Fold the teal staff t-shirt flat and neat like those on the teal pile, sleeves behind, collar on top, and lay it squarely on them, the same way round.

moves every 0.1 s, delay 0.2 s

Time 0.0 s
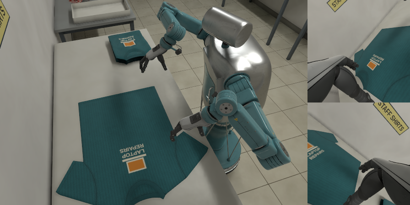C548 R496676469500600500400500490096t515488623i521606624m504606625e514638544 L529679371500600500599500510096t515512623i521394624m504394625e603678349

hold
B498505506
B491516519
B483529535
B477538547
B476540550
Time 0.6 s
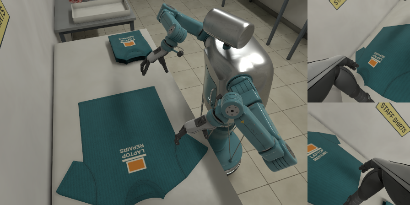C548 R499676461501600500401500486096t515488623i521606624m504606625e515638538 L536679364500600500599500514096t515512623i521394624m504394625e608678346

B479536544
B486525530
B494510513
hold
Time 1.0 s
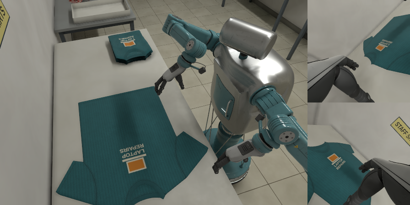C548 R517675428500600500404500472096t515488623i521606624m504606625e520638508 L567679338500600500596500528096t515512623i521394624m504394625e641678331

hold
hold
hold
hold
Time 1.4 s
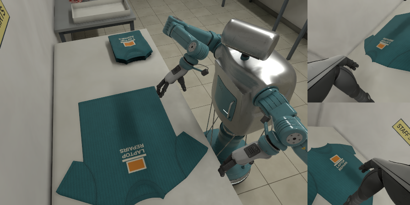C548 R517676427500600500404500472096t515488623i521606624m504606625e522638504 L569679338500600500596500529096t515512623i521394624m504394625e646678330

hold
hold
hold
hold
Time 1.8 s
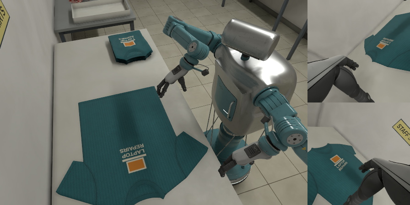C548 R518676427500600500404500471096t515488623i521606624m504606625e522638504 L569679337500600500596500529096t515512623i521394624m504394625e646678330

R501502499498500498500
R503504497496501495500
R506506496494502491500e497504506
R509508494491503487500e497503510
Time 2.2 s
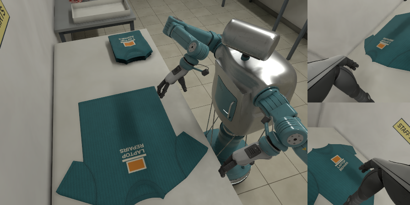C548 R518676426502600498404502472096t515488623i521606624m504606625e521638504 L569679337500600500596500529096t515512623i521394624m504394625e646678330

R512508492488504483500e495507512
R514508491485505479500e493512513
R517505490483507475500e492515515
R519502489481510471500e493514519
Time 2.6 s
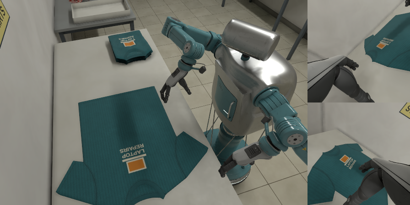C548 R523679423523596483405518475096t515488623i521606624m504606625e520640507 L569679337500600500596500529096t515512623i521394624m504394625e646678330

R519496488480513467500e493516521
R518490489479515462500e493519523
R514483490478517457500e494521525
R507475491478520453500e495523526
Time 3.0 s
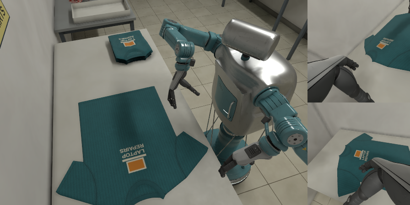C548 R533678417556568452418553480096t515488623i521606624m504606625e517647515 L569679337500600500596500529096t515512623i521394624m504394625e646678330

R499467494479522449500e497523528
R487463499480524445500e499524529
R473461505480526442500e501525530
R458464512480526439500e504524533
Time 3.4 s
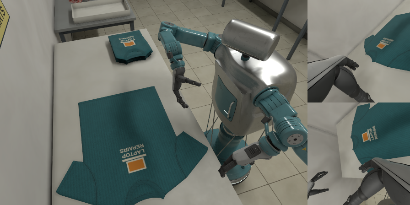C548 R535663412561502421466591475096t515488623i521606624m504606625e514656526 L569679337500600500596500529096t515512623i521394624m504394625e646678330

R444469520480527437500
R432478529480527435500
R424492539479527434500
R419507549478528435500
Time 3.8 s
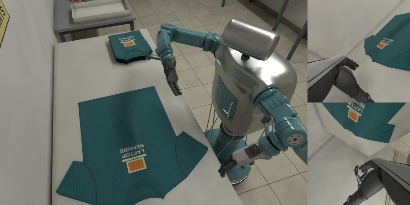C548 R512647418498446416535578449096t515488623i521606624m504606625e516665539 L569679337500600500596500529096t515512623i521394624m504394625e646678330

R420522558477529436500
R426537566475530438500
R435549570474531439500e518514527
R450551561475527443500
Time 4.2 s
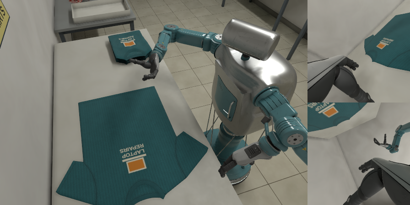C548 R475653442419466451550507413096t515488623i521606624m504606625e521675553 L569679337500600500596500529096t515512623i521394624m504394625e646678330

R468544541476521451500
R481539526478516456500
R488541523481516458500e501506501
R494548529484518459500
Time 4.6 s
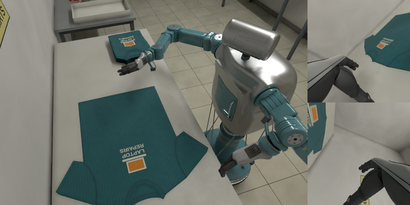C548 R455676466406531485498453412096t515488623i521606624m504606625e527679561 L569679337500600500596500529096t515512623i521394624m504394625e646677330

R501555534486521460500
R508554535489522461500
R515550532491521464500
R519543528494520469500
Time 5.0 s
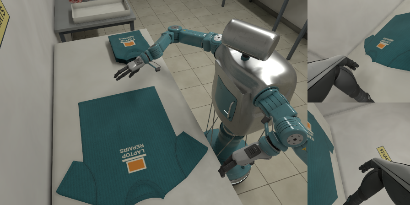C548 R455699479438578495444452433096t515488623i521606624m504606625e529682563 L569679337500600500596500529096t515512623i521394624m504394625e646678330

R520537525496518473500
R520530521497516476500
R519524518498513480500
R517518514499510485500
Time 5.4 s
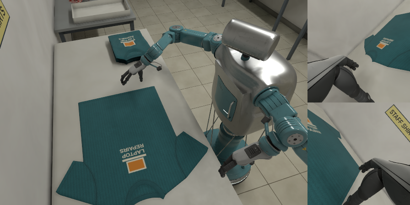C548 R465718492478598500412480457096t515488623i521606624m504606625e531683566 L569679337500600500596500529096t515512623i521394624m504394625e646678330

R513512510500507489500
R508507506500504493500
R503503503500502497500
hold
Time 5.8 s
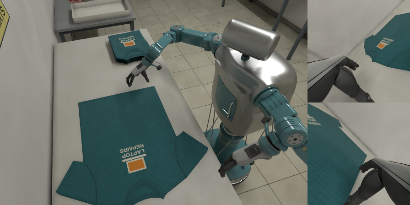C548 R472725497499600500405499470096t515488623i521606624m504606625e533684568 L569679337500600500596500529096t515512623i521394624m504394625e646678330

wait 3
L499501500
L498502499501499500500
L497504498
L496505498502499501500
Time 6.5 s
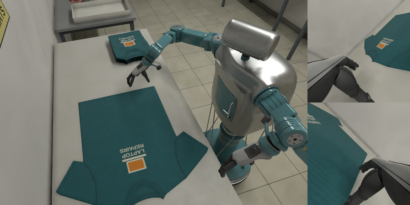C548 R472725498500600500404500471096t515488623i521606624m504606625e533684568 L569679337500600500596500529096t515512623i521394624m504394625e646678330

L494507497503498501500e497507500
L493508497503497501500e494509499
L492509497503497501500e497506500
L490511497503498501500e496507500
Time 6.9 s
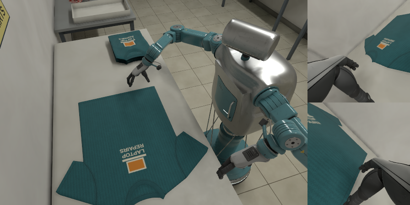C548 R472725498500600500404500471096t515488623i521606624m504606625e533684568 L567682336499600503595500531096t515512623i521394624m504394625e645679330

L489512497504497501500e495507500
L487515497504497501500e495509500
L486515498504497501500e494509500
L485516500504498501500e491510499
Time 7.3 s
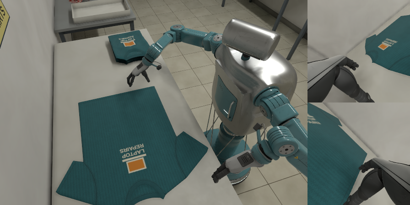C548 R473725498500600500404500471096t515488623i521606624m504606625e533683568 L563686335498600508594499535096t515512623i521394624m504394625e643682330

L483517501504498501500e490510499
L481518502504498500500e488510499
L480518503504499500500e488508499
L479519505503499501500e486509500
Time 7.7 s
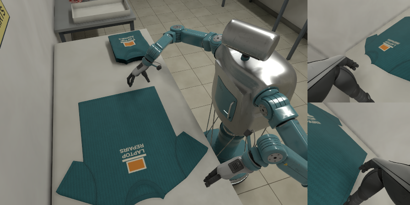C548 R472726498500600500404500471096t515488623i521606624m504606625e533684568 L556694335497599514592498538096t515512623i521394624m504394625e640686329

L478520507503499501500e485510500
L477519509e483509500
L477519511501501500500e483506499
L476518512501501500500
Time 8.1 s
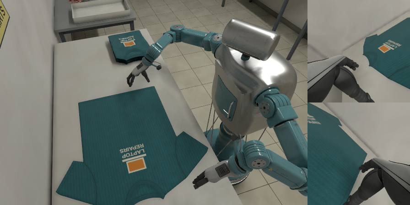C548 R472725498500600500404500471096t515488623i521606624m504606625e533684568 L547701337496598519592496540096t515512623i521394624m504394625e634689329

L477518512500501500500e481504500
L477517513499501500500e482501500
L478516513499502500500e482499500
L480515513498502499500e484498499
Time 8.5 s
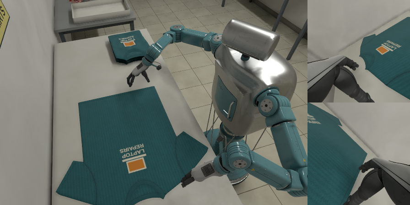C548 R472725498500600500404500471096t515488623i521606624m504606625e533684568 L537709342497598520592495538096t515512623i521394624m504394625e626692328

L481514513497502499500e483496499
L482513512497503500500e484495500
L484512511496503500500e486495500
L486511510496502500500e486494500
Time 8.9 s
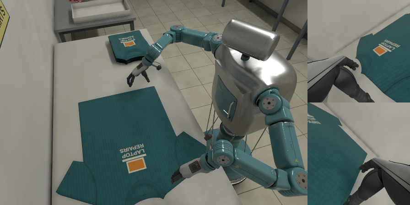C548 R472725498500600500404500471096t515488623i521606624m504606625e533684568 L528716347498599517593495536096t515512623i521394624m504394625e618691328

L487510508496502500500e488493500
L489509507495502500500e489492500
L491508505495502500500e490492500
L492507504496502500500e491493500
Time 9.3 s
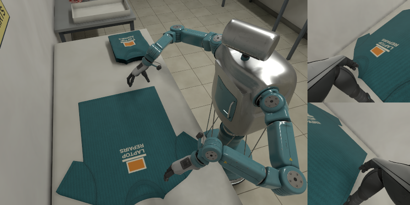C548 R472725498500600500404500471096t515488623i521606624m504606625e533684568 L521721351499599511595497533096t515512623i521394624m504394625e612688328

L492506503496501500500e491495501
L494505502496501500500e493494501
L496504501497501500500e495494500
L497503500498501500500e496495500
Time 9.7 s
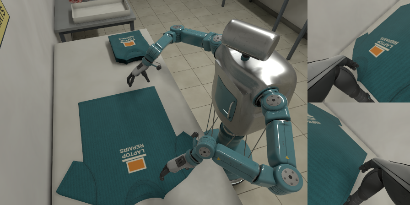C548 R472725498500600500404500471096t515488623i521606624m504606625e533684568 L517724353500600504595499530096t515512623i521394624m504394625e607685328

L497503500498501500500e497497500
Le499498500
R500500500
hold
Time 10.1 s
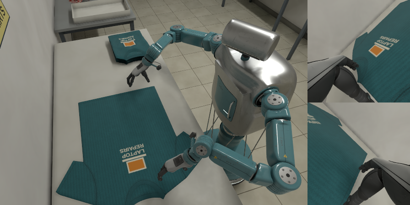C548 R472725498500600500404500471096t515488623i521606624m504606625e533684568 L516725353500600500596500529096t515512623i521394624m504394625e606683328

hold
R500502500t500505501i500495501m500494500 L500502500t500495501i500505501m500506500
R500504500t500511501i500489501m500489500 L500504500t500489501i500511501m500511500
R500505500t500511501i500487501m500488500 L500505500t500489501i500513501m500512500
R500506500t500512500i500488500m500488500 L500506501t500488500i500511500m500512500
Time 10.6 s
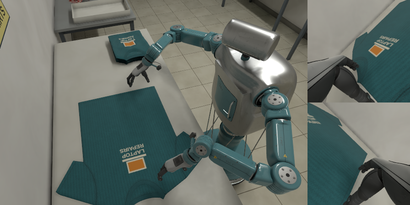C548 R472726498500600500404500471096t515491624i521602625m504603625e533684568 L516726353500600500596500529096t515509624i521398625m504397625e606683328

R500507500t500512500i500489500m500488500 L500507501t500488500i500511500m500512500
R500508500t500512500i500489500m500488500 L500508500t500488500i500511500m500512500
R500509500t500502500i500500499m500499500 L500508500t500499500i500499500m500501500
R500509500t500511500i500494500m500497500 L500509500t500489500i500506500m500503500
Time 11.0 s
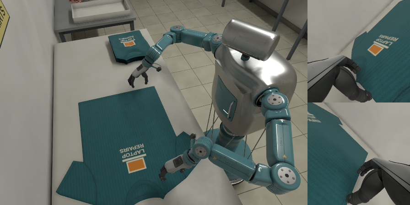C548 R472729498500600500404500471064t515507624i521586626m504587625e533685568 L516729353500600500596500529064t515493624i521414626m504413625e606684329

R500509500t500501500i500498500m500497500 L499509500t500499500i500502500m500503500
R500510500t500503500i500495500m500495500 L499509500t500497500i500504500m500505500
R500510500t500503500i500497500m500499500 L500510500t500496499i500504499m500502499
R500509500t501519497i500488499m500495499 L500510500t501480497i500513498m500505499
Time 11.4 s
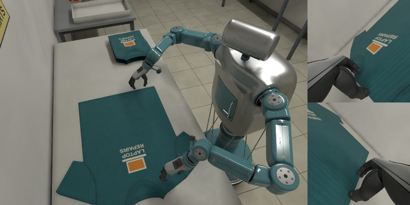C548 R472732498500600500404500471053t515514625i521580625m504582625e534686568 L516732353500600500596500529053t515487625i521419626m504418625e606686329

R500509500t500501500i500499500m500498500 L500509500t500499500i500502500m500501500
R500509500 L500509500i500497501m500501501
R500508500 L500509500
R500508500 L500508500i500498500
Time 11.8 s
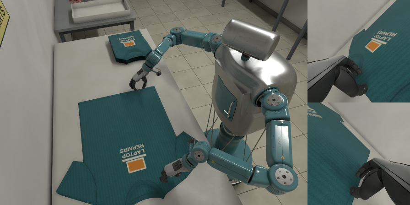C548 R472737498500600500404500471040t516521624i521575625m504578625e534688568 L516737353500600500596500529040t516478624i521425625m504422625e606687329

R500508499i500501500 L500507500
R500507499 L500506500
R500505500e500498500 L500505500
R500504501 L500504500
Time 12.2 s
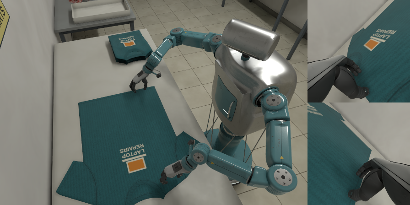C548 R472740497500600500404500471048t515515625i521578625m504579625e534689567 L516740353500600500596500529048t515484624i521422625m504422626e606688329

hold
hold
hold
L500500500
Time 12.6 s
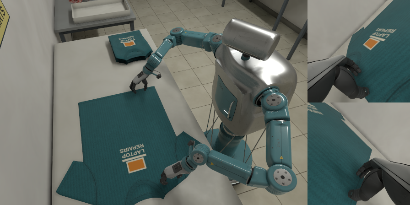C548 R472741498500600500404500471048t515515625i521578625m504579625e534689567 L516741353500600500596500529048t515484624i521422625m504422626e606689330

R500501500 L500502500
R500503500 L500503500
R500504499 L500503500
R500504499 L500503500
R500503500 L500503501
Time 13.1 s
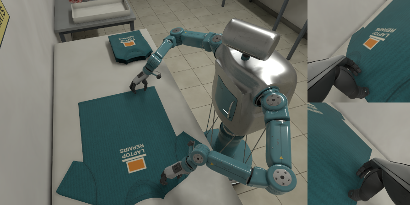C548 R472742498500600500404500471048t515515625i521578625m504579625e534689567 L516742353500600500596500529048t515484624i521422625m504422626e606689330

R500503500 L500503501
R500503500 L500503500
R500504500 L500504499
R500504500 L500504500
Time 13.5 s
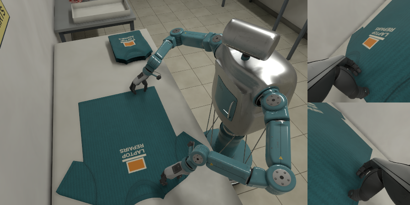C548 R472744497500600500404500471048t515515625i521578625m504579625e534689567 L516743353500600500596500529048t515484624i521422625m504422626e606689330

R500503500 L500503500
R500503501 L500503500
R500504500 L500504500
L500504500500500499500
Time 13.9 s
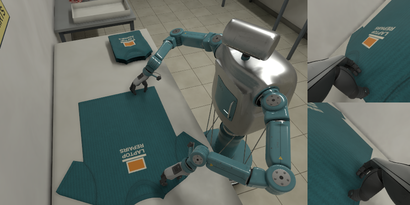C548 R472745497500600500404500471048t515515625i521578625m504579625e534690567 L516745353500600500596500529048t515484624i521422625m504422625e606690330

hold
Lm500499500
Li500499500
Rt500503500i500498500m500497500 Lt500497500i500502500m500503500
Rt500505500i500495500m500495500 Lt500495500i500505500m500505500
Lt500495500
Rt500505500i500495500m500495500 Lt500495500i500505500m500505500
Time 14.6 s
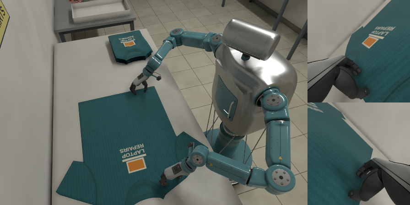C548 R472745497500600500404500471048t515515625i521578625m504578625e534690567 L515745353500600500596500529047t515485624i521422625m504422625e606690330

Rt500505500i500495500m500495500 Lt500495500i500505500m500505500
Rt500505500i500495500m500495500 Li500505500
Rt500505500i500495500m500495500 L501505500t500495500i500505500m500505500
R500503501t500506500i500495500m500495500 Lt500495500i500505500m500505500
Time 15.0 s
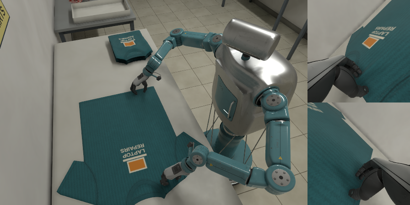C548 R472745497500600500404500471039t515518625i521572625m504572625e534690567 L515745353500600500596500529037t515480625i521428625m504428625e606690330

Rt500506500i500495500m500495500 L501504500t500495500i500505500m500505500
R500504501t500506500i500495500m500495500 Lt500494500i500505500m500505500
Rt500507499i500495500m500495500 Lt500494500i500505500m500505500
Rt500507499i500494500m500495500 Lt500494500i500505500m500505500
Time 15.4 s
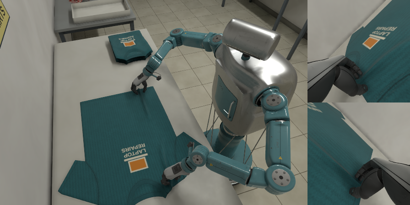C548 R472745497500600500404500471029t515522625i521566625m504566625e534690567 L515745353500600500596500529028t515476625i521433625m504433625e606690330

Rt500507500i500494500m500495500 Lt500494500i500506500m500505500
R500503501t500505500i500494500m500495500 Lt500494500i500506500m500505500
Rt500505500i500494500m500495500 Lt500493500i500506500m500505500
R500504500t500506500i500493500m500495500 Lt500493500i500506500m500505500
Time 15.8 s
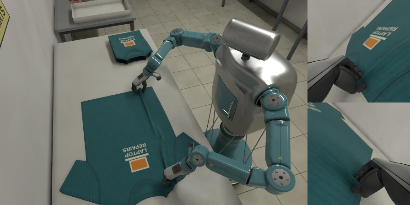C548 R472745497500600500404500471016t515529624i521560626m504561625e534690567 L515745354500600500596500529016t515470625i521438626m504439625e606690330

Rt500506500i500493500m500494500 Lt500493499i500507500m500505500
Rt500507499i500492498m500494499 Lt500492499i500507499m500505500
Ri500493498m500494499 Lt500491499i500509498m500506499
R500504501t500503499m500494500 Lt500496499i500504499m500506499
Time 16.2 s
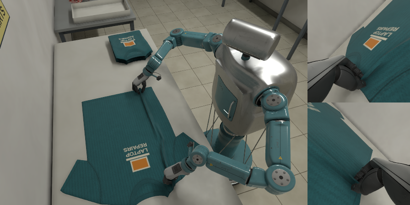C548 R472745497500600500404500471007t515532625i521554627m504555626e534690567 L515744354500600500596500529006t515465625i521444627m504444626e606690330

Rt500503499i500499500m500495500 Lt501487496i499509497m500504498
Rt501518494i498489495m500496497 L501504499t503471488i498519492m500509495
Rt503534486i497479490m501492494 Lt505458478i497527486m501514492
Rt506544477i496472484m501488492 L501504499t506454475i498529484m501515492
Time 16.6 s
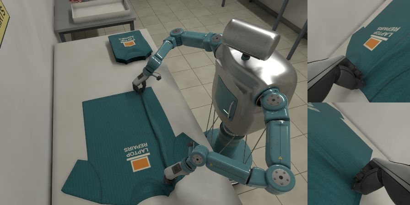C548 R472745497500600500404500471002t515532625i522549625m504549626e534690567 L515744354500600500596501529002t515464626i521448626m504447626e606690330

Rm501487492
hold
hold
Rt506543477
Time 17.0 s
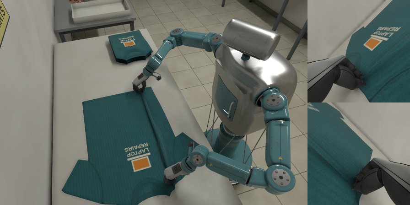C548 R472745497500600500404500471000t515535625i521548625m504550625e534690567 L515744353500600500596500529001t515463626i521448626m506447626e606690330

Rm502487493 L500505500
R500504500
L501504500
hold
hold
hold
L500505499
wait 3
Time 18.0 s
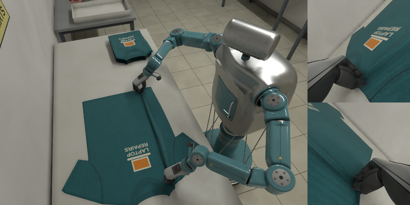C548 R472745497500600500404500471000t515535625i521548625m503549625e534690567 L515744353500600500596500529001t515463626i521448626m508447626e606690330

L501504500
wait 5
R499500500 L499501499
R498496500500501500500 L498498499
R496492500 L497493498
R496488499499500501500 L496488497500500501500
R495486499 L495486498
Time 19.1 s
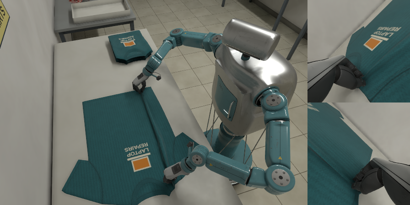C548 R472744497500600500404500472000t516535625i521548625m503548624e534690567 L515744353500600500596500529001t515463626i521448626m508446626e605690330

R494485500500500501500 L495486498499500501500
R494485500500500501500 L495485498
R495485499500500501500 L496485497500500501500
R495486499 L496486498
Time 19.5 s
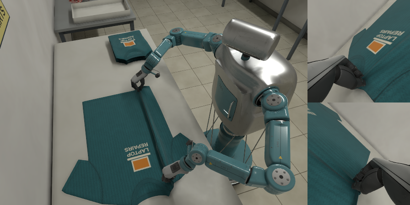C548 R470738497499600499404499472000t516536625i521548625m503548624e533688567 L513739352499600500596501529001t515463626i521448626m508446626e604689330

R495487499500500501500 L496488498500499501500
R496490500 L496490499
R497492500 L497492499
R499495500 L499495499
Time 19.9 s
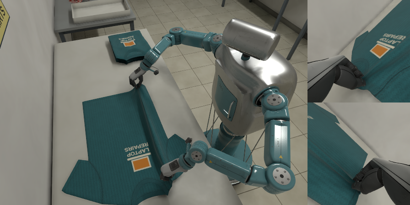C548 R468732497498600499404497472000t516536625i522549625m503548624e532687566 L511732351498600499596502529001t515463626i521448626m508446626e603687330

hold
R500500500
hold
hold
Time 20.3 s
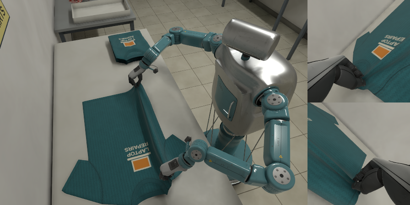C548 R467730497497600499404497472000t516536625i522549625m503548624e532686566 L511730351498600499596502529001t515463626i521448626m508446626e603686330

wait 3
R499496500500499501500 L498496499499501501500
R497491499500499502500 L497491499499501502500
R495487499499500502500 L496487499499501502500
R495485499499500502500 L495485498499500502500
R494484499 L494484498
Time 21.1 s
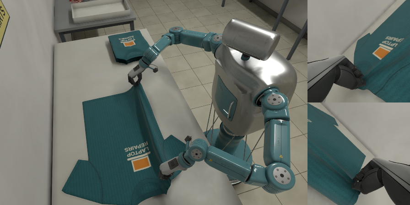C548 R466727496496600499404495471000t516536625i522549625m503548624e532686566 L510728351496600498596505528001t516463626i521448626m508446626e603686330

R493483498500500502500 L493482498500500502500
R491481498 L492481497
R490479498500500502500 L491480496499500502500
R490479497499500502500 L490479497499500502500
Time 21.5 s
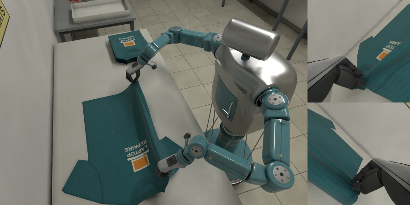C548 R463720495493600498404493471000t516536625i522549625m503548624e530684565 L507720350493600498596507528001t516463626i521448626m508446626e601684330

R489478497499500502500 L489478497499500502500
R488478498499500502500e494491494 L488478496499500502500
R487478497499500503500e493490493 L487478495499500503500
R487478496 L487478496e489490503
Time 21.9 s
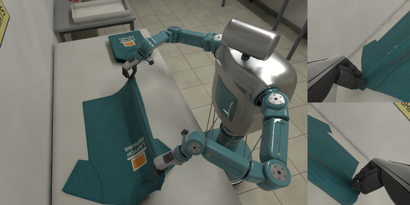C548 R458711494490599497405490472000t516536625i522549625m503548624e528682562 L502711348490599497595510528001t516463626i521448626m508446626e597682331

R486479496500500502500 L486478496500500502500
R485479496500500503500 L485479496499500503500
R485480496499500503500 L485480495499500503500
R484480496499500503500 L485480495499500502500
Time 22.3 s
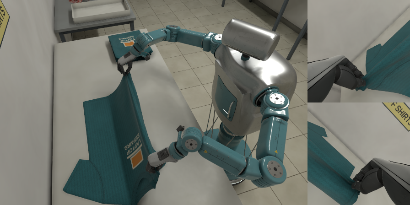C548 R452702492487599496405487472000t516536625i522549625m503548624e525678558 L496702347487599496595514528001t516463626i521448626m508446626e593678332

R483481496 L484480495499500502500
R483481496500499502500 L483482495499500502500
R484483495499499503500 L483483495499500503500
R484484496499500503500 L484484495
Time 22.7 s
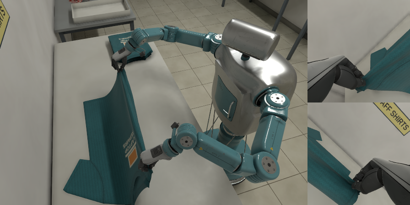C548 R445693490484599495406483472000t516536625i522549625m503548624e521675553 L489693344484599495595517528001t516463626i521448626m508446626e587676335

R483485496 L484484494500500502500
R484486495500500502500 L484486495500500502500
R485488496500500502500 L485487496499500502500
R486488497499500502500 L486489496499500502500
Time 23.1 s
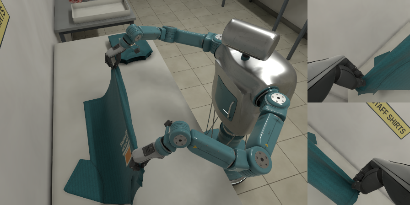C548 R438686488481598494406480471000t516536625i522549625m503548624e518672546 L482686342481598495594520528001t516463626i521448626m508446626e581672338

R487490497499500502500 L487490496
R489492497500500502500 L489492496499500501500
R491493498 L491494497499500501500
R495496499 L495496498
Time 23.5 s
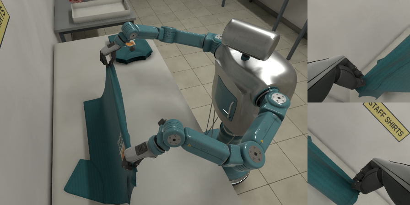C548 R432682487479598493407478472000t516536625i522549625m503548624e516669541 L476682340479598494594522527001t516463626i521448626m508446626e575670342

L499498500500500501500
hold
hold
hold
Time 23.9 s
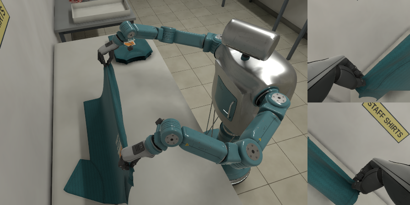C548 R430680486478597493407477472000t516536625i522549625m503548624e515668538 L474680340478597493593523527001t516463626i521448626m508446626e573668344

R500500500 Lm497516491
hold
hold
hold
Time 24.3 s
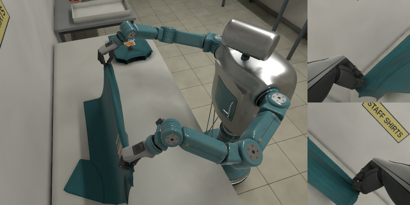C548 R430680486478597493407477472000t516536625i522549625m503548624e515668538 L474680340478597493593523527001t516463626i521448626m508446626e573668344

hold
hold
hold
hold
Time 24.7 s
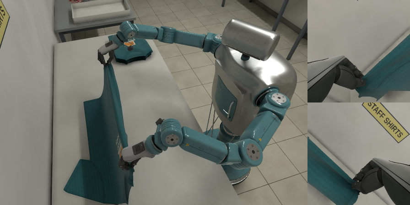C548 R430680486478597493407477472000t516536625i522549625m503548624e515668538 L474680340478597493593523527001t516463626i521448626m508446626e573668344

hold
hold
hold
R501504501 L500504499
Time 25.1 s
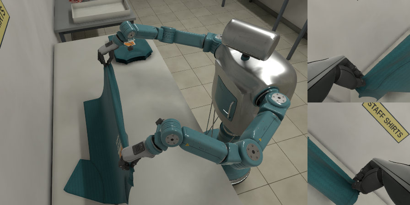C548 R430680486478597493407477472000t516536625i522549625m503548624e515668538 L474680340478597493593523527001t516463626i521448626m508446626e573668344

R501508501 L501508499500499500500
R502511501 L502511499
R503512502 L504512499
R503514503 L505514499e509505493
R504515502 L505515499
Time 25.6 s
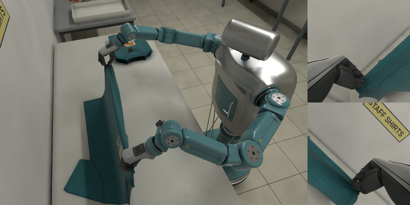C548 R430683486478597493407477472000t516536625i522549625m503548624e516670539 L474683340478597493593523528001t516463626i521448626m508446626e574670343

R505515502e504505510 L506515500
R507515503 L507516501
R510515504 L510515503
R511516504 L512516503
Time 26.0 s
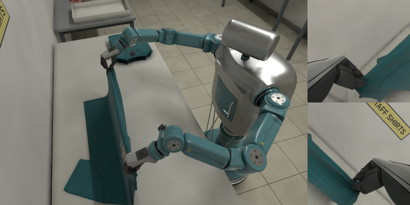C548 R432690487478597493407477472000t516536625i522549625m503548624e517673543 L476690339478597493593523528001t516463626i521448626m508446626e578673340

R514516504500500501500 L514515503
R516515505 L516515504
R517515506 L517515505500500501500
R517516506 L518516505
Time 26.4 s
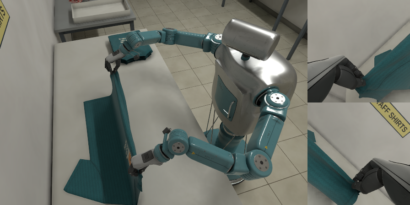C548 R437696488477597493407476472000t516536625i522549625m503548624e519677549 L481697341478597493593523528001t516463626i521448626m508446626e583677337

R517517505499500501500 L518517504
R517517505 L517517504500500501500
R516517505 L516516505
R516517505500500500500 L516516504
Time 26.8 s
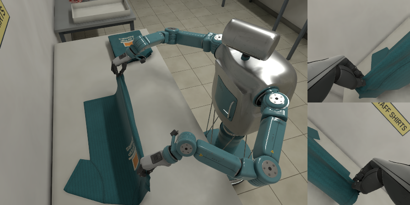C548 R444703491476597493407475472000t516536625i522549625m503548624e524681556 L489703343477597493593524528001t516463626i521448626m508446626e591681333

R516517506 L517517504500500500500
R516516506500500501500 L517517504
R516515505 L516515505
R516514505 L516514504
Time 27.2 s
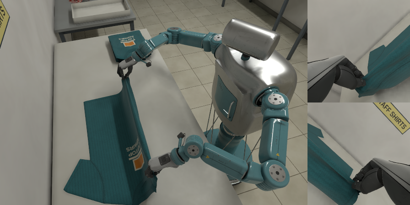C548 R451711493475597492407474472000t516536625i522549625m503548624e528684562 L496711345476597493592526528000t516463626i521448626m508446626e598684331

R516514505 L516514504500500500500
R516513504 L516513504
R515512505 L515512504
R514511504 L514512504
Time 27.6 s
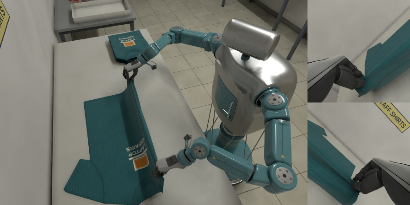C548 R458717495475596492408473472000t516536625i522549625m503547624e533685567 L503717347475597493592526528000t516463626i521448626m508446626e604685329

R513511504e507497508 L514511503
R512510504 L513510503e511497497
R511508504 L512508503
R511507504 L511507503
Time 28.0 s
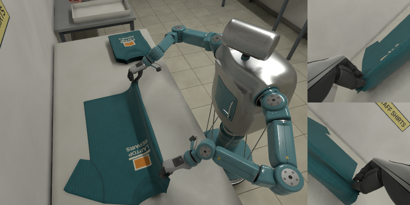C548 R465722497475596492408473472000t516536625i522549625m503547624e537685571 L509722349475597493592526528000t516463626i521448626m508446626e610686328

R509507503 L509507503
R507506502 L507506502
R504503502 L504503501
hold
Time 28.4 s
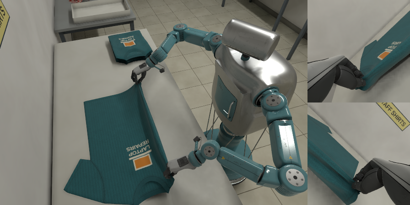C548 R469725498475596492408474472000t516536625i522549625m503547624e539685574 L513725351475597493592526528000t516463626i521448626m508446626e614685327

R500500500
hold
hold
hold
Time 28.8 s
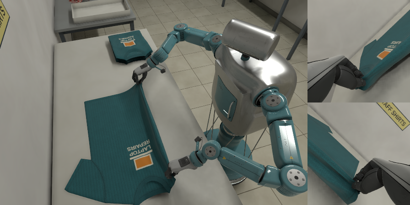C548 R470726499475596492408474472000t516536625i522549625m503547624e540685574 L514726351475597493592526528000t516463626i521448626m508446626e614685327

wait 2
R503501501 L503502500
R506503502 L506503501
R508505503 L509505502
R509506503 L510506502
R510506504 L511506503
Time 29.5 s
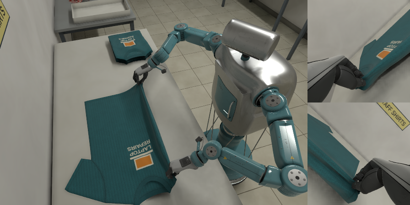C548 R472727499475596492408474472000t516536625i522549625m503547624e541685575 L516727351475597493592526528000t516463626i521448626m508446626e615685327

R511507504 L511506503
R512507504 L513508503
R513508504501500499500 L513508503
R514509505 L514508504
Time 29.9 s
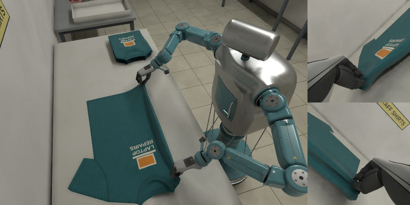C548 R476730501475596492408473472000t516536625i522549625m503547624e543685577 L521730353475597493592526528000t516463626i521448626m508446626e619685327

R515509505 L515508504
R515509505 L515509504
R515508504 L515509504
R515508504 L515509504
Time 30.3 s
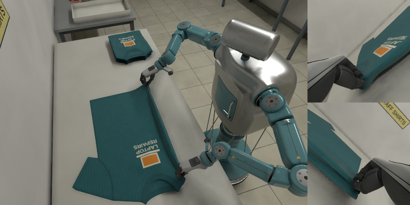C548 R482734502475597493407474472000t516536625i522549625m503547624e547684579 L527734355475597493592526528000t516463626i521448626m508446626e623684327

R515508504 L515508504
R515508504 L514508505
R514508504 L514508504
R513507503 L513507504
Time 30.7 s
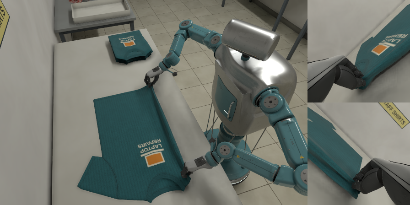C548 R489737504475597493407474472000t516536625i522549625m503547624e550684581 L533737357475597493592526528000t516463626i521448626m508446626e628683327

R513507502 L512506505
R511506502 L511506504
R510505503 L510506504
R509504502 L508504503
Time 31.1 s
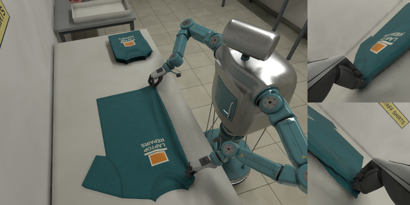C548 R495740505475597493407474472000t516536625i522549625m503547624e553683583 L539740359475597493592526528001t516463626i521448626m508446626e631682327

R507504501 L506503502
R504503501 L504503501
hold
L500500500
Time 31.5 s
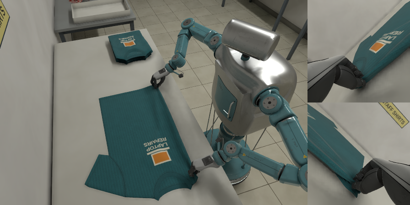C548 R498742506475597493407474472000t516536625i522549625m503547624e554682584 L542742360475597493592526528001t516463626i521448626m508446626e632681327

hold
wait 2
R497495500 L498495499
R495490500 L496490498500501499500
R493487500500500499500 L494487497
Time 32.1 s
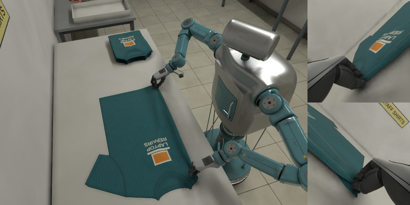C548 R498742506476597493407475472000t516536625i522549625m503547624e555682584 L542742360475597493592526528000t516463626i521448626m508446626e633681327

R493485499 L493485497500500499500
R491482499500499499500 L492482497500500498500
R491481499 L492480497
R491478499500500499500 L492478497500500499500
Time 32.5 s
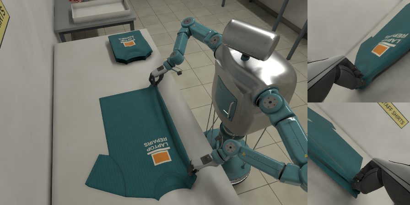C548 R495736506477597493407476472000t516536625i522549625m503547624e554681584 L539736359477597493593524527000t516463626i521448626m508446626e632680327

R492476499 L492477497
R492475498 L492475497
R491474498 L492474497
R491473498 L491472497
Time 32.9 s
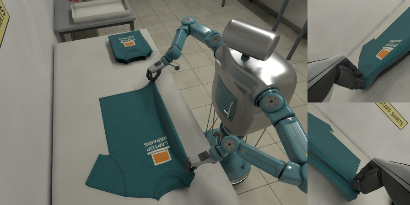C548 R491726505478597493407477472000t516536625i522549625m503547624e553679584 L536727358478597493593523527000t516463626i521448626m508446626e630679327

R491472498 L491471497
R492471498500500501500 L492471498500500501500
R494470498 L494471498
R496470499500500501500 L496470498e494493499
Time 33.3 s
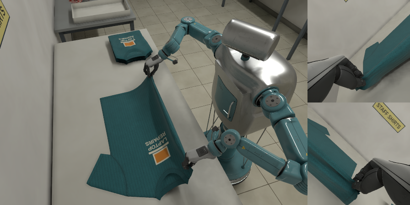C548 R488714504478597493407477472000t516536625i522549625m503547624e551678582 L532714357478597493593523527000t516463626i521448626m508446626e628678326

R497470500500500501500e496492499 L497470499499500501500
R499470500500500501500 L499470500499500502500
R501471500500500502500 L501471500
R502472501500500502500 L502472500500500502500
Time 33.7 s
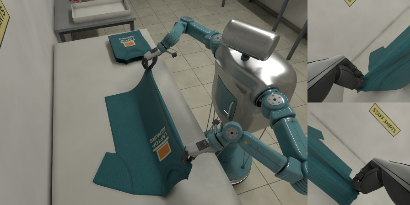C548 R486701504477597493407475472000t516536625i522549625m503547624e548676581 L530701356477597493593525527000t516463626i521448626m508446626e624676326

R502472501499500502500 L502472500499500502500
R502473501499500503500 L502473500499500503500
R503475501499500503500 L503475501499500503500
R504477501499500503500 L504477501499500503500
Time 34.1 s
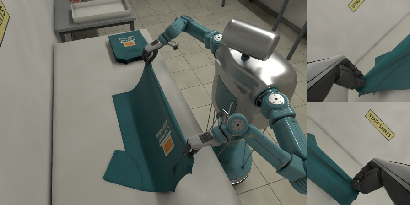C548 R487689504474596492408472472000t516536625i522549625m503547624e546674580 L531689356474596492592527527000t516463626i521448626m508446626e623674326

R504478502 L504478501
R504480502500500502500 L504480501499500502500
R504482502500500503500 L504482501499500503500
R504485502 L505485501
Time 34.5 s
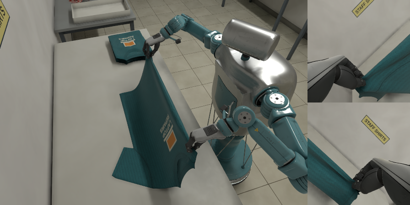C548 R488679504470595491409469473000t516537625i522549625m503547624e545672580 L532679357470595491591531527000t516463626i521448626m508446626e621672326

R504487501499500502500 L505487501500500502500
R502493501 L502493500
hold
hold
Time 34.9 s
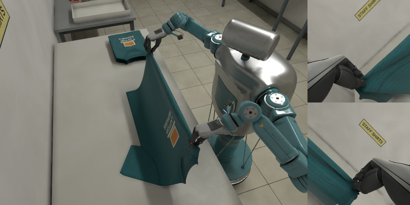C548 R490673505467594490410465473000t516537625i522549625m503547624e545670579 L534673357467594490590535526000t516463626i521448626m508446626e621670326

L500500500
hold
hold
hold
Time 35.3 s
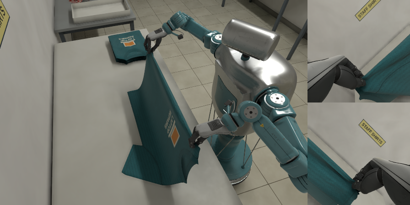C548 R490673505467594490410465473000t516537625i522549625m503547624e545670579 L534673357467594490590534526000t516463626i521448626m508446626e621670326

hold
hold
hold
hold
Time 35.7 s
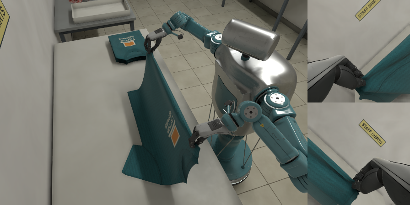C548 R490673505467594490410465473000t516537625i522549625m503547624e545670579 L534673357467594490590534526000t516463626i521448626m508446626e621670326

hold
hold
hold
hold
hold
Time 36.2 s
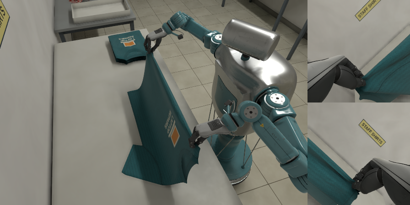C548 R490673505467594490410465473000t516537625i522549625m503547624e545670579 L534673357467594490590534526000t516463626i521448626m508446626e621670326

hold
B498500500
B488500500
B473500500
B459500500
B449500500
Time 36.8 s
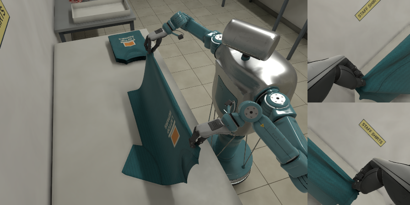C548 R491674505467594490410466473000t516537625i522549625m503547624e547670580 L535673358467594490590534526000t516463626i521448626m508446626e623670326

B446500500
B448500500
B456500500
B468500500
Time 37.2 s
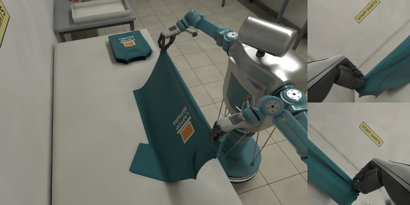C548 R512673511467594490410465473000t516537625i522549625m503547624e567670586 L556673364467594490590535526000t516463626i521448626m508446626e643670332

B483500500
hold
hold
L499500499
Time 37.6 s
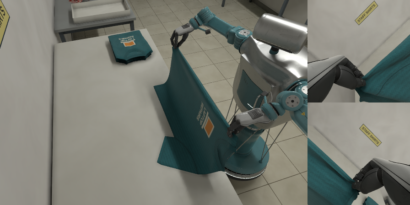C548 R527673516467594490410465473000t516537625i522549625m503547624e582670590 L571673368467594490590535526000t516463626i521448626m508446626e658670337

hold
hold
hold
hold
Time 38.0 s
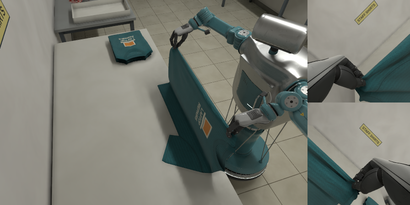C548 R526673516467594490410465473000t516537625i522549625m503547624e581670590 L570673368467594490590534526000t516463626i521448626m508446626e657670337

hold
hold
L500500500
R500499500 L500499500
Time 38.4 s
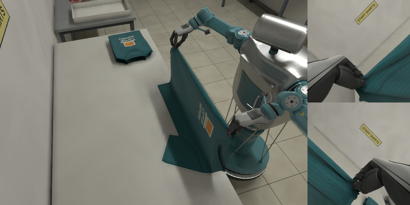C548 R526673516467594490410465473000t516537625i522549625m503547624e581670590 L570673368467594490590534526000t516463626i521448626m508446626e657670337

R501494500500500501500 L501494500500500501500
R502489501 L502489500
R502485501500500502500 L503485500499499502500
R503482501500500503500 L503482501499499503500
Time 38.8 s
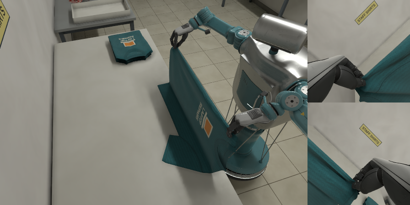C548 R526672516466594490410465473000t516537625i522549625m503547624e581670590 L570672368466594490590535527000t516463626i521448626m508446626e657670337

R504480501499500503500 L504480501499500503500
R504478502499500503500 L505478501499500503500
R505476503499500504500 L505476501499500504500
R505475503499500505500 L506475501499500504500
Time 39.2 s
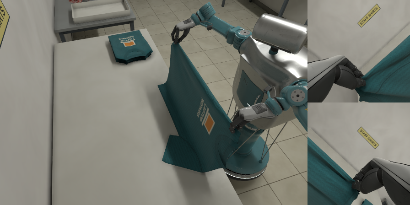C548 R527665516463592489412462474000t516537625i522549625m503547624e579668589 L571665368463592489588538527000t516463626i521448626m508446626e655669337

R506474502499500505500 L507474501498500504500
R507473502499500504500 L507473501498500505500
R507472502499500504500 L507472501499500505500
R507472503499500505500 L508471501499500505500
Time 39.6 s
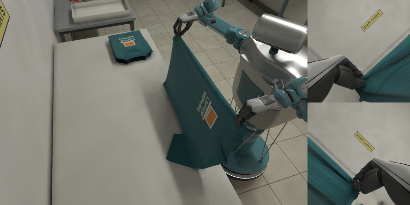C548 R529654517457590487414456474000t516537625i522550625m503547624e578666587 L574654369458590487586544526000t516463626i521448626m508446626e652666337

R508472503498500505500 L508472502498500505500
R508472503498500505500 L508472502498500505500
R508472503499500505500 L509473502498500505500
R509473503499500505500e498488495 L509474502499500504500e496488503
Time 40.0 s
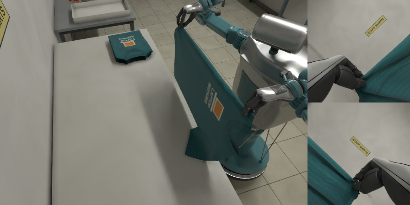C548 R532642518452586485417449476000t516537625i522550625m503547624e575662584 L577641370451586486582551525000t516462626i521448626m508446626e649662338

R509475503499500505500e500487496 L510474503499500504500
R509476503499500504500 L510475503498500504500
R509477503499500504500 L509477502498500505500
R509479503499500504500 L508479502499500504500
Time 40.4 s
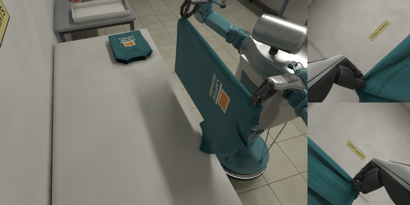C548 R536630519446582484421443476000t516537624i522550625m503547624e574657582 L580630371446582484579557524000t516462626i521448626m508446626e647657339

R508481503499500504500 L508481502499500503500
R507483502499500503500 L508483502499500503500e501491502
R506486502499500503500 L506486501499500503500e506492501
R505489502e504494502 L505489501e506494500
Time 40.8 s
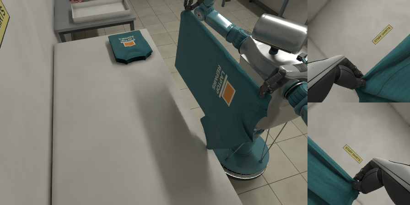C548 R539620520441579482424438477000t516537624i522550626m503547624e573653580 L584620372441579482576561522000t516462626i521448626m508446626e644653340

R503494501500500501500 L503494501500500501500
R501498501500500501500 L501498500
hold
hold
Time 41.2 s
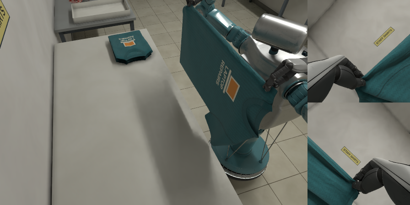C548 R541616521439577482426436478000t516537624i522550626m503547624e574650579 L586616373439577482574564522000t516462626i521448626m508446626e646649341

hold
hold
hold
hold
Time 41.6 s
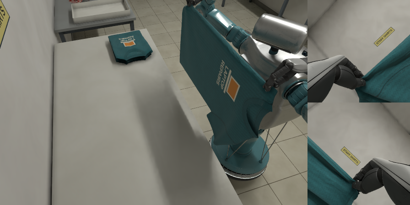C548 R541616521438577482427436478000t516537624i522550626m503547624e574650580 L586615372439577482574564522000t516462626i521448626m508446626e646650341

hold
hold
hold
hold
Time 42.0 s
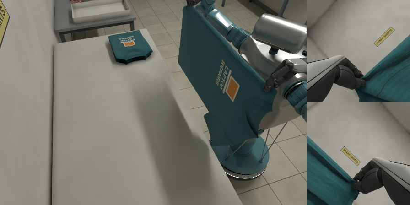C548 R541616520438577482427436478000t516537624i522550626m503547624e574650580 L586616372439577482574564522000t516462626i521448626m508446626e646650341

hold
hold
hold
hold
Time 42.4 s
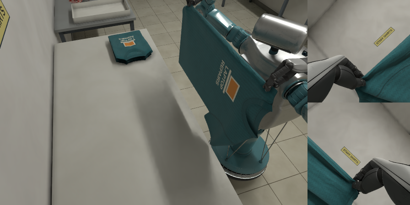C548 R541616521438577482427436478000t516537624i522550626m503547624e574650580 L586616372439577482574564522000t516462626i521448626m508446626e646650341

hold
hold
R505501502 L505502501500499501500
R509503503e508500507 L510504503
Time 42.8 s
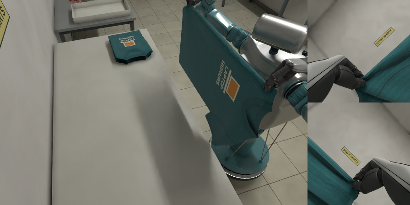C548 R541616521438577482427436478000t516537624i522550626m503547624e574650580 L586616372439577482574564522000t516462626i521448626m508446626e646650341

R512504504e513499511 L513504503
R513506504500500499500 L513505503499500499500e512500498
R511507504 L510507503500500498500e515499498
R507509502501500498500 L507509502
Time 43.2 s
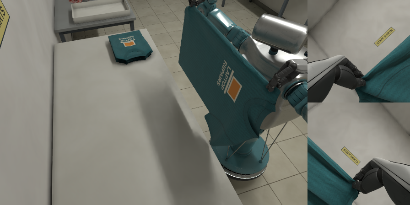C548 R545617522438577482427436478000t516537624i522550626m503547624e577650582 L590617374438576481573565523000t516462626i521448626m508446626e648650341

R503511501501500497500 L504511501501500498500
R501513501501499497500 L502513500501500497500
R500516501501499496500 L500516499501500495500
R500518501502500495500 L500518500501500494500
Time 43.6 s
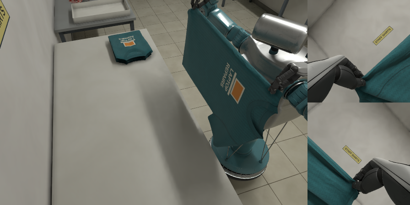C548 R548621522441579482425438477000t516537624i522550626m503547624e579651584 L593621374440578482575562523000t516462626i521448626m508446626e653651340

R500521500502500493500 L500520500502500494500
R500522500502500492500 L499522499502500493500
R500523500502500493500 L499524499502500492500
R499524500502500493500 L499524500502500493500
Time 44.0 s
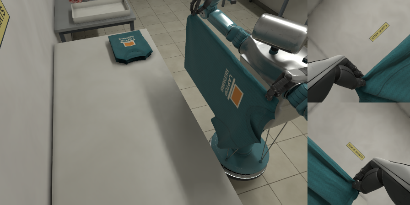C548 R548629523447584484420445476000t516537624i522550626m503547624e580654586 L593629374447583484579556524000t516462626i521448626m508446626e654653339

R498524500502500493500 L498524499502500493500
R497524500502500493500 L497524499502500493500
R494525498502500493500 L494524498502500493500
R491525498503500493500 L492525497502500493500
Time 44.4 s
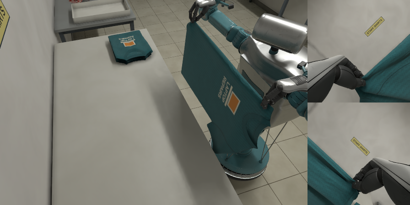C548 R548639523456589486415454474000t516537624i522550626m503547624e581657588 L592640374456589486585546526000t516462626i521448626m508446626e657657338

R488525497502500494500 L489525496502500494500
R487524496502500495500 L487524496502500495500
R486523496501500496500 L485522496501500496500
R484521496 L484521495
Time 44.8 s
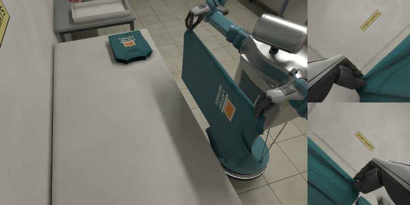C548 R544650521464593489411463473000t515538624i522550626m503547624e582660590 L589650373464593489589538527000t516463626i521448626m508446626e659660338

R482519495 L482519494500500500500
R479517494500500501500 L479517493500500501500
R476515493500500502500 L476515492500500502500
R474514493499500502500 L474513492500500502500
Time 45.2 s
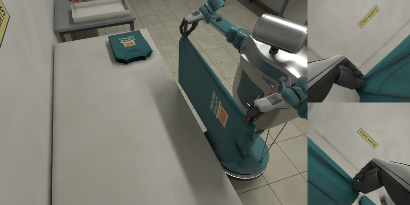C548 R537659519467594490410465473000t515538624i522550626m503547624e583664590 L582659371466594489589535527000t516463626i521448626m508446626e659663337

R473511493499500502500 L474510492499500502500
R473509493500500502500 L474509492499500503500
R473507492500500503500 L473507492499500503500
R473506492499500503500 L472506491499500503500
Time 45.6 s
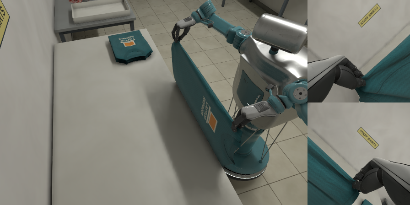C548 R526664516464593489411462473000t515538624i522550626m503547624e580666589 L571664368464593489588538527000t516463626i521448626m508446626e656666337

R472505493499500503500 L471505491499500503500
R471504493499500503500 L471504491499500503500
R471504492499500503500 L472504491499500503500e487500502
R471504491499500503500 L472504491499500503500e487501502
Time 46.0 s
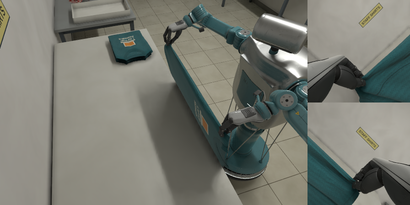C548 R514666512461591488413459474000t515538624i522550626m503547624e575669586 L559666364460591488587542527000t516463626i521448626m508446626e651668337

R472505492499500503500e491502492 L472504491499500503500
R472506492499500503500 L471505492499500503500
R472505492499500504500 L472505492499500503500
R472506493500500504500 L472505491499500503500
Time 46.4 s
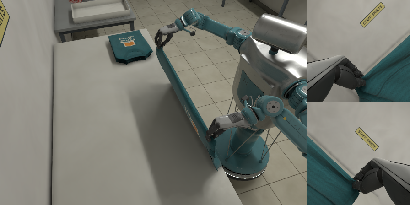C548 R502668509457589487414455474000t515538624i522550626m503547624e570670581 L546668360457589487585545526000t516463626i521448626m508446626e644669338

R472505493500500503500 L472505491499500504500
R472505492499500503500 L473505491499500504500
R473505492499500503500 L473505491499500503500
R473505493499500504500 L473505492499500503500
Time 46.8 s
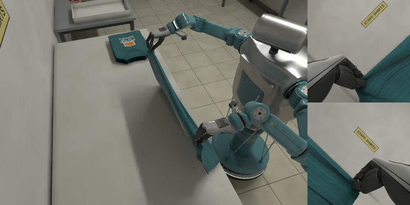C548 R490670505453587486417451474000t515538624i522550626m503547624e566672576 L535670357453587486583549525000t516462626i521448626m508446626e637671340

R473505493499500504500 L474505492499500504500
R474505493499500503500 L474505492499500504500
R475505493499500503500 L475505492499500503500
R475505494499501503500 L475505492498500503500e485502507
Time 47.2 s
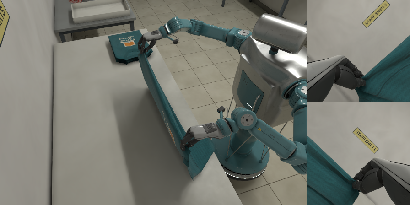C548 R478672502449585485419447475000t515538624i522550625m503547624e561674570 L523671353449585485581553525000t516462626i521448626m508446626e631674342

R475505494499501503500 L475505492498500503500e486500507
R476505493499500503500 L476504492499500503500
R477505493499500503500 L477505493499500503500
R477505494499500504500 L478505493499500503500
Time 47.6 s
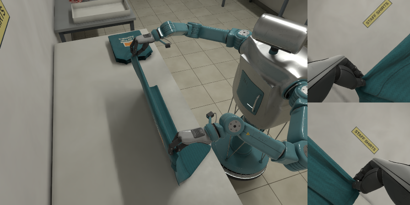C548 R468674498446583484421444476000t515538624i522550625m503547624e558676564 L512673350446582483579557524000t516462626i521448626m508446626e624675345

R478505495e494500487 L478505493499499503500
R479505495500500503500e494499486 L479505493499499503500
R479504495500500503500e494500485 L480505493499500503500
R480504495499500503500e493500484 L481504493499500503500
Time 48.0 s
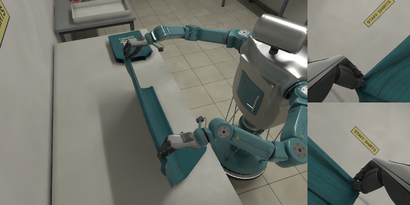C548 R458676495443580483423441477000t515538624i522550625m503547624e555677558 L503675347443580482577560524000t516462626i521448626m508446626e618676349

R481504495499500503500 L481505494
R482504495 L482504494499500502500
R483505496499501502500 L483504494499500503500
R484504496499501503500 L484504494499500503500
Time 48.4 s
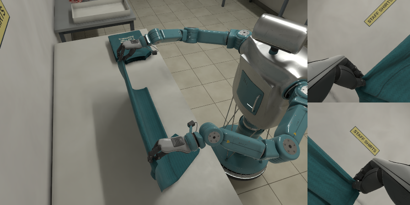C548 R450677493440578482425437477000t515538624i522550625m503547624e552677551 L494677344440578482575562523000t516462626i521448626m508446626e612676353

R484504496 L485504495
R485503497500500502500 L486503496499500502500
R487503497 L487503496
R488503497499500502500 L488502495500500502500
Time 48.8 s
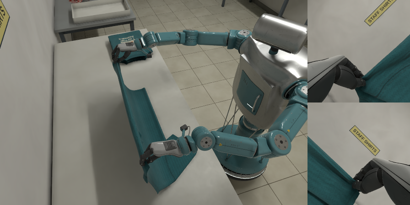C548 R443679491438576481427435478000t515538624i522550625m503547624e550677544 L487679342438576481573565522000t516462626i521448626m508446626e606676358

R489502497 L489501496500500502500
R491502498500500502500 L491502497
R494501499 L495501498499499501500
hold
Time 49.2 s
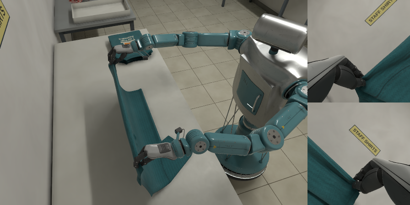C548 R438680489436575480428433478000t515538624i522550625m503547624e549676537 L482680341436574481571567522000t516462626i521448626m508446626e601675363

hold
hold
hold
hold
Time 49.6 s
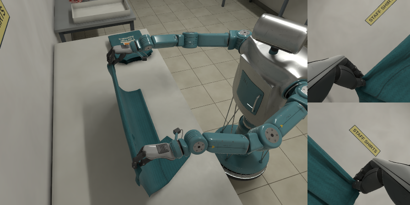C548 R437680489436574481429433478000t515538624i522550625m503547624e549675535 L481680340436574480571567522000t516462626i521448626m508446626e600675364

hold
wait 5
R503507501499500501500 L503508500500501501500
R506515502498500502500 L505516502500501502500
R508521504498500503500 L508522503499500503500
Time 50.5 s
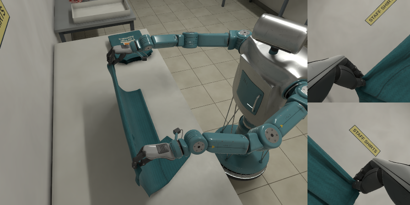C548 R437680489435574481429433478000t515538624i522550625m503547624e549675535 L481680341435574480570568521000t516462626i521448626m508446626e600675364

R511522505499500505500 L511522504499500505500
R517522506499500506500 L517522504498500506500
R523521507498500506500 L522521506498500506500
R528520509498500506500 L527520507499500506500e529532485
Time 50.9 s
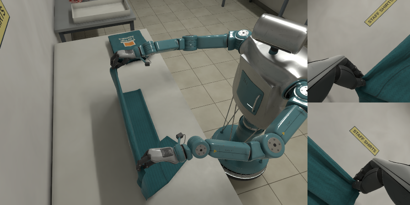C548 R441689490431570479433428480000t515538624i522550625m503547624e550684541 L485689342431570480567572520000t516462626i521448626m508446626e605684360

R531518510498500505500e519529528 L531519508499500505500
R533518510499500503500 L534519509499500503500
R535517511499500502500 L536518510499500502500
R537518511 L537518510500500502500
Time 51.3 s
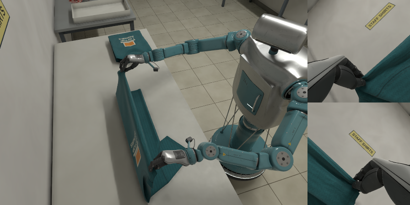C548 R452697494426564477439423482000t515538624i522550625m503547624e557698552 L496697345426564478561577518000t516462626i521448626m508446626e616697354

R537518511500500501500 L538518510500500502500
R538520511500500502500 L539519510
R537522511e528516523 L538521510499500501500
R536523511499500501500e529514522 L537523511
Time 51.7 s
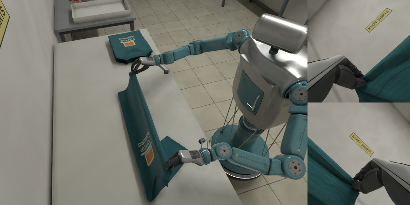C548 R468705498425562477440422482000t515538624i522550625m503547624e567707563 L512705350425562478559579518000t516462625i521448626m508446626e631707351

R536524511e530513520 L536525510500500501500e536512499
R535525511500500501500e530512518 L535525510e535510500
R534525510e530511516 L534525510e533510502
R532526510e529509514 L532526509e531509503
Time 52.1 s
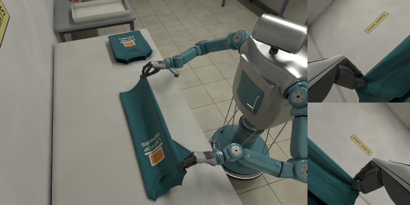C548 R483715503424561476442421483000t515538624i522550625m503547624e580714573 L527715355424561478558579517000t516462625i521448626m508446626e647713350

R531526509500501498500 L531526508500499499500
R528525508501501496500 L529525508501500496500
R526523507502500494500 L526524508502500494500
R524522506503500492500 L523522507502500492500
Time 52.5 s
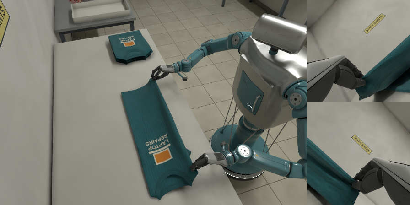C548 R497726507425562477440422483000t515538624i522550625m503547624e592718579 L541727359425562477559579518000t516462626i521448626m508446626e660717351

R522521506503500490500 L521520506503500490500
R520518505503500489500 L519518506503500489500
R518516504503500489500 L518516507503500488500
R515513503503500489500 L515513506503500489500
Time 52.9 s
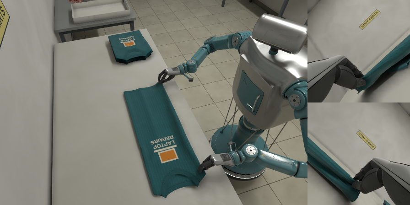C548 R507736510433572480431430480000t515538624i522550625m503547624e598716584 L551736362433571480568570521000t516462626i521448626m508446626e668714350

R512510502503500490500 L512510505503500490500
R507505501502500494500 L507506503502500494500
R503502500
hold
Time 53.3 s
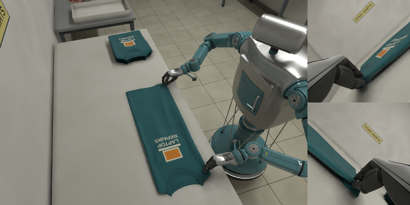C548 R513741511445581483422442477000t515538624i522550626m503547624e597710587 L557742364444581483578558523000t516462626i521448626m508446626e669709347

hold
hold
hold
R499500500 L499499500
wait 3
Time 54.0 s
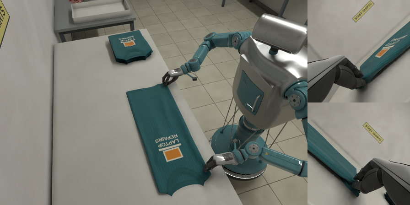C548 R514742511445582483421443477000t515538624i522550626m503547624e597710588 L557742365445582484578558524000t516462626i521448626m508446626e669708347

hold
Rt505539479i495472484 Lt505457476i497529484
Rt503527487i497483491m501498496 Lt503470486i498517492m497509494
Rt501504497i499504499m500512500 Lt501495496i500496499m497496498
Rt500489500i499515500m501516500 Lt499511499i499489499m498487499
Rt500485501i499518500m501518502 Lt499514499i496480500m499486499
Rt500484501i499516499m501514501 Lt499515500i497485499m499489500
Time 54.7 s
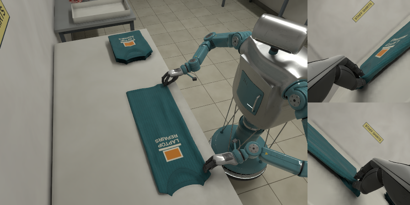C548 R514742511445582483421443477000t515539623i522554626m503555624e597710587 L557742365445582484578558524003t516462624i523445626m505443625e669708347

Rt500493501i500507500m500506501 Lt499506500i499494500m499496500
Rt500499500i500501500m500501500 Lt500501500
Ri500498500m500498500 Li501502500m500501500
Ri500498500
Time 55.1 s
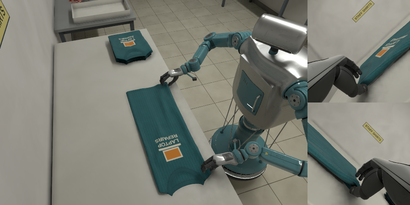C548 R513742511445582483421443477031t515524625i521570625m504570625e597710588 L557742365445582484578558524030t515476624i521430625m504431625e669708347

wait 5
R503498501 L503499500
R506497502501499500500 L506498501
R508496503 L509496503
R510495503 L511494503500499499500
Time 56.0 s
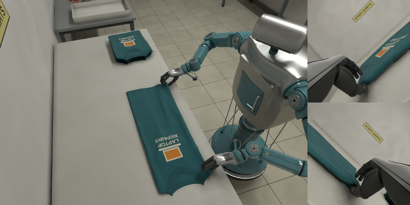C548 R514741511445582483422443477028t515525624i521568625m504568625e597710588 L558741365445582484578557524029t515475624i521432625m504431625e670708346

R512493503500500499500e501485508 L512492504500499498500e504485494
R513490503500500498500 L512491504500500497500
R512487504501500496500 L512488503501500496500
R510484504502501493500 L511484503502500494500
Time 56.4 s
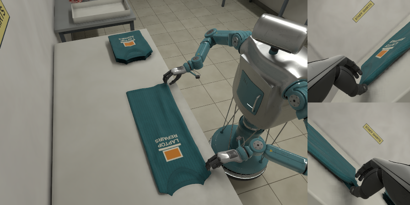C548 R519738513446582483421443476028t515525624i521568625m504568625e598705591 L563738366446583483579556524029t515475624i521432625m504431625e672704345

R508480503503501491500 L509480503503500491500
R508480502503500490500 L507480502503500490500
R505487501 L504487501
hold
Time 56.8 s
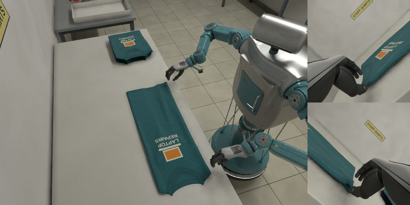C548 R523731514455588487415453475028t515525624i521568625m504568625e596695594 L568731368455588486584547526029t515475624i521432625m504432625e672694341

L500500500
hold
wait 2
B505500500
B516500500
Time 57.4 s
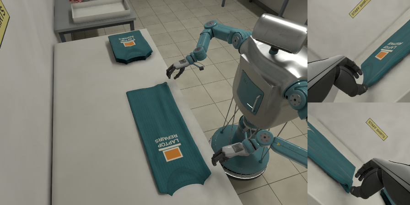C548 R524729514458590487414456474028t515525624i521568625m504568625e595692595 L569729368458590487586544526029t515475624i521432625m504432625e671690340

L499501500500500499500 B529500500
B542500499
B551500499
B556500500
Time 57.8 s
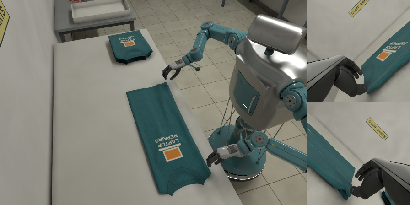C548 R516729512458590487414456474028t515525624i521568625m504568625e588692593 L560729365458590487586544526029t515475624i521432625m504432625e665690338

B557500500
B554500499
B547500499
B536500500
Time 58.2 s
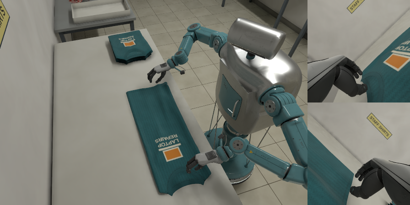C548 R492729505458590487414456474028t515525624i521568625m504568625e565692586 L536729358459590487586543526029t515475624i521432625m504432625e641690331

L501499500 B523500500
hold
R502499501500500500500
hold
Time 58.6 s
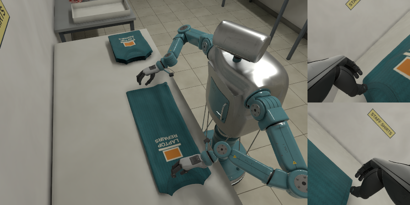C548 R478729501458590487414456474028t515525624i521568625m504568625e549692581 L522729354459590487586543526029t515475624i521432625m504432625e625690326

hold
hold
hold
hold
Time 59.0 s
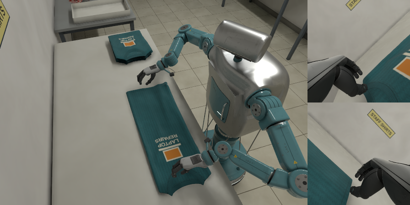C548 R479729501458590487414456474028t515525624i521568625m504568625e550691581 L523729355459590487586543526029t515475624i521432625m504432625e625690326

R500499496500497499500t500494500i500506500m500506500 L500499504500503500500t500506500i500493500m500493500
R500498492500495499500t500489500i500512500m500512500 L501498508501505499500t500512500i500488500m500488500
R500497490501494498500t500484500i500516500m500516500 L502497510501507498500t500517500i500484500m500484500
R500497488501492498500t500487500i500513500m500513500 L501496512501508498500i500487500m500488500
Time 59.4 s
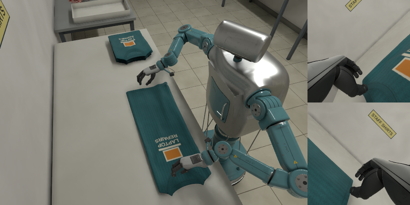C548 R479729500459590486414457472035t515522624i521572625m504572625e549691581 L523729356458590489587543524036t515478624i521428625m504428625e625690326

R500497486501491498500m500508500 L501496514500509497500t500508500i500493500m500493500
R500497485501491497500t500496500 L501497515500510497500
R500496484501490497500 L501497516501511497500
R500497483502490497500 L501496517501511496500
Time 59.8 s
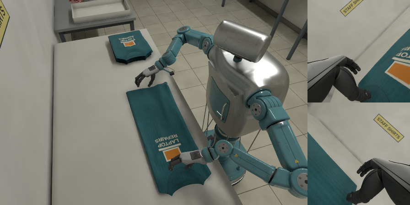C548 R479728495464592483417460461064t515507624i521587625m504587625e547693580 L523727362461592494591540513065t515493624i521413625m504413625e625687326

R500497482502489497500 L501496519500512496500
R500497480502488497500 L501496520500513496500
R500496480502488497500 L502496521500513496500
R501496479502488497500 L501497521500513496500
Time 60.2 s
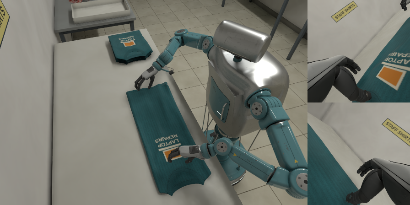C548 R480726487471594481423465447066t515506624i521587625m504587625e543696576 L524726370466594501594534497066t515494624i521413625m504413625e623687325

R501497478502487496500 L501498522499514496500
R500498477503486496500 L501497523499514496500
R500498476503486497500 L502497524499514496500
R500498475503486498500 L502498524499514496500
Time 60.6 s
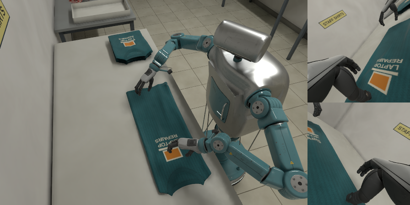C548 R480725477480596479432471432066t515506624i521587625m504587625e536699571 L525725379472596506593529477066t515494624i521413625m504413625e619691326

R500498475503486498500 L502499525499515496500
R500499475503486497500 L502499526498515496500
R500499474504486497500 L502499527498514496500
R500500473504485498500 L502500528498514496500
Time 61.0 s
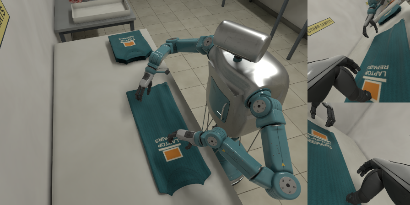C548 R481724467487597481448477418066t515506624i521587625m504587625e527702562 L526724390480597510588522457066t515494624i521413625m504413625e611696327

R500500472504484498500 L502501529497515496500
R500500471504484498500 L503501530497516496500
R500501470505484499500 L504501531497515496500
R500502469505485499500 L504501531497515496500
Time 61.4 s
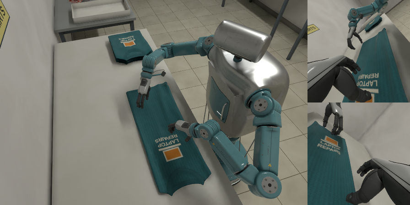C548 R481724455495599485467484407066t515506624i521587625m504587625e519703549 L527724403488599509577515438066t515494624i521413625m504413625e598702331

R500502470505485499500 L503502530496515497500
R500502471505485500500 L503502529496514497500
R500502472504486500500 L503502528497513497500
R501502474504487500500 L502503526497512498500
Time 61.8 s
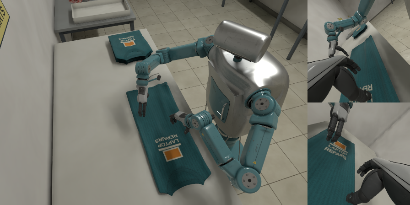C548 R482725442499600492490492401066t515506624i521587625m504587625e511701533 L529725416495600505562507422066t515494624i521413625m504413625e584706337

R501503477504488500500 L502503523498511499500
R501504480503489501500 L502503521498510499500
R502504482502490501500 L501504518498509499500
R502504485501491500500 L499504515499508499500
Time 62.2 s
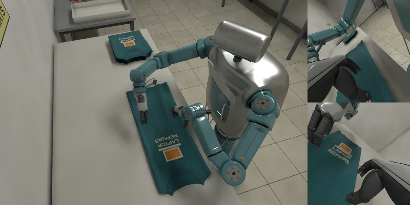C548 R482726432501600498509498400066t515506624i521587625m504587625e508699518 L530726426499600502547502412066t515494624i521413625m504413625e572707345

R501504488501493500500 L499504512500507500500
R502506491500495500500 L499505510500506500500
R502508493500496500500 L498508508500505500500
R502512494500496500500 L498511506500504500500
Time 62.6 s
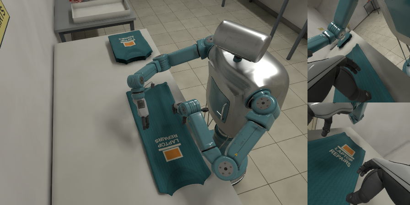C548 R483728425500600500522500402066t515506624i521587625m504587625e507697509 L530728432500600500536500407066t515494624i521413625m504413625e567708350

R501514495500496500500 L499514504500503500500
R501515496 L499515504500503500500
R501513497500498501500 L499513504
R500511498 L499512503500501500500
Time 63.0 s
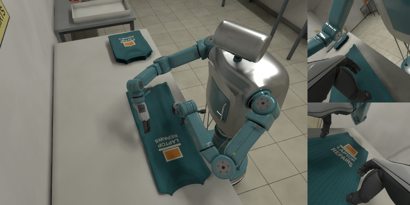C548 R484733423501600500527500404066t515506624i521587625m504587625e508699506 L529733435500600500531500405066t515494624i521413625m504413625e566710353

R500507499500499500500 L500507501500501500500
hold
hold
hold
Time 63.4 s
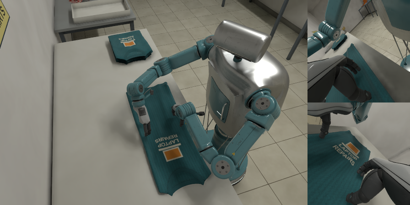C548 R484738422500600500529500404066t515506624i521587625m504587625e509700505 L529737436500600500529500404066t515494624i521413625m504413625e567712354

hold
hold
R501499500
L501500500
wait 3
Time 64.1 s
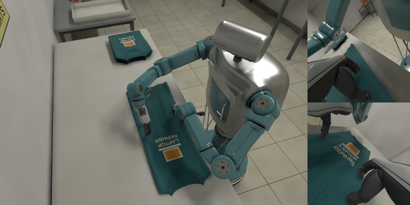C548 R484737422500600500529500404066t515506624i521587625m504587625e509700505 L529737436500600500529500404066t515494624i521413625m504413625e567712354

R500502500 L499502500
R500504500 L499504500
R500506500 L500506500
R500506500 L500507500
R499506500 L499506500
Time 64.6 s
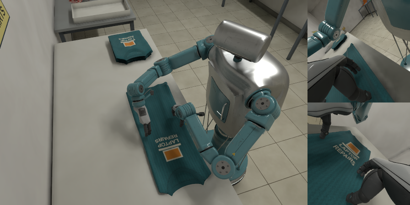C548 R484738422500600500529500404066t515506624i521587625m504587625e509701505 L529738436500600500529500404066t515494624i521413625m504413625e567713354

R499505500 L499505500
hold
hold
hold
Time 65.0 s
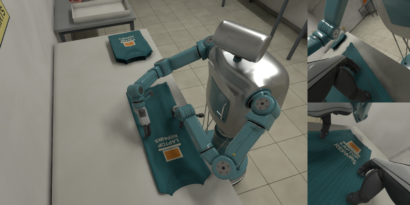C548 R484741422500600500529500404066t515506624i521587625m504587625e509702505 L528741436500600500529500404066t515494624i521413625m504413625e568714354

R500501500 L500501500
R500502500 L500503500
R500504500 L500504500
R500504500 L500503500
R500504500 L500503500
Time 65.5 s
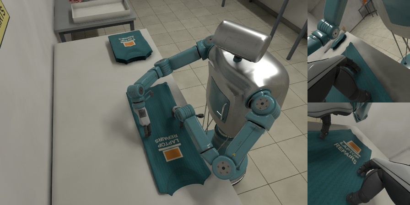C548 R484741422500600500529500404066t515506624i521587625m504587625e510702505 L528742436500600500529500404066t515494624i521413625m504413625e568714354

R500504500 L500504500
R500504500 L500504500
R500503500 L500504500
R500503500 L500504500
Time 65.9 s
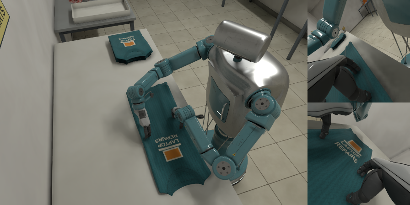C548 R484743422500600500529500404066t515506624i521587625m504587625e510703505 L528743436500600500529500404066t515494624i521413625m504413625e569715354

R500504500 L500503500
R500504500 L500503500
R500504500 L500504500
R500504500 L500504500500500499500i500499500
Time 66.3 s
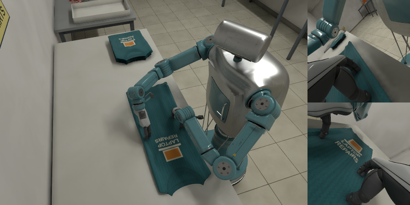C548 R484744422500600500529500404066t515506624i521587625m504587625e510704505 L528744436500600500529500404066t515494624i521413625m504413625e569715354

R500504500
Rt500501500 Lt500499500m500499500
Ri500501500 Lm500498501
Lt500498501
Rt500506500i500495500m500495500 Lt500493500i500505500m500505500
Lt500494500m500505500
Ri500495500 Lt500495500i500505500
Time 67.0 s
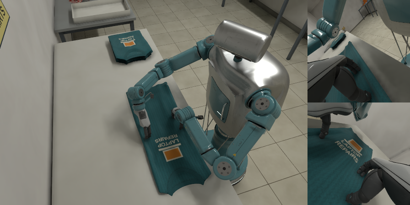C548 R484744422500600500529500404066t515505624i521587625m504587625e510704505 L528744436500600500529500404066t515495624i521413625m504413625e570715354

Rt500505500i500495500m500495500 Lt501495500i500505500m500505500
Rt500505500i500495500 L500503499i500505500
Rt500505500i500495500m500495500 Lt500495500i500505500m500505500
Rt500505500i500495500m500495500 Lt500495500i500505500m500504500
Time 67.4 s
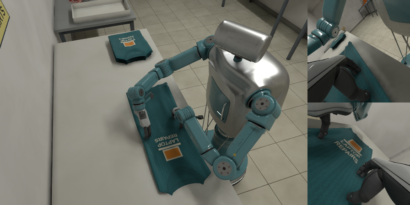C548 R484744422500600500529500404058t515509624i521582625m504582625e510704504 L528744436500600500529500404059t515491624i521418625m504418625e569715354

R500505501t500505500i500495500 L500504499t500495500i500505500m500504500
Rt500505500i500495500m500496500 Lt500495500i500505500m500504500
Rt500505500i500495500m500496500 Lt501495500i500505500m500504500
R499504501t500505500i500495500m500496500 Lt501495500i500505500m500504500
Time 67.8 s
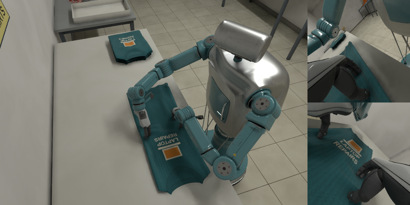C548 R484744422500600500529500404050t515512624i521577625m504578625e510704504 L528744436500600500529500404051t515488624i521422625m504422625e569715354

Rt500505500i500495500m500496500 Lt501495500i500505500m500504501
R499505501t500505500i500494500m500496500 Lt500495500i500505500m500504501
Rt500505500i500494500m500496500 Lt500495500i500505500m500504500
Rt500505500i500494500m500496501 Lt500495500i500505500m500505500
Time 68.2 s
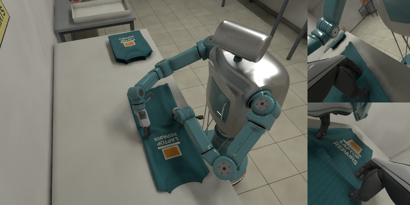C548 R484744422500600500529500404043t515515624i521573626m504573625e510704504 L528744436500600500529500404044t515485624i521427625m504427625e570715354

Rt500505500i500494500m500496501 Lt501495500i500506500m500505500
Rt500506500i500493500m500495500 L500503499t501495500i500506500m500505500
R499504502i500493500m500494500 Lt501494500i500506500m500505500
Rt501506500i500492499m500495500 L500504500t500494500i500506500m500505500
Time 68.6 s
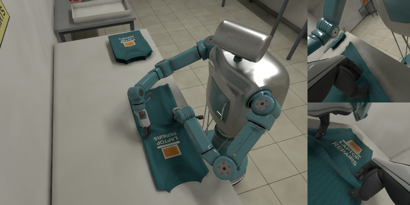C548 R484744422500600500529500404035t515518624i521568626m504569626e510704504 L528744436500600501529501404036t515482624i521432626m504431625e570715354

R499505502t501506500i500492499m500495500 Lt500494500i500507500m500505500
Rt500506500i500492500m500494500 Lt500494500i500507500m500505500
Rt500507500i500494500m500495500 Lt500493500i500507499m500505500
Rt500507500i500492500m500495500 Lt501493500i500508499m500505500
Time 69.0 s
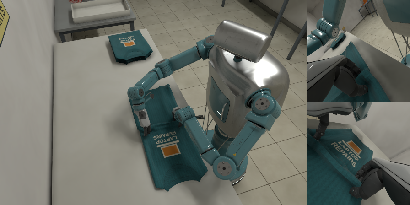C548 R484744422500600500529500404023t515523625i521560626m504562625e510704504 L528744436500600500529500404025t515478625i521438626m504437625e569715354

R500505501t500508500i500491499m500494500 Lt501493499i500507499m500505500
Rt500509499i500491498m500494500 L500504499t501492499i500506499m500505500
Rt500504499m500494499 Lt500492499i500506499m500505500
R499504501m500493499 L500503499t500498500i500506499m500505500
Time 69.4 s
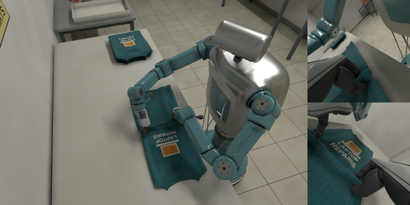C548 R484744422500600500529500404013t515527625i522554627m504556626e510704504 L528744436500600500529500404014t515473625i522446626m504443625e569715354

Rm500494499 Lm500506500
Rt501506499i499497499m500498499 L500504499t501489498i499506498m500503499
Rt502521494i498488495m501495497 Lt503472491i497515493m501508495
R499505501t504535486i496479489m501490494 Lt505458481i496524487m501513492
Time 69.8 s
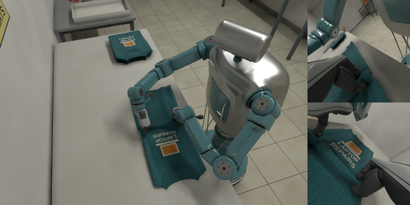C548 R484744422500600500529500404007t515528625i522549625m504551626e510704504 L528744436500600500529500404009t515472625i522450626m504447626e569715354

Rt506544478i495473484m501487492 Lt506456478i494526485m501514492
hold
Lt506457478
Rt506543478m501486492 Li496527484
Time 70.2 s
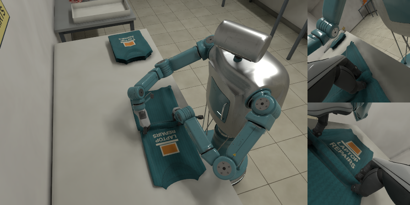C548 R484744422500600500529500404003t515530625i522547625m504550625e510704504 L529744436500600500529500404004t515469625i522451625m503449625e569715354

L500504500
Rt506543478
Lm499514492
hold
Lm500515492
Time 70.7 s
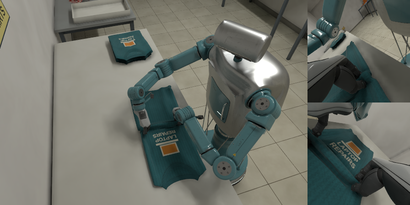C548 R484744422500600500529500404003t515531624i522547625m504550625e510704504 L528744436500600500529500404003t515468625i521451625m506448625e569715354

R500505501 Li496528484
hold
Lt506457478
hold
Lt506456478
hold
hold
R499504501
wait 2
L500503500
hold
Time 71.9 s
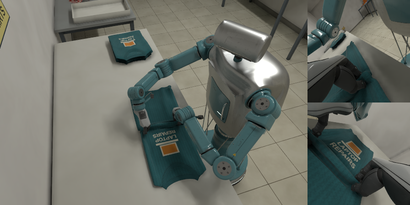C548 R484744422500600500529500404003t515531624i522547625m504550625e510704504 L528744436500600500529500404003t514468625i522451625m504448625e569715354

R500505501 L500504499
hold
hold
L500504500
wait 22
R499501500 L500500500
R499497500500501499500 L500496500
R499492501 L500492500m501516492
R500488501 L501488500
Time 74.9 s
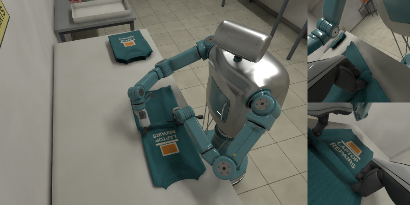C548 R484744422500600500529500404003t515531624i522547625m504550625e510704504 L528744436500600500529500404003t514468625i522451625m504448625e569715354

R500485500 L501485500
R499484500 L500484500
R499483500 L500483500
R500482500 L500482500
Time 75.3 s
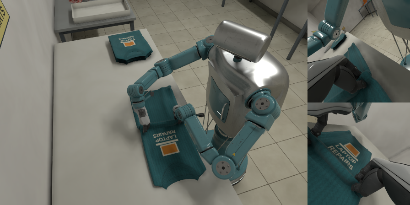C548 R484739422500600500528500404002t515531624i522547625m504550625e509702505 L529739436500600500529500404003t515468625i522451625m506449626e568713354

R500481500 L501482500
R499481500 L500481500
R499481500 L500481500
R500482500 L500482500
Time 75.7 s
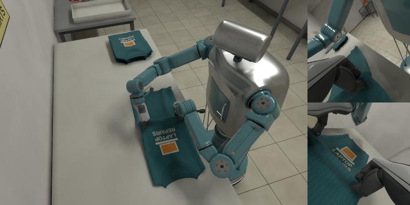C548 R484732422500600500528500404002t515531624i522547625m504550625e508698505 L529731436500600500529500404003t515468625i522451625m506449626e565710354

R500483500 L501483500
R500484500 L501484500
R499485500 L500485500
R499486500 L500487500
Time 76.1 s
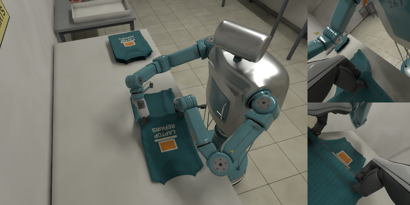C548 R483724422500600500528500404002t515531624i522547625m504550625e507695504 L529723436500600500529500404003t515468625i522451625m506449626e561706354

R500489500 L500489500
R500491500 L500491500
R499495500 L500495500
hold
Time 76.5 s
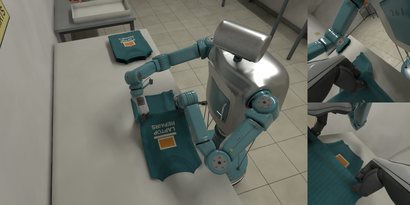C548 R483718422500600500528500404002t515531624i522547625m504550625e506692503 L529718436500600500529500404003t515468625i522451625m506449626e559703355

hold
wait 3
R500500500 L501501500
hold
hold
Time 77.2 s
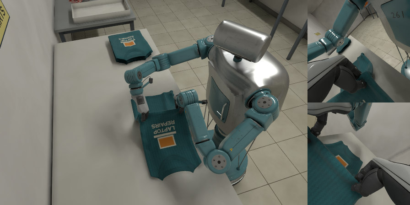C548 R483716422500600500528500404002t515531624i522547625m504550625e506691503 L529716436500600500529500404003t515468625i522451625m506449626e559702355

hold
R500496500500499500500 L500496500
R500492500 L500492500
R500489500500499501500 L500489501
R500488501 L500488501
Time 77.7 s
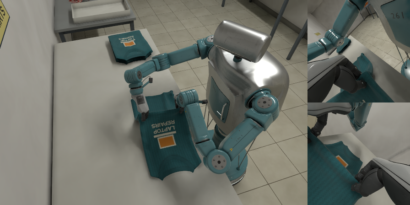C548 R483715422500600500529500404002t515531624i522548625m504550625e506691503 L529715436500600500529500404003t515468625i522451625m506449626e559702355

R500486501 L500486501
R500485501 L500485501
R500483501 L500483501
R499482501 L500482502
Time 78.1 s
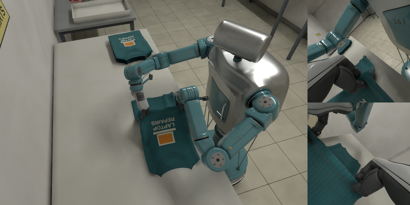C548 R483710423500600500529500404002t515531624i522548625m504550625e505688502 L529710436500600500529500404003t515468625i522451625m506449626e556699355

R499481502 L499481502
R500480503 L499481502
R500480502e498485500 L500480503
R499480502 L500479504
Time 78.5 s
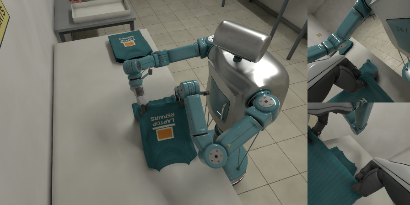C548 R483702423500600500529500404002t515531624i522548625m504550625e505684502 L529702437500600500529500404003t515468625i522451625m506449626e553694357

R499479504 L499479504
R499479504 L499480504
R499479503 L499479504
R499479504 L499479504
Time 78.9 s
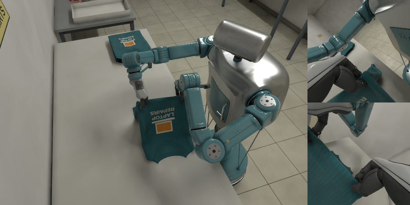C548 R483693425500600500529500404002t515531624i522548625m504550625e504678501 L528693438500600500529500404003t515468625i522451625m506449626e550688359

R499479504 L499480505
R498480505 L499480506
R498481506 L498480506500500501500
R498481507 L498481506
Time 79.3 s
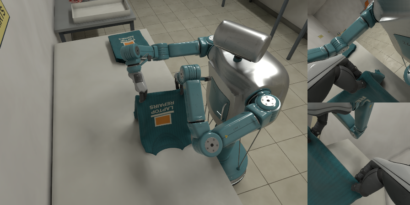C548 R482684426500600500529500404002t515531624i522548625m504550625e504672501 L528684440500600500529500404003t515468625i522451625m506449626e547681362

R498482507e500483503 L498482507
R498483507e501482506 L498483507
R498485507e501485504 L498485507e498482504
R498486506 L499486506e500478501
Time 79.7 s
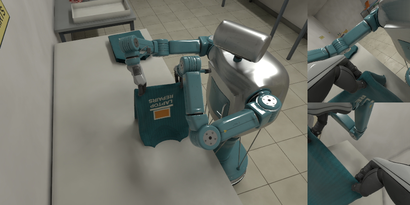C548 R481676429500600500529500404002t515531624i522548625m504550625e504666501 L527676443500600500529500404003t515468625i522451625m506449626e544675366

R498487506 L499487505e501479500
R498488506 L498488505e501482501
R499489505 L499490505500500500500e501485502
R499492504 L499492504e501488501
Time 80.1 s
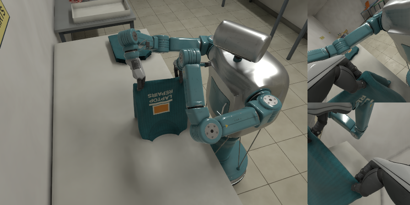C548 R480670432500600500529500404002t515531624i522548625m504550625e505661502 L526670446500600500529500404003t515468625i522451625m506449626e544666367

R499495502e501493502 L499495503
hold
hold
hold
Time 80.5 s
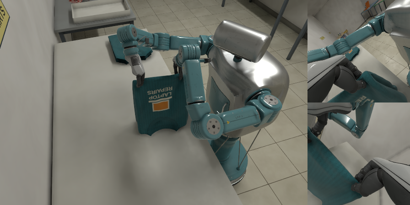C548 R480667433499600500529500404002t515531624i522548625m504550625e505658503 L526667447500600500529500404003t515468625i522451625m506449626e544661368

hold
hold
hold
hold
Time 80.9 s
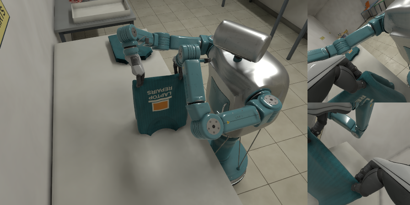C548 R480667433500600500529500404002t515531624i522548625m504550625e505658503 L526667447500600500529500404003t515468625i522451625m506449626e544661368

hold
hold
hold
hold
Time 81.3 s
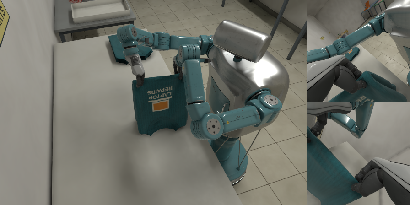C548 R480667433500600500529500404002t515531624i522548625m504550625e505658503 L526667447500600500529500404003t515468625i522451625m506449626e544661368

hold
hold
hold
hold
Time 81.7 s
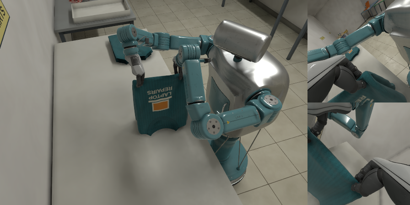C548 R480667433500600500529500404002t515531624i522548625m504550625e505658503 L526667447500600500529500404003t515468625i522451625m506449626e544661368

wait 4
B499495500
B499487500
B500477500
L500500502 B501468500
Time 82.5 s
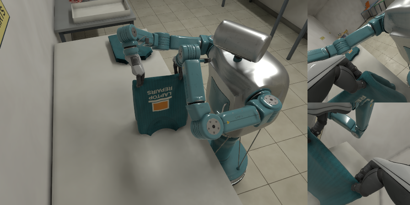C548 R480667434500600500529500404002t515531624i522548625m504550625e505658504 L526667448500600500529500404003t515468625i522451625m506449626e544661369

R499500502 B501460501
B500453501
B500446500
B500441500
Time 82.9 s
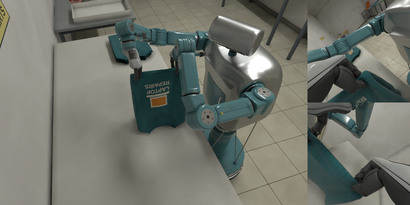C548 R476667446500600500530500404002t515531624i522548625m504550625e501658516 L522667460500600500529500404003t515468625i522451625m506449626e540661381

B500438501
B501435501
B501433501
B500433501
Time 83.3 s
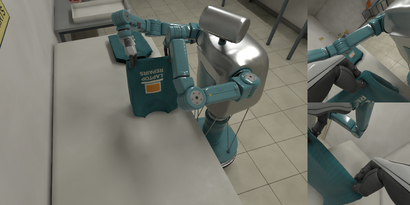C548 R469667471500600500530500404002t515531624i522548625m504550625e494658541 L514667485500600500529500404003t515468625i522451625m506449626e533661406

B500435501
B500437500
B501441500
B501446501
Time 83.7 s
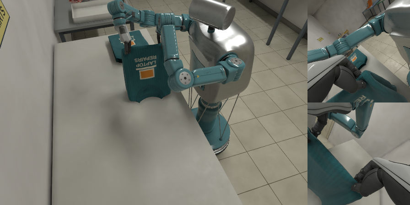C548 R460667500500600500530500405002t515531624i522548625m504550625e485658569 L506667514500600500529500404003t515468625i522451625m506449626e525661434

B500452501
B500459500
B500467500
B500476500
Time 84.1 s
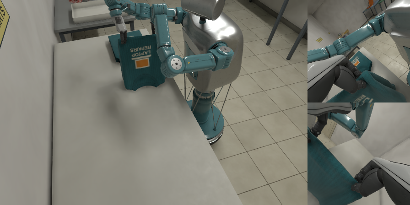C548 R452667523500600500530500405002t515531624i522548625m504550625e477658593 L498667537500600500530500404003t515468625i522451625m506449626e518661458

B500485500
B500493500
hold
hold
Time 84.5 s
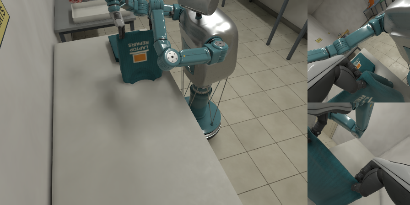C548 R449667534500600500530500405002t515531624i522548625m504550625e474658604 L495667548500600500530500404003t515468625i522451625m506449626e514661469

hold
hold
hold
hold
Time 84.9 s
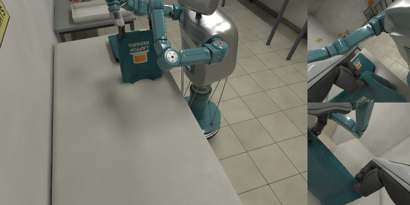C548 R449667534500600500530500405002t515531624i522548625m504550625e474658604 L495667548500600500530500404003t515468625i522451625m506449626e514661469

hold
hold
hold
hold
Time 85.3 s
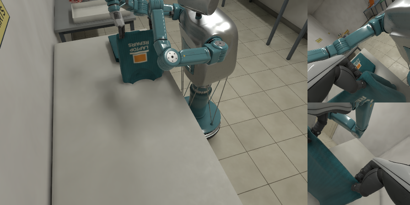C548 R449667534500600500530500405002t515531624i522548625m504550625e474658604 L495667548500600500530500404003t515468625i522451625m506449626e514661469

hold
hold
hold
hold
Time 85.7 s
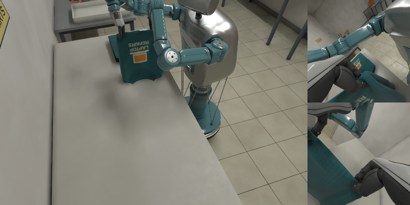C548 R449667534500600500530500405002t515531624i522548625m504550625e474658604 L495667548500600500530500404003t515468625i522451625m506449626e514661469

hold
hold
hold
hold
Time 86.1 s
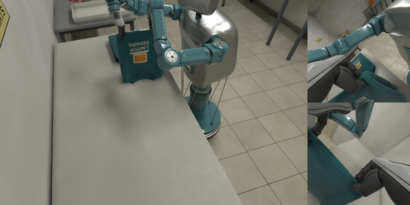C548 R449667534500600500530500405002t515531624i522548625m504550625e474658604 L495667549500600500530500404003t515468625i522451625m506449626e514661469

hold
hold
hold
hold
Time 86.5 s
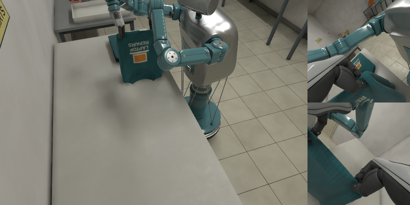C548 R449667534500600500530500405002t515531624i522548625m504550625e474658604 L495667549500600500530500404003t515468625i522451625m506449626e514661469

hold
hold
B500497500
B500488500
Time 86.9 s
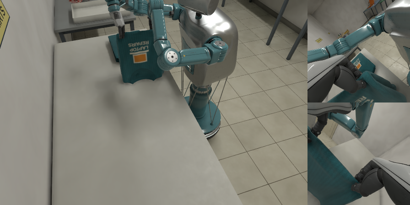C548 R449667534500600500530500405002t515531624i522548625m504550625e474658604 L495667549500600500530500404003t515468625i522451625m506449626e514661469

B500475500
B500462500
B500451500
B500444500
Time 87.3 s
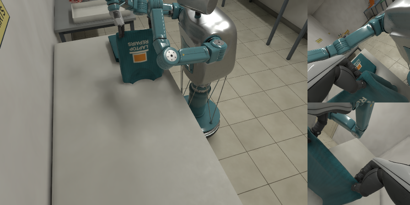C548 R448667539499600500530500405002t515531624i522548625m504550625e472658609 L494667553500600500530500404003t515468625i522451625m506449626e513661474

B500440500
B500440500
B500443500
B500450500
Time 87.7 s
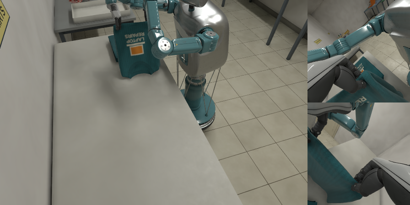C548 R441667562500600500530500405002t515531624i522548625m504550625e465658632 L486667577500600500530500404003t515468625i522451625m506449626e506661497

B500458500
B500469500
B500482500
hold
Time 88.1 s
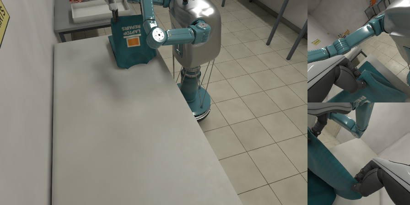C548 R434667585500600500530500405002t515531624i522548625m504550625e459658654 L480667599500600500530500404003t515468625i522451625m506449626e499661519

hold
hold
hold
hold
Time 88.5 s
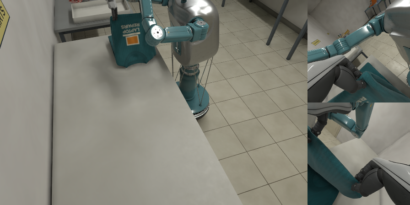C548 R433667589500600500530500405002t515531624i522548625m504550625e457658659 L478667603500600500530500404003t515468625i522451625m506449626e497661524

hold
hold
hold
hold
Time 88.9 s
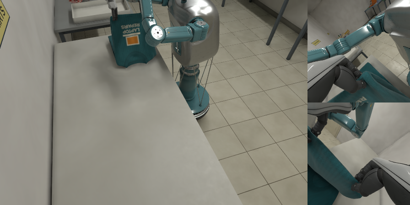C548 R433667589500600500530500405002t515531624i522548625m504550625e457658658 L478667603500600500530500404003t515468625i522451625m506449626e498661524

hold
R501500498 L501500498 B500499500
R501500496 L501500496 B500497500
R502500494 L502500494 B500494500
R502500492 L503500492 B500491500
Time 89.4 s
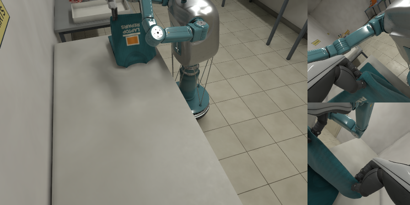C548 R433667589500600500530500405002t515531624i522548625m504550625e457658659 L478667603500600500530500404003t515468625i522451625m506449626e498661523

R503500490 L503500490 B500489500
R504499487 L503499488 B500488500
R504499486 L504499486 B500487500
R504500486 L505500485 B500486499
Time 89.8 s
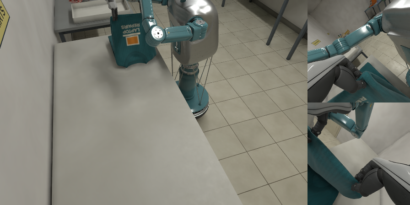C548 R433668589500600500530500405002t515531624i522548625m504550625e457657659 L478668603500600500530500404003t515468625i522451625m506449626e498662524

R504500486 L505500486 B500485499
R504500485 L504500486 B500485500
R504500486 L504500486 B500486500
R504500487 L504500486 B500487500
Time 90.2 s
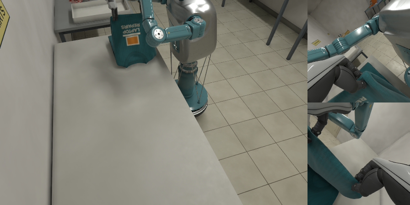C548 R433667589500600500530500405002t515531624i522548625m504550625e456656660 L478667603500600500529500404003t515468625i522451625m506449626e498664525

R503500488 L503500489 B500489500
R503500490 L503500491 B500490500
R503499492 L503500492 B500492500
R502499495 L502499495 B500495500
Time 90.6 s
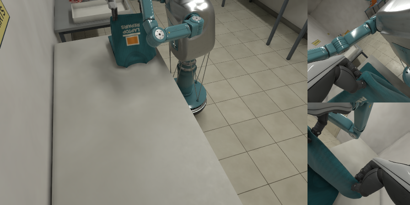C548 R433668589500600500530500405002t515531624i522548625m504550625e457655661 L478667603500600500529500404003t515468625i522451625m506449626e499665527

L501499497
R500500499
hold
hold
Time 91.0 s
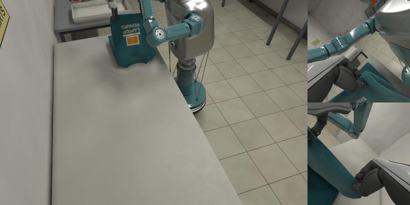C548 R433667589500600500530500405002t515531624i522548625m504550625e457654661 L478667603500600500529500404003t515468625i522451625m506449626e500666528

hold
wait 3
R499503503 L499503503
R498505507 L498506507
R497507510499500499500 L497508510
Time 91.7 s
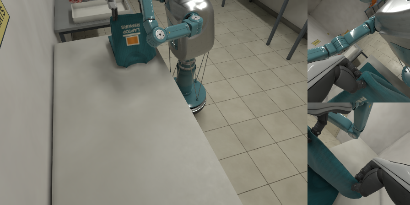C548 R433667589500600500530500405002t515531624i522548625m504550625e457654661 L478667603500600500529500404003t515468625i522451625m506449626e500666528

R497509510 L496508512499499499500
R496510511 L496510512
R495511512499499500500 L496511513
R495512514498499499500 L495512515499499500500
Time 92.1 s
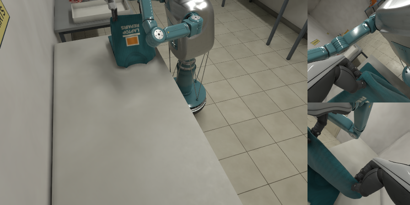C548 R432670592500600499530499405002t515531624i522548625m504550625e454658666 L477670606500600499530499405003t515468625i522451625m506449626e498667530

R495513515498499499500 L494512516
R495513516 L494513517499499500500
R494514516499499499500 L495514517
R494515516498499499500 L494516517499500500500
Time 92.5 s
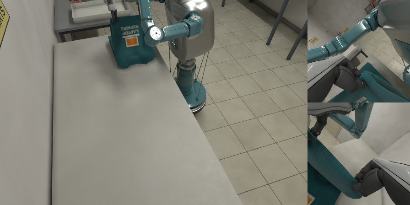C548 R430676598501600497531497405002t515531624i522548625m504550625e452664672 L475676612501600498531498405003t515468625i522451625m506449626e495668534

R494516517498499499500 L493517518498500500500
R494517518498499499500 L493517519498499499500
R493517518497499499500 L494517520498499499500
R493518518497499499500 L494517520498499500500
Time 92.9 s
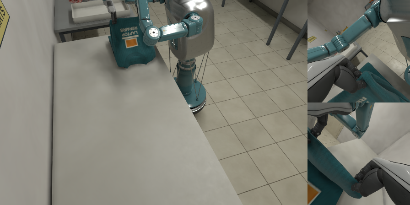C548 R427682605502600494532494405002t515531624i522548625m504550625e450670679 L472682620501600496532496405003t515468625i522451625m506449626e492670539

R493519519498499499500 L493518520498499500500
R493519519498499499500 L493519519498499499500
R493519519497499499500e502513520 L493519519498499499500
R493519519497500499500 L493519520498500500500
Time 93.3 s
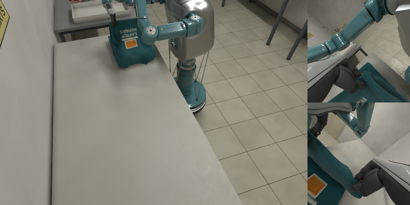C548 R424690613503599490533490406002t515531624i522548625m504550625e450678687 L469690628502600493533492406003t515468625i522451625m506449626e489672547

R494519519497500499500 L493519520498500500500
R493519518497500499500 L494520519498500499500
R493520518497499499500 L494520518498499499500
R493520517498499499500 L493519518498499500500e498497513
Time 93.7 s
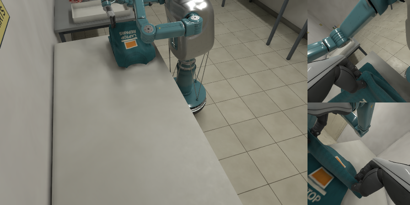C548 R421698620505599486533485407002t515531624i522548625m504550625e451684696 L466698637504599489533488406003t515468625i522452625m506449626e487675554

R494519517498499499500 L494519518498500500500e498491513
R494519517497500499500 L494518517498500500500e498490513
R494519516497500499500 L494519516498500499500e498491514
R494518515497500499500 L494518515498500499500e499491514
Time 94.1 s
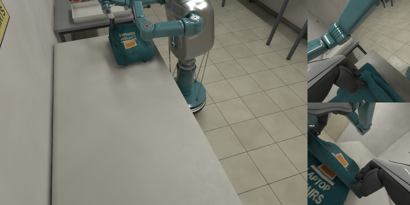C548 R418707628506598482534481408002t515532624i522548625m504550625e453689701 L463707644505599486534485407003t515468625i522452625m506449626e485674561

R494517514498500499500 L495517514498500499500e499492515
R495517514498500499500 L495516513e499493515
R495517513497500499500 L496517512498500500500e500499515
R496515511497500499500m501486492 L496515511498500500500e500503516
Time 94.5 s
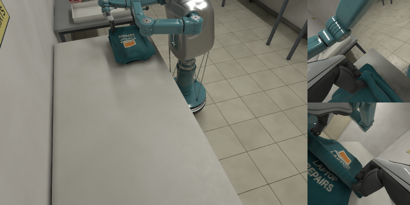C548 R416715634508597478533476409002t515532624i522548625m504550625e455694705 L461715651507598482534481408003t515468625i522452625m506449626e485670568

R496514510498500499500 L497514511498500499500
R496513510498500499500 L496513510
R497512509498500499500 L497512509499500500500
R498510508 L498511507498500500500
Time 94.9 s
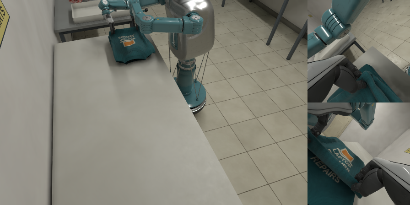C548 R414722639509596474533472410002t515532624i522548625m504550625e457697708 L459721656508598479534478408003t515468625i522452625m506449626e485671575

R498509506499500500500 L498509506
R498505504499500500500 L499505504
hold
R500500500
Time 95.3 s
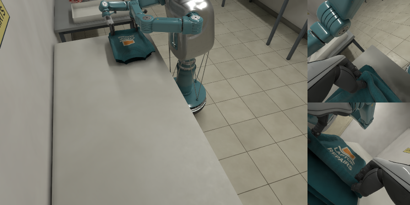C548 R413726642510595472533470410002t515532624i522548625m503550625e458699709 L458726659508597477533476409003t515468625i522452625m506449626e485673580

hold
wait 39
R499502501499500499500 L499502501
R498503503 L498503503499500499500
R497505504 L498505504
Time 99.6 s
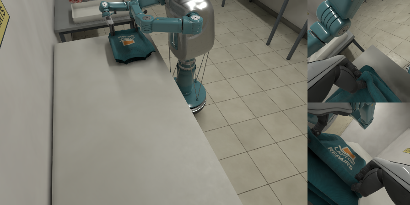C548 R413727643510595471533470411002t515532624i522548625m503550625e458699709 L458727659508597477533476409003t515468625i522452625m506449626e485673580

R497506505499500500500 L498505505
R497507506498500500500 L497506505
R497508507498500499500 L497507506499500500500
R497510507 L497508506
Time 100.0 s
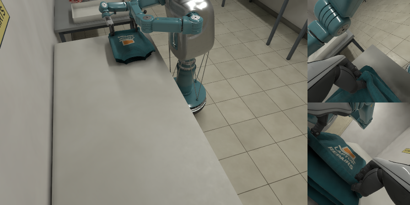C548 R412728644511595469533468411002t515532624i522548625m503550625e458699708 L457728660509597476533475409003t515468625i522452625m506449626e485674583

R497512507500500499500t505543478 L498509506499500499500
R497513507500500499500 L498509506m499516490
R497513508 L497509505500500500500
R497513507 L498509504500500500500t506455477
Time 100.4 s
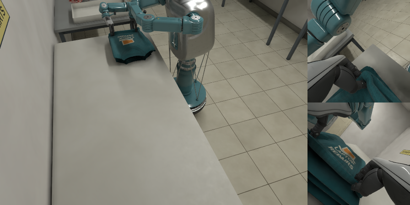C548 R412729645512593466533464413002t515532624i522549625m503550625e458700708 L456729662510596475533473410004t515469625i522451625m506448627e486675586

L498508503
hold
hold
hold
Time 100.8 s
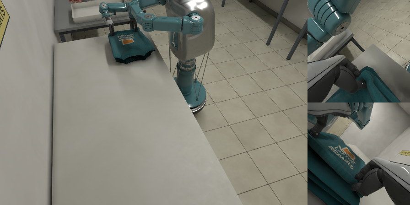C548 R411729646512593465533463413002t515532624i522549625m503550625e458700708 L456730663510596473533471410004t514469625i522451625m505448627e486675589

hold
hold
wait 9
R499507503t505541480i496473485m502487493 L499501499t506457478i496528484m500516490
R499502503503500499500t503529488i498486493m501496497 L498495498502500500500t504470487i498515492m499506494
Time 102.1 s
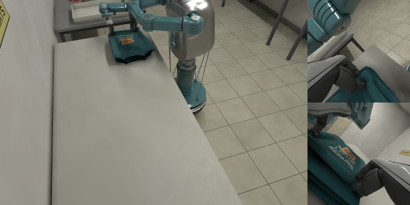C548 R411729646512593465532463413002t515532624i522549625m503550625e458700708 L456730663510596473533472410004t514468625i522451625m505448627e486675589

R499502502t501504497i500509500m501513500 L498495499t502494497i500490501m499487499
R499502502t501488500i501523500m501519500 L499497500t501511500i501477501m500482500
Rt501484501i502523500m501517500 Lt502516500i501478500m501483499
Rt500484501i501521499m500516500 Lt501517501i501481498m500487500
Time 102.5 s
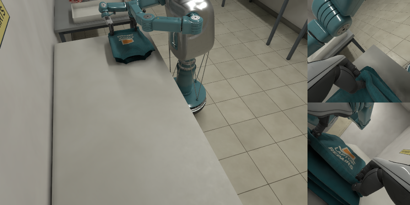C548 R411729647513593467532464412004t514534624i519552626m504554625e458699708 L456728663510596475533473410006t514467624i520448626m504444625e486675587

R500500499i500508499m500508500 L500499499501500501500t500507500i500493499m500493500
Rt500492500i500501500 L500499500502500501500t500501500i500499500m500497500
R500500500t500494500 L499499500502500501500t500498500
R500499501i500498500m500499500 L500498501502500501500
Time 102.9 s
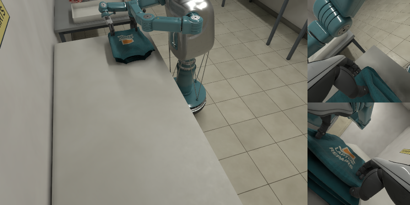C548 R411728647513594467532465412040t515520624i521577625m504575625e458699708 L456728663509597475533474409043t515483624i521424625m504426625e486674586

R499497502501500501500i500499500 L500496502503500501500
R499494503502500501500 L499494502504500501500
R499491504503500501500t500503500 L499492503505500501500
R499490504504500501500t500504500 L499490504506500502500
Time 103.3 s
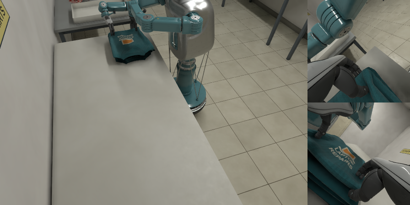C548 R411728648513594468532466412044t515515624i521575625m504574625e458699709 L456726664508597479534478409041t515481624i521425625m504425625e486674585

R499489504505500502500 L499489504507500503500e498496491
R499487504507500502500 L498487504507500502500
R499485504508500502500 L498486504507500502500
R499484503508500503500 L499485504506500502500e500492491
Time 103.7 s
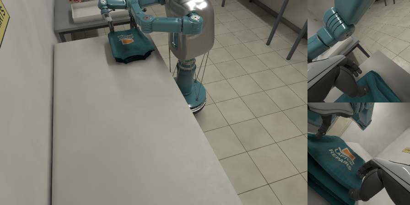C548 R410723650510596474533472410041t515518624i521575625m504574625e457696710 L455722665504599488534487407041t515481624i521425625m504425625e485674581

R500484502508500503500 L500485502506500502500e499486492
R500485501509500503500 L500485501505500502500e500488491
R499487500508500503500 L500487500503500501500
R500489499506500502500 L500489500502500500500
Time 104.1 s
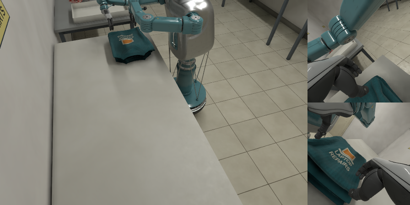C548 R410717651506599485534484407041t515518624i521575625m504574625e456691710 L454716667501600497534497406041t515481624i521425625m504425625e485670578

R500494499504500501500 L500494500501500500500
hold
hold
hold
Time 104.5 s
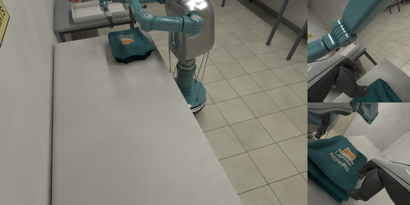C548 R409712652503600495534494406041t515518624i521575625m504574625e454687708 L454711667500600501535500406041t515481624i521425625m504425625e485668576

hold
hold
hold
R500501499
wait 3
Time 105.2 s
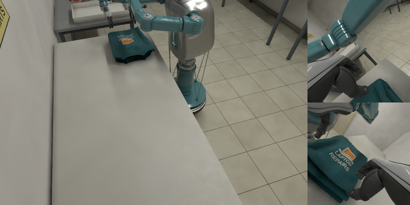C548 R409712651503600495534494406041t515518624i521575625m504574625e454687708 L454711667500600501535500406041t515481624i521425625m504425625e485668576

R501498502499500501500 L503498494
R502496503498500501500 L506496488
R502495504 L507494483
R502495505 L508493481e501489479
R502495506 L510493478e502487476
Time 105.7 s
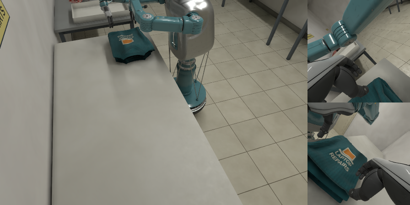C548 R410711652502600494534493406041t515518624i521575625m504574625e455687709 L456710665500600501535501406041t515481624i521425625m504425625e485667573

R503494506501500500500e501494507 L512493476
R504493506e502495508 L512492474
R504493507 L513492472
R504494507 L514492470
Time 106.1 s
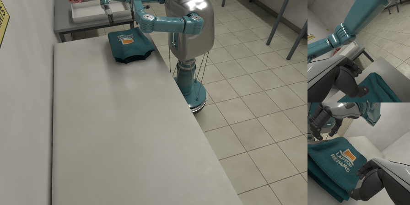C548 R411709654502600494534494406041t515518624i521575625m504574625e455686712 L460707656500600501535501406041t515481624i521425625m504425625e486663563

R505493507501501501500 L514492468
R506493507 L515494467
R506493507 L515495466e513497468
R506494508 L515497465e516497466
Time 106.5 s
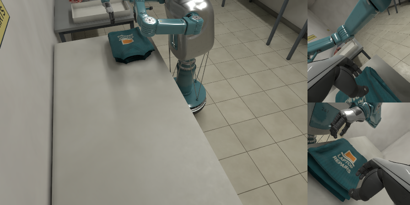C548 R413706657501600495534495406041t515518624i521575625m504574625e456685715 L466703643500600501535501406041t515481624i521425625m504425625e489662549

R507494508501500500500 L516498464
R507495508 L517500463
R507495507501501500500 L516500463499500500500
R508495507 L516500463
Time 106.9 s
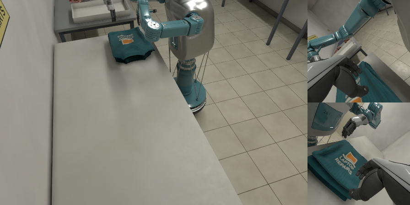C548 R415703661501600495533495406041t515518624i521575625m504574625e458684719 L473702628500600501535501406041t515481624i521425625m504425625e496661534

R508496508 L516500463500499499500
R508496507501500500500 L516501463500498499500e530502470
R508496507 L516502463
R509496507501501500500 L515502464499498500500
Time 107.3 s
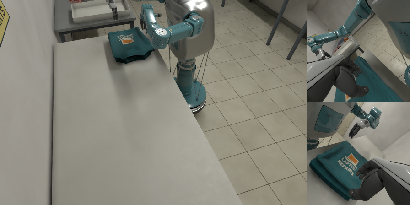C548 R419701664501600496533496406041t515518624i521575625m504574625e460684723 L480702612499600501535501406041t515481624i521425625m504425625e507664519

R509497507 L515501465
R509497506 L515502466499498499500
R509497506501501500500 L514502467500497499500
R509498506 L513503469500497500500
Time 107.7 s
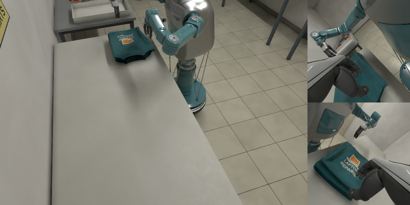C548 R422700667500600498531498405041t515518624i521575625m504574625e462684726 L487703596499600500538501407041t515481624i521425625m504425625e522666507

R509498505 L512503470500498500500
R508498505 L511503472499498500500
R507499505501501500500 L511504474499498499500
R507499504 L510503477500498499500
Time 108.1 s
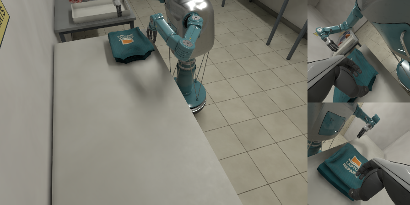C548 R426698670500600499531499405041t515518624i521575625m504574625e464684730 L493704582499600501541501409041t515481624i521425625m504425625e539669500

R506499503 L509503479500498500500
R506500503 L507503481
R505500503 L506503485500499500500
L503502491
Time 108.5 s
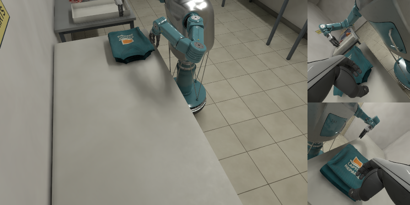C548 R429698671500600500530500405041t515518624i521575625m504574625e466684733 L498705572500600501544501410041t515481624i521425625m504425625e553670497

hold
hold
hold
hold
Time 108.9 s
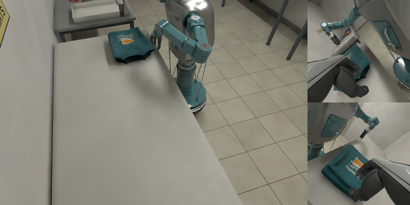C548 R430698672500600500530500405041t515518624i521575625m504574625e467684734 L499706568499600501545501411041t515481624i521425625m504425625e559671497

hold
hold
L499499500
hold
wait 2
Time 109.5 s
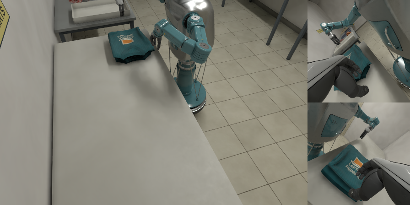C548 R430698672500600500530500405041t515518624i521575625m504574625e467684734 L499706568499600501545501411041t515481624i521425625m504425625e559671497

Lt504498500i500496500m500500501
Lt529484498i501481499m500489502
Lt548463485i503459492m500460501
Lt546444468i505444478m500440490
Lt518437457i504455475m500440476
Lt492449462i502478484
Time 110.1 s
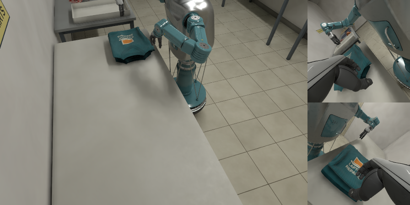C548 R430698672500600500530500405041t515518624i521575625m504574625e467684734 L499706568499600501545501411044t545466622i522404624m504409628e559671497

Lt484471479i501491492m500484487
Lt492490493i500495495m500494494
Lt494497500
Rt504503501i500504500m500501501 Lt497499500
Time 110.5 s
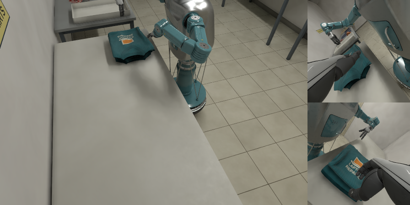C548 R430698672500600500530500405041t515518624i521575625m504574625e467684734 L499706568500600501545501411030t561399575i526360601m504349605e559671497

Rt527515499i501520499m500511502
Rt547536486i503542492m500534503
Rt547555469i504555479m500563488
Rt521563457i504545474m500561477
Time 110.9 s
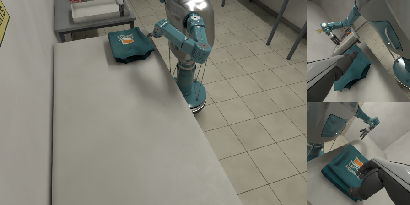C548 R430698672500600500530500405042t524523625i522582625m504577626e467684734 L499706568500600501545501411030t556396575i526357597m504347602e559671497

Rt495552461i502524482m500535481
Ri501509491
Rt487511494i501504496m500508492
Rt492504500
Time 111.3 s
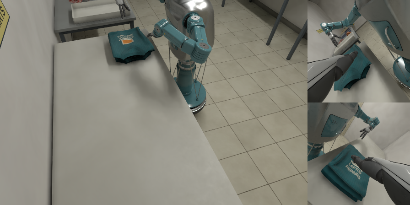C548 R430698672500600500530500405036t570592581i526640601m504646610e467684734 L499706568500600501545501411030t556396574i526357597m504347602e559671497

R502501500 L498501502
R506504499498501499500 L494502505501500500500
R510507498496500498500i500500499 L489503509503500501500e490499500
R512509497495499498500 L486504512504501502500
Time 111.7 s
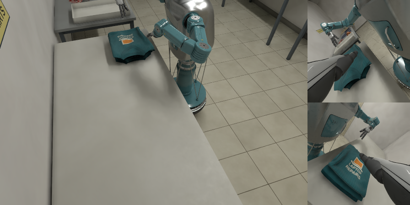C548 R431698672500600500530500405030t556604574i527644597m504653602e467684734 L499706568499600501545501411030t556396574i526357597m504347602e558671497

R513510496495499499500 L485505513505501502500
R514512495494500498500 L483507515506501503500
R516513495493499498500 L482508516506502503500
R517515495493499498500i500500501 L481509517506502503500
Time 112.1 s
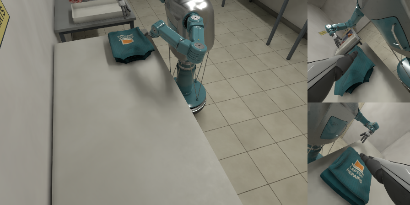C548 R436702671502600493530493405029t556604574i527643596m504653602e471686738 L493707573498600506544506410030t556396574i526357597m504347602e552671497

R518516495493499497500 L480510517506502503500
R518517494492499497500e517501514 L480512518507502504500
R517518494492499498500 L479513519507502504500
R517520494492499498500i500500499 L479513519507502503500
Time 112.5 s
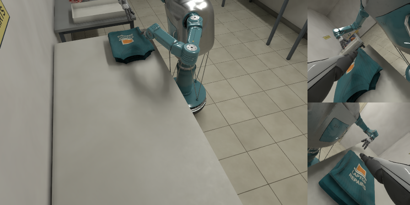C548 R443708668506598483531482406030t556604574i527644597m504653602e477689744 L485711580494599515541516410030t556396574i526357597m504347602e544675499

R517521494492499497500 L478515520508502503500
R518521493492499497500i500500499 L478517521509502504500e481515509
R518521492492499497500 L478518521508502504500
R517521493492499497500 L478519520508502504500
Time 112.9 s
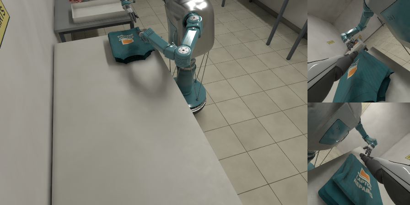C548 R451716665510595472531470410029t556604574i527643597m504653602e484689749 L475717589490596526537528412030t556396574i526357597m504347602e535681502

R515522494493499498500 L480520518507502503500
R512522495495500498500 L485520515506501503500
R509520496496500498500 L490520511505501502500
R506520498497500499500 L494521507504501501500
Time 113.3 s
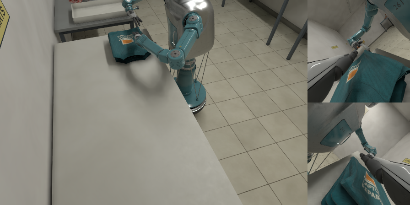C548 R458725661514591461531459414029t556604574i527643596m504653602e489691751 L465725598486592538533540414030t556396574i526357597m504347602e527689507

R503519499498500500500 L497521504502500501500
R502518499499500500500 L499520502501500501500
R501516499499500499500 L500519501501500501500
R501514500 L500517500
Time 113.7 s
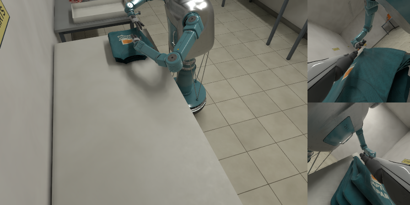C548 R461734660515589457530454416029t556604574i527643596m504653602e491694751 L462734602485589543531546416030t556396574i526357597m504347602e525697510

R500510500 L500513500
Le499500500
hold
hold
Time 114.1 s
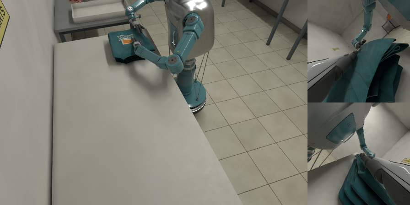C548 R462740660516588456529453417029t556604574i527643596m504653602e491697750 L462741602484588544530547417030t556396574i526357597m504347602e526702512

hold
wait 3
R500499501
hold
R500500500
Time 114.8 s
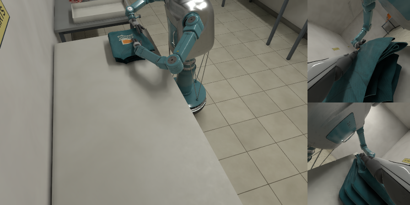C548 R462740660516588456529453417029t556604574i527643596m504653602e491697750 L462742602484589544530547417030t556396574i526357597m504347602e526701512

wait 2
R500501500 L500501500
R500503500 L500503500
R500504500 L500504500
R500503500 L500503500
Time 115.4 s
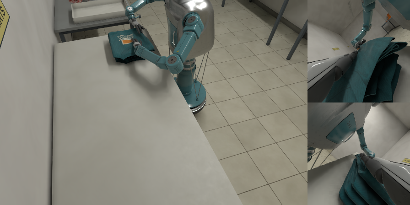C548 R462740660516588456530453417029t556604574i527643596m504653602e491697750 L462742602484589544530546417030t556396574i526357597m504347602e526701512

R500503500 L500503500
R500504500 L500503500
R500504500 L500503500
R500503500 L500503500
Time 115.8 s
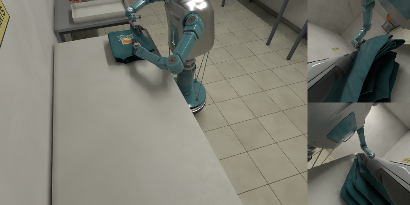C548 R462742660516588456529453417029t556604574i527643596m504653602e491698750 L462743602484589544530547417030t556396574i526357597m504347602e526702512

R500503500 L500503500
R500503500i500500501 L500503500
R500503500 L500503500
R500503500 L500503500
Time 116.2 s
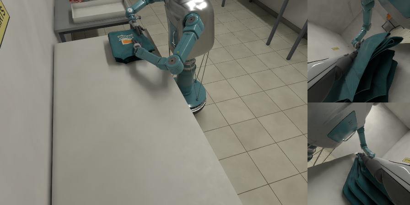C548 R462743660516588456529453417030t556604574i527644596m504653602e491699750 L462745602484589544530547417030t556396574i526357597m504347602e526703512

R500503500 L500503500
R500503500 L500503500
R500503500 Li501500500
R500503500 Lt499500500
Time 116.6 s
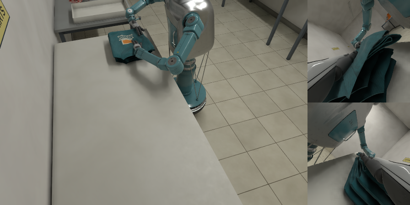C548 R462744660516588456530453417030t556604574i527644597m504654602e492699750 L462746602484588544530547417030t556396574i526357597m504347602e527704513

Lm501500500
Ri499499500
Rm500499501
L500501500
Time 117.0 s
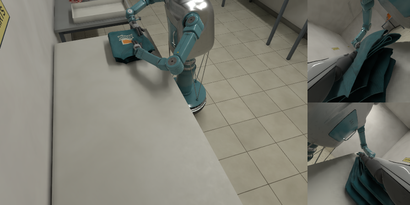C548 R462745660516588456529453417030t556604574i527644597m504654601e492700750 L462746602484588544530547417030t555396574i527356597m505347602e527704513

Rm501499501 Lt501500500
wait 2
Ri501500501m500499501
Lm499500500
hold
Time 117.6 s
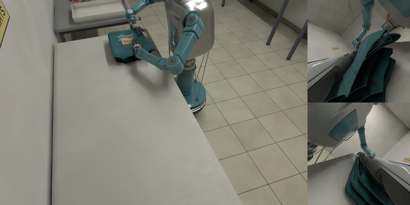C548 R462745660516588456529453417029t556604574i526643596m505653602e492700750 L462746602484588544530547417030t556396574i527356597m505346602e527704513

Ri500499501m500500501
Li500501501
hold
Rm499499501
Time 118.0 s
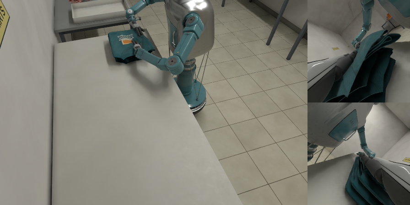C548 R462745660516588456529453417030t556604574i527643597m505654602e492700750 L462746602484588544530547417030t556396574i527356597m504346602e527704513

Rm499500500 Lm500501500
Rm499500500
Rm500499500 Lt499500500
Rm500499500
Rm500499500 Lt498500500
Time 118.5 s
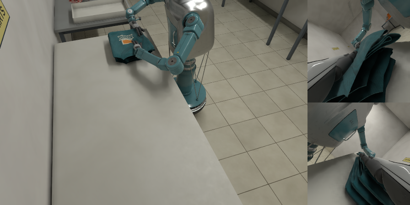C548 R462745660516588456529453417030t556604574i527643597m504654602e492700750 L462746602484588544530547417029t556396574i527357597m504347602e527704513

hold
Ri499499501 Lt498499501m501500501
Lt496499501
Lt497500501
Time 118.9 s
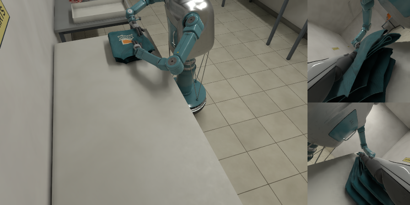C548 R462745660516588456529453417029t556604574i527643597m504653602e492700750 L462746602484588544530547417029t553396574i527357597m504347601e527704513

Rm500501500 Lt498500500
hold
Lt499500500m500500501
Li499501500
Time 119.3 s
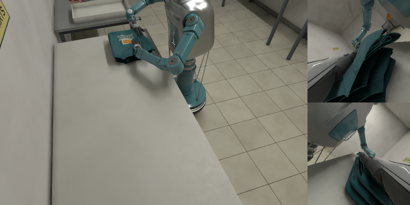C548 R462745660516588456529453417029t556604574i526643597m504654601e492700750 L462746602484588544530547417029t551395575i527357597m505347602e527704513

Ri501500500m500499501 Lt499499500
Lt501500500m500500499
Lt500500499i500500501m499499498
Lt501500499i500501502m499500500
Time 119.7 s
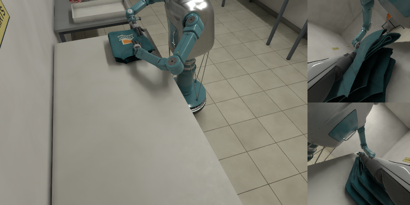C548 R462745660516588456529453417029t556604574i527643597m504654602e492700750 L462746602484588544530547417028t550395575i526357596m505346602e527704513

Rm501499500 Lt500500499i501501502m500501501
Lt499500500m500502502
hold
Lt499500501
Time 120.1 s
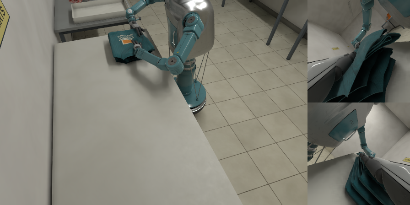C548 R462745660516588456529453417029t556604574i527643597m505653602e492700750 L462746602484588544530547417028t550395573i526357597m504346602e527704513

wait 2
R500501500m499500501 L500502500
R500502500
R500503500 L499502500i501500500
Ri499500500
L500502500
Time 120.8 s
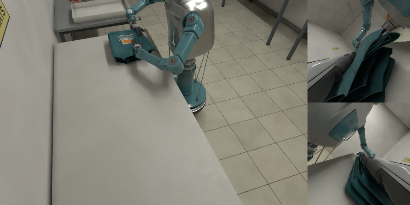C548 R462745660516588456529453417029t556604574i527643597m504653602e492700749 L462746602484588544530547417028t549395574i527357597m504347602e527704513

R499502500 Li500501501
Ri500500501 L500503500
R500502500
R500502500i500499502
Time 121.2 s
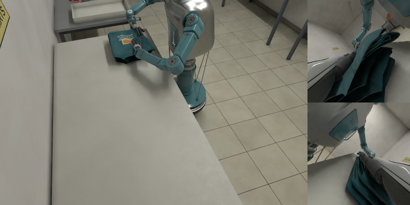C548 R462746660516588456529453417030t556604574i526644596m504654602e492700749 L462747602484588544530547417028t549395574i527356596m504347602e527705513

Rt500499500i500499501
R500503500i501500500m500500501 L499503499
Ri501500500 Lm501501501
Ri500498502
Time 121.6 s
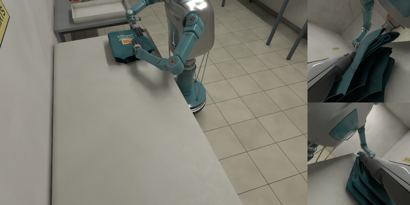C548 R462746660516588456530453417030t555604574i526645596m504654601e492700749 L462747602484588544530547417028t549395574i527356596m504347602e527705513

Rt499501500i500498502m500499501 L500503500
Rt498501500i500498503
Rt499501500i500497503 Li500502502m500501501
Ri500496504m501498502
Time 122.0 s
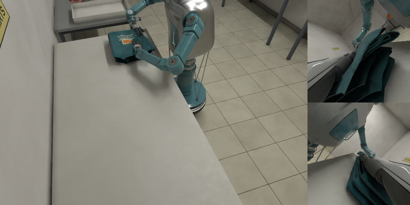C548 R462746660516588456529453417031t555604574i527645595m504655601e492701749 L462747602484588544530547417028t549395574i527356596m505347602e527705513

Rt501500500m501497502
hold
Ri500497503m500498502 Lm500501502
hold
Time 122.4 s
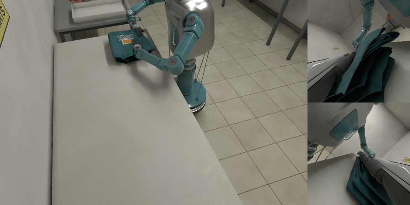C548 R462746660516588456529453417029t555604574i527644596m505653601e492701749 L462747602484588544531547417028t549395574i527356596m505347602e527705513

hold
R500498500 L499499499i500502503
R500493500501499501500 L499494499
R499488500i500498503 L500489500m499501501
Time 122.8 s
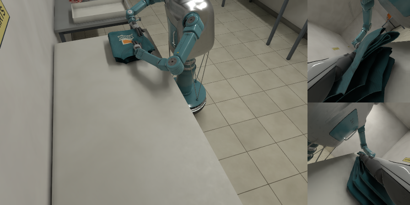C548 R462746660516588456529453417029t556604574i527643596m505653602e492701749 L462747602484588544531547417028t549395574i527357596m505347602e527705513

R499485500m500500501 L500485500t501500500i500501501
R500483500i500501500m500501499 L500482499t504500500i500499499m500499499
R501482500i500502498 L500480499t504501500i500498498
R499481500 L501479498t504501500
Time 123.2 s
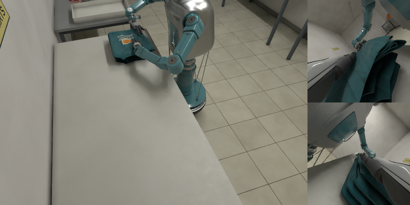C548 R461741660516589456531454417028t555604574i527641599m505653603e491698750 L462742602484589544531546417027t550395574i527358599m504348603e526702512

R498480501i500502497 L501478497499500500500t503501500
R496479502502500500500i500502497 L503477494498500499500i500499499e500481493
R493478504503500501500 L505477492496499498500
R490478505504500502500 L508476489495499498500i500499498
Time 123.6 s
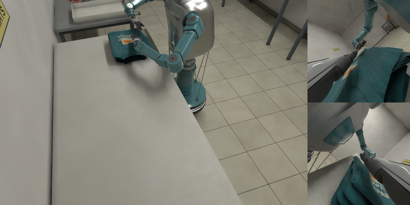C548 R461733660515589457531454417028t555604574i527642599m505653602e491695751 L463732601484589543531546416030t555396574i527356597m504346602e526698510

R487478506506500502500 L509475486494499498500
R484478507507500502500 L509476483493499497500
R483478507507500503500 L510477482492499497500i500499498
R482478508507500503500 L511479482492499497500i500499498
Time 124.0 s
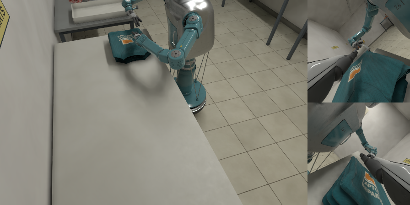C548 R456723663513592464532461413028t555604574i526641600m505653602e489692751 L466722595486593535533538414029t555396574i527357598m504346602e528688506

R482478508507500502500 L511481482493499497500
R483479507507500502500 L510482481494499497500
R483480506507500502500 L510483481494499497500
R483481506507500503500 L511484480494499497500
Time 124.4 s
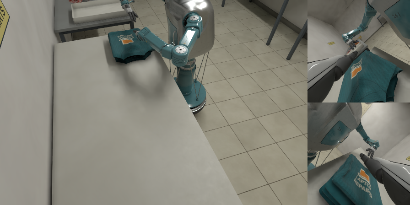C548 R448713667510596474533472410028t555604574i526641600m505653602e483691748 L471713587490596524536527411029t555396574i526359600m504346602e532680503

R483482506506500503500 L511485480494499497500
R483483506506500502500 L511486480494499498500e514485495
R482484506506500502500 L511488480494499497500e514487495
R482484505506500502500 L510489480494499497500
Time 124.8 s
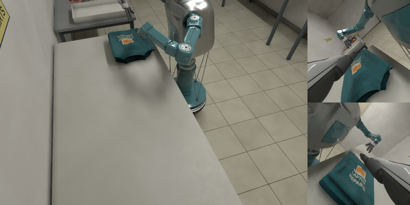C548 R441705670506598483534482408028t555604574i526641600m505653602e476690742 L476706578493599516539517409029t555396574i526359600m504346602e537675500

R483486505506500502500 L509490480495499498500
R484487505505500502500 L510491480495499498500
R485488504505500502500 L510493481495499498500
R485489504505500502500 L509494483496499498500
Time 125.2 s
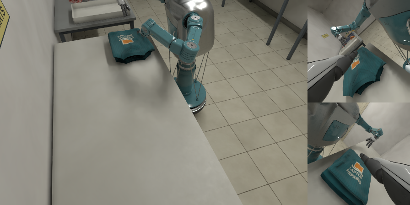C548 R433699672503600491534491407028t555604574i526641600m505653602e469687736 L481702569496600508541509409029t555396574i526359600m504346602e543671499

R486491504504500502500 L508495484497499498500
R489492503503500502500 L507496486497499498500
R490494503503500501500 L506497488497499498500
R494496502503500501500 L504498493498500499500
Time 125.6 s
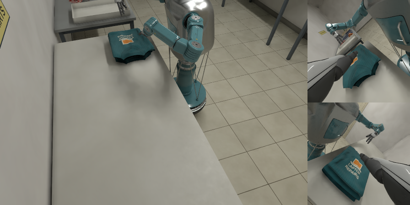C548 R427694674501600498535498406028t555604574i526641600m505653602e465683731 L485699561499600502542502409029t555396574i526359600m504346602e548669498

R497498500 L501499497
hold
hold
hold
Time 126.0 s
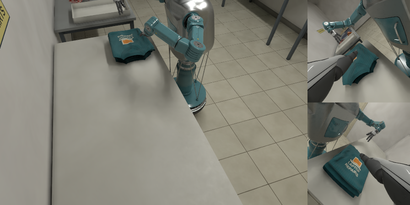C548 R424693675499600501535501406028t555604574i526641600m505653602e463681729 L486698558500600500542500409029t555396574i526359600m504346602e550669497

Lt506504502i499500500m500501501
Lt521524515i498509509m500509508
Lt519554533i497521517m500525517
Lt492579545i496530520m500534519
Lt447589534i497525514m500532513
Lt443565516m500521506
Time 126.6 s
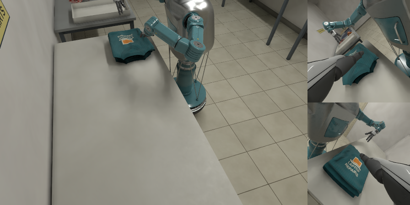C548 R424693675499600501535501406028t555604574i526641600m505653602e462681729 L486698559500600500542500409041t575419590i524369610m504358612e550669497

Lt464536501m500512502
Lt487515497
Lt493505498
Lt495502499
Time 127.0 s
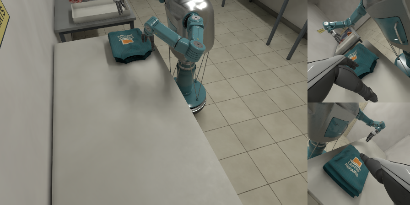C548 R424693675499600501535501406028t555604574i526641600m505653602e463681729 L486698559500600500542500409096t522507625i521394624m504392625e550669497

Rt502499501i500498502
Rt518483510i498491508m500495505
Rt522455528i497480516m500483514
Rt502427543i496474517m500468520
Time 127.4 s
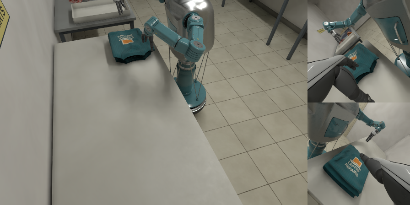C548 R424693675499600501535501406028t556604575i526640601m505653602e463681729 L486698559500600500542500409096t516512623i521394624m504394625e550669497

Rt461412540i497478512m499466516
Rt441426522m500472509
hold
Rt477480497m500493501
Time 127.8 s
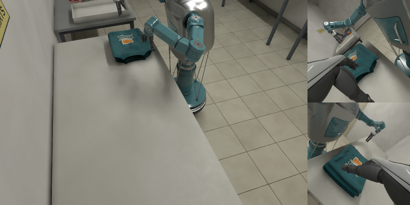C548 R424693675499600501535501406068t563533619i522610623m504622622e463681729 L486698559500600500542500409096t515512623i521394624m504394625e550669497

Rt491492498
hold
hold
hold
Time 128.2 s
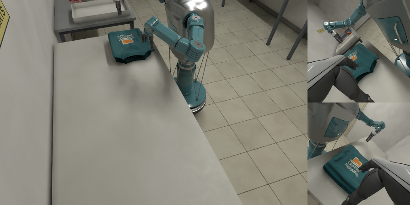C548 R424693675499600501535501406096t517489623i521604625m504607625e463681729 L486698559500600500542500409096t515512623i521394624m504394625e550669497

hold
hold
hold
hold
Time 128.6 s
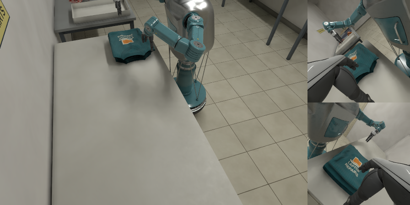C548 R424693675499600501535501406096t515487623i521604625m504606625e463681729 L486698559500600500542500409096t515512623i521394624m504394625e550669497

hold
hold
hold
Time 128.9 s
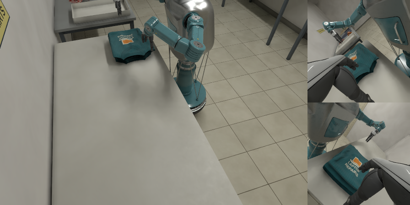C548 R424693675499600501535501406096t515487623i521604625m504606625e463681729 L486698559500600500542500409096t515512623i521394624m504394625e550669497

hold
hold
hold
hold
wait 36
done
